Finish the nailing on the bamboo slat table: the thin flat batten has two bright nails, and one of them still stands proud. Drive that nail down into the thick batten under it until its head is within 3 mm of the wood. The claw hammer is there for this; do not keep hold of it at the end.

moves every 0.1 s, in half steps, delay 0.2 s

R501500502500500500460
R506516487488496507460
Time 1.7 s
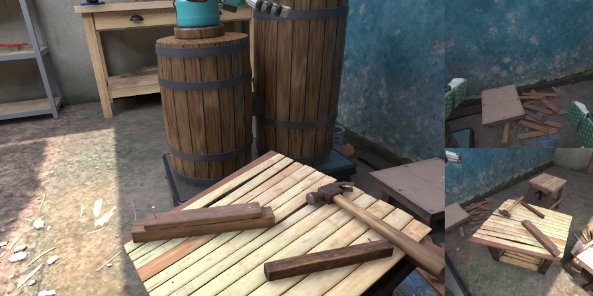C525 R538507472596529507499526403116

R516542462467490519460
R521560447454484526500
R522564445453482528460
R520562445453480528460
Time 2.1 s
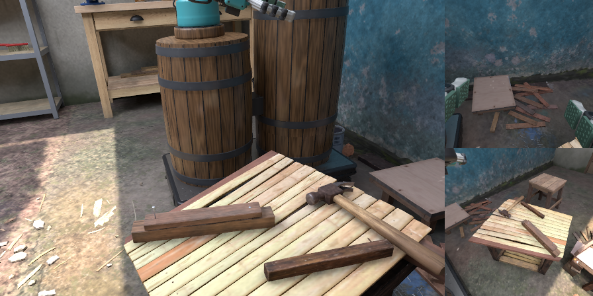C525 R540513467592538506502511401107

R520560445453478528466
R518558446453478528500
R518558446455476528500
R519556448457474527500
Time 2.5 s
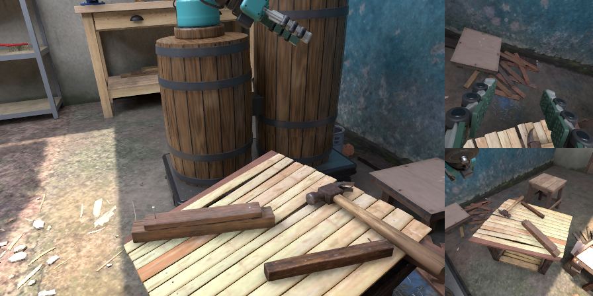C525 R544527454582557504520478404054

R519556448457472527500
R520556450457470529500
R517556449459468528500
R518554451459468528500
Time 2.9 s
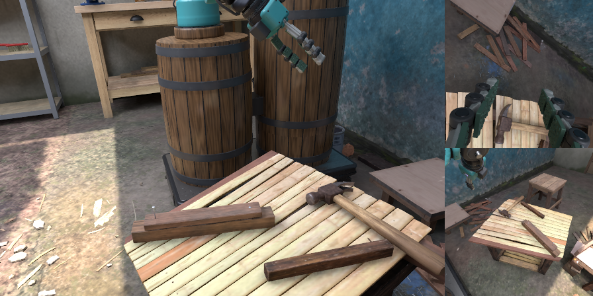C525 R548539443569572499544456422054

R518554451461468527500
R518552451463466527500
R518552451463464527500
R517552453464462529500
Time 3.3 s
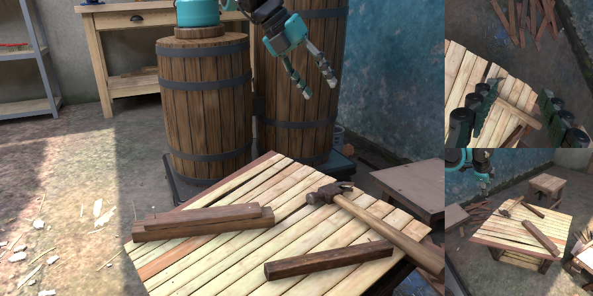C525 R552552431555583492570449451054

R517552453466462528500
R517550453466462528500
R518550452466462530500
R517550453469462531500
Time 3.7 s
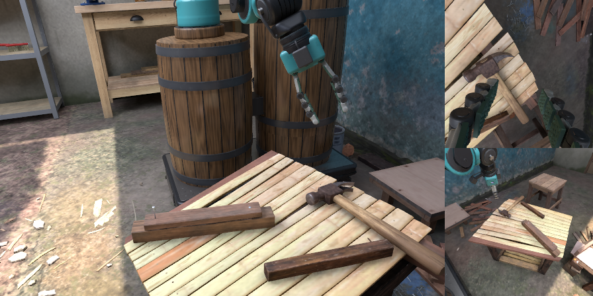C525 R555563421541589483589456487054

R517548453471462530500
R517550453470462528500
R518554457472462528500
R514566463478468526500
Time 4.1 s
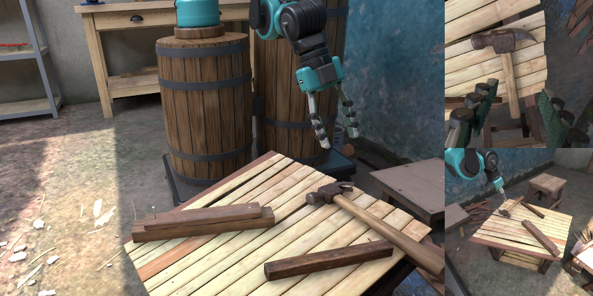C525 R559574410528592472595478522054

R510580470482474522500
R506566483488484513500
R502530495
hold
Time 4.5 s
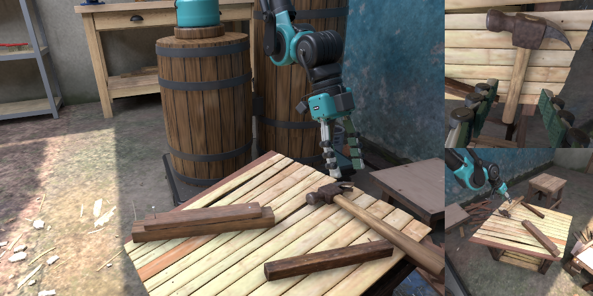C525 R562589402520591463589499545054

R501498502500500500500
R501498502
hold
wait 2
R501498502
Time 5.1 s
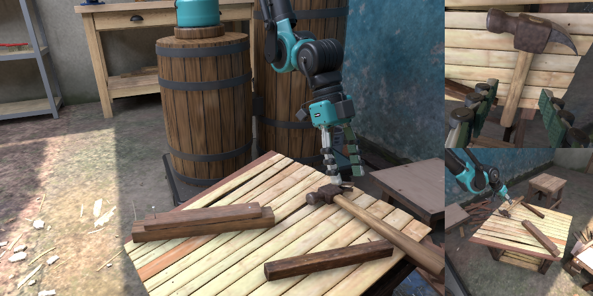C525 R562591402520591463589500546054

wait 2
R503504497
R516526475
R529550453
R531560452
R523558464
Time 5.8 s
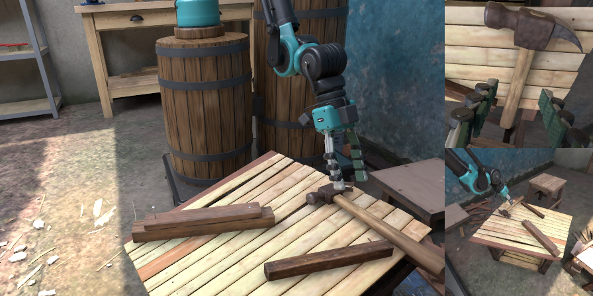C525 R564595398520591463589500546054

R514554480
R506548493
R502528499
hold
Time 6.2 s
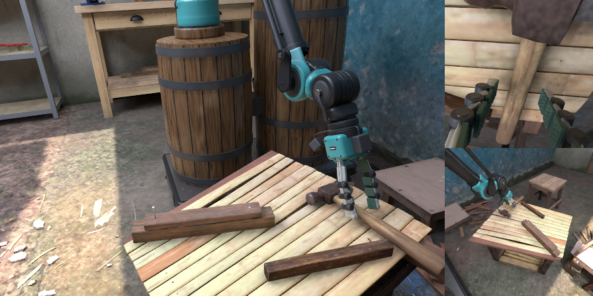C525 R568607391520591463589500546054

R501500502500500500490
R501500502500500500460
R501500502500500500460
R501500502500500500490
R500500500500500500460
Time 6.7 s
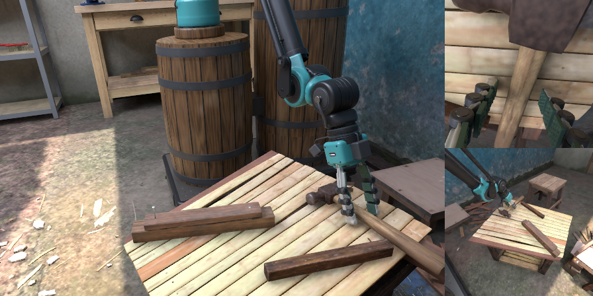C525 R568609391520591463589500546054

R503502501500500500461
hold
hold
hold
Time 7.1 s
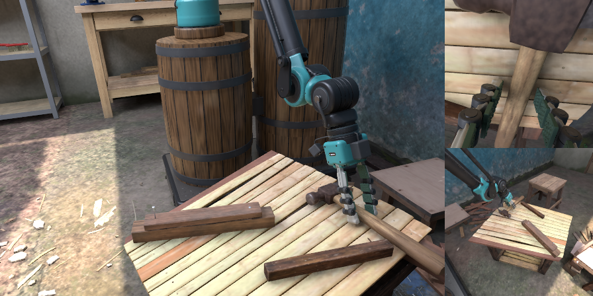C525 R568609391520591463589500546044

R500502500
hold
hold
hold
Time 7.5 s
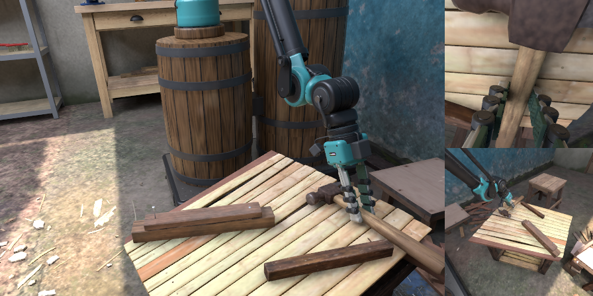C525 R568609391520591463589500546026

hold
R498472505497500499500
R494444513
R489430523497500499500
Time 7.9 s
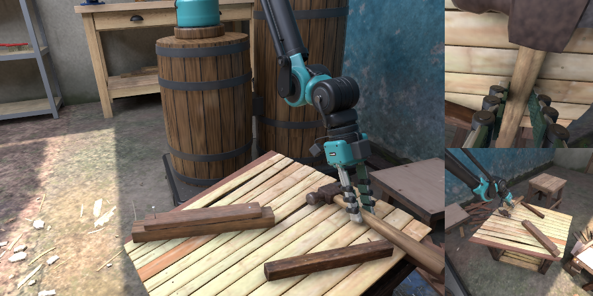C525 R568609391520591462589500546025

R486432531497500499500
R482436539496500500500
R479442542497500499500
R477450547497500499500
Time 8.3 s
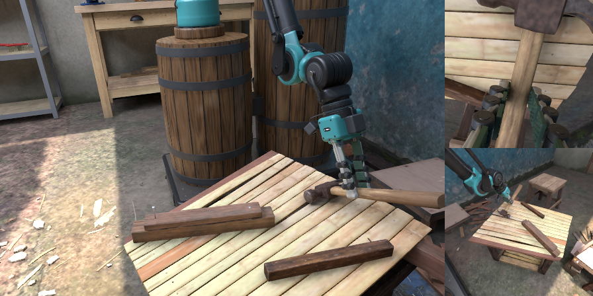C525 R566595396521589460589500546025

R475456552497500499500
R472464557497500499500
R469472561497500499500
R468482563497500499500
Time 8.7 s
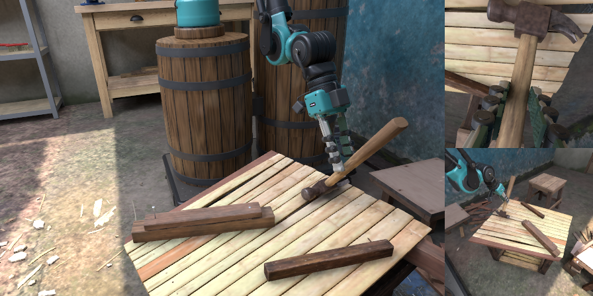C525 R560585407522588458589500546026

R471490560497500499529
R482496537
R494498513
hold
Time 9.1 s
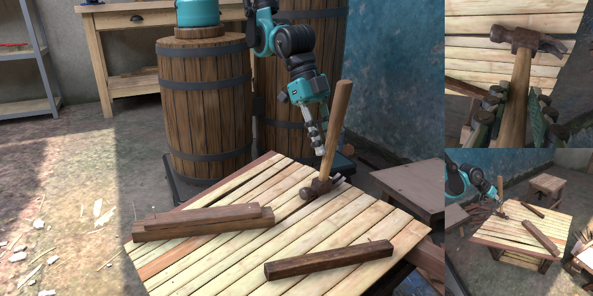C525 R554582419523586455589500546026

R501498502
hold
hold
hold
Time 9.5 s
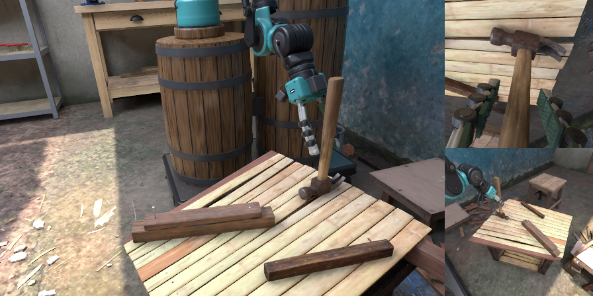C525 R554582420523587456589500546050

hold
hold
hold
R505498502496516500500
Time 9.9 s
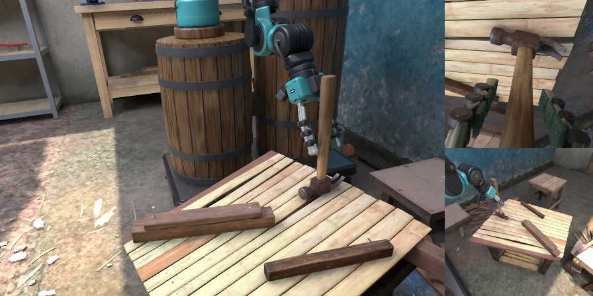C525 R554582420523587456589500546055

R507498502492530501500
R507500502491536499500
R504500499490536497500
R502500499491538499500
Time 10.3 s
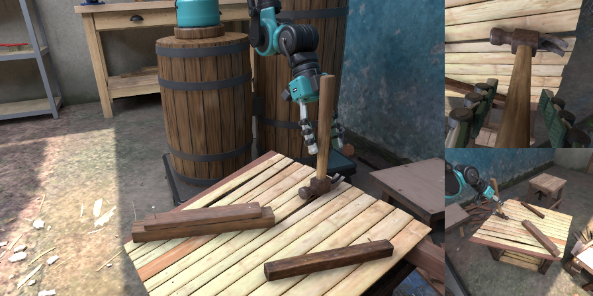C525 R555582420516585450594501533055

R501500497493538498500
R501502497493536498500
R499502496493536498500
R499502496494538500500
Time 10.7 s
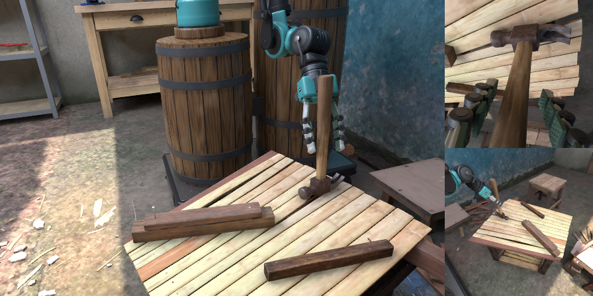C525 R555582419503582443600500506055

R499502496494538500500
R499502496492536501500
R497502497492536501500
R494502496492538501500
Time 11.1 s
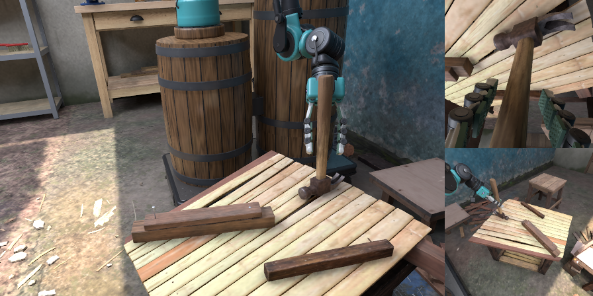C525 R554583418487579440598499479055

R494502496494538502500
R494502496494536502500
R492504496494536502500
R491504499493536505500
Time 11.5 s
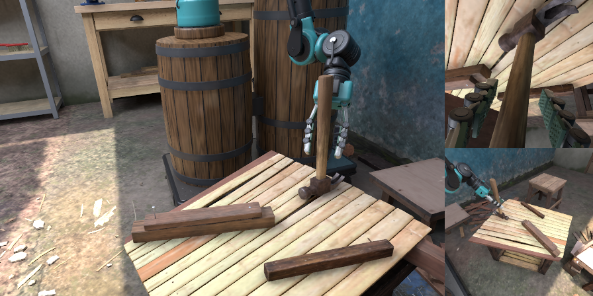C525 R553583417470576442588499453055

R491504499493536505500
R491504499495536504500
R489502500495536504500
R494502500496522501500
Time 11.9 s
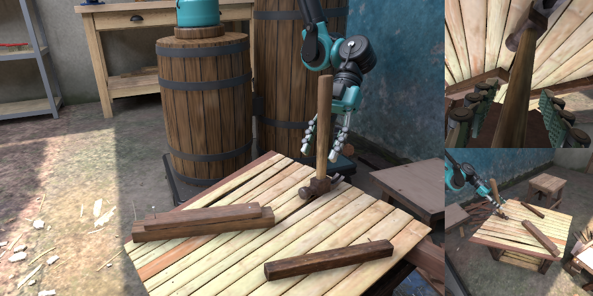C525 R551584416454573449572498431055

hold
R499500503
hold
R501498502501500502460
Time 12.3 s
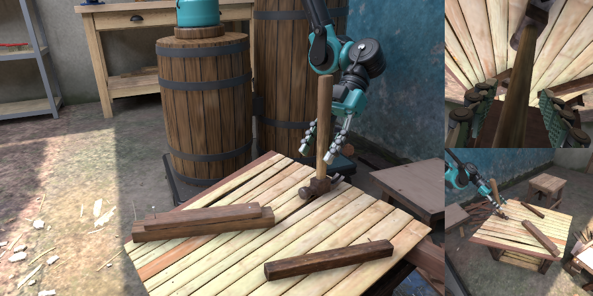C525 R550585416447571454563497422055

R501498502501500502460
R501500502500500500460
hold
hold
hold
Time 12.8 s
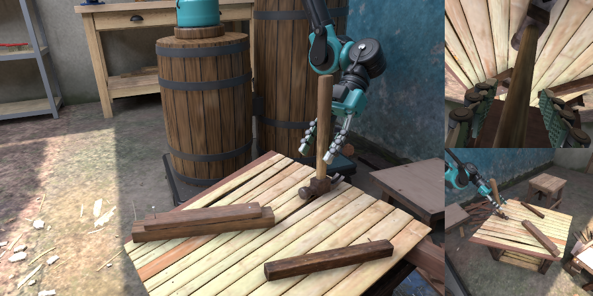C525 R549584416446571455563498422055

hold
R501498502500500500460
R501498502500500500462
hold
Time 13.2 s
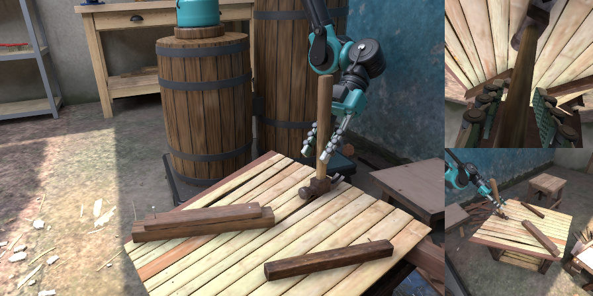C525 R549585416447571455563498422031

hold
hold
hold
hold
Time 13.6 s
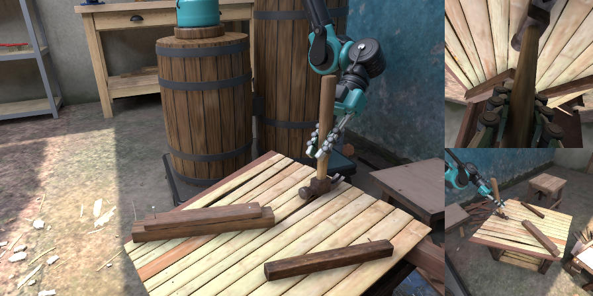C525 R549584416447571455563497422016

R500476500502496499500
R496452501504490499500
R493442503505478496500
R489442506507468495500
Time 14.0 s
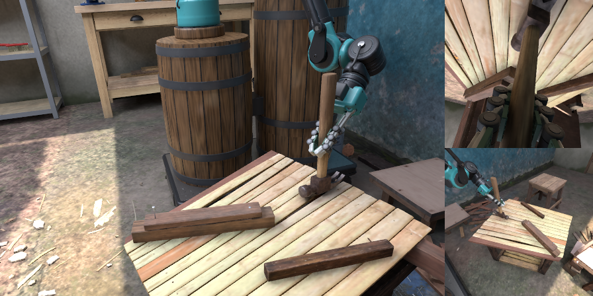C525 R549582416448572454564498423015

R485450506509458495500
R481458505511452494500
R475468503511448494500
R472474500509448495500
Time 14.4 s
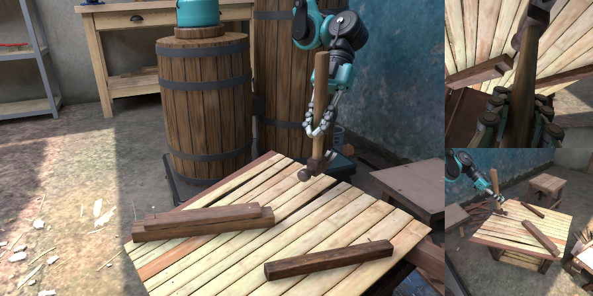C525 R546571416464577447582499442014

R469476497509448496500
R468478495509448496500
R467480493509446496500
R467482491510446498500
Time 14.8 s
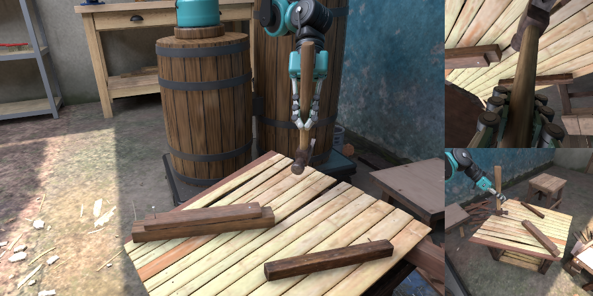C525 R540566416488582444597499477014

R468482489513448500500
R471482485513448500500
R470482483513448500500
R472482483511448502500
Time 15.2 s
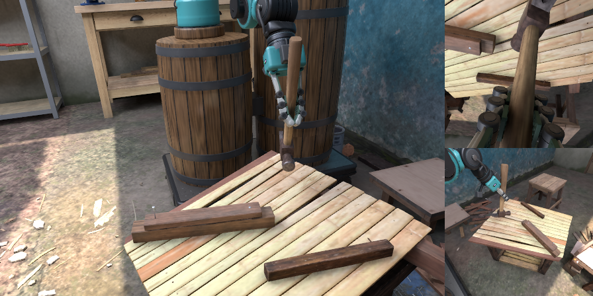C525 R533563413511586451599497516014

R474482482512446504500
R477484483513446506500
R477486483513448506500
R478486482512448508500
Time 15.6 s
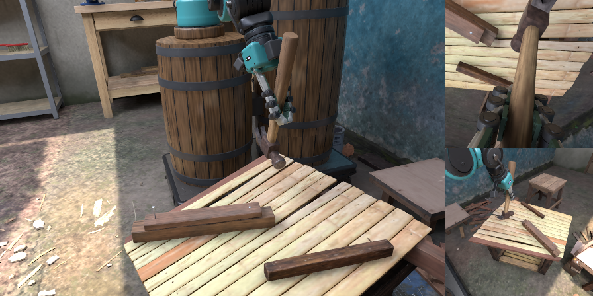C525 R527560409526590466585495552014

R480486482512448508500
R482486485512450510500
R482488487511450513500
R485488489509448514500
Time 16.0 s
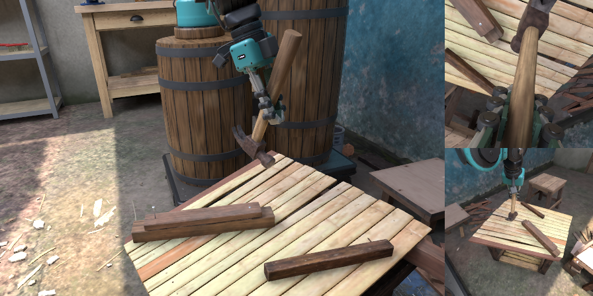C525 R523558405530594486559493580014

R486488490508448514500
R486490492508450514500
R487492494506450515500
R486494497504450518500
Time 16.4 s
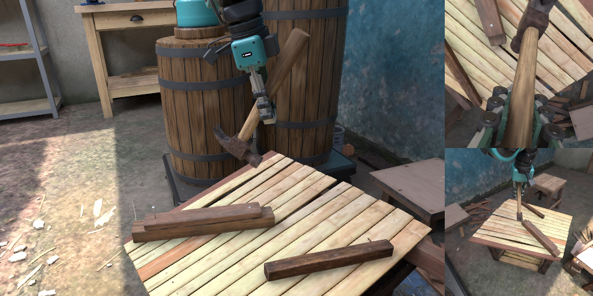C525 R519556402523597502525492596014

R485494501503450518500
R484494504503450518500
R482496504501450519500
R479496508499450520500
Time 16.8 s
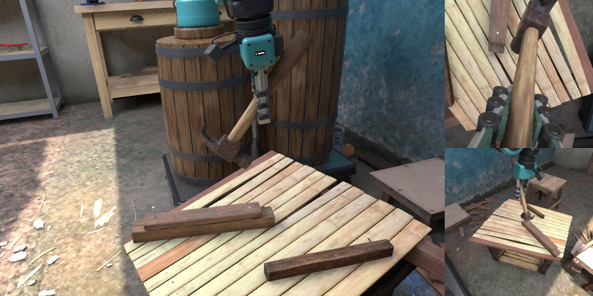C525 R516556402509599511489490599014

R478498508495452521500
R474500510493454522500
R468506506491462527500
R458510503487472535500
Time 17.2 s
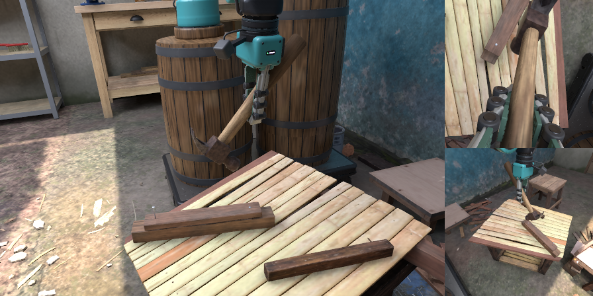C525 R511556403492599509455488589014

R452518497481484541500
R443526491476494545500
R437536487475500546500
R437540485473500548500
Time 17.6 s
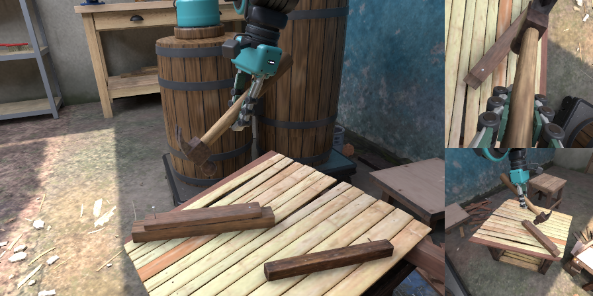C525 R501560403467594496443484581014

R436546483475500546500
R439548485476500543500
R446548486478502538500
R460544489480502531500
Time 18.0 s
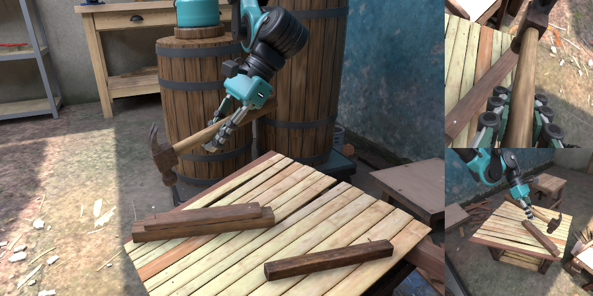C525 R487570399439576480449480583014

R477528496488500519500
hold
R501496502
hold
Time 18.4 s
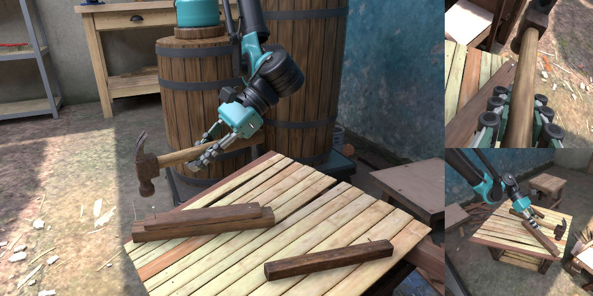C525 R480578397426562473452480585014

R503486501494500507500
R511434511487500522500
R518410519483502530500
R512540515505504490500
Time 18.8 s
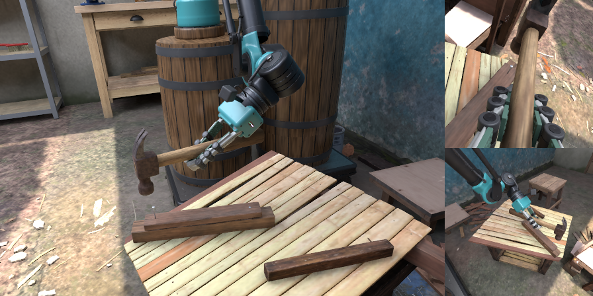C525 R480576397425560472453481586014

R500702504530508444500
R495614498516504468500
R503382501479496536500
R511342507477494541500
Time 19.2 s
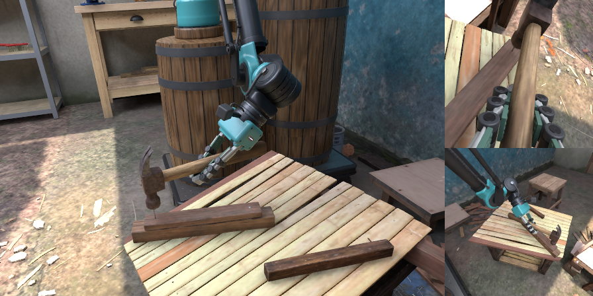C525 R481592399433572481454480586015

R501536504505502490500
R495676498525506454500
R497528497502502495500
R507324502471492549500
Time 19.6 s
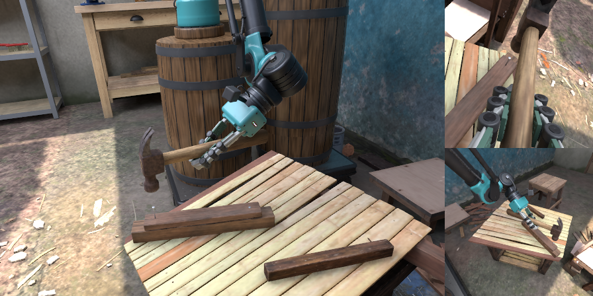C525 R481586400430567478454480586015

R507404508486496525500
R499632503519504465500
R494646496522506462500
R502428499488498519500
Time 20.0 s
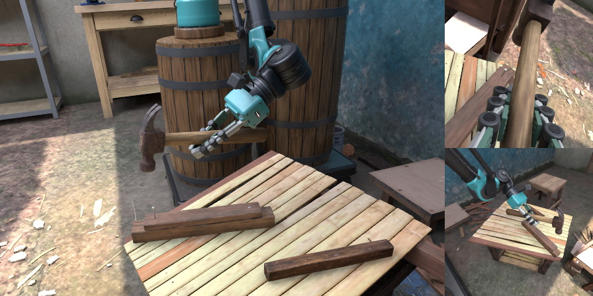C525 R482577400425560474454481587015

R511322507475492546500
R502488506497500503500
R495678498525506454500
R494574496510504481500
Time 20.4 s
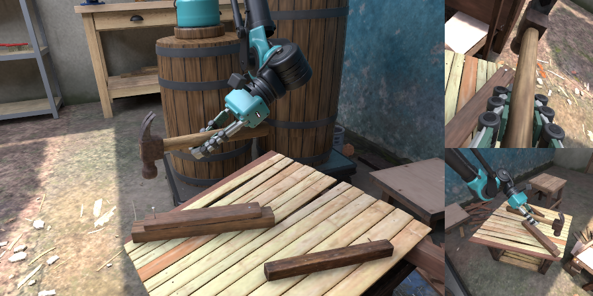C525 R482572399423557472454481587015

R506342500474494544500
R512366508478494534500
R500584504512502476500
R493666498524506457500
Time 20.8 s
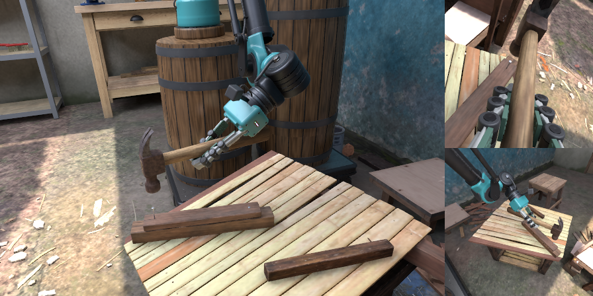C525 R483572399422556472454481587015

R499478498496500508500
R510318505473492548500
R507446506492498512500
R498662501522506457500
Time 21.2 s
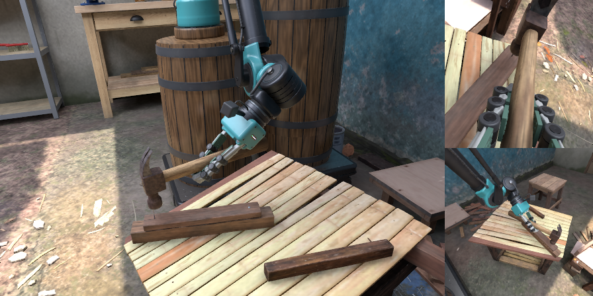C525 R482586398428566477454480586015

R494610496517504472500
R503380501482496532500
R509310507471492549500
R496444501489494517500
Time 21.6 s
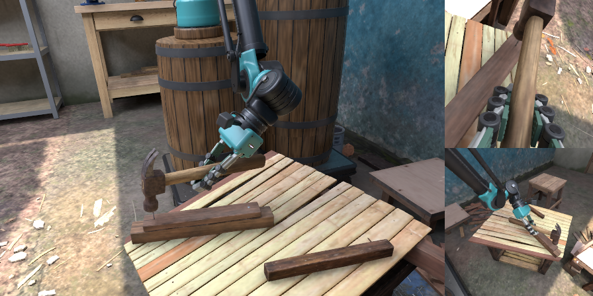C525 R482587398429567478454480586015

R490566495508498486500
R490560497508500486500
R501512502
hold
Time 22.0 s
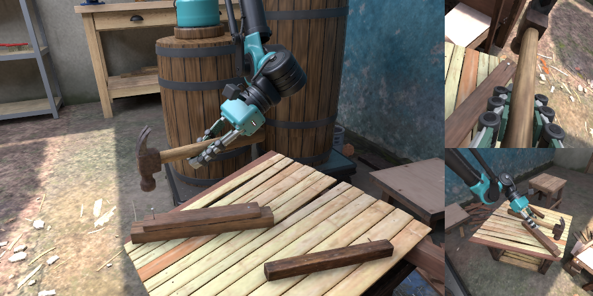C525 R481579398426562473452480586015

R503494501496500506500
R501496502
hold
R503468501493500511500
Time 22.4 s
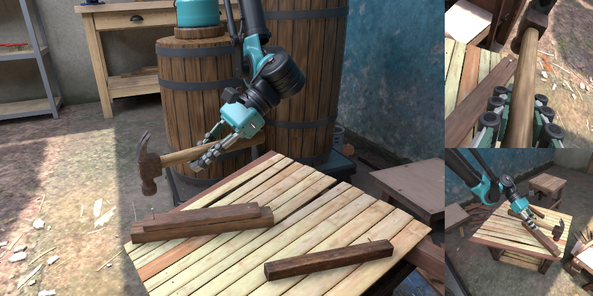C525 R481579399426561473452481586015

R506408500485500527500
R507446502489502517500
R501604502515506471500
R492704496530508444500
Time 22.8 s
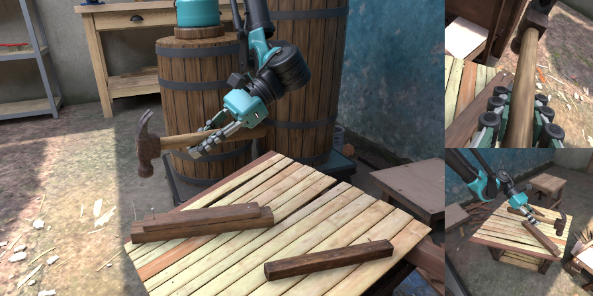C525 R482568399420552469454481587015

R497548497507502489500
R508332504473494548500
R512368508478496534500
R499584503511502477500
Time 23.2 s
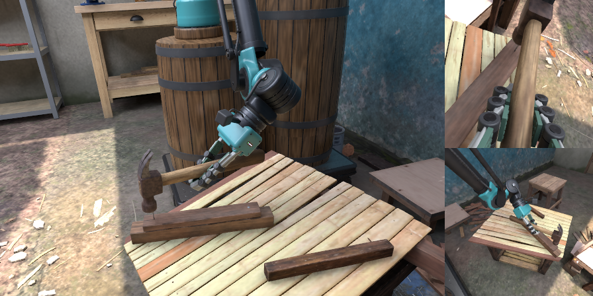C525 R481584398428565476454480586015

R494680496527506453500
R499504498500500500500
R510314503472492551500
R507404506486496525500
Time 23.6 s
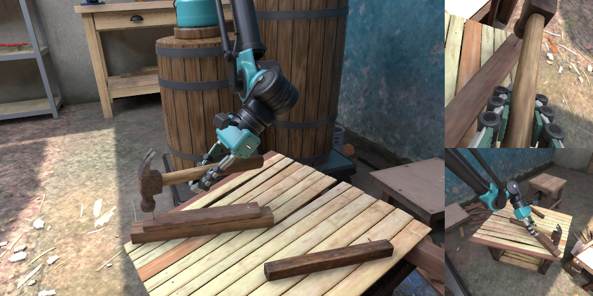C525 R480593398432571480454480586015

R499626503517506466500
R494660496522506457500
R502454499494498513500
R508312505474492550500
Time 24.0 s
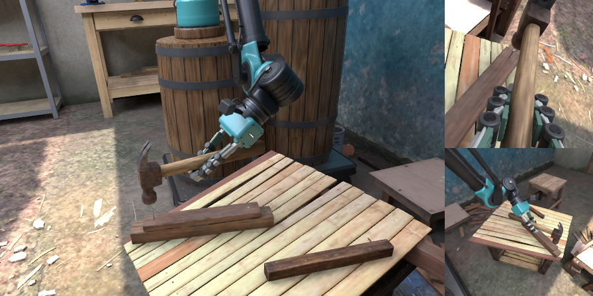C525 R481585399428565477454481587015

R505444507492498512500
R498660501522506456500
R494628496520504467500
R502410499486498526500
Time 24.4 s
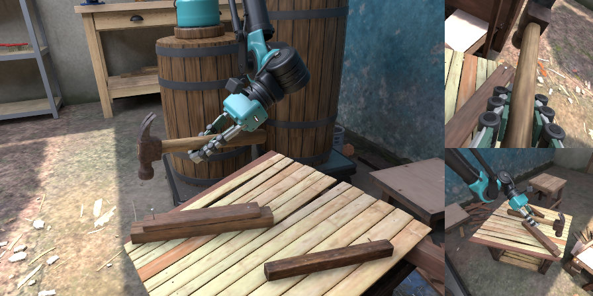C525 R481580399426562475454481587015

R508320505473494547500
R501490504496500501500
R496682500527506452500
R497592497513502478500
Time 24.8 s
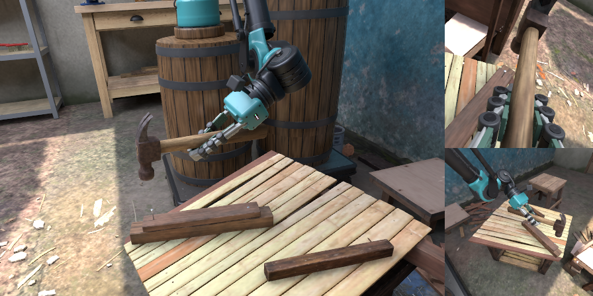C525 R481572399422555471455481587015

R504366499479494536500
R511338507476494539500
R499534503505500490500
R495686498527506452500
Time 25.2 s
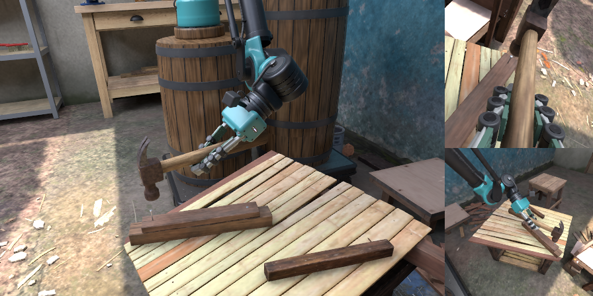C525 R482574398423558473454481587015

R497550497507504489500
R507334502473494548500
R509368507480494533500
R499584503512502476500
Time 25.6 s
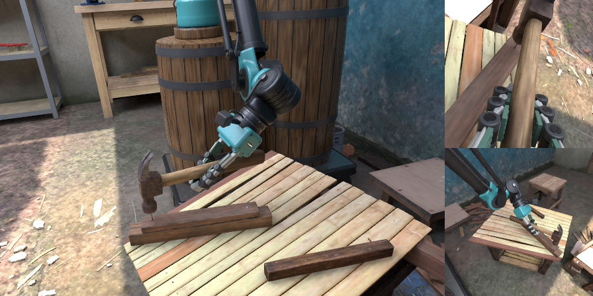C525 R482585398428566477454480587015

R494680496527506452500
R499504498500502500500
R508318505472492551500
R507406506486496525500
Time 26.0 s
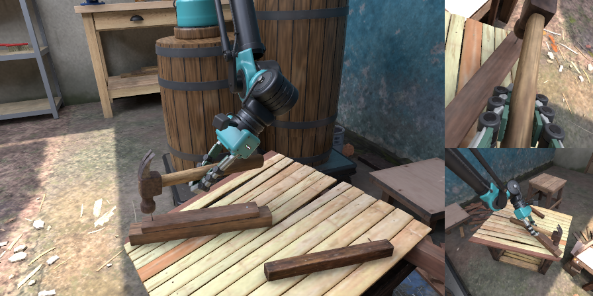C525 R480592398433571481454480586015

R499628503517504466500
R494660496522506457500
R502456499492498512500
R508312505473492548500
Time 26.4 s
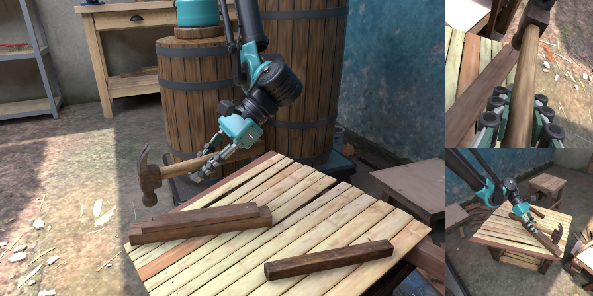C525 R480591398431570480454480587015

R504446505492498514500
R496662501522506457500
R494632496520506467500
R503410501486498525500
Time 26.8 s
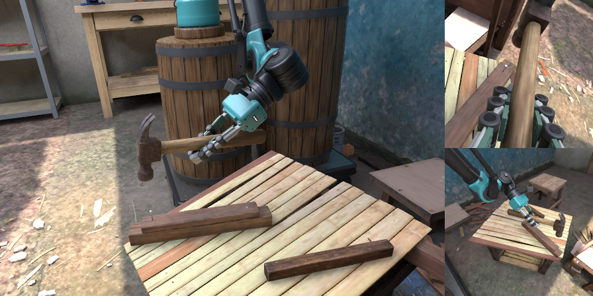C525 R481575399424559472454481587015

R511320507473492547500
R501488504497500503500
R495682498527506453500
R494594496514504475500
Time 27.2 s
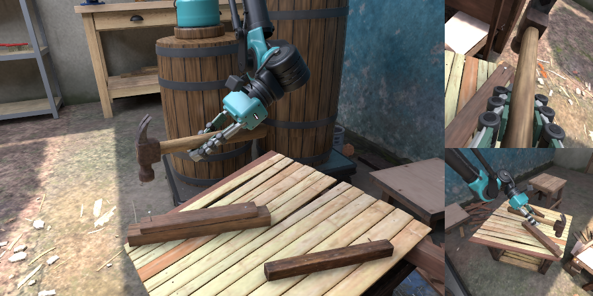C525 R481573398423557472454481587015

R506368500479496536500
R509312507471492549500
R494452500489496517500
R488570496508500486500
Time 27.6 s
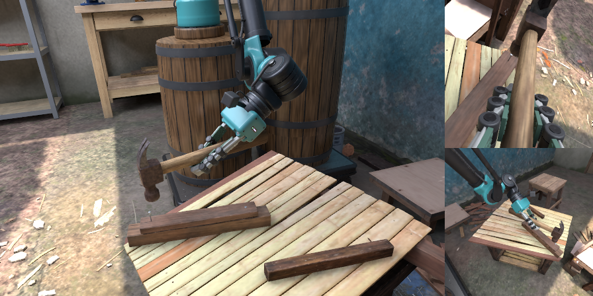C525 R482581398427563475454480586015

R492562496508500486500
hold
R503492503
hold
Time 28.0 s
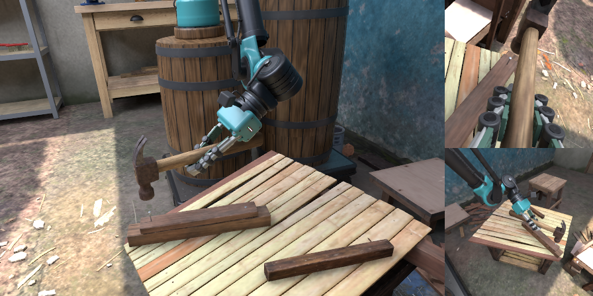C525 R480581397427563473452481586015

R502464499495500510500
R504400494489500521500
R505430492495502508500
R500582494516506468500
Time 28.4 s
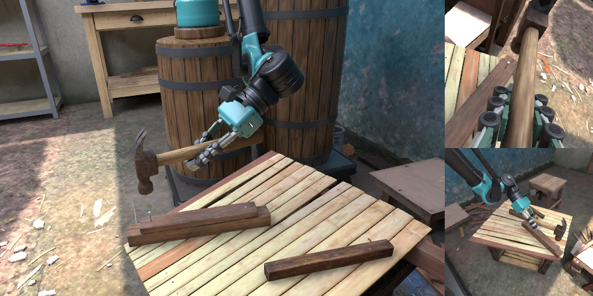C525 R480575397425560472453480586015

R492706495531510441500
R496588500513504478500
R506378504478494538500
R512316508471492549500
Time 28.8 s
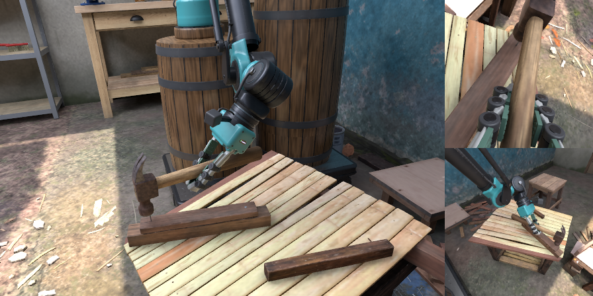C525 R479593395438577484453480586015

R498484505496500506500
R495680498527508452500
R497626497518506468500
R506416500486496525500
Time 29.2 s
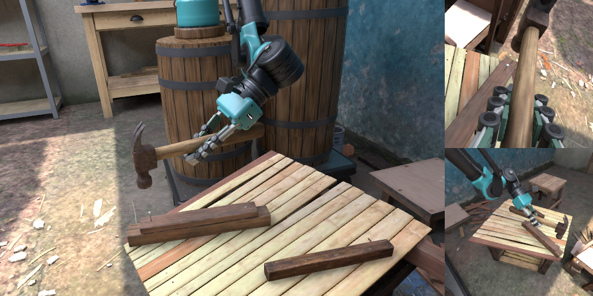C525 R479581397431569478453480586015

R511304507470490552500
R500448504492498514500
R494654502524508457500
R494658496524508457500
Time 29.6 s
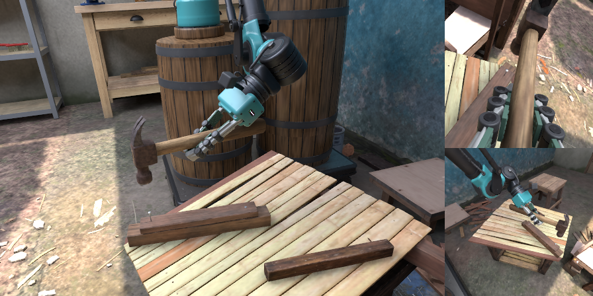C525 R480571396426561474454481587015

R504458499492498512500
R511306507470490552500
R503412507486496525500
R497618503517504470500
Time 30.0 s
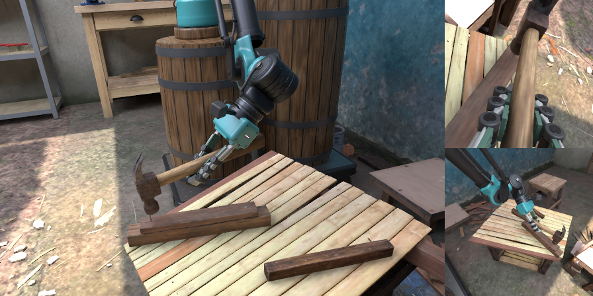C525 R480580395431569478453480586015

R494684496527508452500
R502504499499502498500
R508320504471492549500
R507372506480494533500
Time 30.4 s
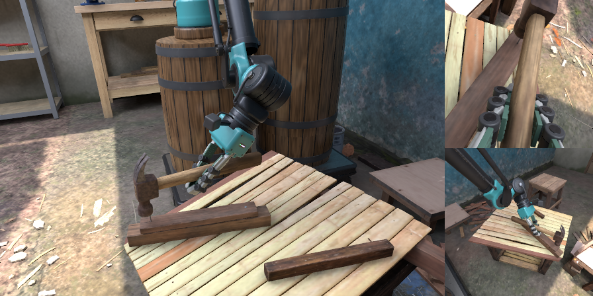C525 R479592395437576484453480586015

R499578503512504481500
R494696496530510448500
R497548499506502487500
R508346504476492543500
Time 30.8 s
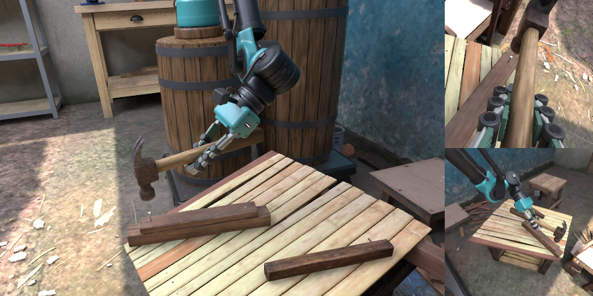C525 R479586396434573481453480586015

R509340507476492543500
R497532503504502492500
R492694496530508448500
R497588497513504478500
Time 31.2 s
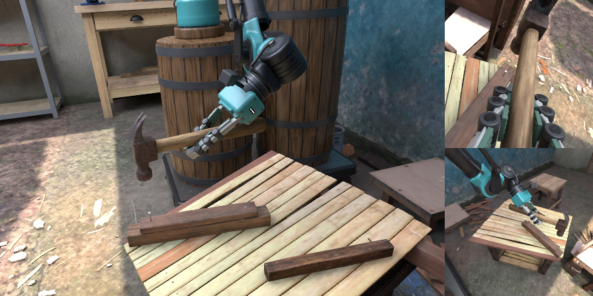C525 R480571396426562474454481586015

R509376501479494536500
R512314508471492549500
R498486505496500506500
R495680498527508452500
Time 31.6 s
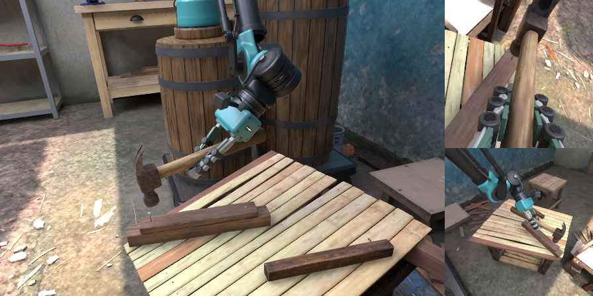C525 R480575396428565476454480586015

R496626495519506465500
R506414500486496525500
R509296507468490557500
R500402506477492536500
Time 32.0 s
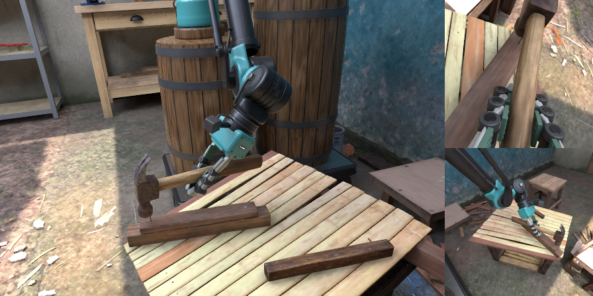C525 R480589395436575482453480586015

R493558505498496501500
R491590499507500491500
R498534501
hold
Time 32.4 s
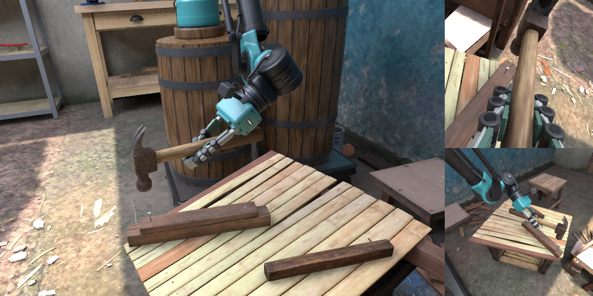C525 R478579396426562473452481586014

R501492504
hold
hold
R504430500488500519500
R509394501485500527500
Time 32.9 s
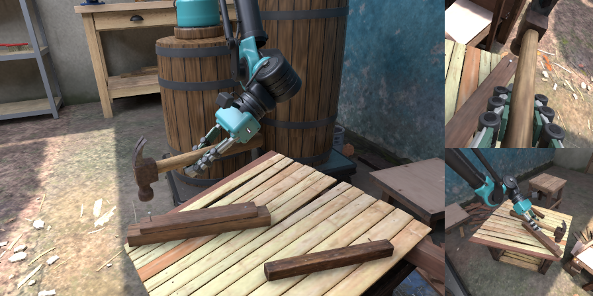C525 R479581396427563474452480586014

R507518502505504492500
R496686500529508446500
R492646496521506460500
R503432501487498522500
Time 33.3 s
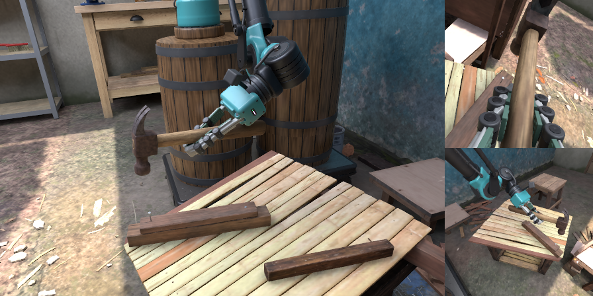C525 R480574397424559473454480587014

R511308507470492552500
R504446505490498514500
R496658500522506457500
R492646496522506462500
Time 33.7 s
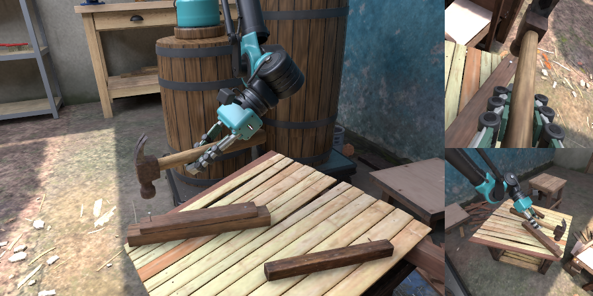C525 R479573396424559473454481587015

R504434500490498519500
R511308507470492552500
R502446506490500514500
R494658500522506457500
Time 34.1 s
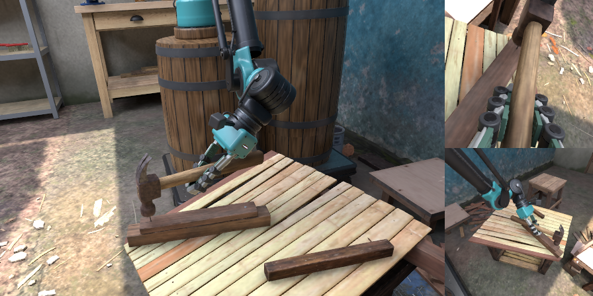C525 R479585395430568478453480586015

R494646496522506462500
R504434500490498519500
R510308505472492551500
R502446506490498514500
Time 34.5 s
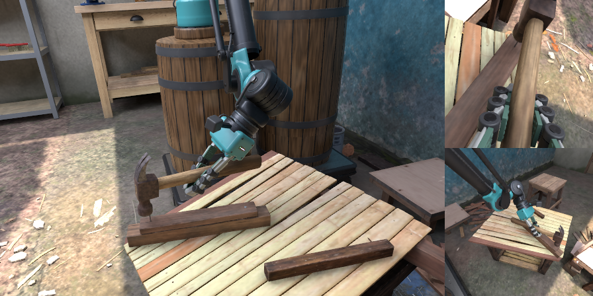C525 R478593395434573481454480586014

R494660500522506457500
R494648496
R504436500489500517500
R511308507470492552500
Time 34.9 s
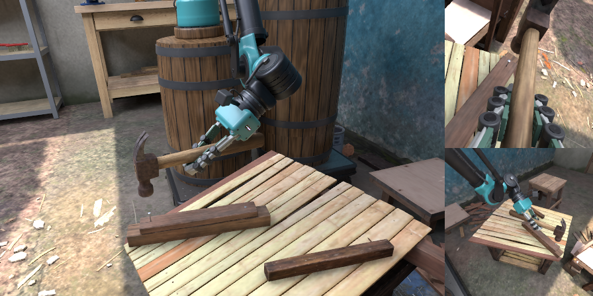C525 R478587396431569478453480586014

R502446506490498514500
R494660500524506457500
R492648496522506462500
R504436500488498519500
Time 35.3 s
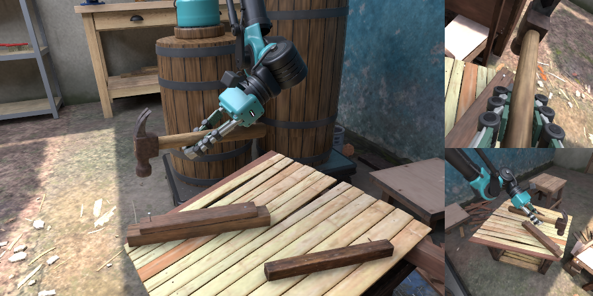C525 R479574397425560473454481587015

R510308505470492552500
R502446506492498514500
R494658500523506459500
R494646496
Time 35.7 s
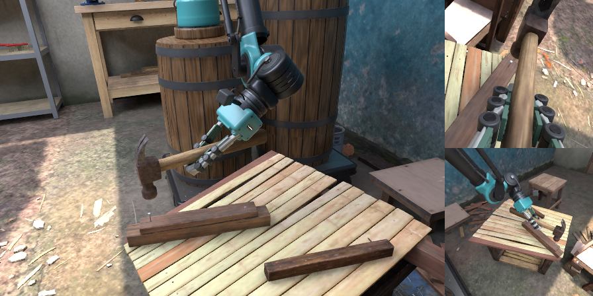C525 R479573396424559473454481587015

R504436500488498519500
R510308505470492552500
R502446506490498514500
R494658500522506457500
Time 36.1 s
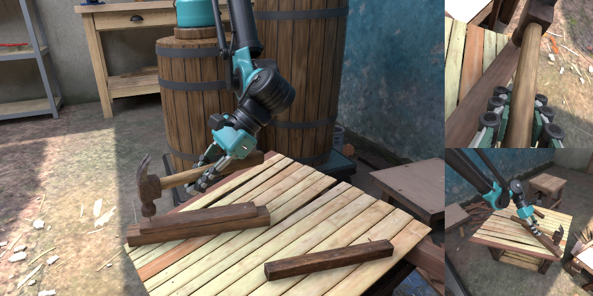C525 R479586395430568478453480586015

R494646496522506462500
R504434500490498519500
R511308507470492552500
R502446506490498514500
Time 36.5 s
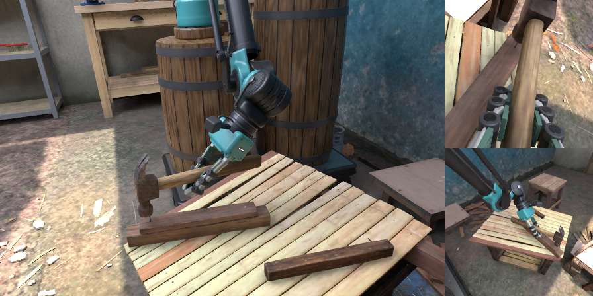C525 R478593395434573481453480586014

R494660500523508459500
R493648494522506462500
R504436500488498519500
R511306507470492552500
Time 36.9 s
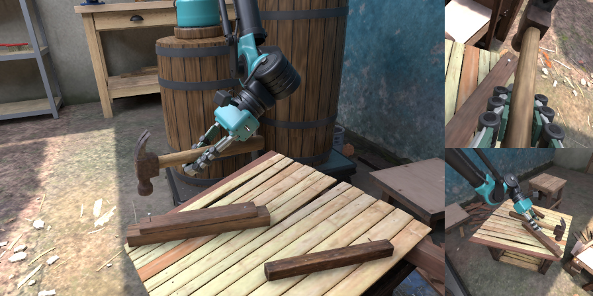C525 R478588396432570479453480586015

R502446506492498514500
R494660500524506457500
R493646494
R504434500489498517500
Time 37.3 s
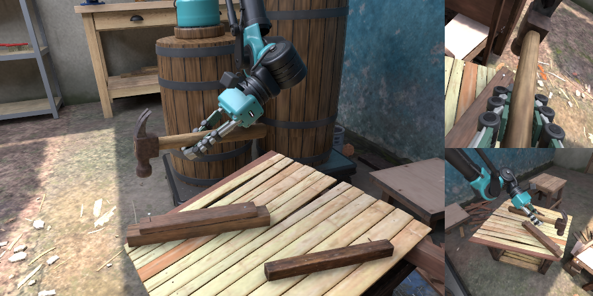C525 R479574397425560473454481587015

R508298505469492554500
R500394504479494536500
R492548501501498497500
R490584497508500486500
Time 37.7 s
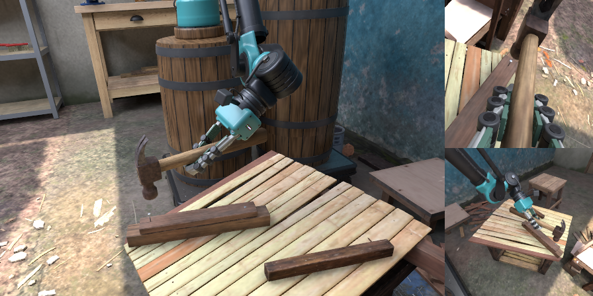C525 R479573396424559473454481587015

hold
hold
R501492504
hold
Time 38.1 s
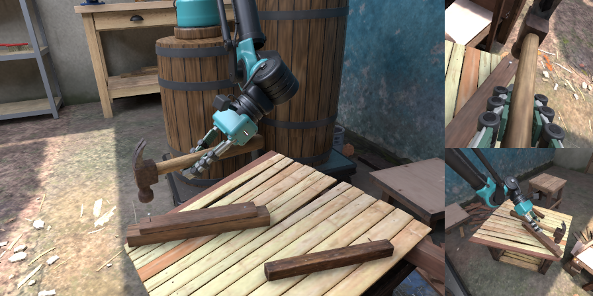C525 R477582395427563474452481586015

R502496499498500505500
R501460497492500514500
R499396492485500529500
R502450493493502511500
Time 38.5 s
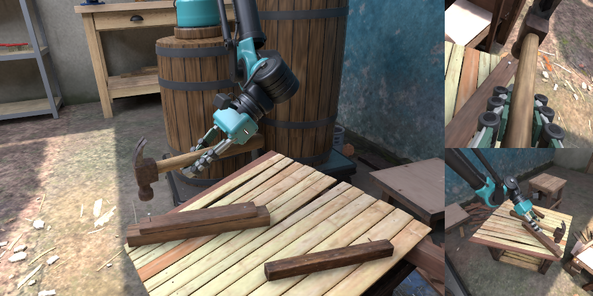C525 R477581396426562473453481586015

R504618499519506465500
R503698501531506446500
R501528502502500495500
R502324499471492549500
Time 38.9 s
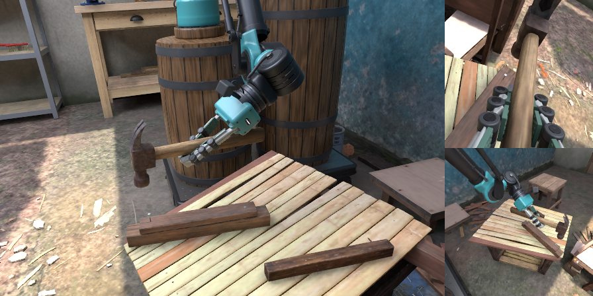C525 R477581395427564476454480587015

R502386506483496528500
R504608505515504471500
R502672499524506457500
R500480500496500506500
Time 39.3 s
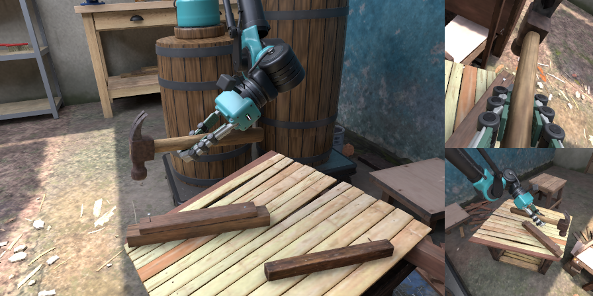C525 R477572395423558472454481587015

R502316499473490547500
R502424506491496516500
R506646504523506459500
R502646499520506463500
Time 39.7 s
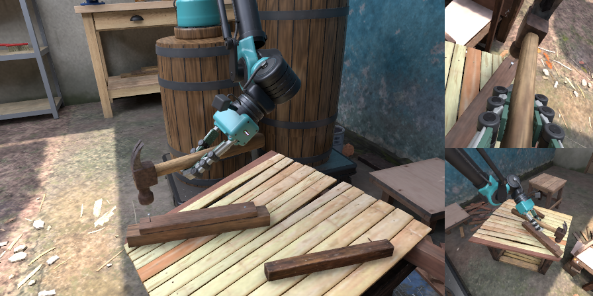C525 R477575394424559473454481587014

R499430498488498519500
R503312501471492549500
R501466504495498508500
R504674505525506454500
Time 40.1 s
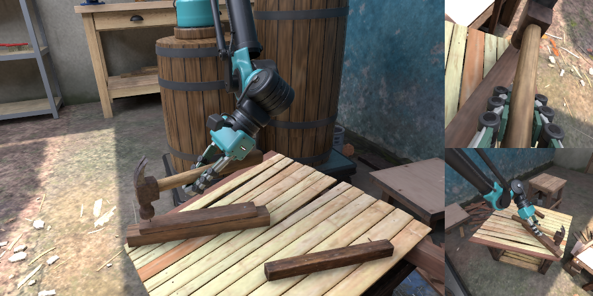C525 R478585394429567477453480586015

R500612500515504473500
R499386498482498532500
R503326503475494546500
R501506504499500498500
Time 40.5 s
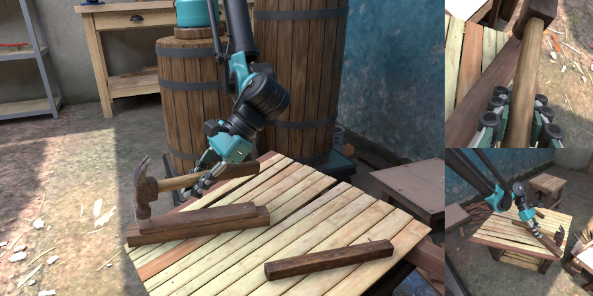C525 R477594394434573481453480586014

R503686503526508450500
R502586499511504479500
R499362498477494541500
R503338503476494543500
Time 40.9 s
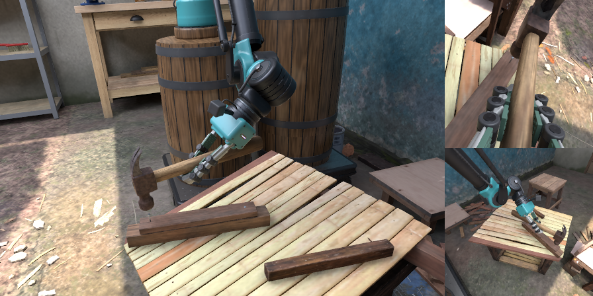C525 R477591395434573481453480586015

R501530504504502492500
R503690501529506451500
R502566499509502484500
R499344498474494544500
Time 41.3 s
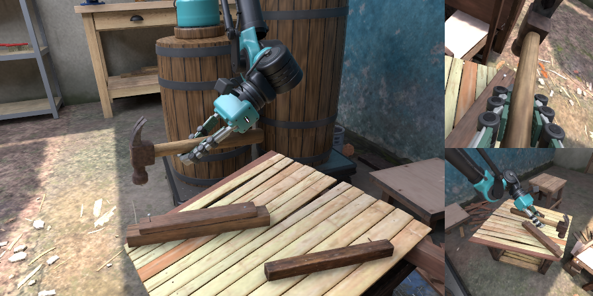C525 R477579395427563475454481587015

R504350505476494539500
R504554505508502486500
R504690500529506451500
R500542500505502490500
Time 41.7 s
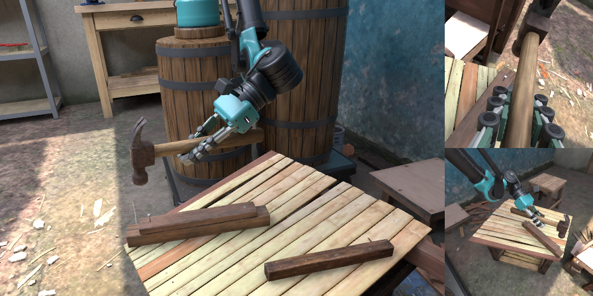C525 R477573394424558473454481587015

R499330498473494547500
R503366503481496535500
R506576504512502481500
R503686501527506452500
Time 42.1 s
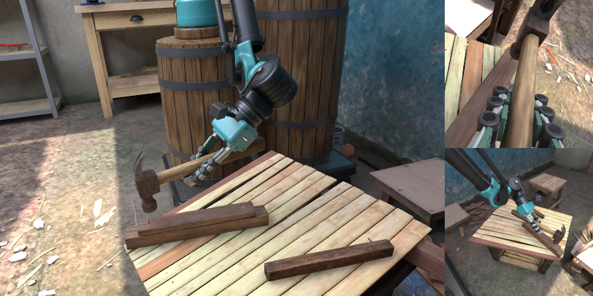C525 R477578394426562474454481587015

R500522500502502495500
R499322498471492549500
R501344504476492543500
R500508506498496505500
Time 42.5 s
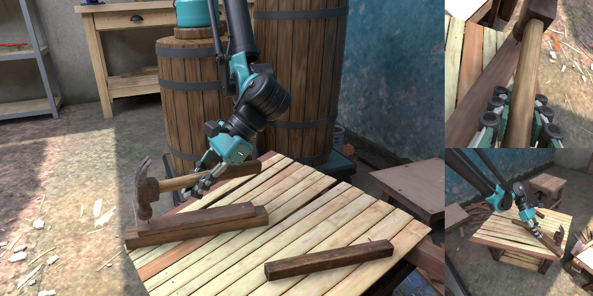C525 R477590394432570479454480586014

R498584501508500486500
R500548500505500492500
hold
R503492503
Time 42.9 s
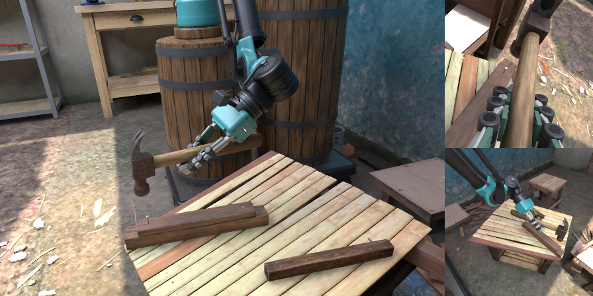C525 R476581394426561473453480586014

R503494503497500503500
R503496501495500504500
R500476500495500508500
R498414494491500516500
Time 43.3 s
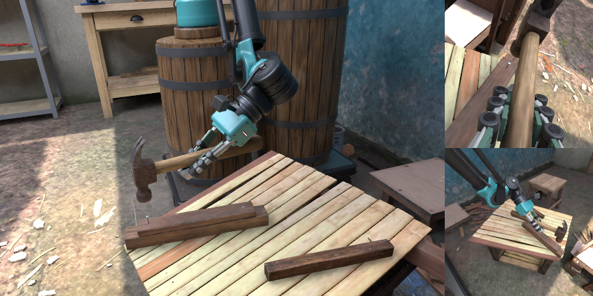C525 R476581394426562474452480586014

R496410491493502511500
R500550496512506476500
R504698500532510443500
R505626502517506466500
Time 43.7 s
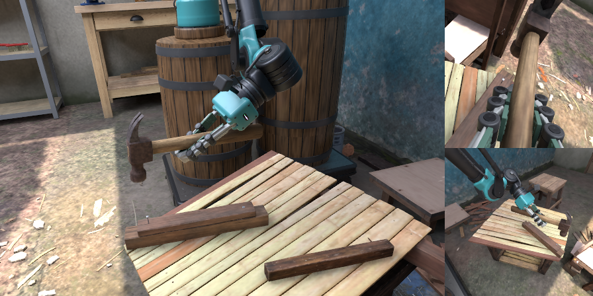C525 R476571393423557471454481586014

R500412500485496527500
R501302502469490554500
R499448503492498514500
R504652505524506457500
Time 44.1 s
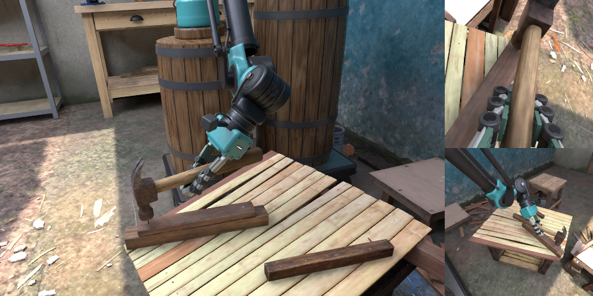C525 R476585392432570480454480586015

R503658501524506457500
R504458499492498512500
R499306498470492552500
R501408504485498523500
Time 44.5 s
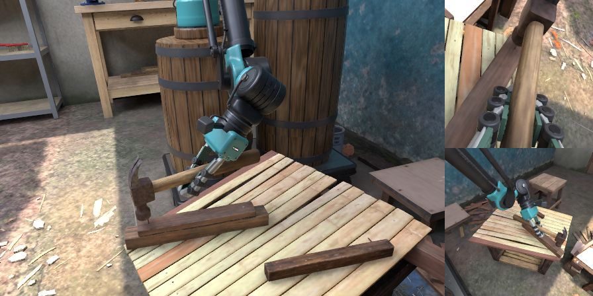C525 R476594393438577484453480586014

R504618505518506468500
R503682501527508453500
R500506500500500500500
R500320500473490548500
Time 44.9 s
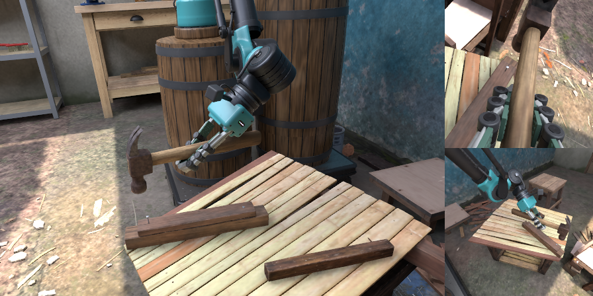C525 R476584393433571480453481586014

R501372504480496533500
R504578505509504479500
R504696500530508448500
R502548499507502489500
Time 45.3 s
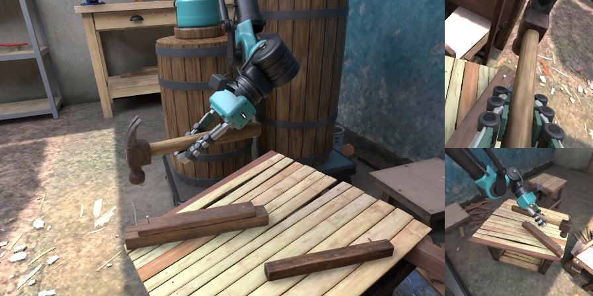C525 R476571393426562474454481586014

R499346498476492543500
R501340504475492541500
R500530504502502495500
R505694502529508451500
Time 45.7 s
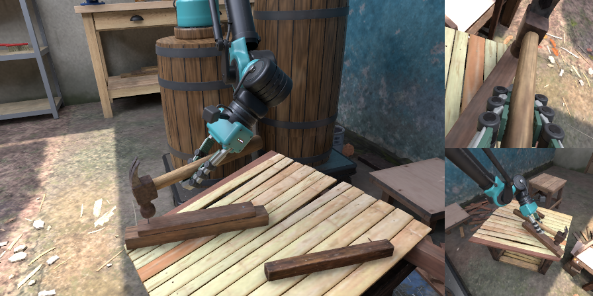C525 R476580393431569478453480586015

R502588499513504478500
R503378497480492533500
R501316502471492547500
R500486504496500506500
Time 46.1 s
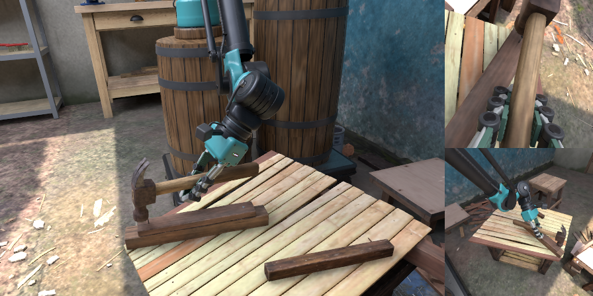C525 R476593393437576484453479586014

R506678504525508454500
R503626501518506468500
R501416497487496522500
R498304501470492552500
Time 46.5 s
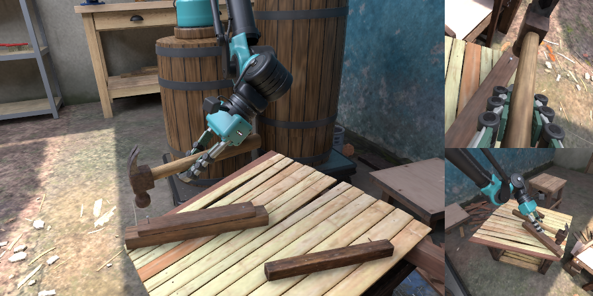C525 R476590394436574482453480586015

R500446504490498514500
R506652504521506460500
R503658501523508459500
R499460498493500511500
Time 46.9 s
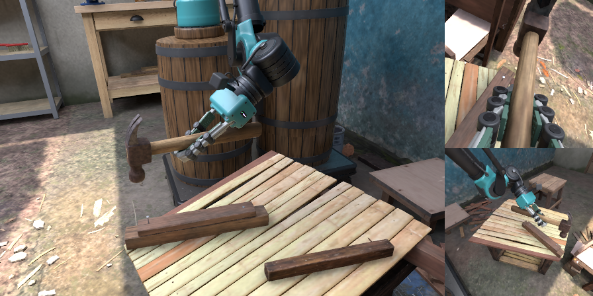C525 R476574394427564475453481586015

R497306499470490552500
R501408504486496525500
R505618507517504470500
R503684501527508452500
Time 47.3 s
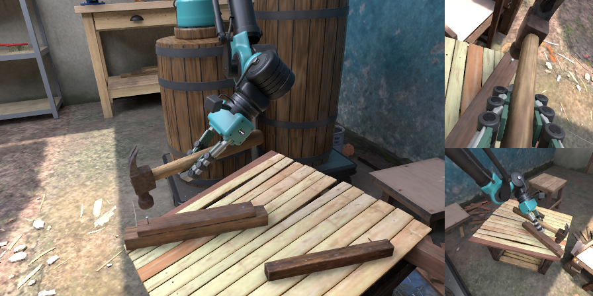C525 R476575393427564475453481586015

R502504499501502497500
R499320498473490548500
R500372504480496533500
R504578505510504481500
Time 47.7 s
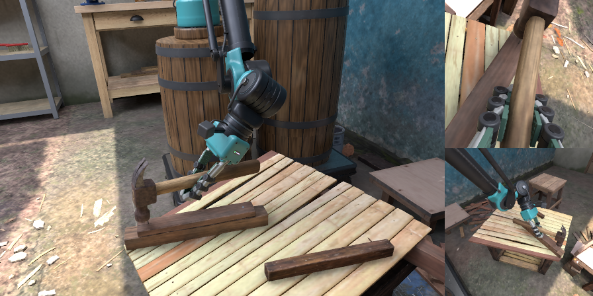C525 R476590392435574482453480586014

R504698500530508448500
R502548499506502487500
R501344497475492541500
R501320504470490552500
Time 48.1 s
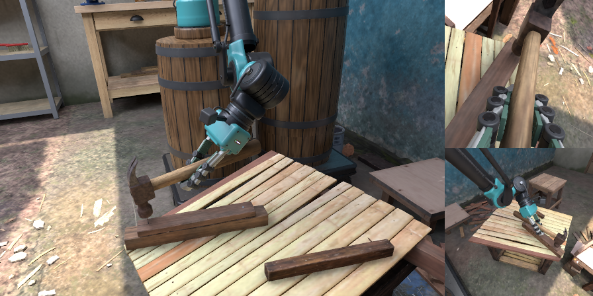C525 R476593393438576484454480586015

R498470505488494524500
R501584504503498497500
R499568503504500494500
R504512505
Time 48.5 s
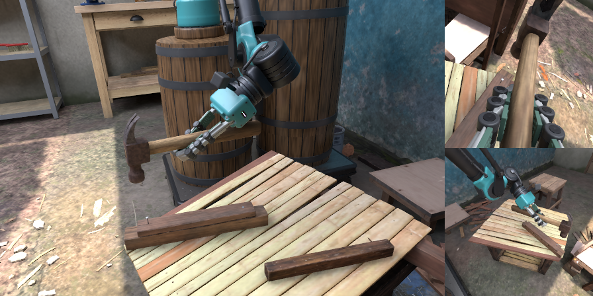C525 R476570393424559472453481586015

hold
R503494503
hold
R503488501496500506500
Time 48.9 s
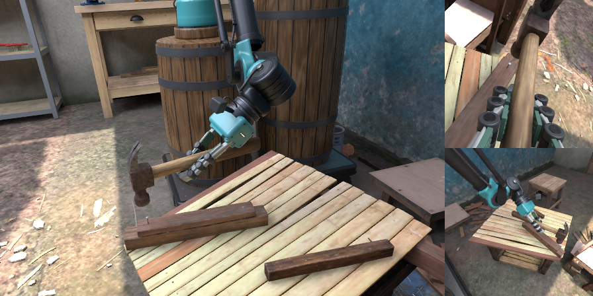C525 R476582394427563474452481586015

R504436499490500519500
R505394496486500526500
R506502498504504494500
R500666500526508450500
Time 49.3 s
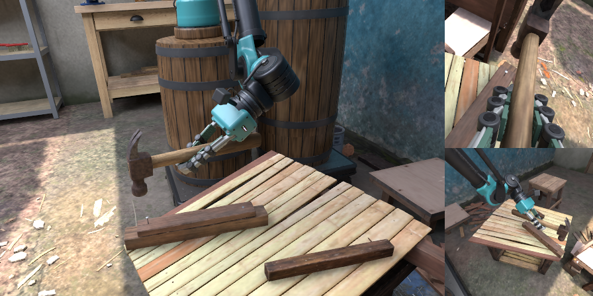C525 R476574393423557471454481586015

R498676501526508450500
R500480500496500506500
R504310500470492552500
R504390505483496530500
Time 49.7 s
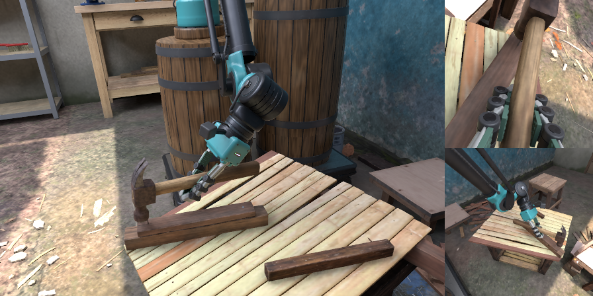C525 R476594393435574482453480586014

R500598504514504475500
R497692499528508449500
R502526499502502493500
R504330500475490546500
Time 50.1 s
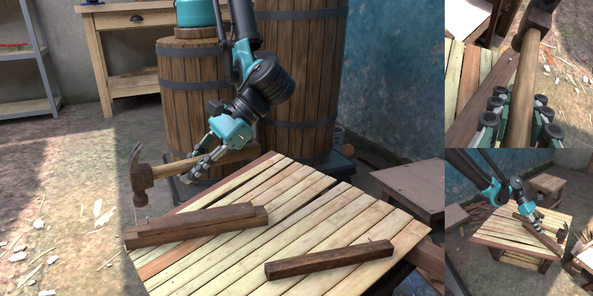C525 R475590393432571480454480586015

R504354505478494538500
R500554504508502486500
R500696500530508448500
R502566499508502482500
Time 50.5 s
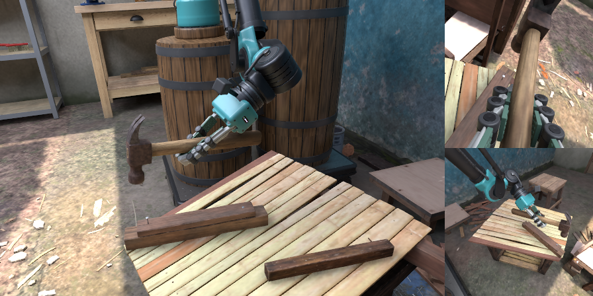C525 R476575393425560474454481587014

R506358498476492539500
R506324504472494545500
R500508504500500500500
R501688502529508451500
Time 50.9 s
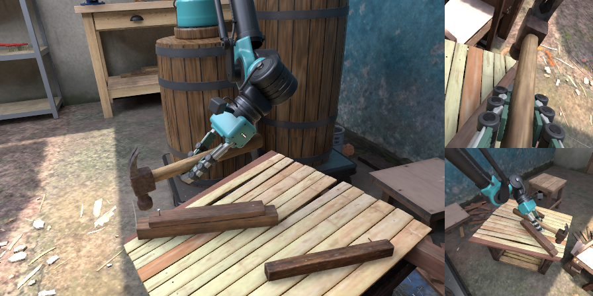C525 R476576393426562474454481587015

R500608500515504473500
R502392499482496532500
R506306504470492552500
R501464504493498511500
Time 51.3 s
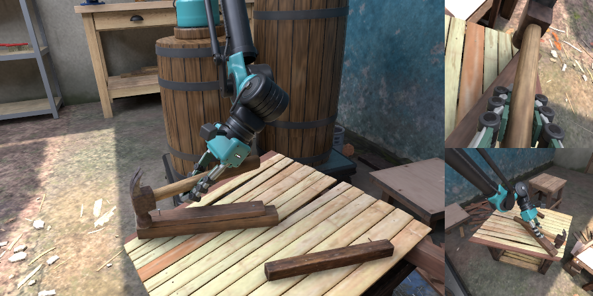C525 R476591392433572480453480586015

R501666502524506455500
R497642499520506463500
R502438499489498517500
R505302502469492554500
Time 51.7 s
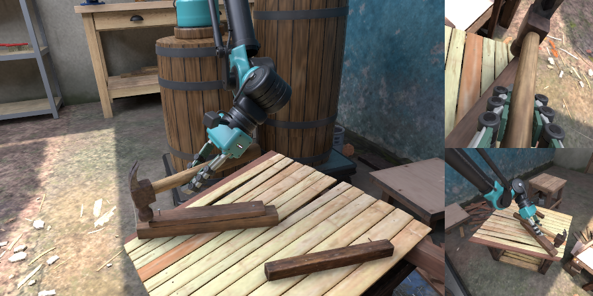C525 R475595393436574482453480586015

R501424504487498522500
R501636504520506463500
R497672499525506454500
R502482499496498506500
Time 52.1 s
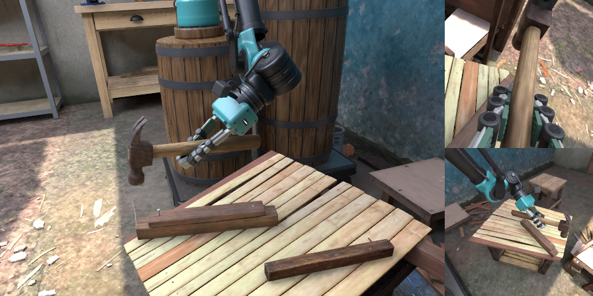C525 R476574394424560473454481587015

R505310502470492552500
R503386503482496530500
R501600504515504473500
R497692499530508450500
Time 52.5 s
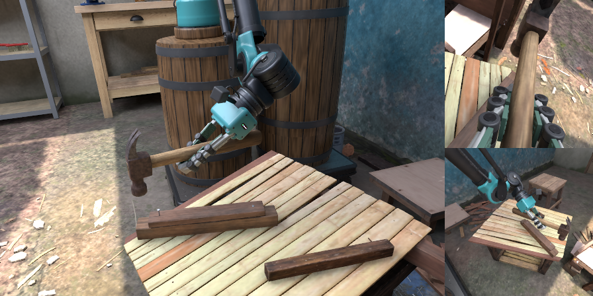C525 R476572393423558472454481587015

R502526499502502495500
R504328500473492547500
R506352504479494536500
R502556506509502484500
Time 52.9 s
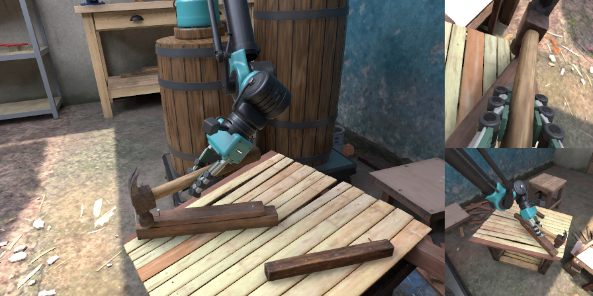C525 R477587392431569479454480586015

R500698500530508448500
R499568498509502484500
R504356499475494541500
R507322506473494547500
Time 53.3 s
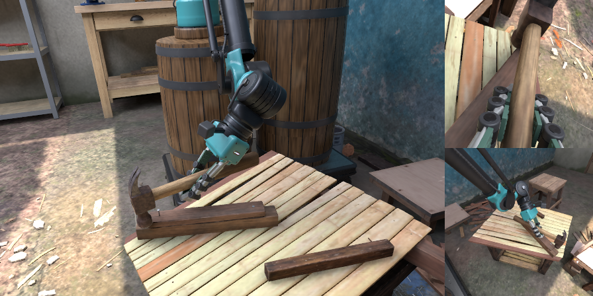C525 R475597393438577484453480586015

R504508505500500500500
R500688500529506451500
R499608498515504473500
R502390499480496533500
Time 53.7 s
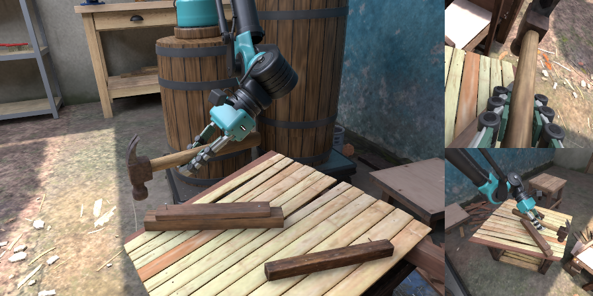C525 R476585393431569479453480586015

R508296504464492558500
R505464507493498509500
R499668503525506454500
R497642499522506462500
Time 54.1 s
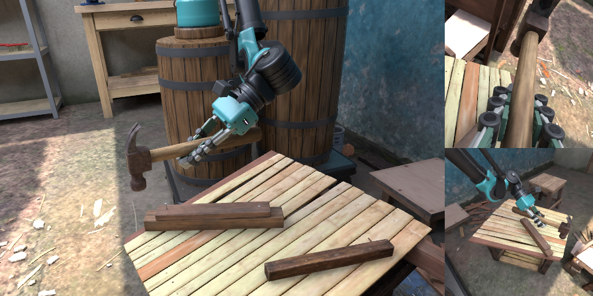C525 R476572393424559472454481587015

R502434499490500519500
R506292504465492560500
R507422506485496523500
R499636503520506463500
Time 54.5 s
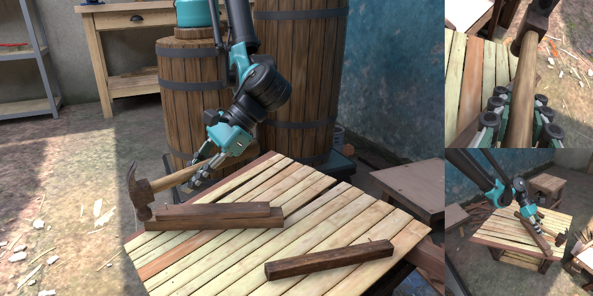C525 R476581392428566476454480586014

R497672497527508453500
R502482499498500505500
R503300503467492559500
R508382505479494536500
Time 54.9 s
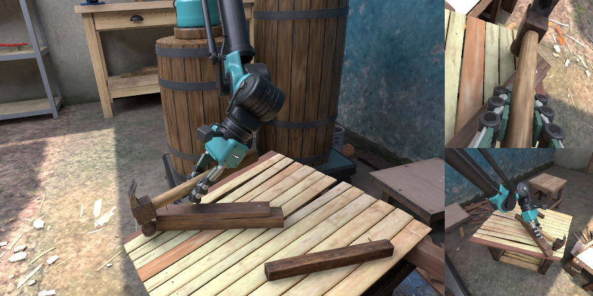C525 R476596392439577484453480586014

R501600504515504473500
R497690499530508448500
R502524499502500493500
R503322501468492552500
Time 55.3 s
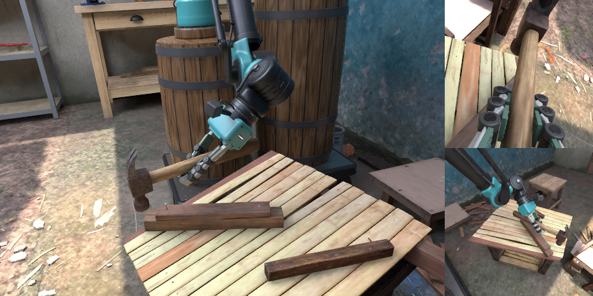C525 R476591393434573482453480586014

R507320506467492555500
R498484505492496514500
R493578498507500491500
R497556499505500492500
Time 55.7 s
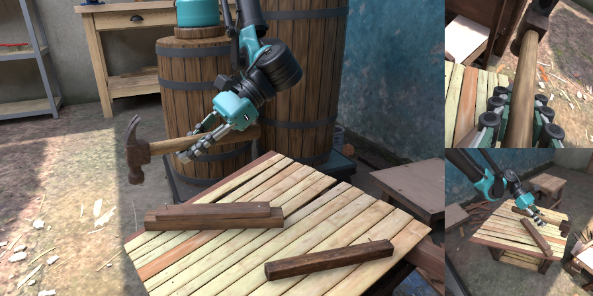C525 R476571393423557471454481587014

hold
hold
R501494502496500506500
hold
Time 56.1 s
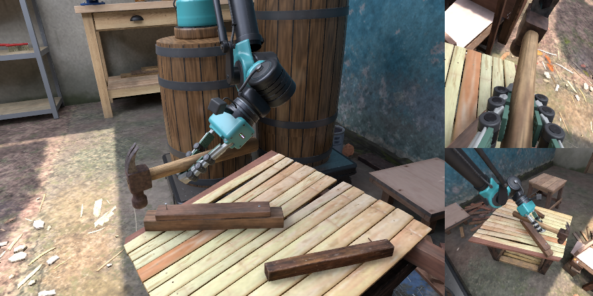C525 R475582393427563474452481586014

hold
R514500525
R525506548499500503500
R529508560
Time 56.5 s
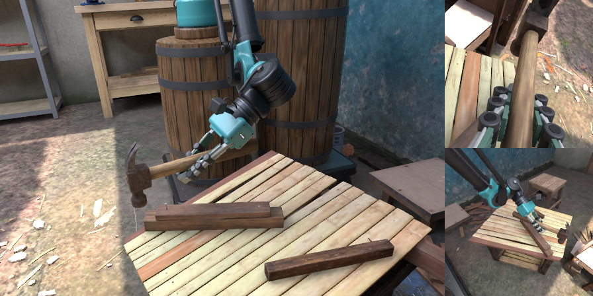C525 R475582393427563473452481586014

R526508557500500500500
R525510555
R523514551
R518528536501502502500
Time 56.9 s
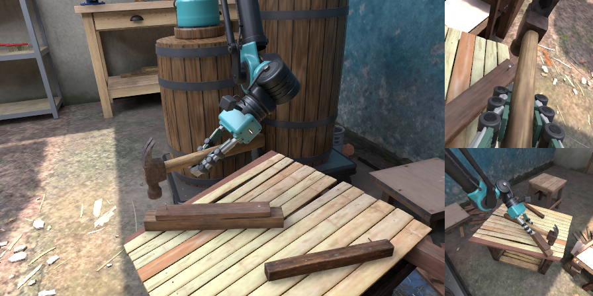C525 R481585405428564473452481585014

R511538519
R504526499499500503500
R501506485
R500496477
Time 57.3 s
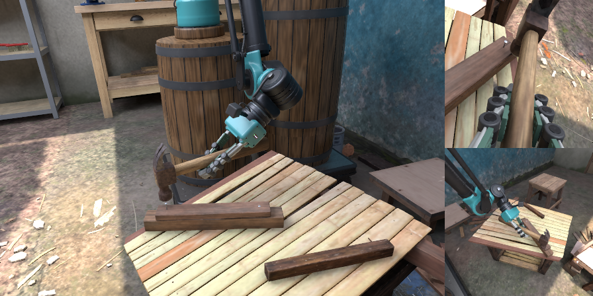C525 R484592411428565475452480586014

R502496476
R502494476
R500494477
R500496477
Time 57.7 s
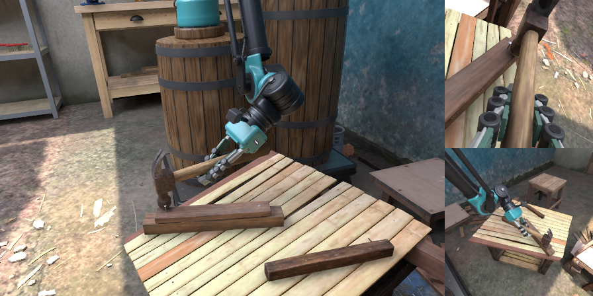C525 R484593406428565475452480586014

R500492478
R502472489
R502450495496498506500
R501446487495498508500
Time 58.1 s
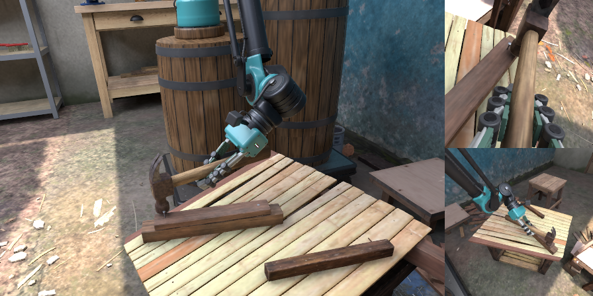C525 R484592401428565475452480586014

R501454474495500508500
R501472480
R502488493496500506500
hold
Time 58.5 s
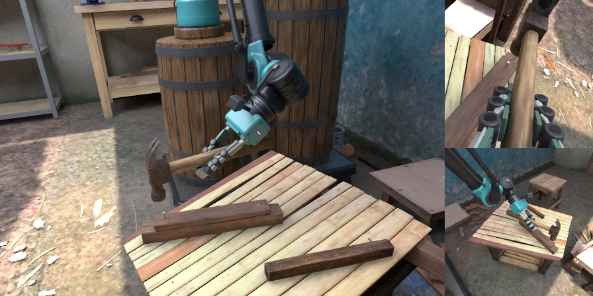C525 R484582398426562473452480586014

hold
R508430505490500519500
R515394507485502527500
R515522507504504492500
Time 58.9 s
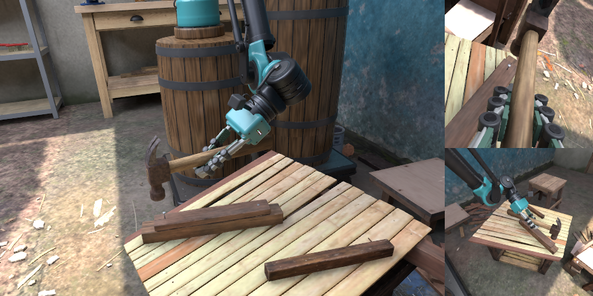C525 R484581397425560472453481586014

R505696502531508446500
R498632501520504463500
R500406500483496528500
R506322504475494546500
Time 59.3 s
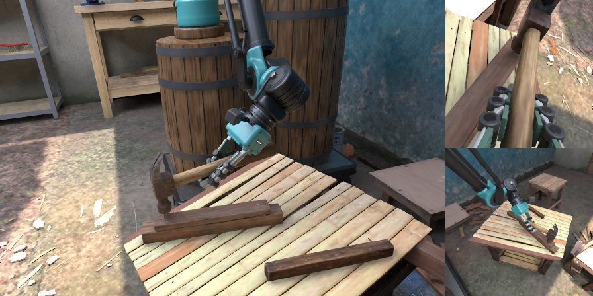C525 R485595398433572481454480586014

R501488504500500500500
R501680502529506451500
R497592499513504478500
R500366500478496538500
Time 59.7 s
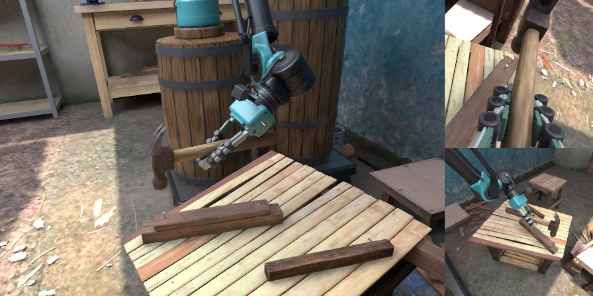C525 R485584398429566477453480586015

R506338504475494541500
R501534504503500490500
R500686500527506452500
R499550498507502489500
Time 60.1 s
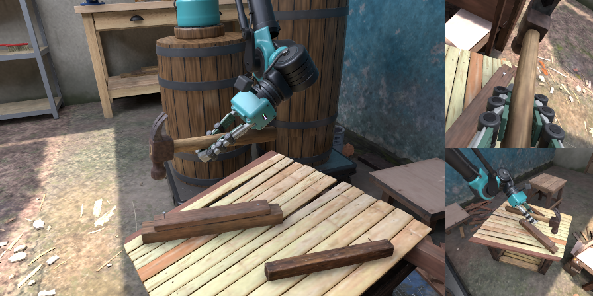C525 R486575398424559473454481587015

R502336499475494546500
R507368506480496533500
R504582505511502479500
R500678500525506454500
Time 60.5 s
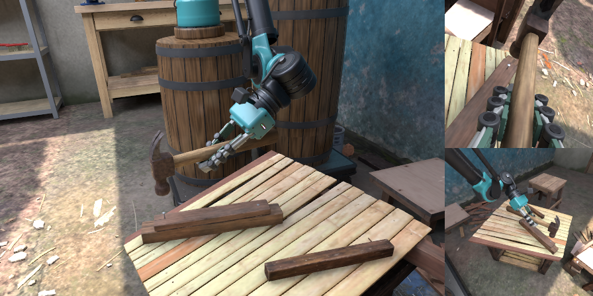C525 R486579397426562474454481587015

R500504500500500500500
R504318500473492548500
R502406506486498525500
R502624506518506468500
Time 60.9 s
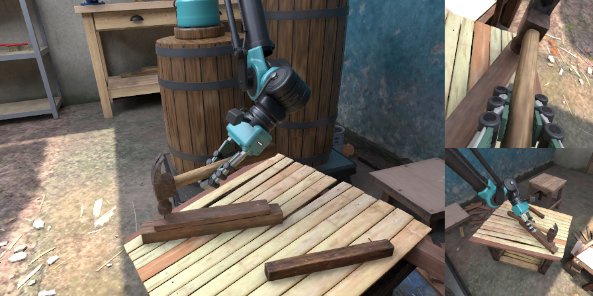C525 R486584398429566476453480586015

R500656500523506459500
R502454499492498514500
R505312502471492549500
R504444505492498514500
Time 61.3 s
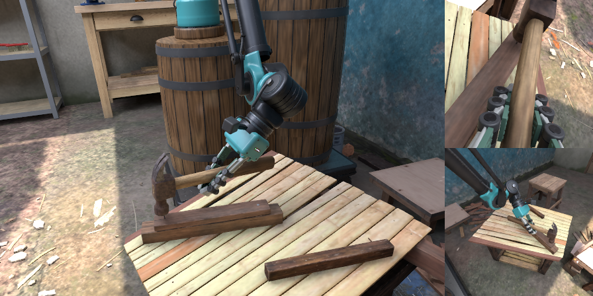C525 R486593398432571480454480586014

R503660503524506457500
R497628499520504467500
R500406500485498527500
R505318502471494547500
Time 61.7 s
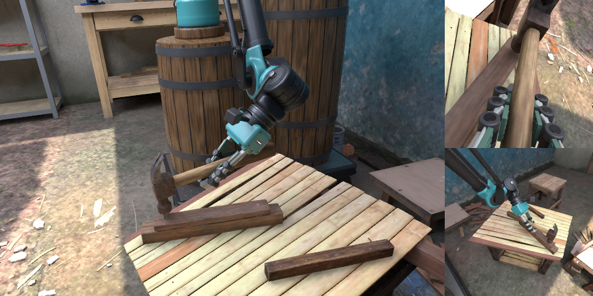C525 R485595398434573482454480586015

R501488504495500504500
R501682502527506452500
R497592499515504477500
R499366498478496538500
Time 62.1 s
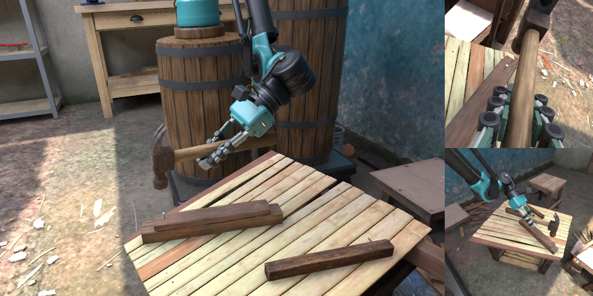C525 R485585398429566477454481587015

R506338504475492541500
R501534504504502492500
R503686501527506452500
R499550498507502489500
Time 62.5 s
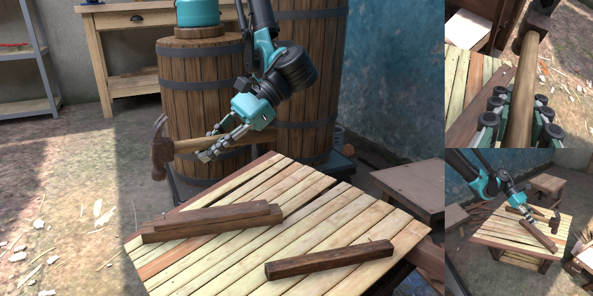C525 R486575398424559473454481587015

R502334499475492546500
R501334504474492544500
R494492502495496508500
R490582497508500486500
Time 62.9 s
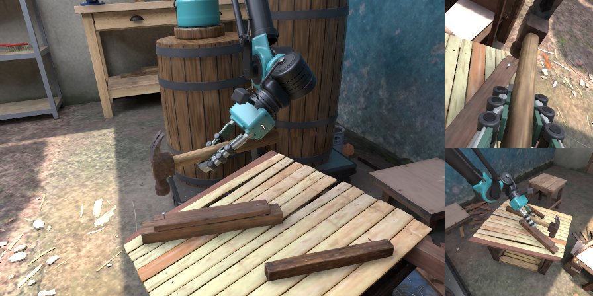C525 R486573398423557472454481587015

R497552499
R503504503500500500500
R503492503
hold
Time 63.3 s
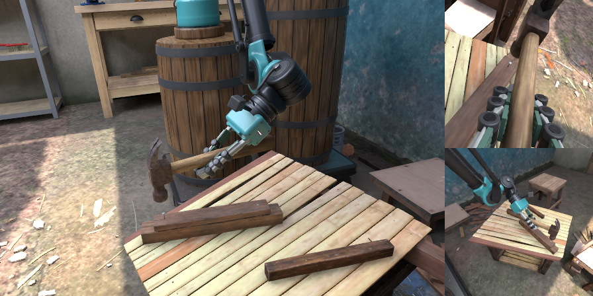C525 R484583397427563473452481586015

R502454499492500514500
R506394498485500527500
R509466501496502506500
R505638502521506460500
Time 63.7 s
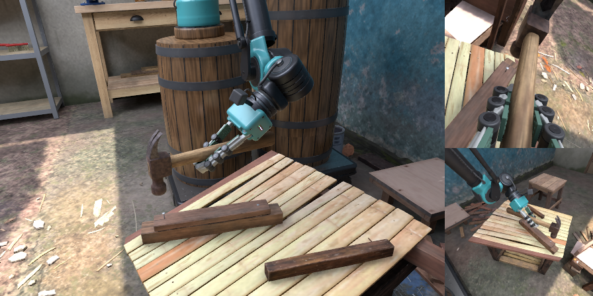C525 R484576397423558472453480586015

R498692501529508446500
R498504501500502500500
R503318501472492551500
R504406505486496525500
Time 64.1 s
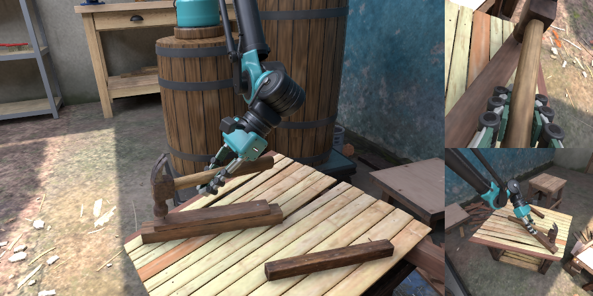C525 R485595397435573482453480586014

R502628506517504466500
R499660498523506459500
R500456500492500514500
R505314502471492549500
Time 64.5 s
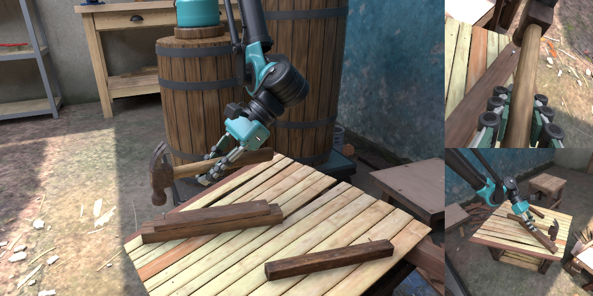C525 R484593397433572481453480586015

R504446505492498512500
R503662503524506457500
R497630499520506467500
R498408501485498527500
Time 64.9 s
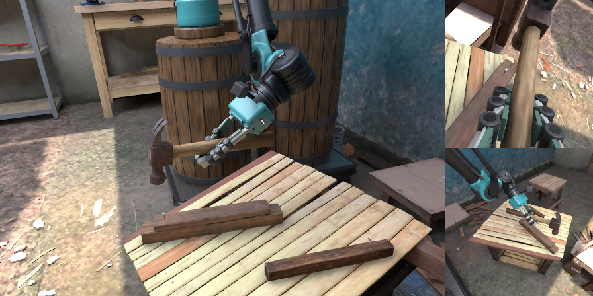C525 R485582398428565476454481586015

R503320503473492547500
R501488504497500503500
R503682501527506452500
R499594498513504478500
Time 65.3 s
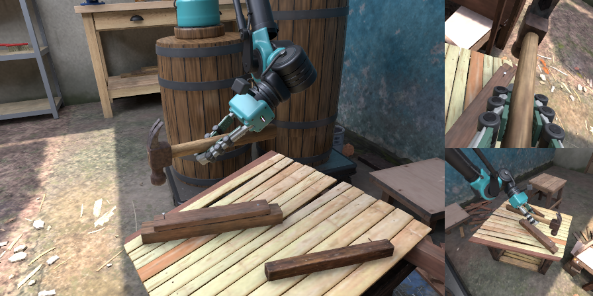C525 R485573398424559472454481587015

R499368498478496538500
R504340505475494541500
R501536504505500490500
R502688499529506451500
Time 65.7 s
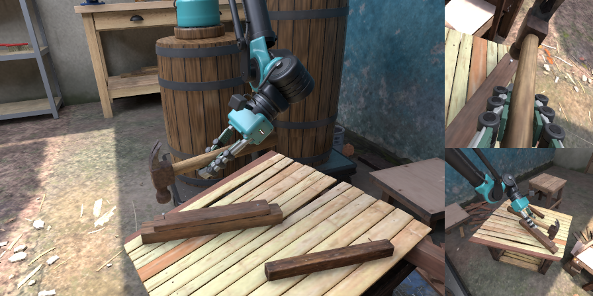C525 R485576397424560473454481587015

R499552498507504489500
R502336499475494546500
R505370507480494533500
R500584506511502477500
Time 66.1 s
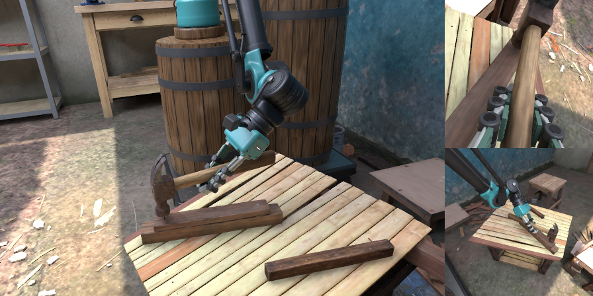C525 R486587397430568478453480586015

R499680498525506454500
R501504497500502500500
R507318502473494548500
R505406507485498523500
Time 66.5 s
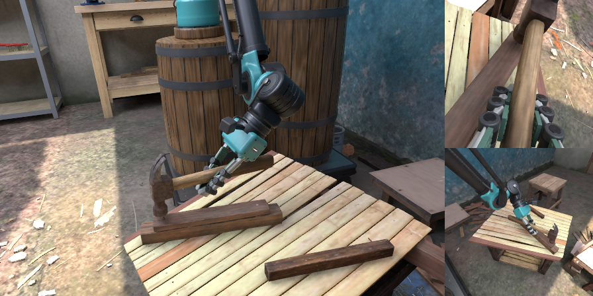C525 R485595397434573481453480586014

R501628504517504466500
R497660499523506459500
R500456500492498514500
R505312502472492551500
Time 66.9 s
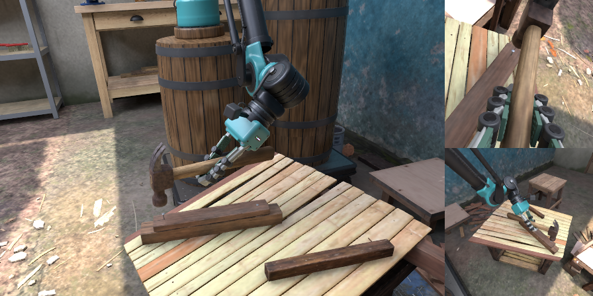C525 R485587398431569478454481586015

R502444506492498514500
R501662502524506457500
R499630498520506467500
R500408500485498527500
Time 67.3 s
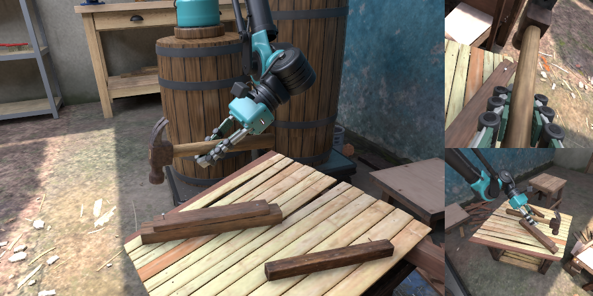C525 R485582398428565476454480586015

R506318504473492547500
R501486504496500501500
R503680501527506452500
R499592498513504478500
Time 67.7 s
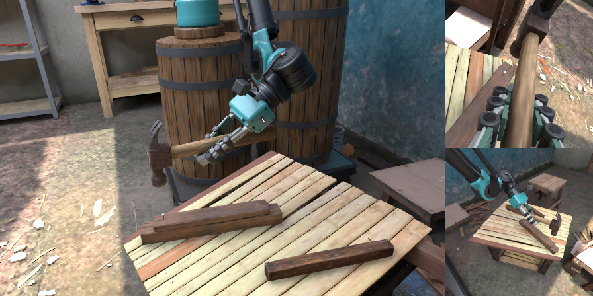C525 R485574398424559473454481587015

R502366499478496538500
R504336505475494541500
R501534504505502490500
R500686500527508452500
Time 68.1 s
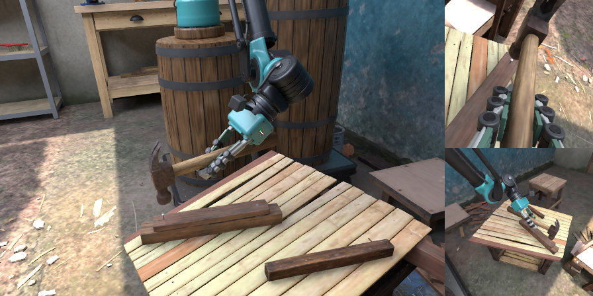C525 R485576397425560473454481587015

R499550498507502489500
R502332499475492546500
R505366507480496533500
R502582506511504479500
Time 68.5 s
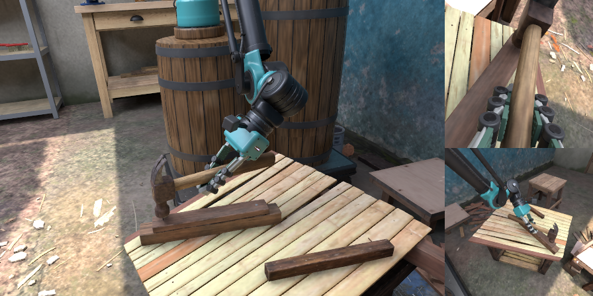C525 R485587397430568478453480586015

R500678500525506454500
R499502498498500501500
R504314500472492551500
R504406505486498525500
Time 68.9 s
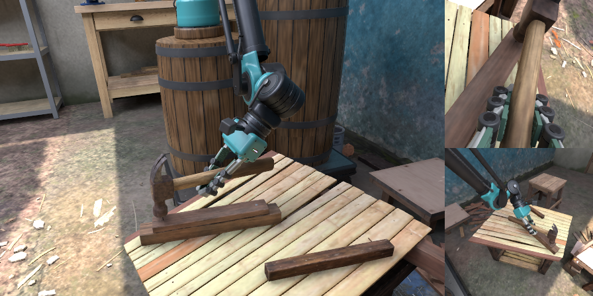C525 R485596397435573481453480586015

R502626506517506466500
R499656498523506459500
R502452499492498514500
R505302502471490554500
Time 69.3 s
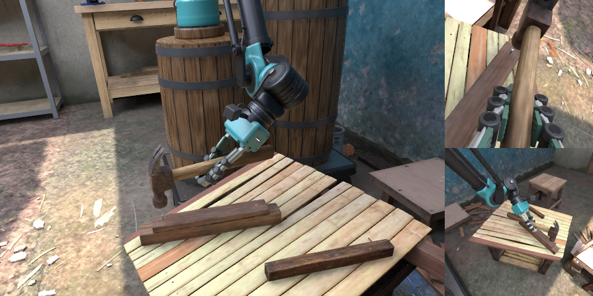C525 R484593397433572481454480586015

R498388505480494533500
R492542501501498497500
R490578495508500486500
R499528498502500495500
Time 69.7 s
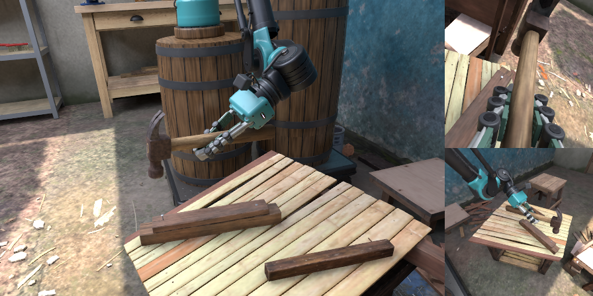C525 R484575398423557471454481586015

hold
R501494504
hold
hold
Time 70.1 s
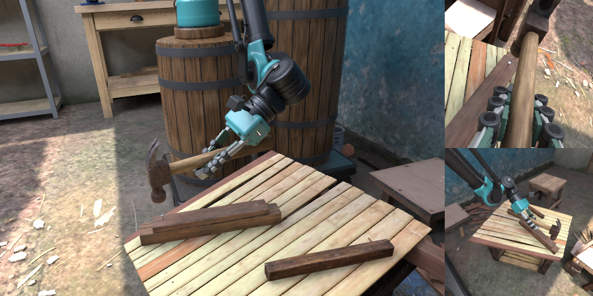C525 R484583397427563473452481586014

R506430498488500519500
R509396496485500527500
R511524500505504492500
R504694500531508446500
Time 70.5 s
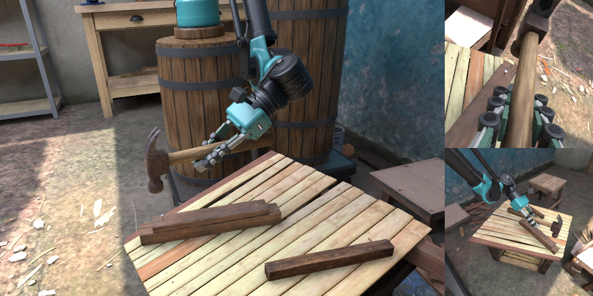C525 R483578396424559472453481586014

R500632500520506463500
R500406500483496528500
R503320503471492549500
R501486504497500503500
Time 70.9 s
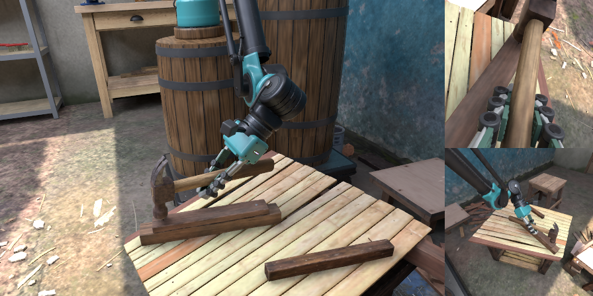C525 R485592396432571480454480586015

R503680501527506452500
R499592498513504478500
R504368499480494537500
R504338505475494541500
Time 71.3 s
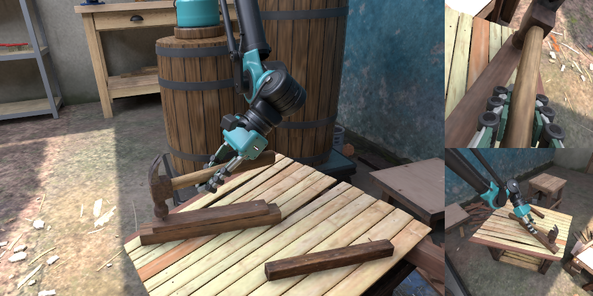C525 R484597396434573482454480587015

R502534506503502490500
R500684500529506451500
R499550498508502488500
R504334499475492546500
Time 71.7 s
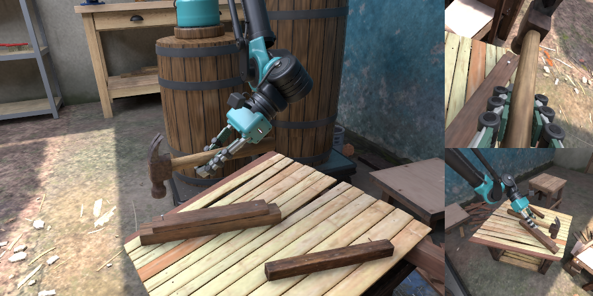C525 R484588397430568478453481586015

R507366506478496534500
R500582506511504479500
R499678498525506454500
R501502497498500501500
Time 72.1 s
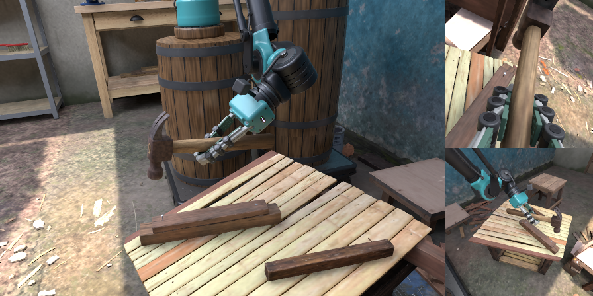C525 R485578397425560474454481587015

R507314502471492549500
R503404507486498525500
R501626504520506467500
R499658498523506459500
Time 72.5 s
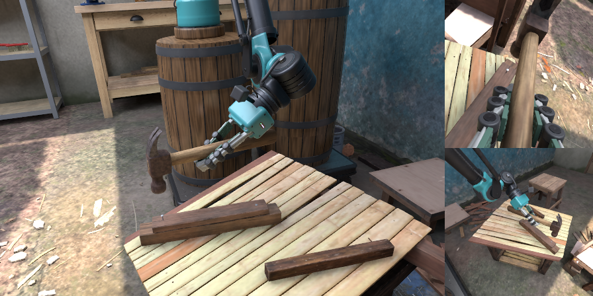C525 R485578396425560473454481587015

R502454499492498512500
R505310502471492549500
R502444506492498514500
R503660503524506457500
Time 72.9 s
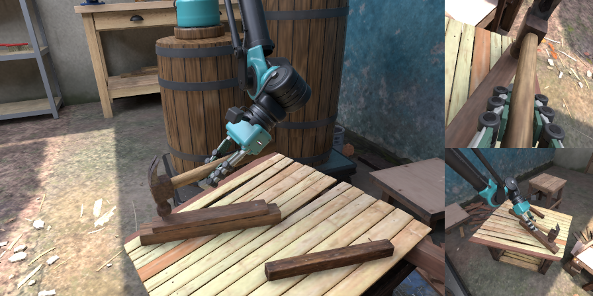C525 R485582396427564475453481586015

R499628498518506468500
R500406500485498527500
R503320503475492546500
R501486504498500501500
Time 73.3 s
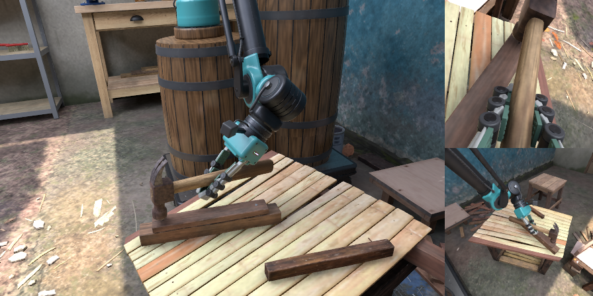C525 R485592396432570479453480586015

R503678501527506452500
R499590498513504478500
R499364498478496538500
R507336506475494541500
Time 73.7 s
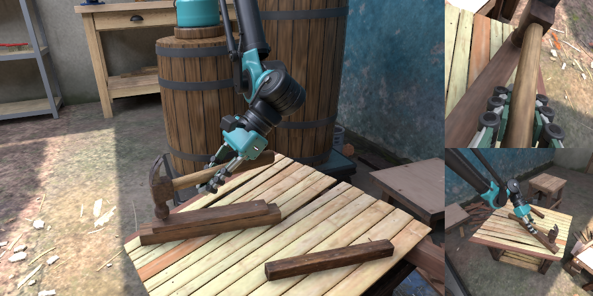C525 R484597396436574482453480586015

R502532506504502492500
R500684500527506452500
R499550498507502489500
R504332499473492548500
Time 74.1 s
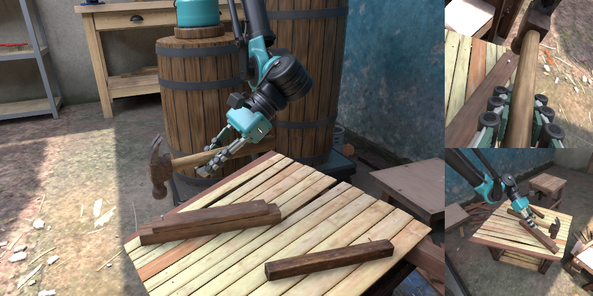C525 R484589397431569479453480586015

R506366504478496534500
R500582504511504479500
R498678501525506454500
R502504499500500500500
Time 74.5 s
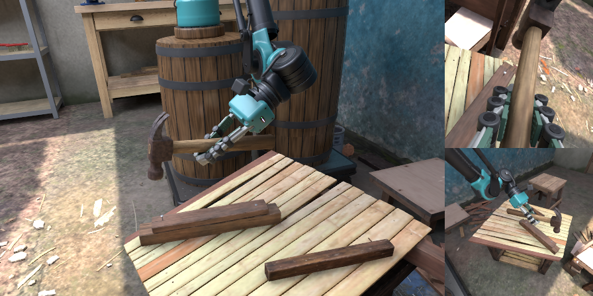C525 R484578397425561474454481587015

R506316500471492549500
R504404505486496525500
R501624504517504466500
R499656498523506459500
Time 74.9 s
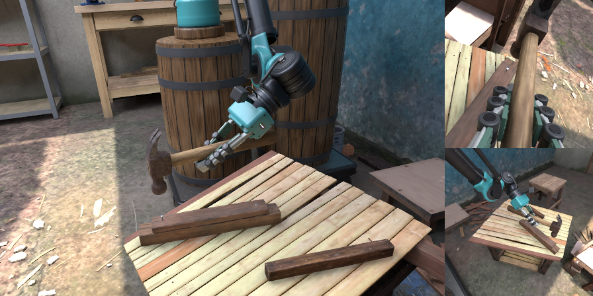C525 R485573396423558472454481587015

R500454500492500514500
R505314502472492551500
R502446506490498514500
R503658503524506457500
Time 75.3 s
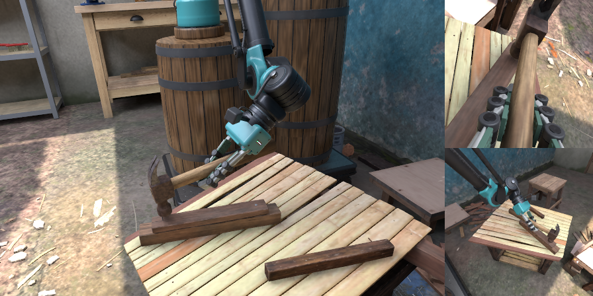C525 R485582396428565476454480586015

R499626498520504467500
R500406500485498527500
R504318505471492547500
R503486503497500503500
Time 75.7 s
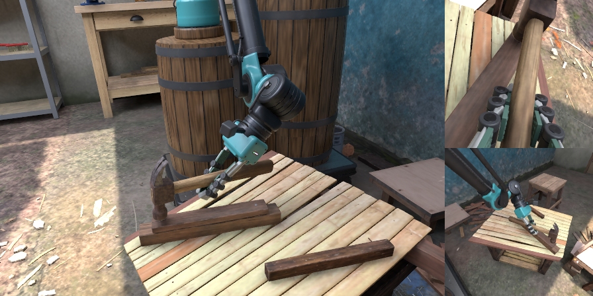C525 R484595396434573482453479586014

R503678501527506453500
R499592498513504478500
R500366500477496536500
R501310504470492550500
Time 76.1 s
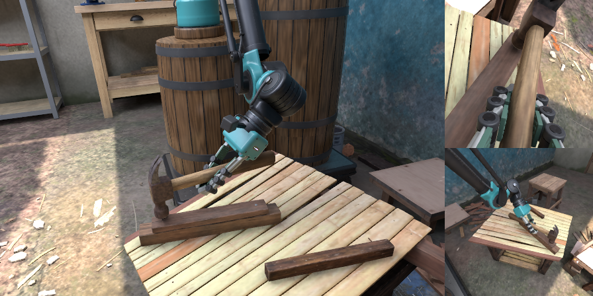C525 R484597396435574482453480586015

R496454501490496514500
R492570496508498486500
R493562498
hold
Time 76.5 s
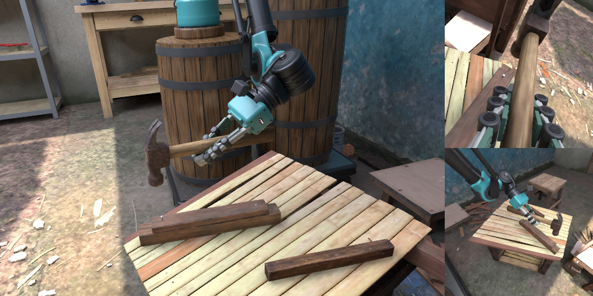C525 R483578396425560472453481586015

hold
R503494501
R500466504493496511500
R497404514484482525500
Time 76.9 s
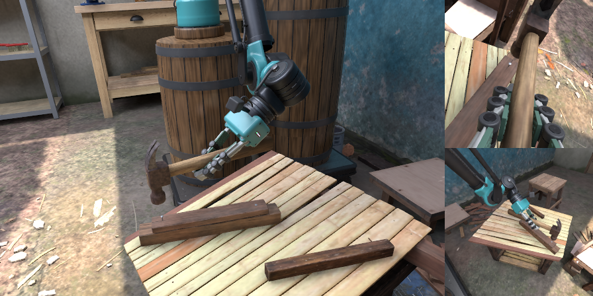C525 R483583396427563473452481585015

R497438520490478514500
R499594515518492474500
R500708504538506447500
R500572500513504484500
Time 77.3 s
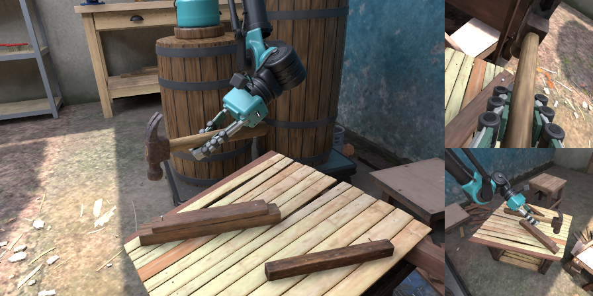C525 R483572399425555462445481581015

R504356499472494538500
R504338505470494539500
R501532504504502492500
R500692500534508453500
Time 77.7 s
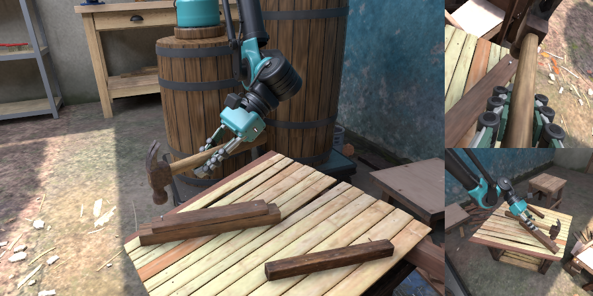C525 R483576399428559464444481581015

R501570497513504482500
R504354499472492538500
R504338505470494539500
R501532504504500494500
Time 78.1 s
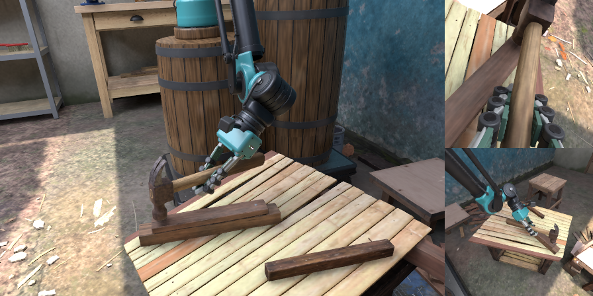C525 R483589398433568470443480580015

R500692500534508453500
R501570497511504483500
R502354499472494538500
R507338506472494538500
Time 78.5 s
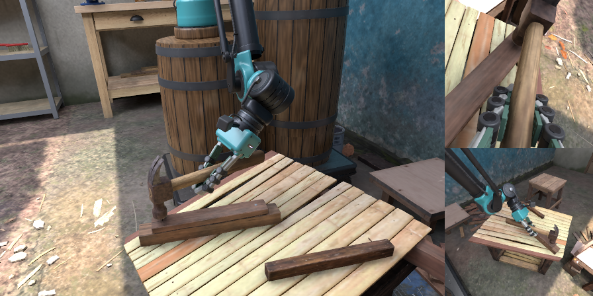C525 R482598398437574474444480580015

R503532503504502494500
R502692499534506455500
R499570498511502483500
R502356499473494536500
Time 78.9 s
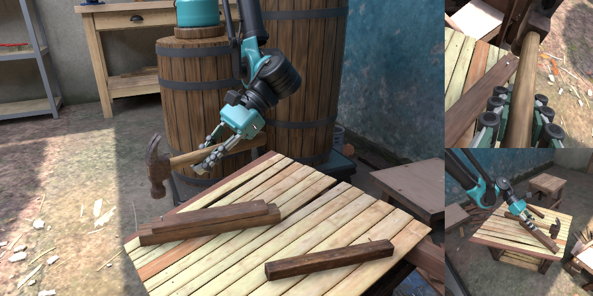C525 R482588399433568469444480580015

R505338507471494537500
R501532504505500492500
R502690499534506453500
R501570497511504485500
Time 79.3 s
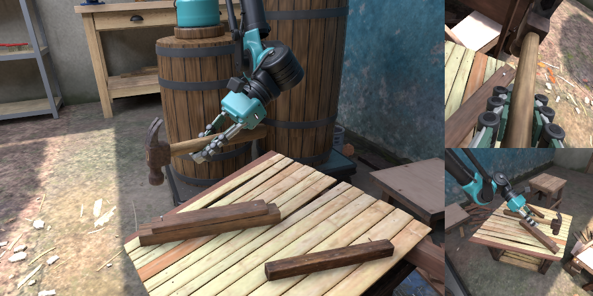C525 R482576399428559464444481581015

R502354499472494538500
R505338507470494539500
R502532506504500492500
R502690499534506455500
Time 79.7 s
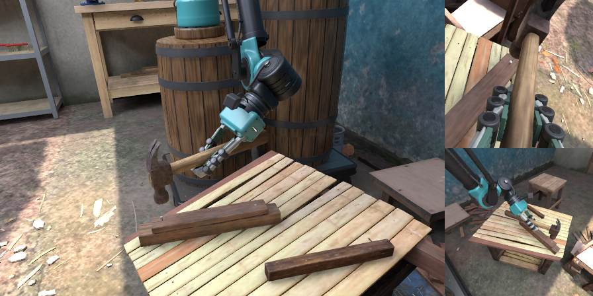C525 R482577398428560464444481581015

R499570498513504484500
R502354499472494538500
R505336507470494539500
R504532505504500492500
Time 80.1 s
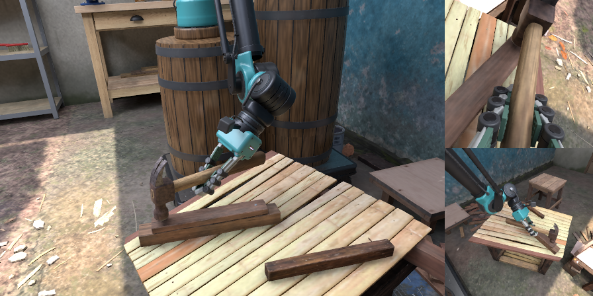C525 R483590398434569470443480580015

R502690499534508453500
R499570498511504485500
R502354499474494538500
R505336507470494539500
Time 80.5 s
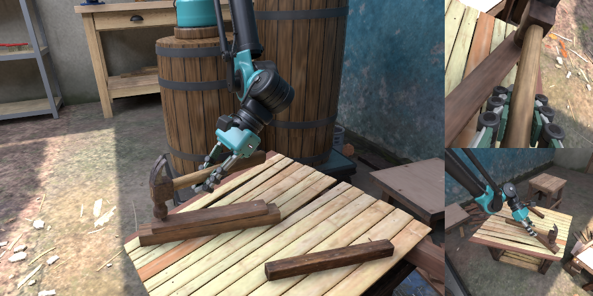C525 R482594399437573473443480580015

R502532506504500492500
R502692499534506453500
R499570498513504484500
R503352501472494538500
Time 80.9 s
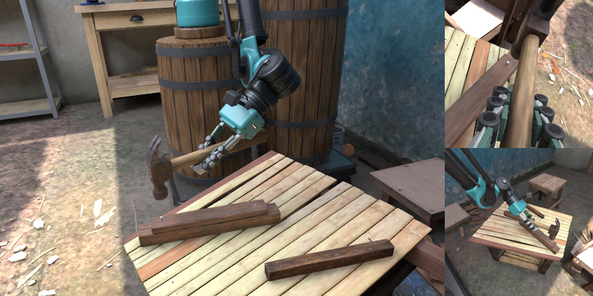C525 R482589399434569470443480580015

R507334506470492539500
R501532504504500492500
R500692500534508453500
R499570498511504485500
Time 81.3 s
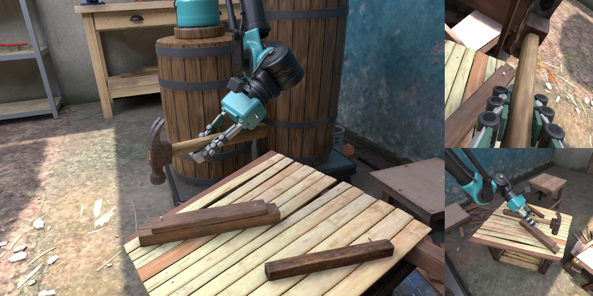C525 R482576399428559464444481580015

R504352500472494538500
R507334506470494539500
R501532504504500492500
R500690500534506453500
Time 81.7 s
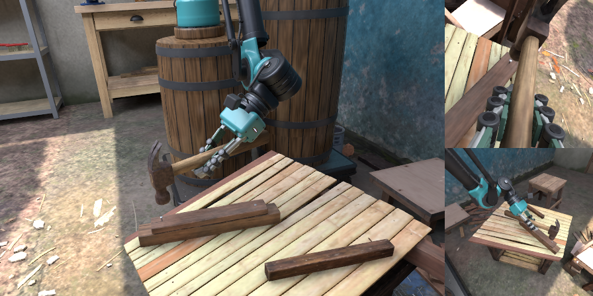C525 R483577398428560464444481581015

R499568498513504484500
R502354499474494538500
R502312506464492548500
R494456502487494516500
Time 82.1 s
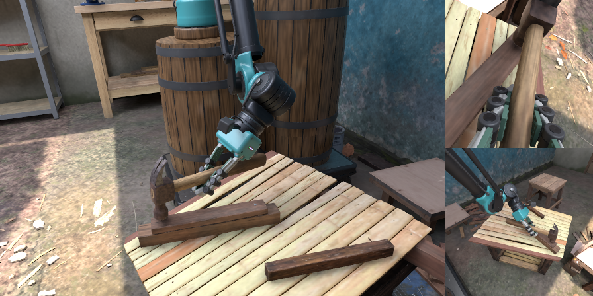C525 R483590398434569470443480580015

R492572496507498491500
R495564498509500490500
R501514502
R503492503
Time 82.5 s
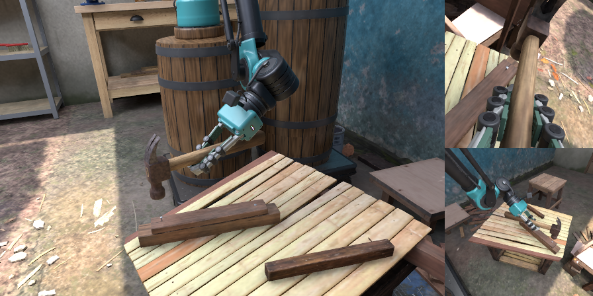C525 R481581398429561464443481580015

R503492503495500504500
hold
hold
R500432496487502518500
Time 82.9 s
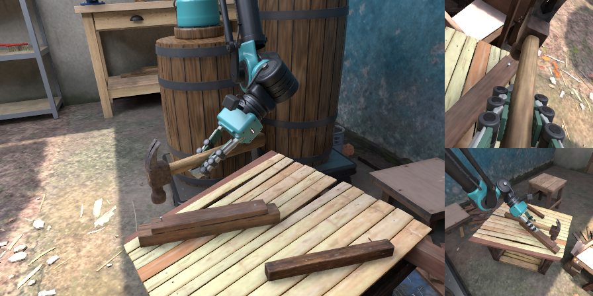C525 R481583398430562464442481579015

R503396490482504526500
R507518495505506492500
R504686500534510449500
R501646502526506462500
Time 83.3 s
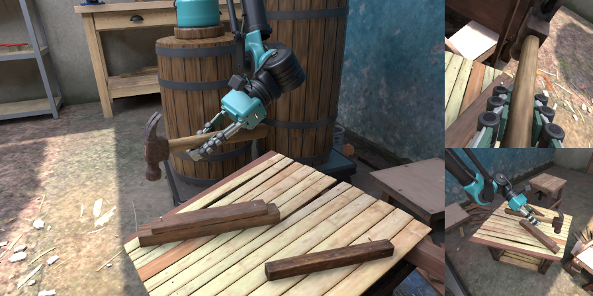C525 R482572397424553462446481582015

R498430501485496518500
R503306501464490548500
R501444504490498514500
R505660502528506462500
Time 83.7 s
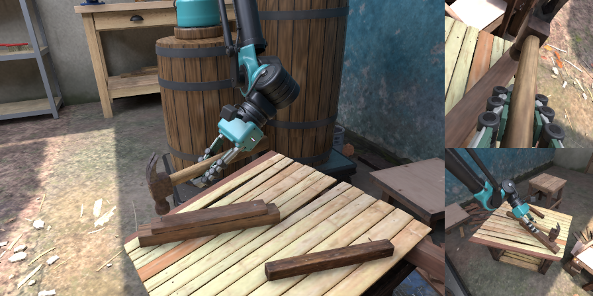C525 R482588396432567470445480581015

R499646498525506465500
R500434500487498516500
R503306501466492547500
R501446504490498514500
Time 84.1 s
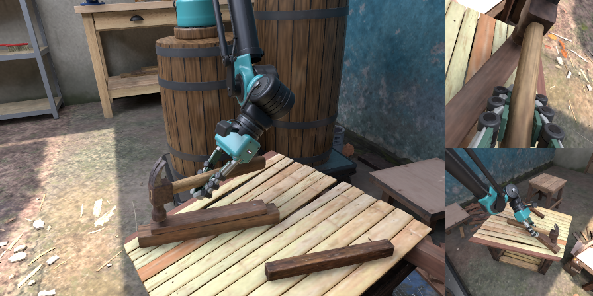C525 R482594396435571473445480581014

R503660503528506462500
R500646500525506465500
R500436500487498516500
R503308501464492548500
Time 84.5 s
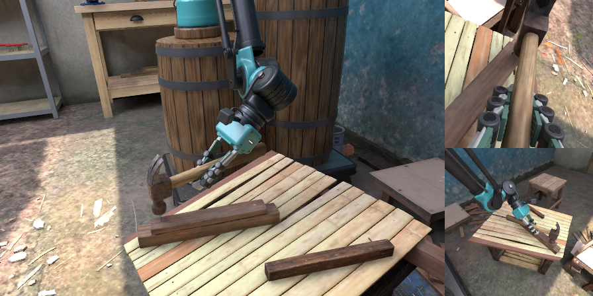C525 R481595397435572474445480581015

R501446504489498515500
R505660502528506462500
R499648498525506465500
R499436498487498518500
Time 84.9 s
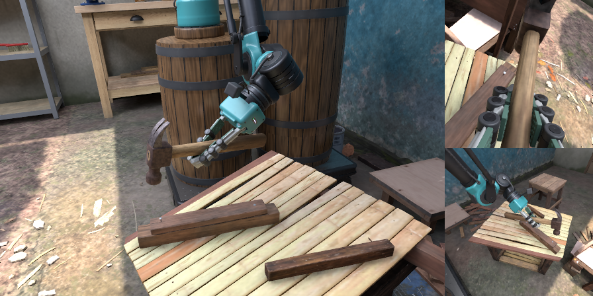C525 R482577397427559465445481582014

R503308501465492549500
R501448504492500512500
R506660504529506457500
R500646500526506462500
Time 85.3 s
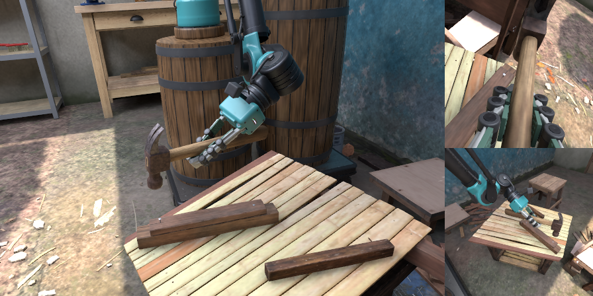C525 R481573397426556463446481582014

R500434500487498518500
R503308501466492547500
R501446502490498512500
R503660501528506460500
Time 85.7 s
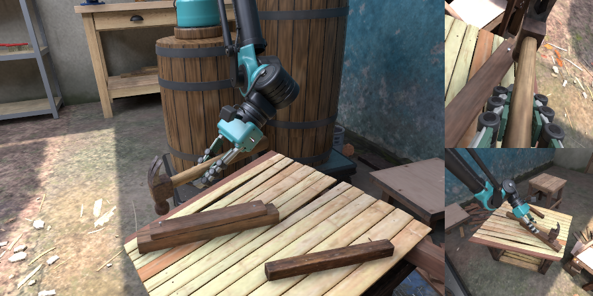C525 R482582396430563467445481581015

R499648498525506465500
R500436500487498518500
R501310502467492549500
R499448503490498514500
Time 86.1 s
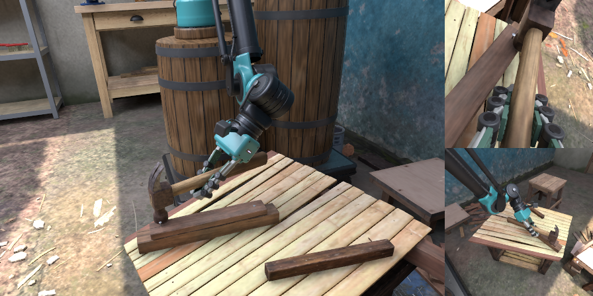C525 R482594396436572473445480581015

R503662503528506460500
R501648497525506465500
R499434498487498518500
R503308503464492548500
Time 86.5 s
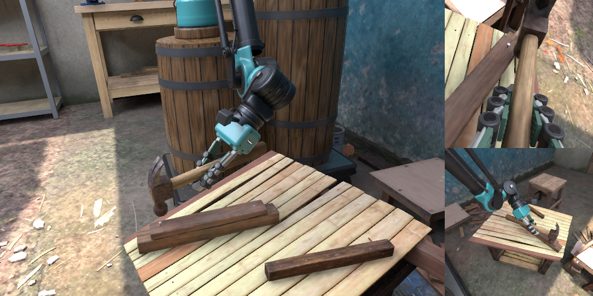C525 R481596397437573475444480581015

R501448504488498513500
R505662502528506462500
R499650498
R499438498489498515500
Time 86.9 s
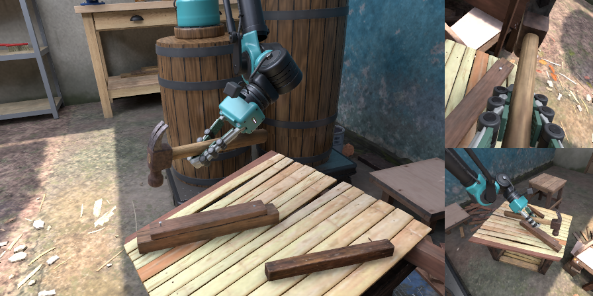C525 R482577397428560465445482581014

R503310501464492548500
R500446504487498516500
R505662502528506462500
R499650498527506464500
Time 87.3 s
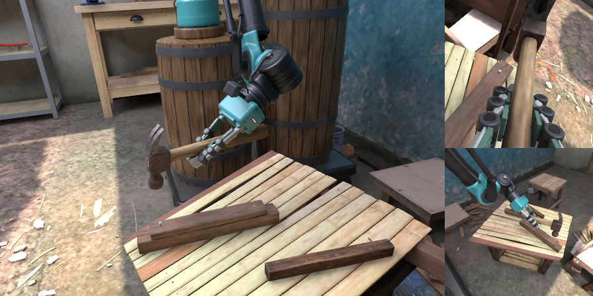C525 R481573397426557463445481581014

R499438498487498518500
R503310503464492548500
R501448504490498512500
R503662503528506460500
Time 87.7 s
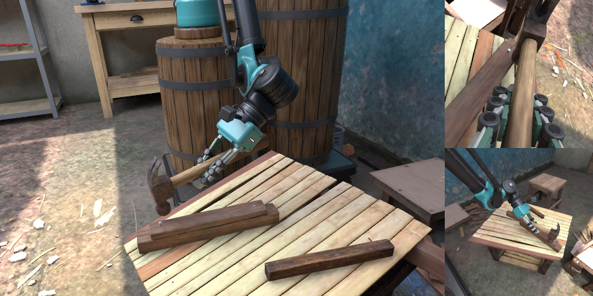C525 R481582396430563467445481581014

R499650498
R499440498489498517500
R502302499464492552500
R496394501476494533500
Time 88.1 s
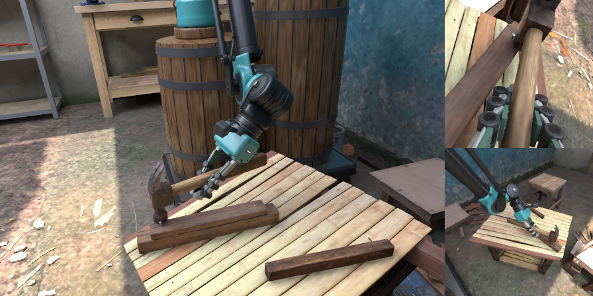C525 R481594396436572473444480581014

R496548500502498495500
R490582497512500487500
R497532499
hold
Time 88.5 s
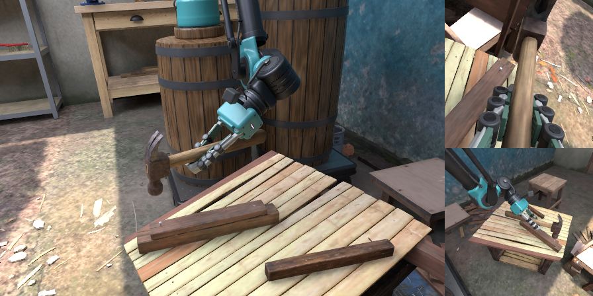C525 R480582396429561465444481581014

R503494503
R502496499496502501500
R506502481493506498500
R509510462490510495500
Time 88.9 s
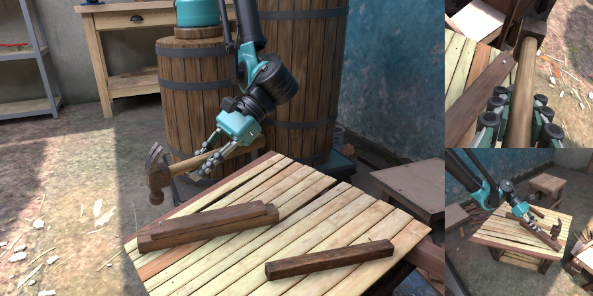C525 R480584396430562466443480580014

R512516453490510495500
R510518453490510495500
R507526467490508495500
R504530483
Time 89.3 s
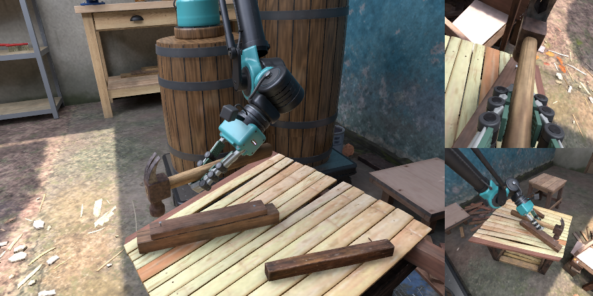C525 R482586389430564468448486584014

R501520502
R497504516
R496496523
R494494524499502503500
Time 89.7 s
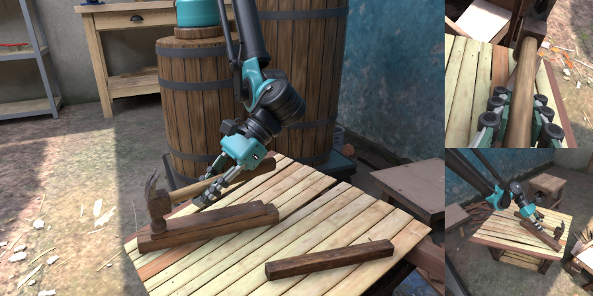C525 R482592385431565468451491587014

R494496524
R494496524
R496496523
R495492521
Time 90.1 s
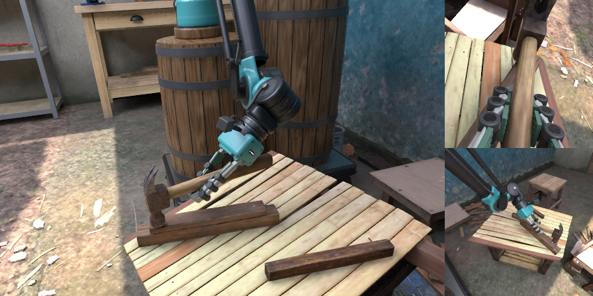C525 R481593390431565468451491587014

R497476516
R500458511498502505500
R498452518496500508500
R497458527495500508500
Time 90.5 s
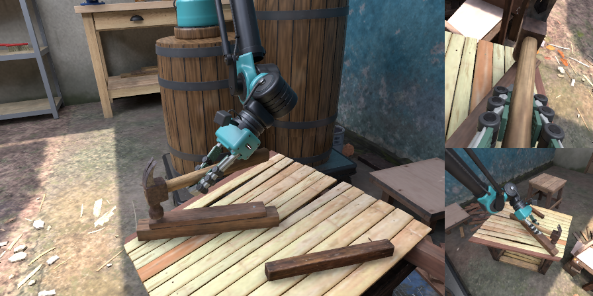C525 R480590393431565468451491587014

R498474522496500506500
hold
hold
hold
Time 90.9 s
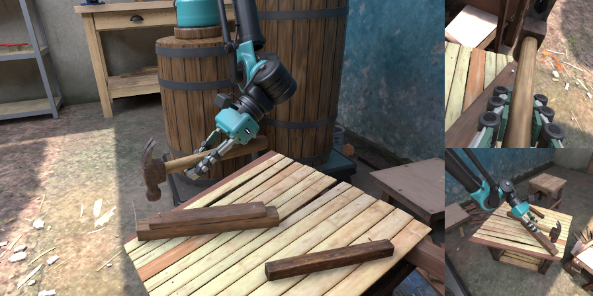C525 R479583397429562467452491587014

R522458509507500485500
R545424517518500468500
R556418524521500460500
R558432523521500460500
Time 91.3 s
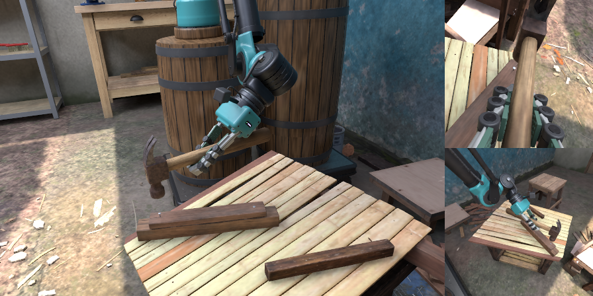C525 R482579398435570471451491587014

R557446521521500460500
R557456521521500460500
R556464519521500458500
R554470518521502458500
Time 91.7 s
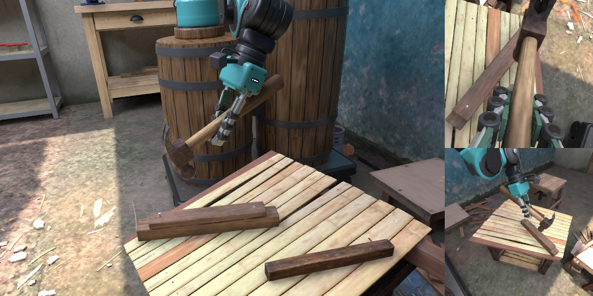C525 R494566403461591486448492585014

R551478517519506461500
R548484514519510461500
R548492514519516459500
R544500515517518459500
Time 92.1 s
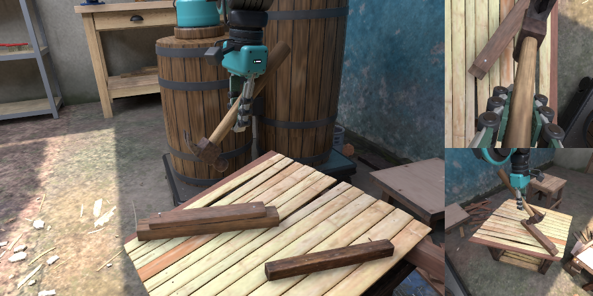C525 R505561406492600502449494586014

R542510516515520460500
R541518519514522458500
R538528522512522457500
R535536525509524460500
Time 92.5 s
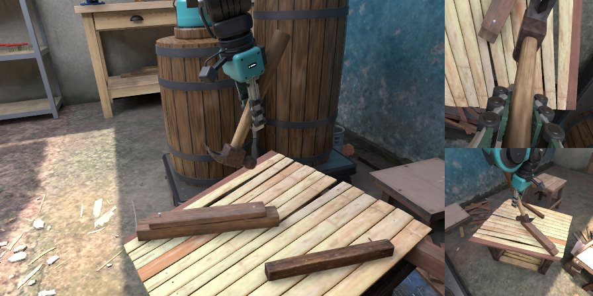C525 R514563410525596514460497591014

R534548528506524464500
R530558527501522468500
R520566525497518475500
R513566518496514484500
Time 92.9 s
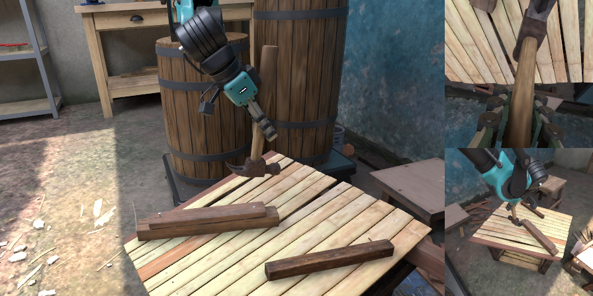C525 R522573415555583513476501597014

R507558512
R503550507500502496517
R501528504
hold
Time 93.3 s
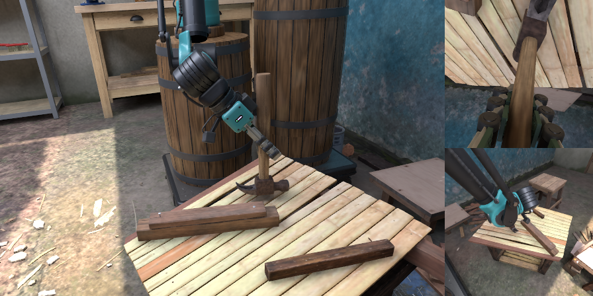C525 R524586418564577506484505599014

hold
hold
R501500502
hold
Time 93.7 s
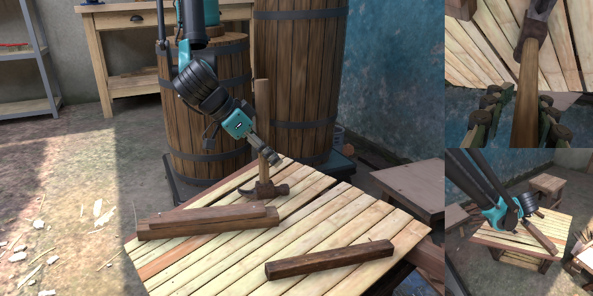C525 R524589418565576507484505599033

hold
hold
hold
R502474506500488496500
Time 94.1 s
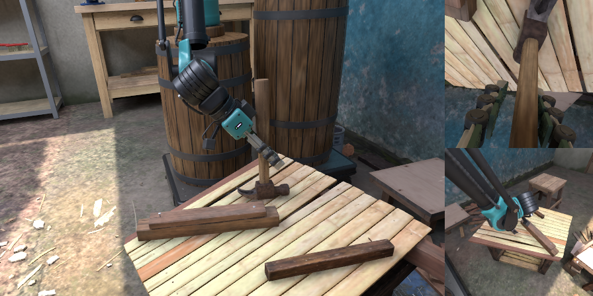C525 R524589418565576507484505599034

R504452509502478493465
R503462507500482496500
R503486503
hold
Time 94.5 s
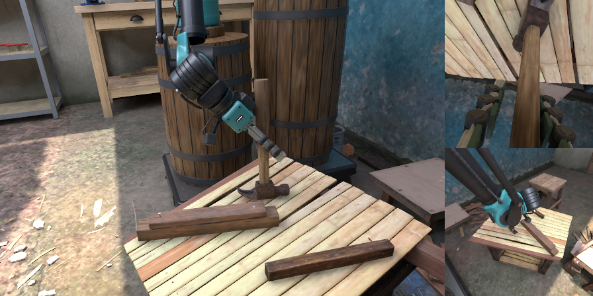C525 R525584419566574512476505597035

hold
R501498502
hold
hold
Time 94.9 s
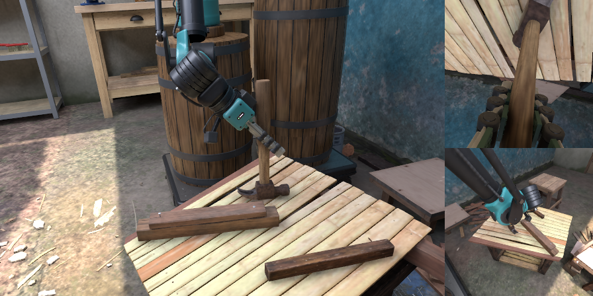C525 R525582419566574514473505596018

hold
hold
R499472498501500502500
R498444494502498506500
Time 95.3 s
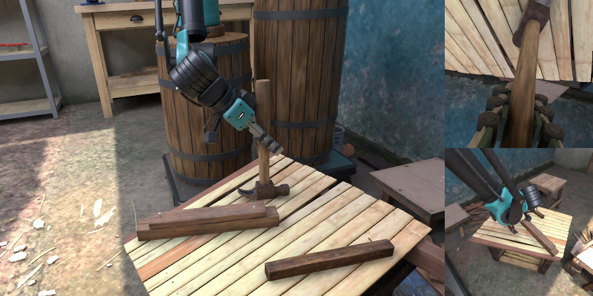C525 R525582419566574514473505596016

R492424490501492515500
R487416483501486521500
R481422477499480530500
R478434474495476538500
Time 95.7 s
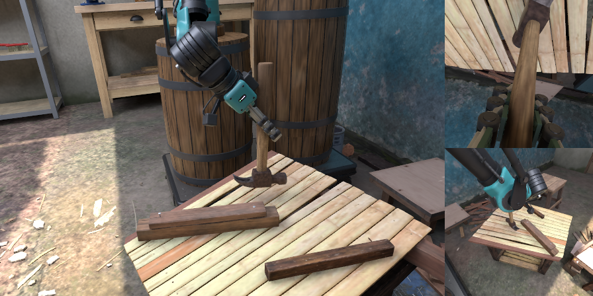C525 R524573418562577517471502596015

R477448479490476542500
R472460483488478543500
R469472486485478544500
R468482489483478545500
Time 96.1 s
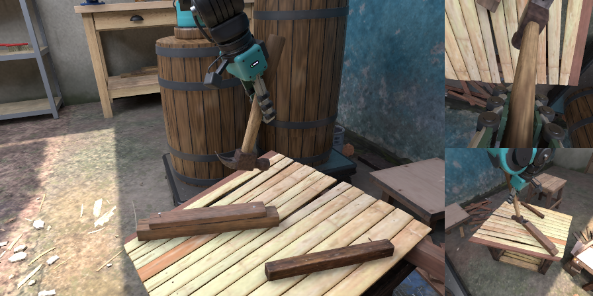C525 R519559412532592522454494589015

R467494491480480544500
R463504493480482544500
R459512492479486546500
R458520490477490547500
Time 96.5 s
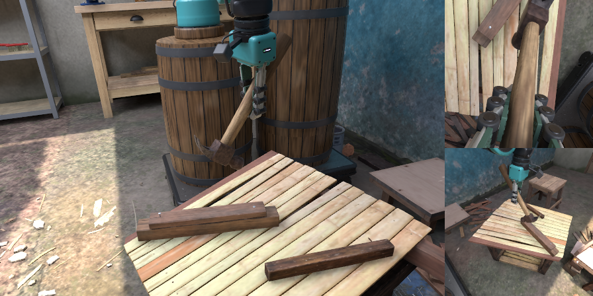C525 R511556410498599512444489582015

R455530489475494548500
R454538485473498548500
R451546484473498548500
R449552483473498547500
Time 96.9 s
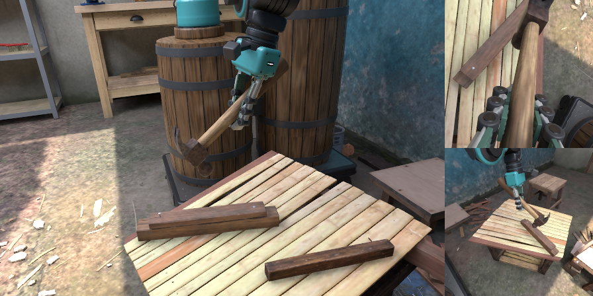C525 R503561408469595498443484581015

R449554483476500543500
R451556484478502543500
R456556486480500537500
R463550488482500530500
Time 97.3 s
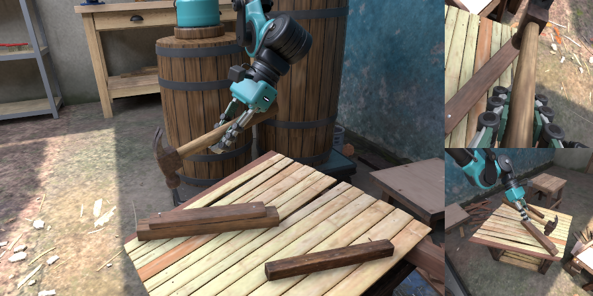C525 R492572404441578481448481583015

R479530495490500519500
R494510500
hold
hold
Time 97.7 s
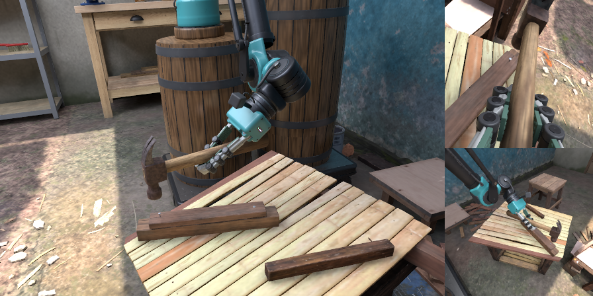C525 R485583401427563474452480586015

R505434502488500519500
R510400503484500525500
R510528505505504490500
R501696502531510446500
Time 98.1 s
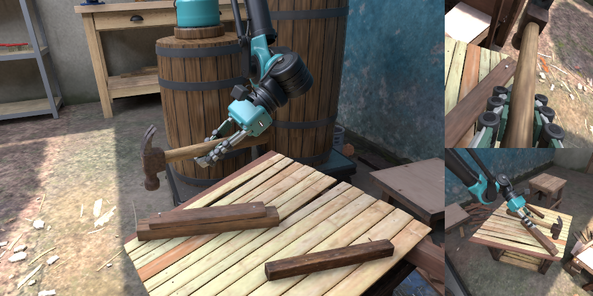C525 R485575401423556471454481587015

R497634499521506464500
R500406500483496528500
R506320504471492547500
R501488504497500503500
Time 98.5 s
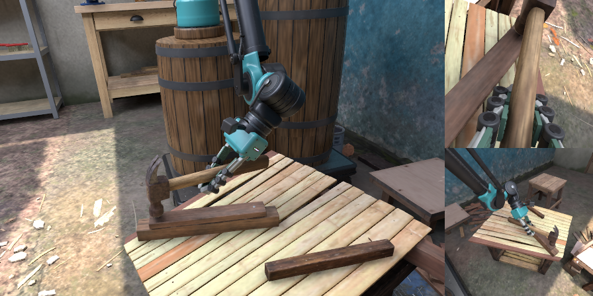C525 R486592400433571480453480586015

R500682500527506453500
R497594497513504478500
R502364499476494539500
R509338507475492541500
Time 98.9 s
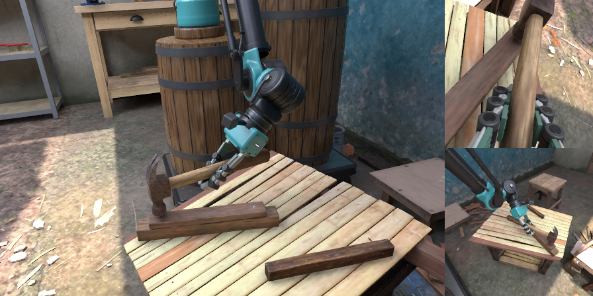C525 R485597401435574483454480586015

R500534504504502492500
R497686499529508451500
R497550499507502489500
R504332500473492548500
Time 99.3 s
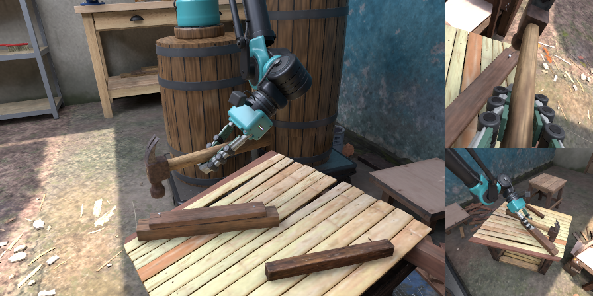C525 R485589401431570479454480586015

R507366506478494534500
R500582504511502479500
R497680499527506453500
R499504498500500500500
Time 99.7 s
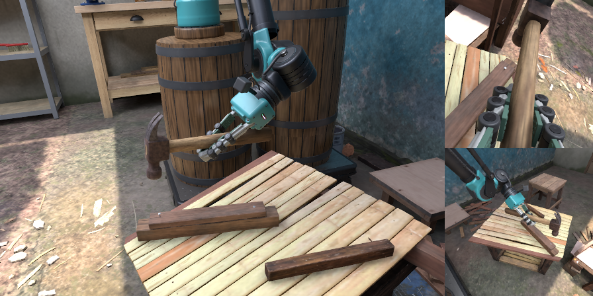C525 R486578402426561474454481587015

R505316502472492551500
R507402506486496525500
R501624504518506468500
R495660498522506457500
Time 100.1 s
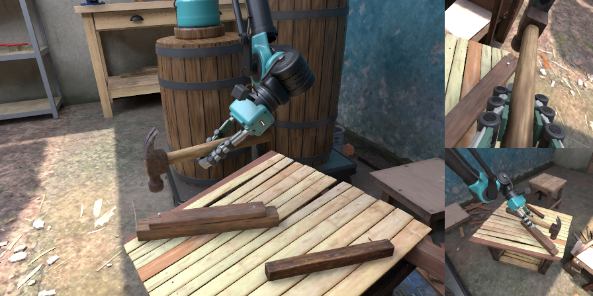C525 R486574401423558472454481587015

R500456500492498512500
R508312504471492549500
R505446507492498514500
R499662503524506457500
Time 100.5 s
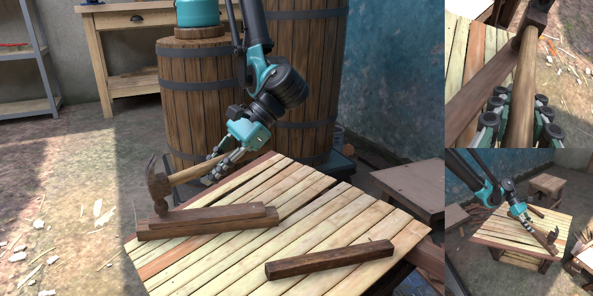C525 R486583401428565475453481586015

R495630498520506467500
R502410499486498525500
R508320505473494547500
R501488504497500503500
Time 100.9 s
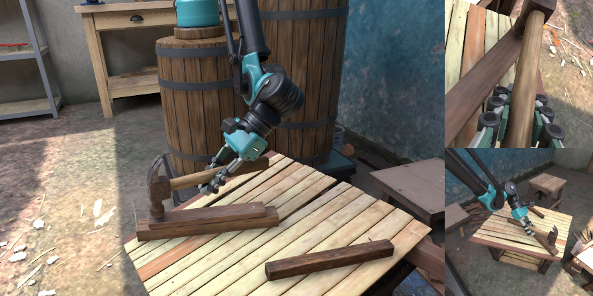C525 R486593400432571480453480586015

R500682500527506452500
R497594497514504475500
R502366499478494538500
R508338505476492543500
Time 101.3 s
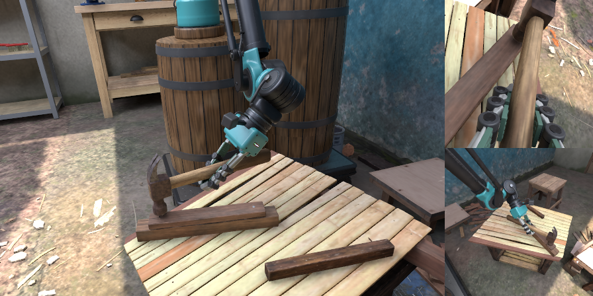C525 R485597401436575483454480586015

R500534504504502492500
R497686499527508452500
R499550498507502489500
R506332500473492548500
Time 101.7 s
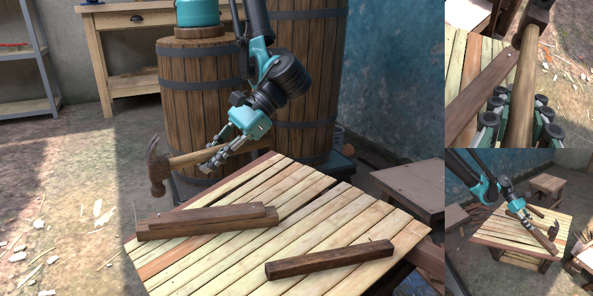C525 R485589401431570479453480586015

R507366506478494534500
R498582505509504479500
R497680499525508454500
R502502499500500500500
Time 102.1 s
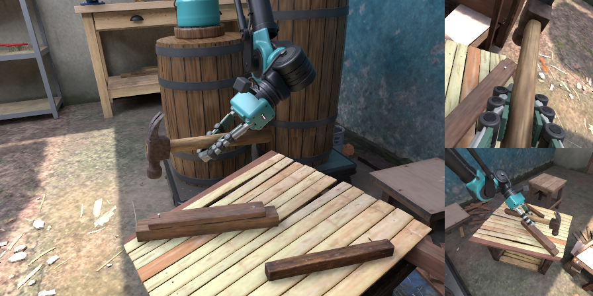C525 R486578402426562474454481587015

R507310502472490551500
R502356506477492541500
R493520503499498503500
R490584497508500486500
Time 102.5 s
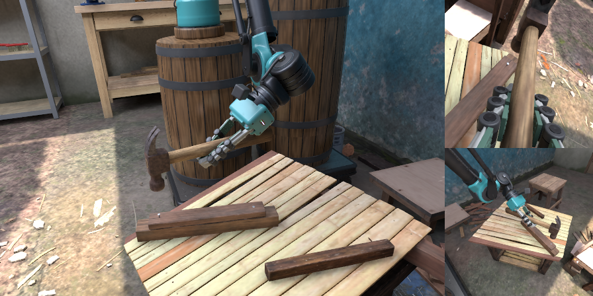C525 R486573401423556471454481587015

R497538499
hold
R503492503497500503500
hold
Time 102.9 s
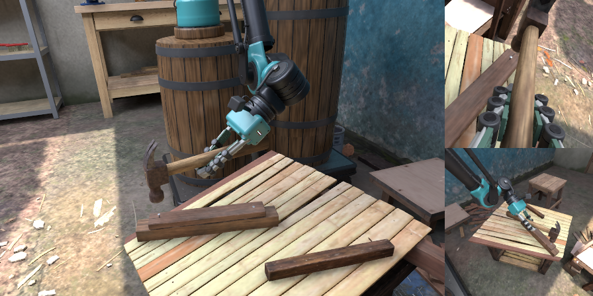C525 R484584401427563473452481586015

R500492500
R494442496491500516500
R489390489483500530500
R499498496500504500500
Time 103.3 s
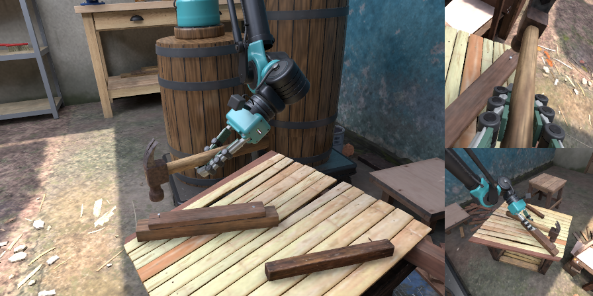C525 R484583401427562473452481586015

R512678508528508449500
R508652505523506459500
R495426498487498522500
R495326498473492547500
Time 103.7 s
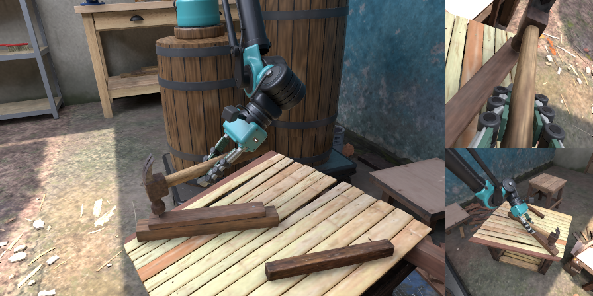C525 R484595400434573481454480586015

R502490506498500501500
R514678508527506453500
R503574501511504483500
R489344493474494544500
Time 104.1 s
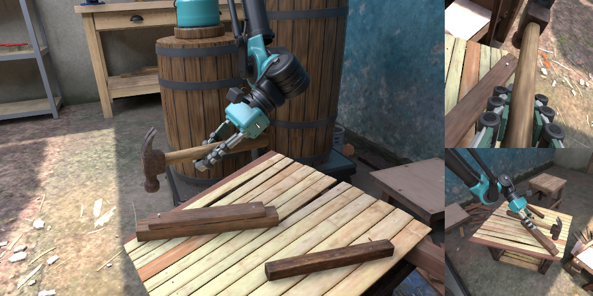C525 R484587400429567477453480586015

R496370501480496531500
R509588507511504477500
R512670504524504457500
R497480499496498508500
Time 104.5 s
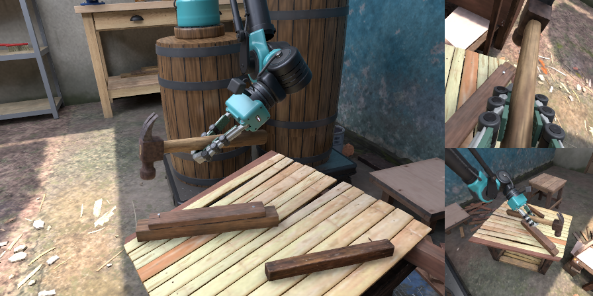C525 R483578400425561474454481587015

R492320496473494548500
R501446504492500514500
R514664510524506457500
R507612502517504472500
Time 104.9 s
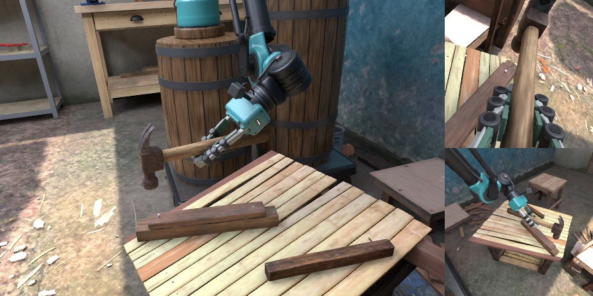C525 R483574400423557472454481587015

R492384495482496532500
R493342498476494539500
R505538507503502490500
R515680507525506454500
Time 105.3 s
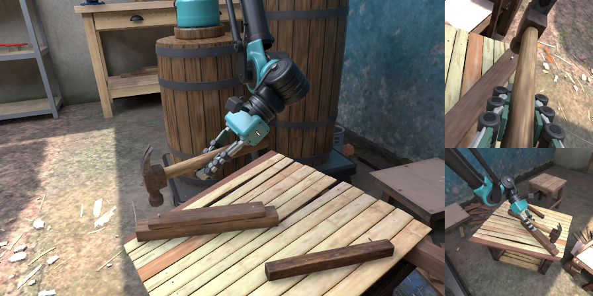C525 R483577399425561474454480587015

R502528499503500497500
R490324495472492551500
R499406503486498525500
R512636508518506463500
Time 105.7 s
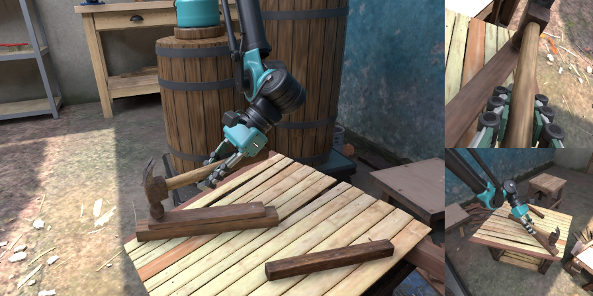C525 R484586399429566476453480586015

R510648503520504463500
R495430498489498521500
R493326498475492546500
R501490504498500501500
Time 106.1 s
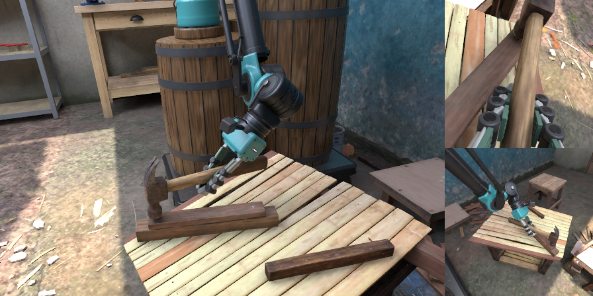C525 R484593399432570479453480586015

R515678507525506454500
R504574500511504483500
R489344493475494546500
R496370501480494533500
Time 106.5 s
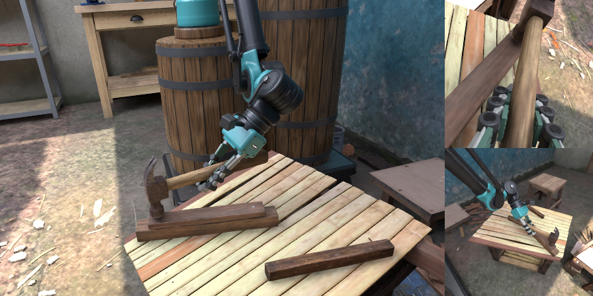C525 R484597400434573481453480586015

R510588509512502476500
R512666504524506457500
R499478498495500508500
R492318496473492548500
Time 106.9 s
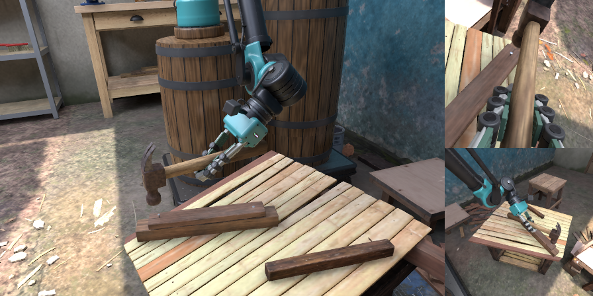C525 R483586400429566477453480586015

R500446504492498512500
R514664508524506455500
R507612502515504473500
R492382495482496532500
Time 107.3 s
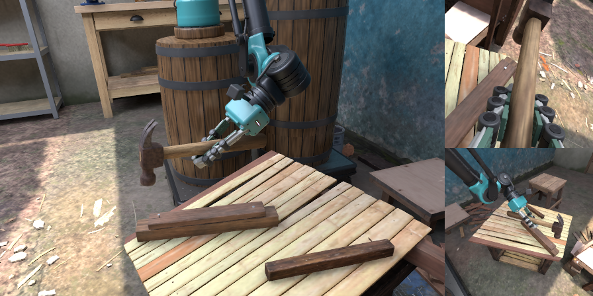C525 R483584400428565476454481587015

R494340500477494541500
R505538507505502490500
R513678506525506454500
R501528497502502495500
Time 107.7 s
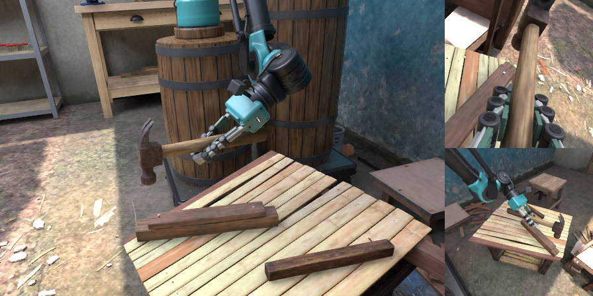C525 R483577400424559473454481587015

R490320495472494551500
R494356502477492541500
R502520506498496501500
R503586501509500484500
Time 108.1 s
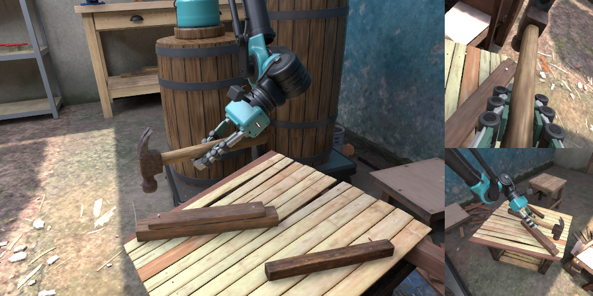C525 R483572399422555471455481587015

R503542501505502492500
hold
hold
R501494502498500505500
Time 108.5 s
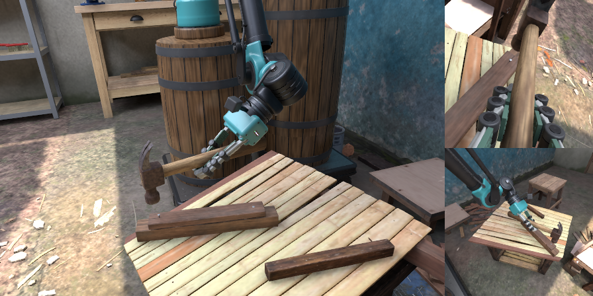C525 R483584400427563474452481586015

hold
R503472501493500511500
R502412499484500525500
R507432502490500519500
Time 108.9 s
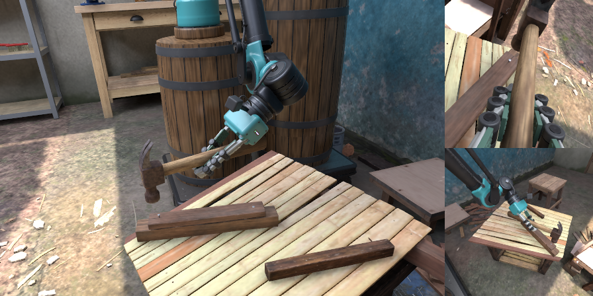C525 R483584400427563474453480586015

R514590508515504473500
R512702508530508444500
R501550502507502489500
R493332494471492549500
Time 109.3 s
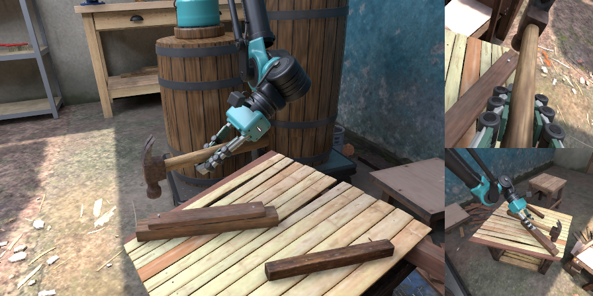C525 R484589401431569478453480586015

R499386503483496528500
R507608508515504471500
R508656504524506461500
R499454498493498515500
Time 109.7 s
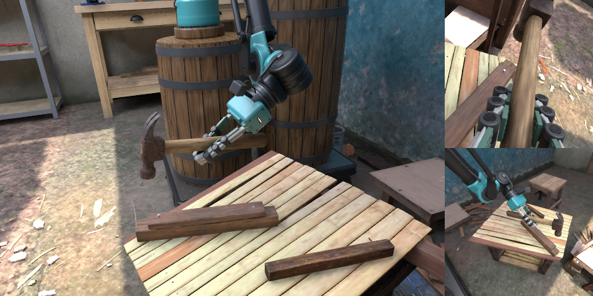C525 R484580401426561474454481587015

R497320497473492547500
R501468504494498507500
R510672509525506454500
R504594500515504477500
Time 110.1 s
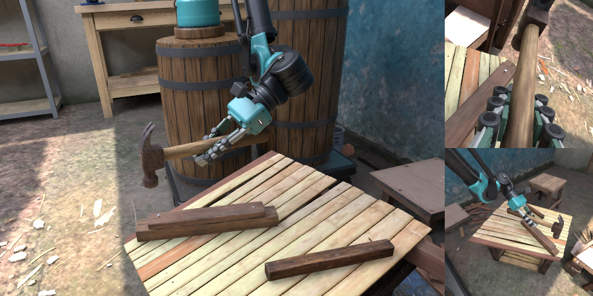C525 R484574400423557471454481587015

R492362495478496538500
R498354501477494536500
R505562507509502484500
R510676505526506456500
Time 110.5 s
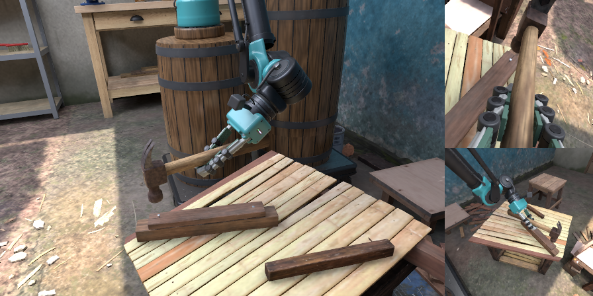C525 R484576400424559473454481587015

R499504498498502501500
R494318496471492549500
R501420504488496519500
R512644508522504462500
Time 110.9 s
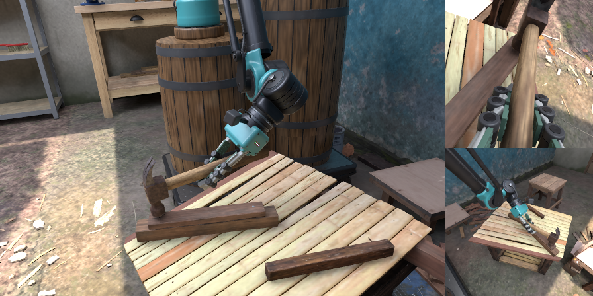C525 R485585400427564476454480587015

R507646502520504463500
R497432497488498519500
R495314498473494548500
R500466504495500508500
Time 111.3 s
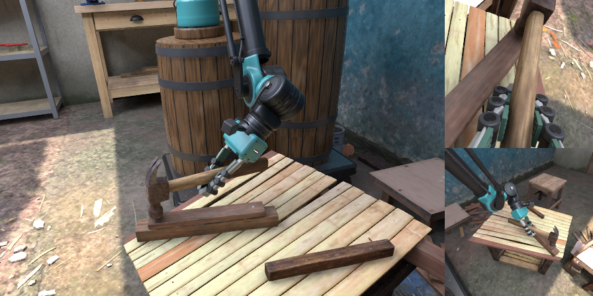C525 R485594400432570479453480586015

R512674508525506454500
R505612502515504471500
R493386494482496530500
R496328500474492544500
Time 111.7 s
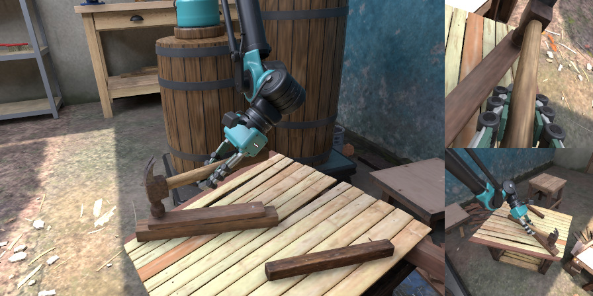C525 R484597401434573482454480587015

R501512504500502500500
R513688506527506453500
R504574500511502483500
R492348496474494544500
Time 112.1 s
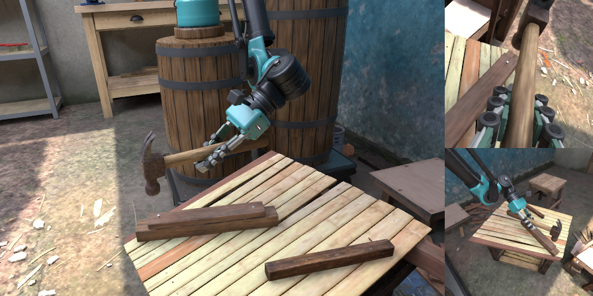C525 R484581401426562474454481587015

R498354501478494538500
R507562506507502485500
R510684505527508452500
R500526500502502495500
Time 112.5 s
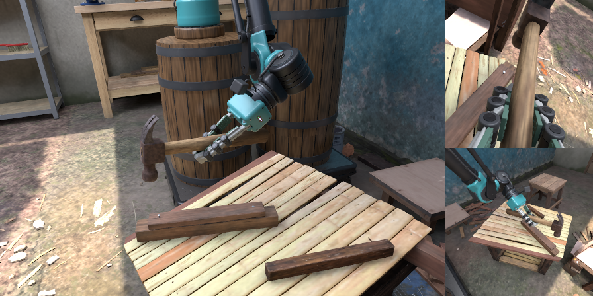C525 R484575400423558472454481587015

R492326496473492548500
R499388503485496527500
R509606507515504473500
R510670503524506457500
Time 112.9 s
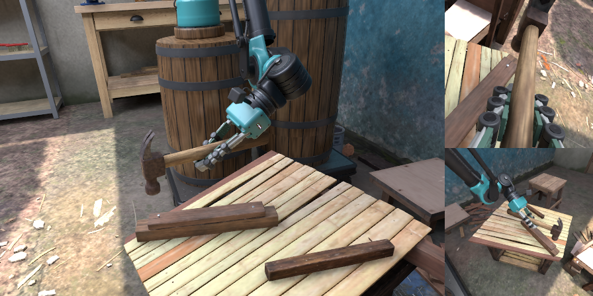C525 R484574400423557472454481587015

R499482498496500506500
R494316496473492548500
R500426504490498519500
R512646508520506463500
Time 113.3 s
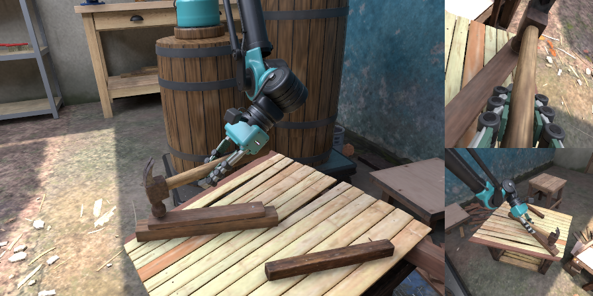C525 R485584400428565476453480586015

R507646502
R497434497490498519500
R495316498473494548500
R500466504493502509500
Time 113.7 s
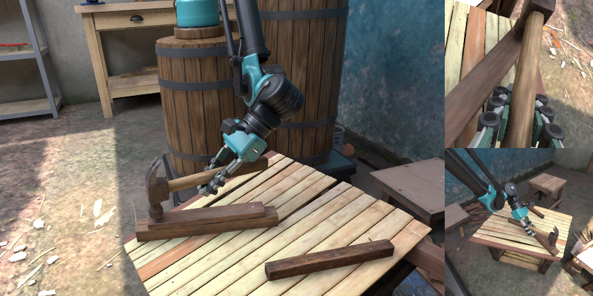C525 R485594400433571480453480586015

R513676506525506454500
R505616502517502472500
R494390496482496532500
R496332500474494544500
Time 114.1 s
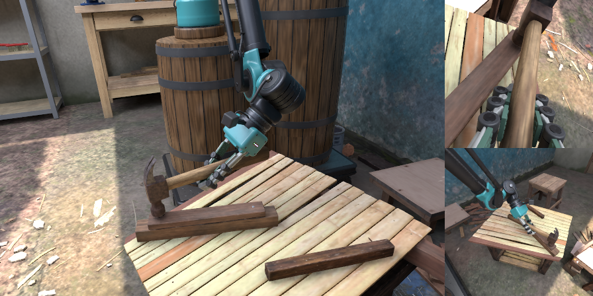C525 R484597400434573482454480586015

R501514504499500498500
R513688506527506452500
R504574500511504483500
R492348495476494543500
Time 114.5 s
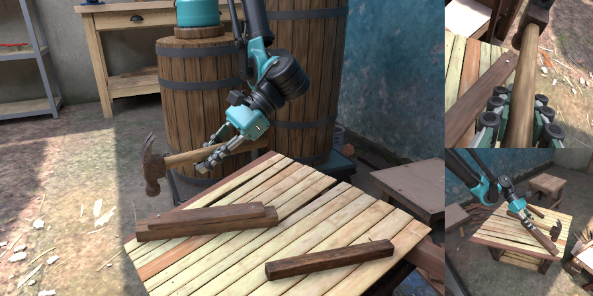C525 R484588401430567477453480586015

R494322500471492547500
R497476503492496514500
R503582501508498488500
R500560500505500490500
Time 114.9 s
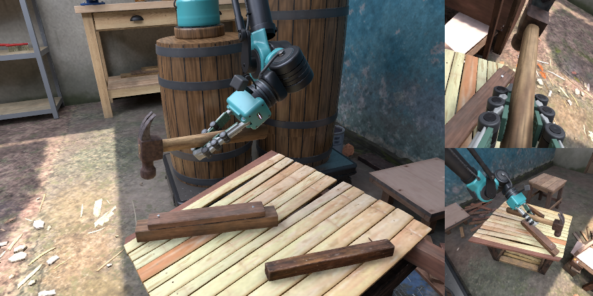C525 R483573400422555471454481587015

R503508503
R503492503497500503500
R503494501498500505500
R500460500493500515500
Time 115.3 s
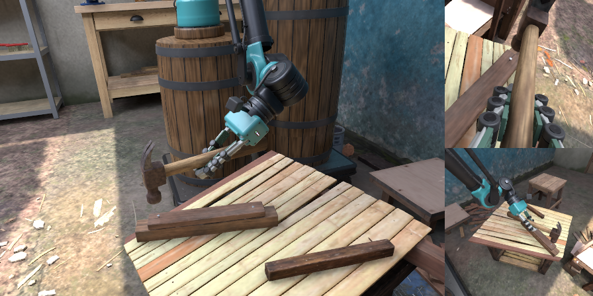C525 R483584400427563473452481586015

R497398497482500532500
R500456500492502514500
R510628505520506463500
R508690505527506447500
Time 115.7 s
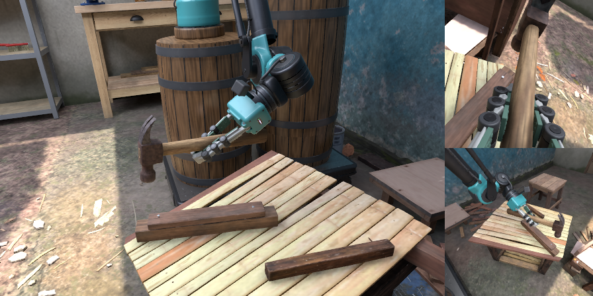C525 R483572400420552470455481587015

R500502500499500503500
R494322496472492551500
R500426504489498517500
R512650510521506460500
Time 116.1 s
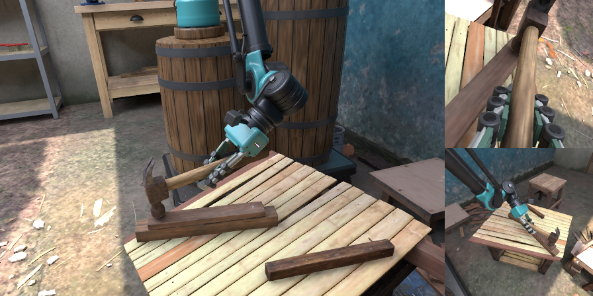C525 R484585399427564476454480586015

R505630502518504468500
R494406496486496526500
R496330500476494543500
R502512506500502496500
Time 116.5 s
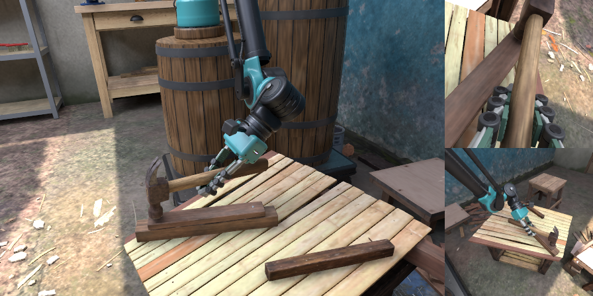C525 R484593399430568478453480586015

R511680507525506452500
R502552499507502489500
R491334493475494546500
R499386503486496525500
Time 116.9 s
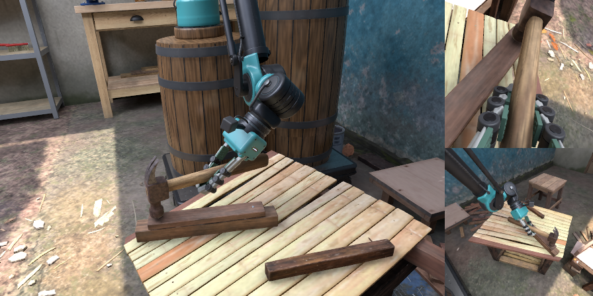C525 R484595400432571480454480586015

R508610510518504468500
R508656505523504459500
R497454497492498514500
R494320496473492547500
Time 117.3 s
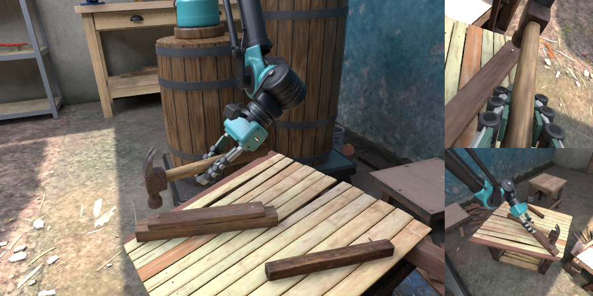C525 R483594400432570480454480586015

R500466504494500507500
R512672508525506454500
R504594500515504477500
R492364495478496538500
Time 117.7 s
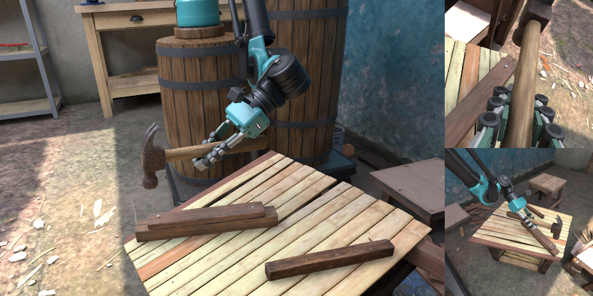C525 R483586400428565476454481587015

R496356501479494536500
R505564507508502482500
R512676504525506454500
R499504498499502503500
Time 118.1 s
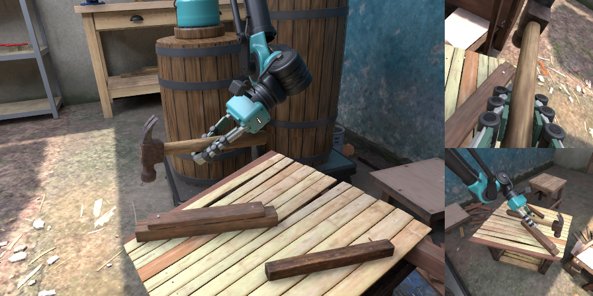C525 R483578400424559473454481587015

R492322496473494548500
R500428504489496517500
R512652508521504460500
R507630502520504467500
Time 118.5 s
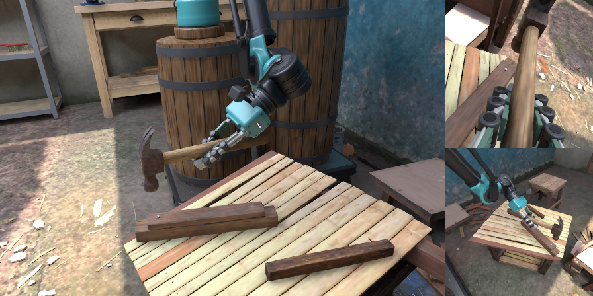C525 R483574400422556472455481587015

R494406496486498526500
R496332500476494543500
R502514506500502496500
R513680506525506452500
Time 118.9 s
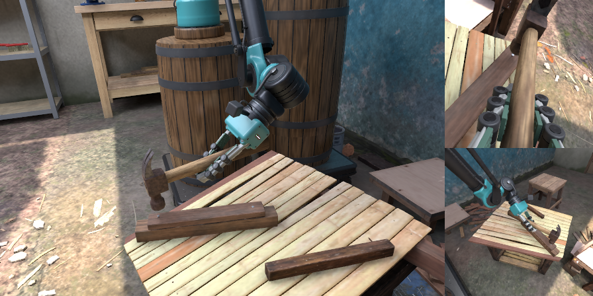C525 R483580399425560473454480586015

R502552499507502489500
R492334495473494548500
R499390503483496528500
R509614507517504470500
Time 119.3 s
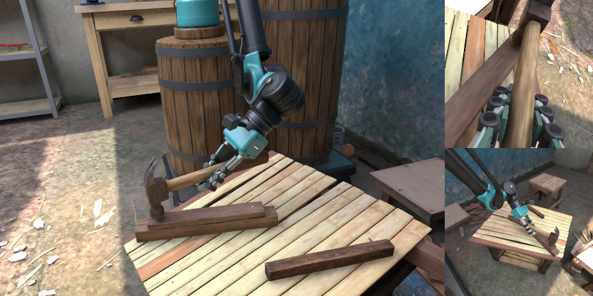C525 R484588400428566477454480586015

R510660503523506459500
R497456497492500514500
R494324496475492546500
R500470504496498506500
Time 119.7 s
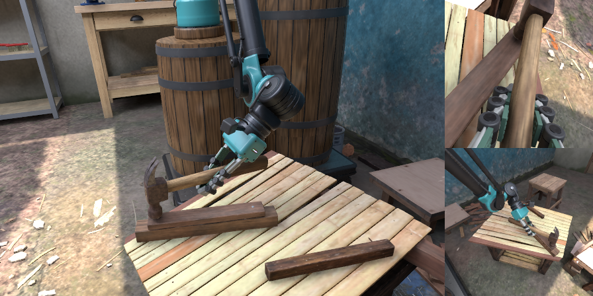C525 R484594400431570479454480587015

R514676508525506454500
R504596500513504478500
R492364495478496538500
R496356500479494536500
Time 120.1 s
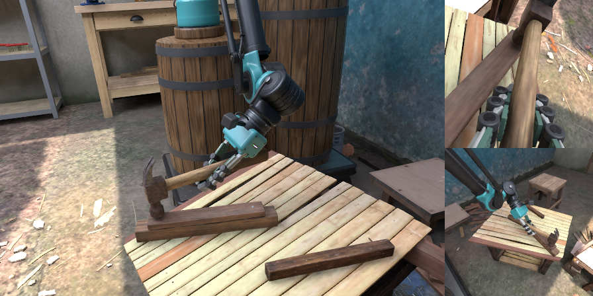C525 R484597400433572481454480587015

R507566506508502482500
R512678504525506454500
R499510498501502502500
R492322496472494551500
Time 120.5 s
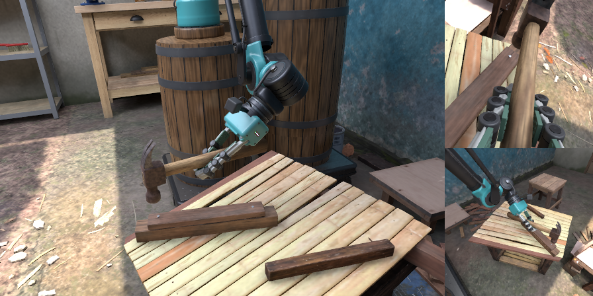C525 R484592400431569478453480586015

R500424504487498518500
R512650508521504458500
R507636502520504467500
R494408496486498526500
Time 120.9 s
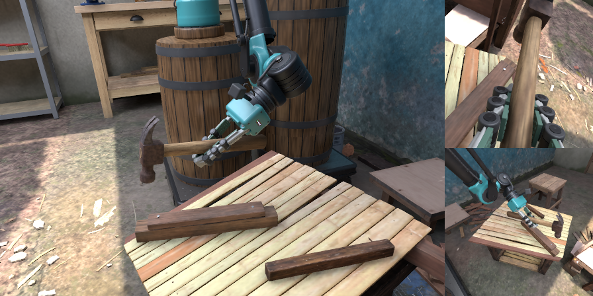C525 R483583400426563475454481587015

R493308498472492551500
R496430501487496522500
R505566502507498489500
R502572499508500486500
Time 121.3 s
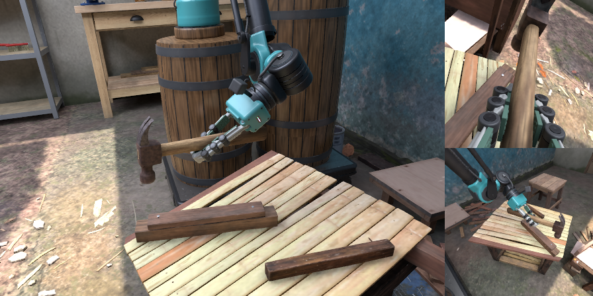C525 R483572400421554471454481587015

hold
R501496504
hold
R501496502498500505500
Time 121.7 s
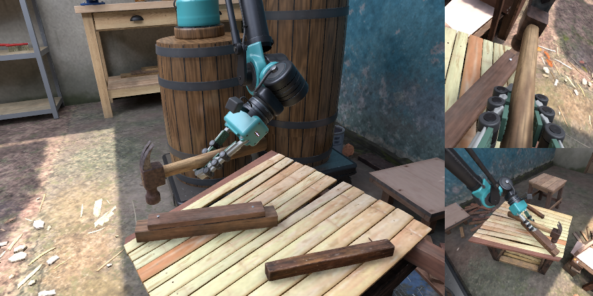C525 R483584400427563474452481586015

R503492501496500508500
R502444499488500519500
R501396497480500533500
R507504502498502501500
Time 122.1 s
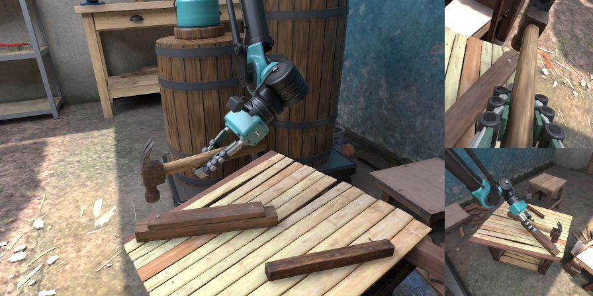C525 R483584400426562473453480586015

R514682508528506449500
R507654506522506457500
R495426498487498522500
R496324500473494548500
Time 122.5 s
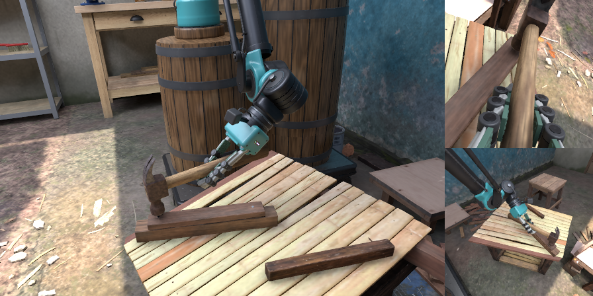C525 R484596400432570480454480586015

R501490504497500503500
R514680508527506452500
R502574499512502481500
R489344493476494545500
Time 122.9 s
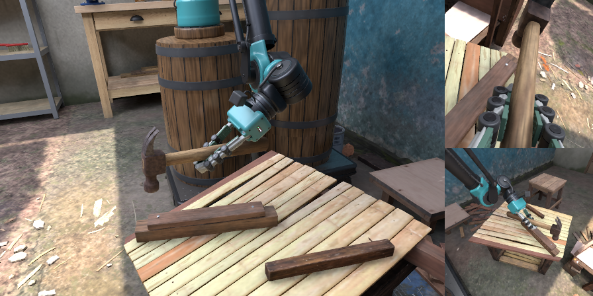C525 R484581400424559473454481587015

R498370501480494533500
R507590508512504476500
R510670505524506457500
R499480498496500508500
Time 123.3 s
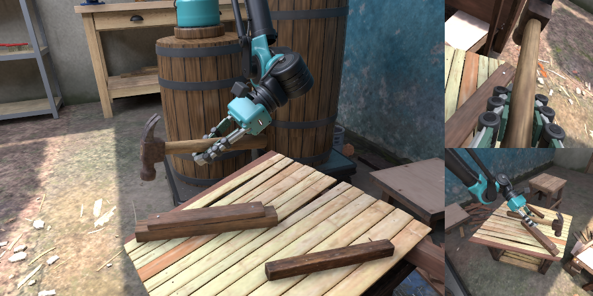C525 R484580400424558472454481587015

R495320498473492548500
R500446504492498512500
R512664508524506455500
R503612501517504472500
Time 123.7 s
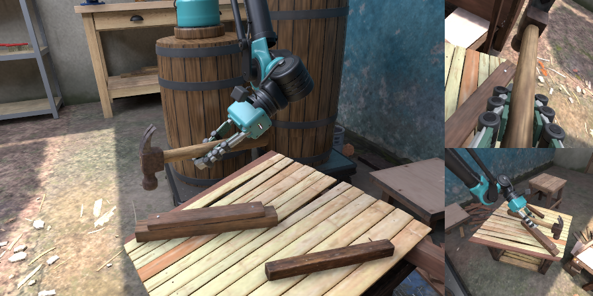C525 R483575400421554471455481587015

R492382496480496533500
R497342499477494541500
R505538507505502490500
R511678507525506454500
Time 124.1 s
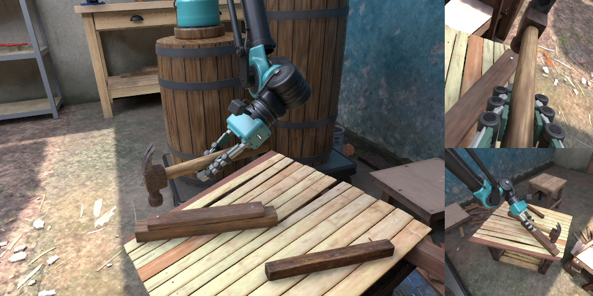C525 R484579400423557472454481587015

R500528500502502495500
R492324495471494549500
R499404503486496525500
R512632508519504465500
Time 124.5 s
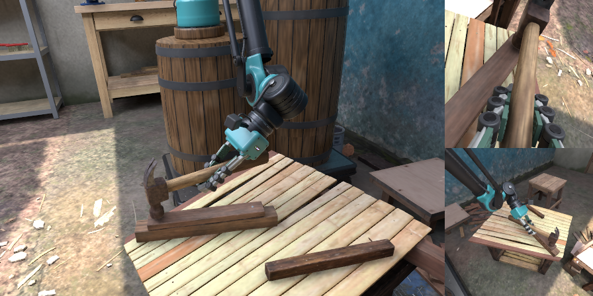C525 R484587399427564475454481587015

R508646504
R497430497488498519500
R495324498475492546500
R501488504497500503500
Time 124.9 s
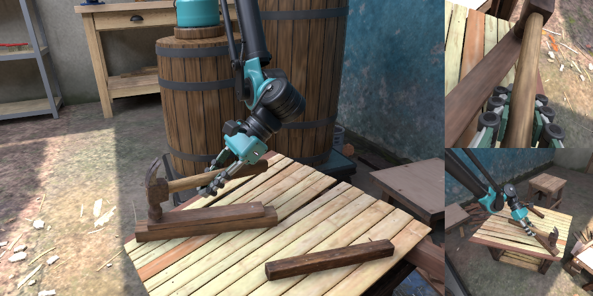C525 R484594400430568478454480586015

R511678507525506454500
R502574499511502483500
R492344495476496543500
R499368503480496533500
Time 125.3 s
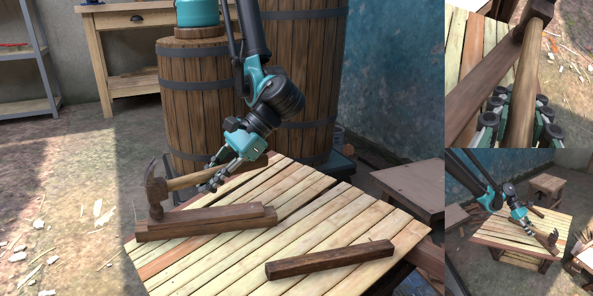C525 R484595400431569479454480586015

R507588508512502476500
R510670503524506457500
R499480498496500508500
R494320496473492548500
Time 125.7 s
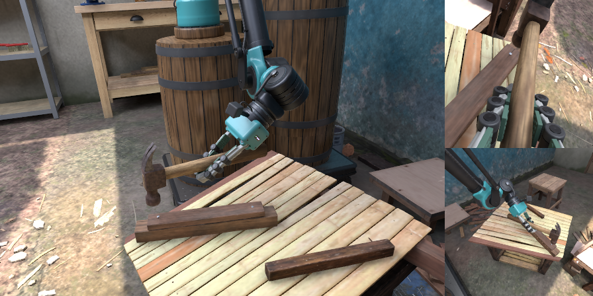C525 R484594400430568478454480586015

R500446504492500512500
R514666508524506457500
R507614502515504473500
R494384496480496533500
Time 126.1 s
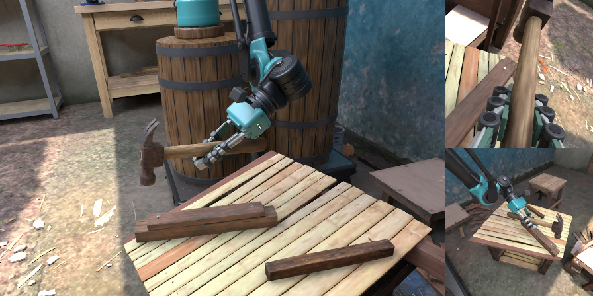C525 R483585400426562475455481587015

R496342500476494539500
R505538507505502490500
R513680506525506454500
R501530497503502497500
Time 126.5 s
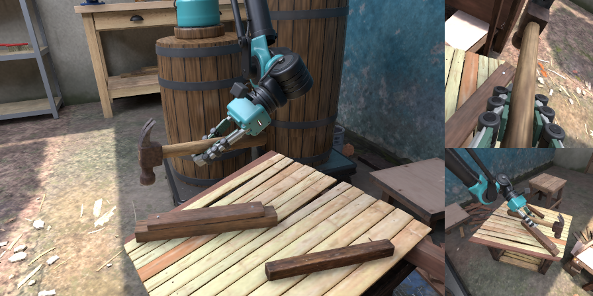C525 R483578400423557472454481587015

R492326495474494550500
R500406504487496522500
R512634508518504463500
R508646504520506463500
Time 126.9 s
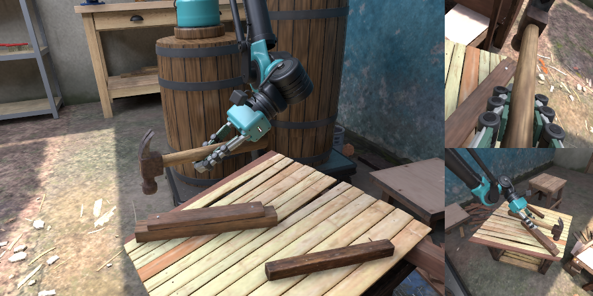C525 R483580399423558473455480587015

R497430497489498521500
R495324498475492546500
R501490504497500503500
R514678508525506454500
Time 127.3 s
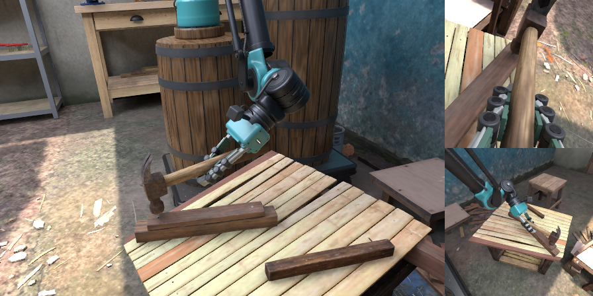C525 R484582399424560473454481587015

R504574499511502483500
R491344493476494543500
R494330500474492544500
R500486504495496508500
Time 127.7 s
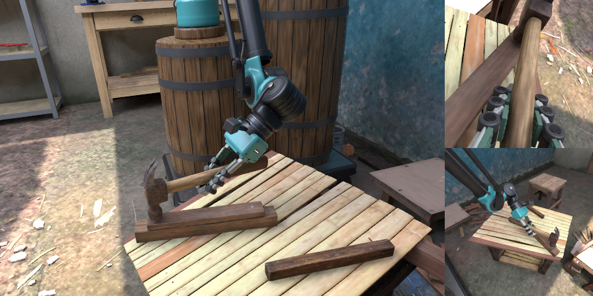C525 R484590399428565476454480586015

R503580501509500484500
R503552501507500489500
hold
hold
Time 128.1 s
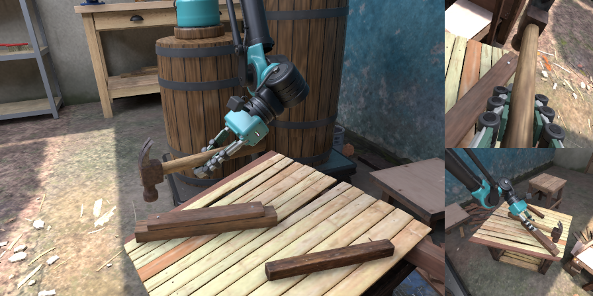C525 R483583400425560473453481586015

R501494502
hold
R500482500495500508500
R499426498486500525500
R502414499485502527500
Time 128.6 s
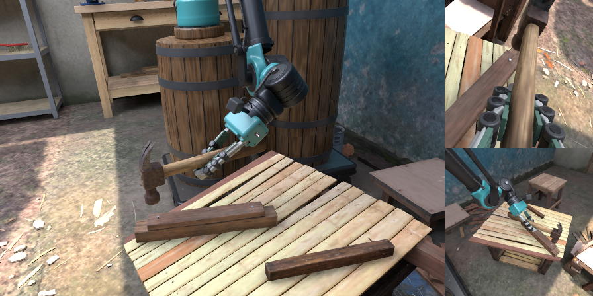C525 R483585400426562473452481586015

R510556505508504486500
R514704508530508444500
R503594503514504475500
R492358495476496543500
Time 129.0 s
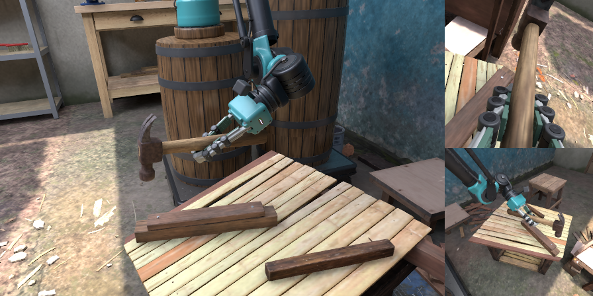C525 R484580400423558472454481587015

R498354501478494538500
R507562506508502482500
R511674507525504454500
R500504500501500502500
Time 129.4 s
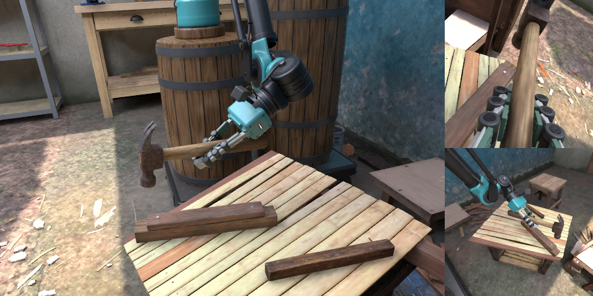C525 R483577400422555471455481587015

R492320496471492549500
R499426503489498517500
R512650508521504460500
R507628502518504468500
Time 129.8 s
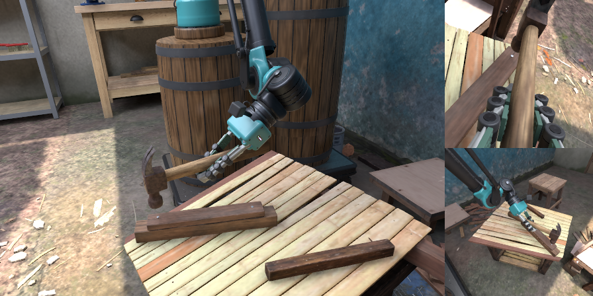C525 R483579399423557472455481587015

R495404498485498527500
R496330500476494543500
R501512504500502496500
R513680506527506452500
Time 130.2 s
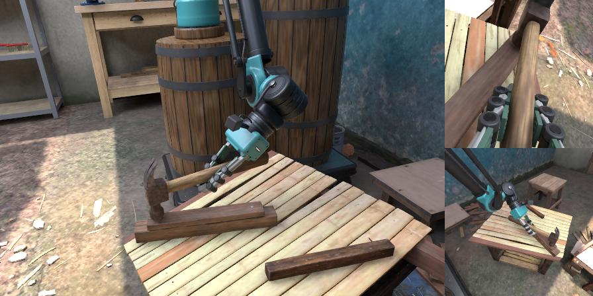C525 R484587399426563475454480586015

R502552499507502489500
R492330495473494548500
R499384503483496530500
R510610509515504471500
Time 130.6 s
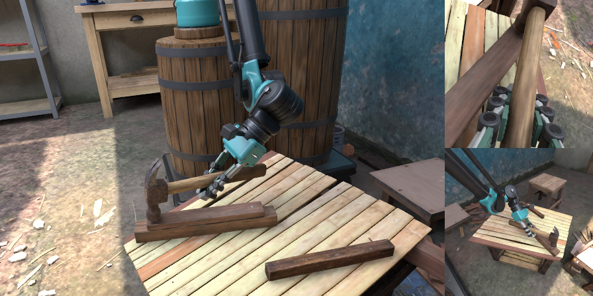C525 R484595399430568478454480586015

R510660503523504459500
R497454497492498514500
R495320498473494548500
R500466504494500507500
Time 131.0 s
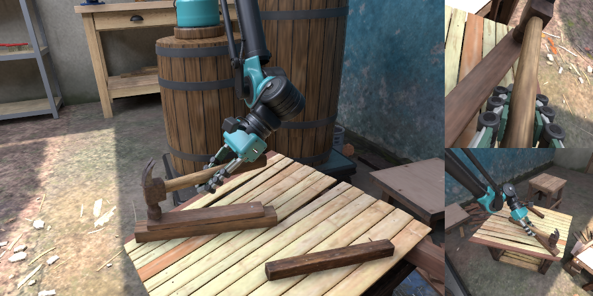C525 R483595400430568478454480587015

R514674508525506452500
R504594500513504478500
R492364495481496535500
R496354501480494533500
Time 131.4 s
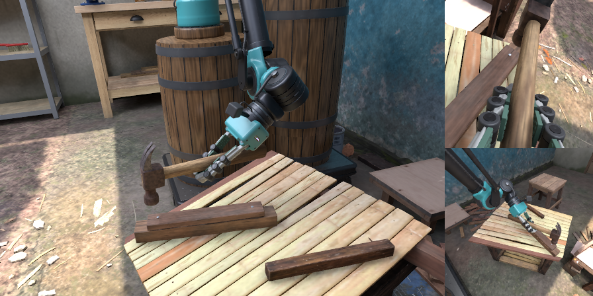C525 R484595400430568478454481586015

R505560507508502482500
R512674504524506457500
R499504498501500502500
R492322496473492548500
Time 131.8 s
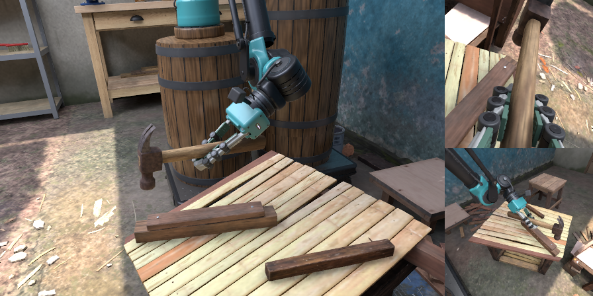C525 R483586400427564475454481587015

R500428504489498517500
R512650508521506460500
R507630502518504468500
R494404496485498527500
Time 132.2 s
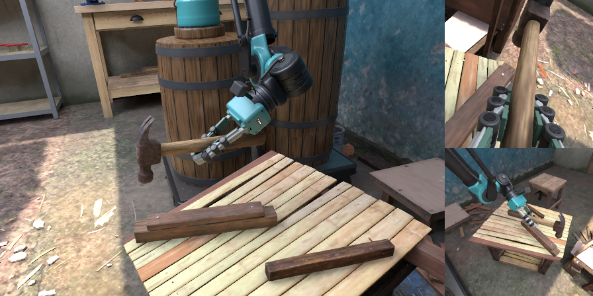C525 R483579400423558473455481587015

R495332498476494543500
R504514505500500496500
R514680508527504452500
R502550499507502489500
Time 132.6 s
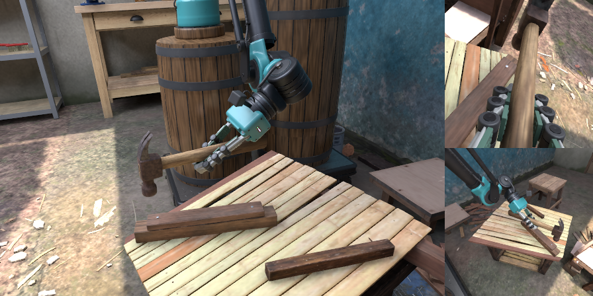C525 R483577400423557472455481587015

R491332493473494548500
R499386503483496530500
R510612509515502471500
R510660505523504459500
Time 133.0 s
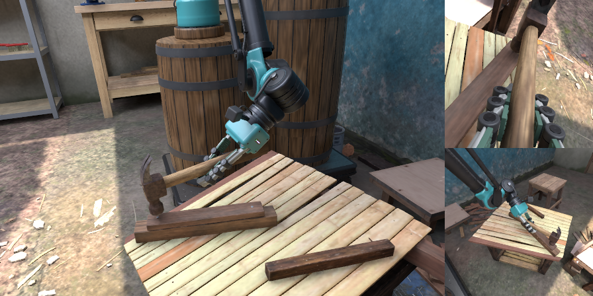C525 R483581399424560474455481587015

R497454497492500514500
R494322496473494548500
R501468504495498508500
R514672508525504454500
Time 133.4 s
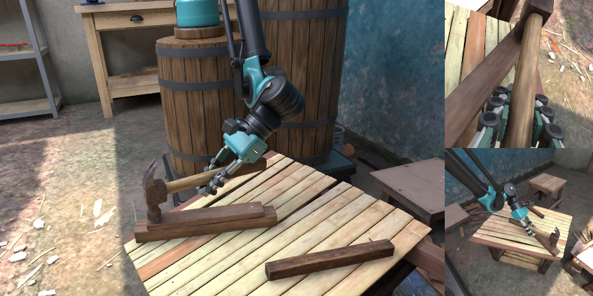C525 R484590399428566477454480586015

R504594500512504476500
R494364496478496538500
R496356501479494536500
R507564506508502482500
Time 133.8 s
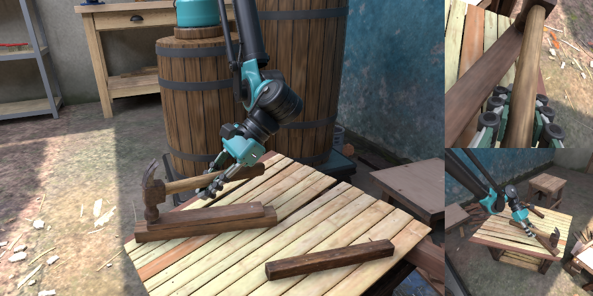C525 R484596399431569479454480586015

R510676505525506454500
R499504498499502503500
R492314496472494551500
R496368501481494535500
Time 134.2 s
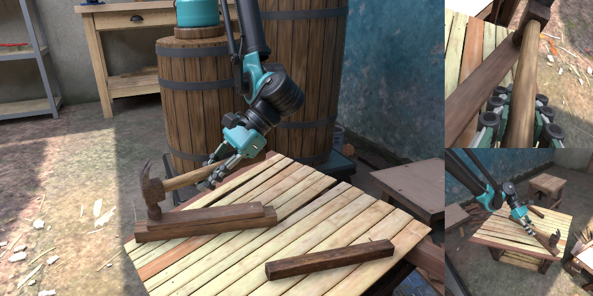C525 R484597400432571479453480586015

R503528503502496495500
R502580499510500481500
R501534502
hold
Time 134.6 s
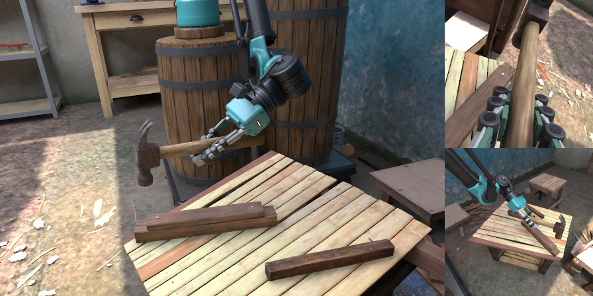C525 R483580400424558472453481586015

R501494504
hold
R503488501496500508500
R504438500488500524500
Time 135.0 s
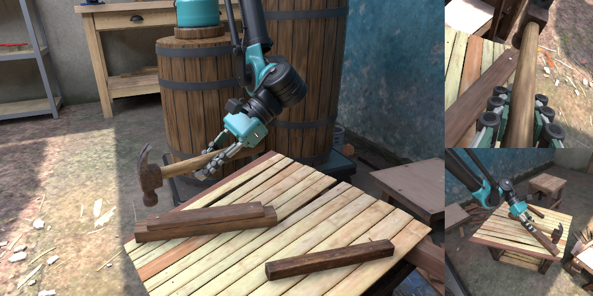C525 R483585400427563473452481586015

R507400502481500535500
R513522506501504497500
R514694508529508446500
R503636503520504463500
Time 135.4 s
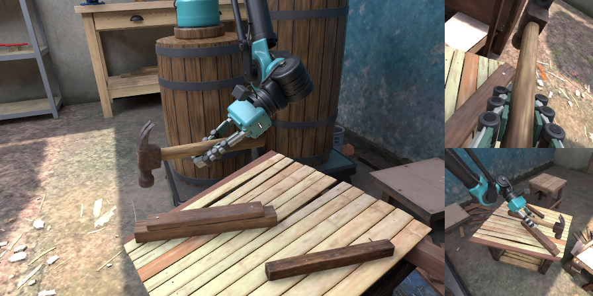C525 R483574400420551470455481587015

R495400498483496528500
R500330500474494544500
R501514504500500496500
R508682505525506454500
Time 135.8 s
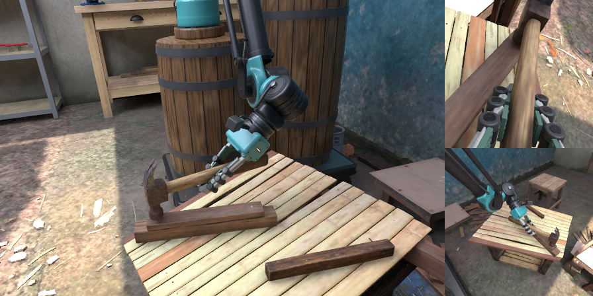C525 R485588400426563475454480587015

R500552500507502489500
R496332495473492548500
R501390502484496525500
R507612508518504468500
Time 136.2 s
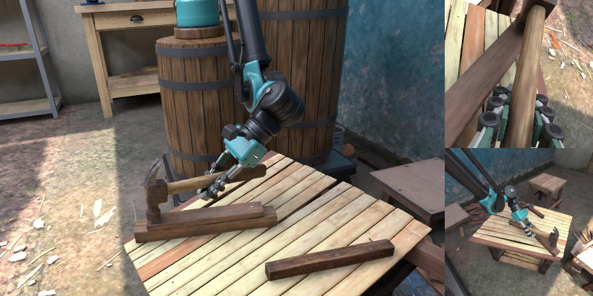C525 R484595400429567478454480587015

R505656502523504459500
R499452498492498514500
R497320499473494547500
R500468504496500506500
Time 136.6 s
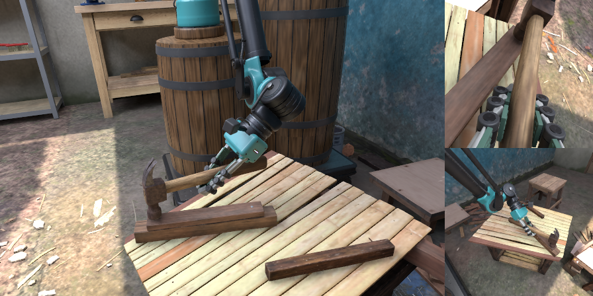C525 R484596400431569479454480586015

R509674507525504454500
R503594501513504478500
R497362497478496538500
R499352503479494536500
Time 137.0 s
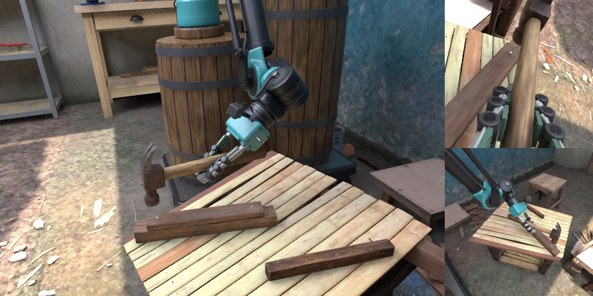C525 R484595401431569478453480586015

R502562506509502484500
R510676503525506454500
R501506497498502501500
R497322497471494549500
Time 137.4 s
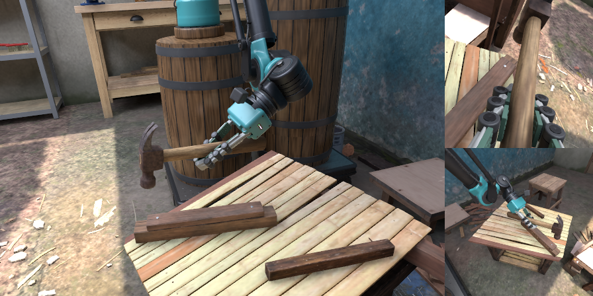C525 R484586401427563475454481586015

R501426504490498519500
R509652507523504459500
R503632501520504467500
R497406497485498527500
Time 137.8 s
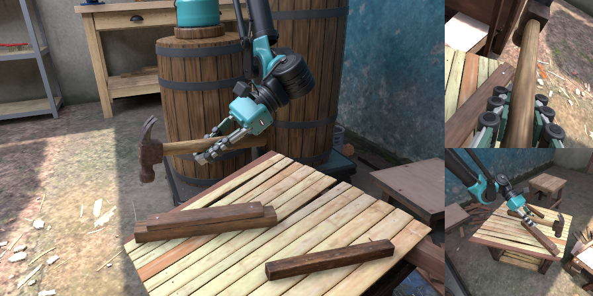C525 R484579401423557472454481587015

R500332500476494543500
R501514504500500496500
R508680505525506452500
R502552499507502489500
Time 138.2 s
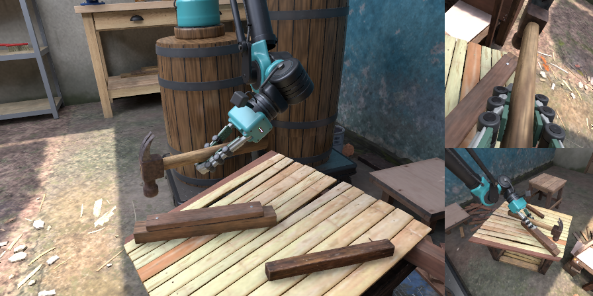C525 R484578400422556472455481587015

R494334496473492548500
R501386504483496530500
R507610508515504471500
R507658502523504459500
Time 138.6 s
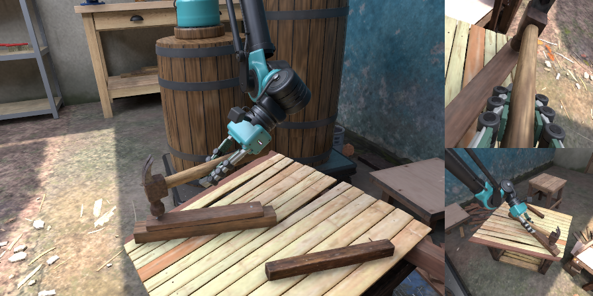C525 R484582400424560473454481587015

R499456496492498514500
R497322499473494548500
R501468504494498507500
R511674507525504454500
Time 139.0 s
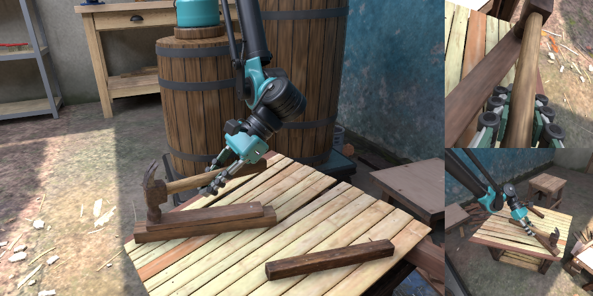C525 R485590400428565476454480586015

R502594499514504475500
R494362496478496538500
R499354503477494536500
R505564507507502485500
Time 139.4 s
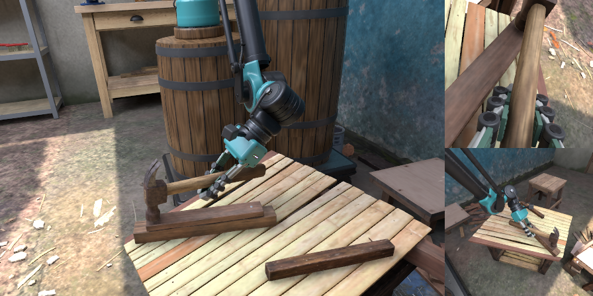C525 R484599400432571480454480586015

R508678504525506454500
R499504498501502502500
R496322495473494548500
R501426504489498517500
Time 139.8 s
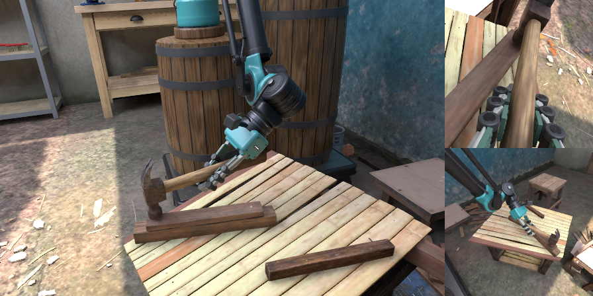C525 R484594401430568478453480586015

R509650507523504459500
R504630500520504467500
R497404499485498527500
R498330501474494544500
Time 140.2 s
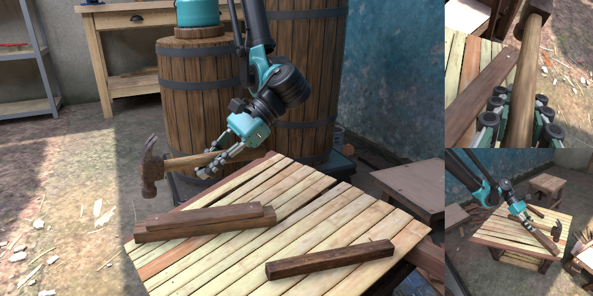C525 R484585401426562475454481587015

R502512506500500496500
R508680505525506454500
R502552499507502489500
R493330494471494549500
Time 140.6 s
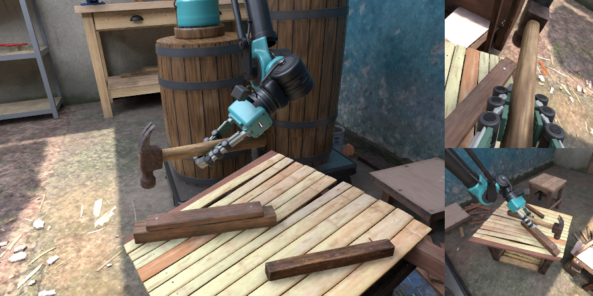C525 R484584401425561474454481587015

R496340501477492541500
R497498503499496503500
R499580498511500483500
R499544498507500489500
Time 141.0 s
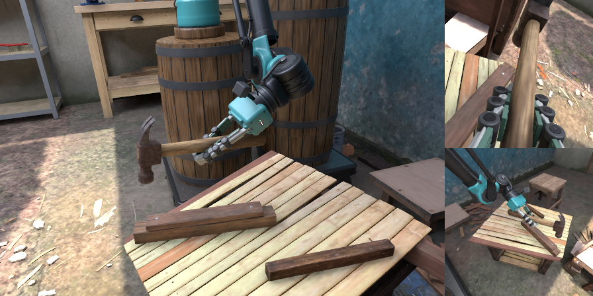C525 R484574400421554470454481587015

R503502503
hold
hold
R501496502496500506500
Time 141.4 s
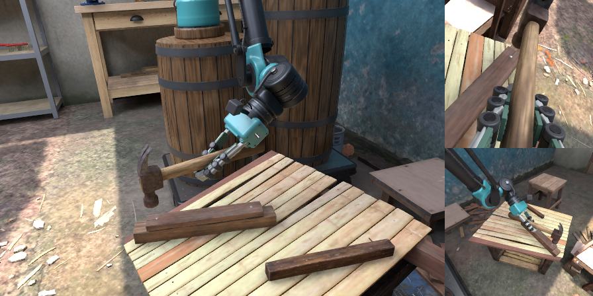C525 R483585400427563474452480585015

R501476502492500512500
R502422499483500530500
R506426500485502529500
R512576504509504484500
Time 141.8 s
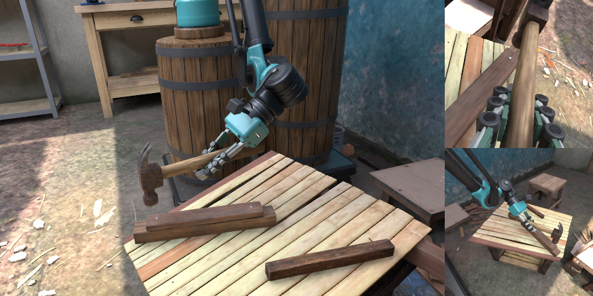C525 R483584400426561472452481586015

R508706505530508444500
R501572502510504481500
R495342498473494547500
R503370503480494533500
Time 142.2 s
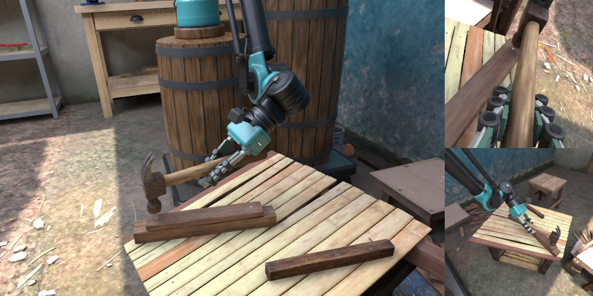C525 R484597400431569479454480586015

R507588506512502476500
R505668502524506457500
R497478499496500508500
R499318498473492548500
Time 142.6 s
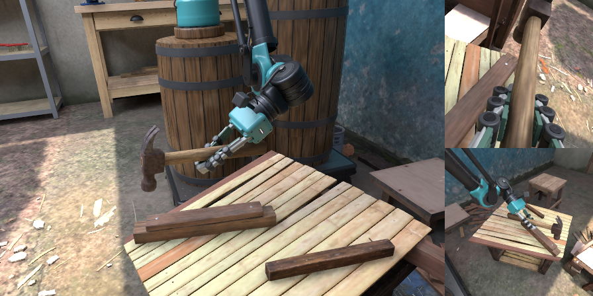C525 R484581400423557472454481587015

R501448504493498509500
R509664507525506452500
R503610501517504470500
R497382497482498532500
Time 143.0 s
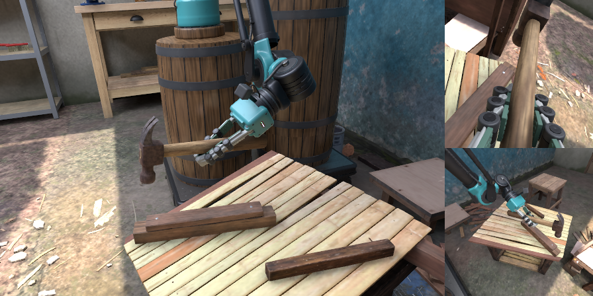C525 R484577400421553470455481587015

R500342500477494541500
R502536506505500492500
R508678505525506454500
R499528498502502495500
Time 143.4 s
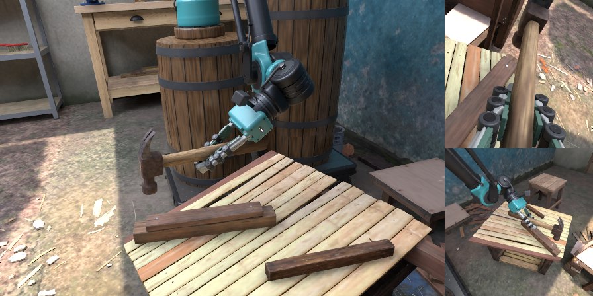C525 R484578400422556472455481587015

R496326495471492549500
R501404504485496523500
R507630508519504465500
R503644503521504464500
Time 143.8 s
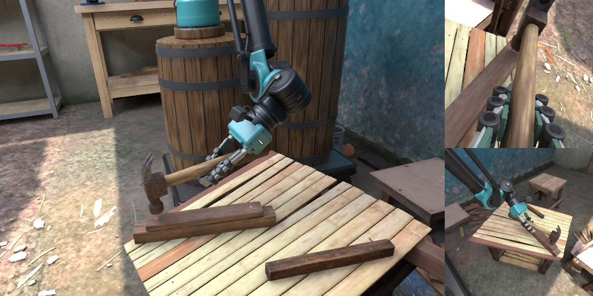C525 R484582399423558473454481587015

R499428498489498521500
R500324500475494546500
R501490504498500501500
R508678505525506452500
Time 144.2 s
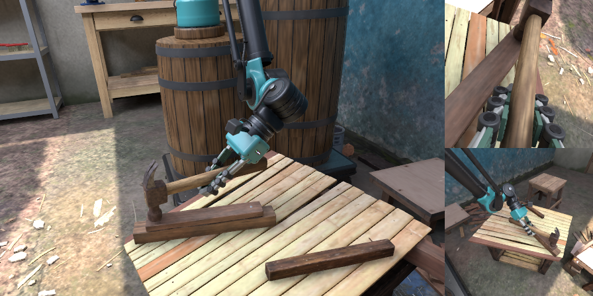C525 R485590400427564475454480586015

R502572499511502483500
R493344494475494546500
R498328501474492544500
R496480501498496505500
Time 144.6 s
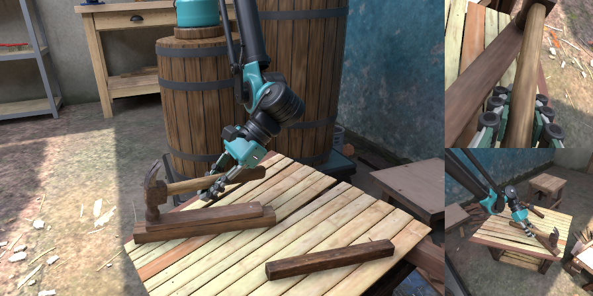C525 R484596400430568479454480586015

R497574499512500481500
R497548499
R503506503
hold
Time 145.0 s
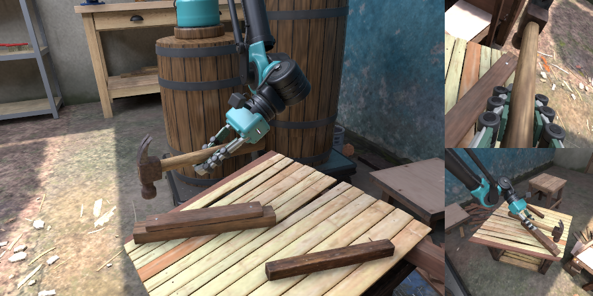C525 R483584399426562474453480586015

hold
R500496500498500505500
R507488502499500503500
R527458505504500492500
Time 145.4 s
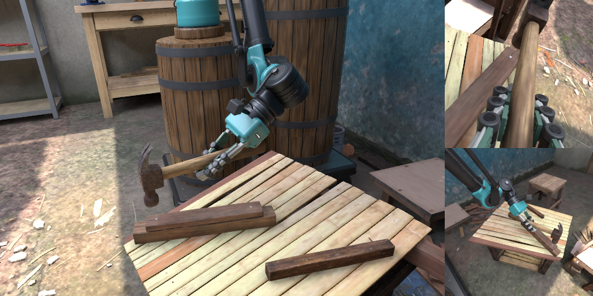C525 R484585400427563474452481586015

R550430509509500479500
R563424508514500474500
R567432509514498474500
R569442508514498474500
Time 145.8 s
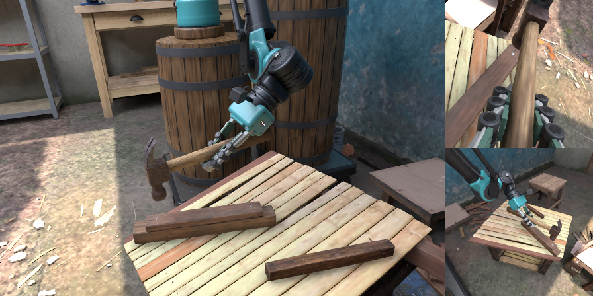C525 R489578400433570477451481585015

R569450508514500474500
R569458506515500473500
R567462507515500473500
R564464506514500474500
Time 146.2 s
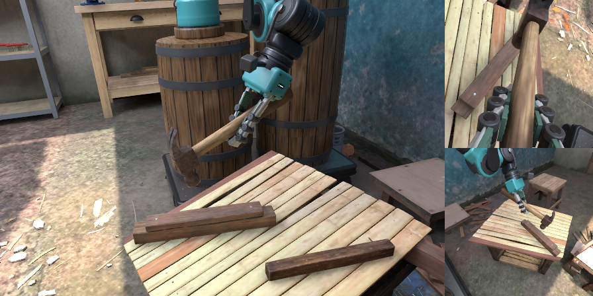C525 R503566402451586487446482582015

R563466504514500474500
R563472502514502474500
R560476501513504472500
R558480500513506472500
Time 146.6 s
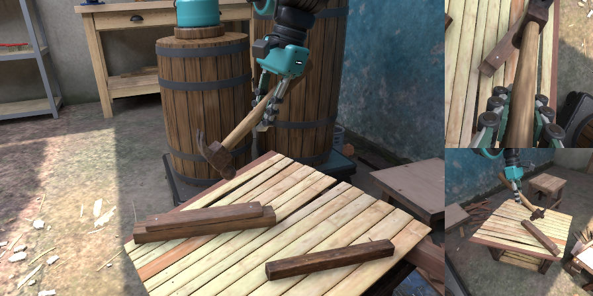C525 R517559403473596500442484580015

R558484500514510474500
R557490498512512474500
R555494499511514472500
R551498500509514473500
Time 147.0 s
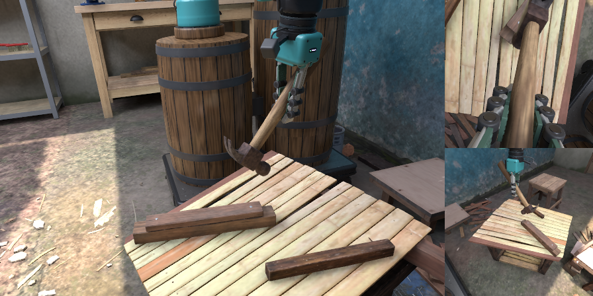C525 R529556403496599512443487581015

R550504503509516473500
R551510504508516471500
R549514505508516471500
R547520506507516472500
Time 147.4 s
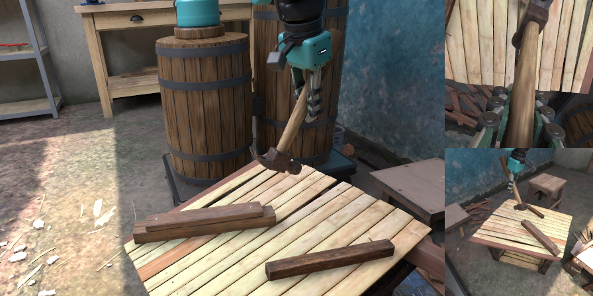C525 R541556403519596520449492586015

R544526509507518472500
R541532512505518473500
R538536516501518474500
R533540520494516479500
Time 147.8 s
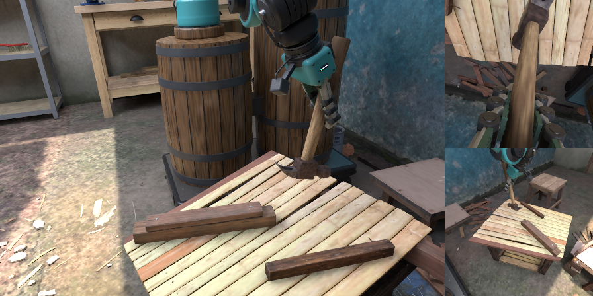C525 R551561404543587523459497591015

R526546522492514484500
R516548520492510490500
R508548514492506495500
R502546510
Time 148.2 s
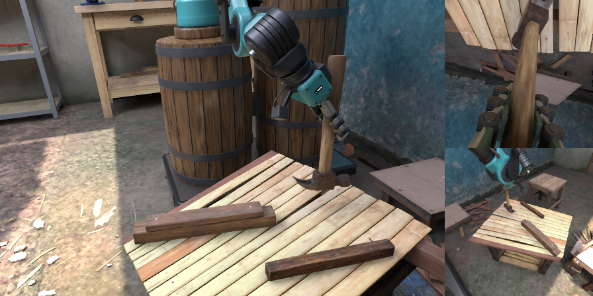C525 R558570408560579515470505595015

R502542506499502498540
R501524502
hold
hold
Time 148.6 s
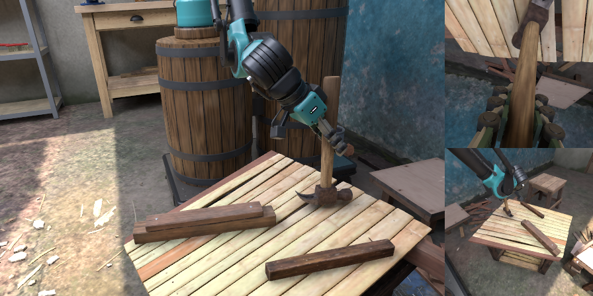C525 R559581410563577510473509596015

hold
hold
hold
hold
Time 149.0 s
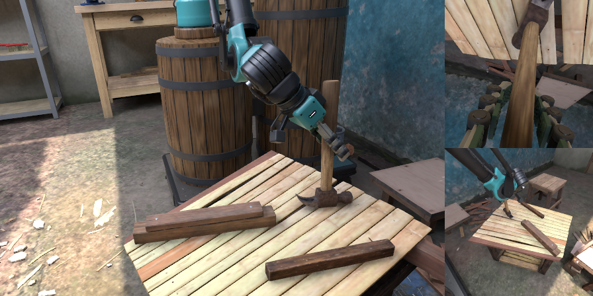C525 R558582410564576510474509596036

hold
hold
R482478498
R464454496
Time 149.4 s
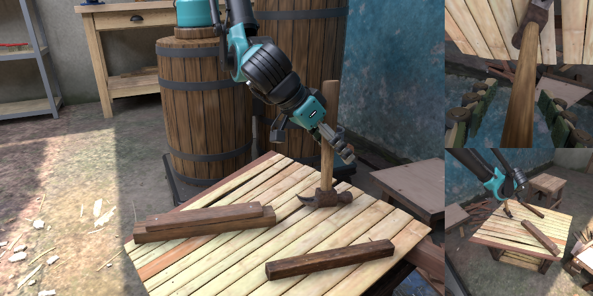C525 R558582410563577510474509596058

R450436493
R446428493
R447418494
R451412495
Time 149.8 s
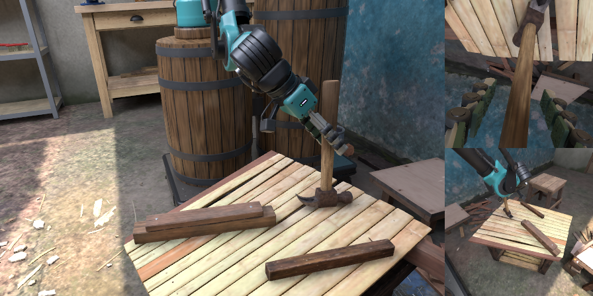C525 R552574409563577510474509596058

R459406494
R466410496
R481444501
R496480501
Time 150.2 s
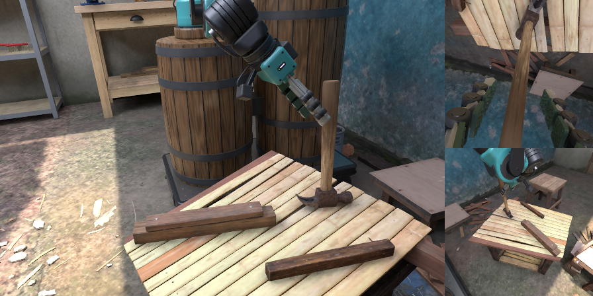C525 R541555407563577510474509596058

hold
hold
R501500502
hold
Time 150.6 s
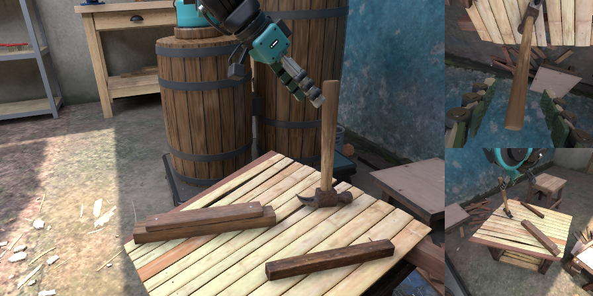C525 R539548407563577510474509596058

hold
hold
hold
hold
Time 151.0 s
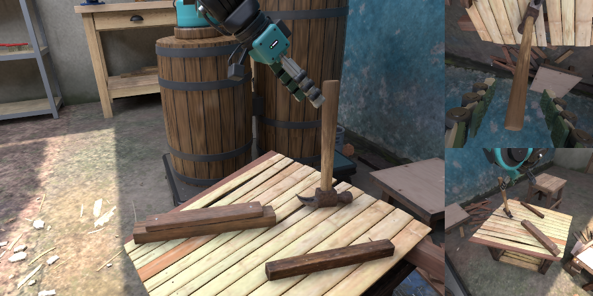C525 R539548407563577510474509596058

hold
hold
hold
hold
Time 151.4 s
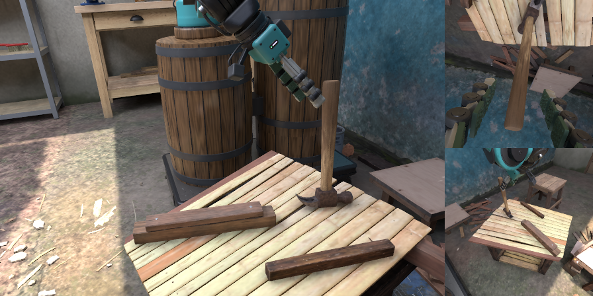C525 R539548407563577510474509596058

done
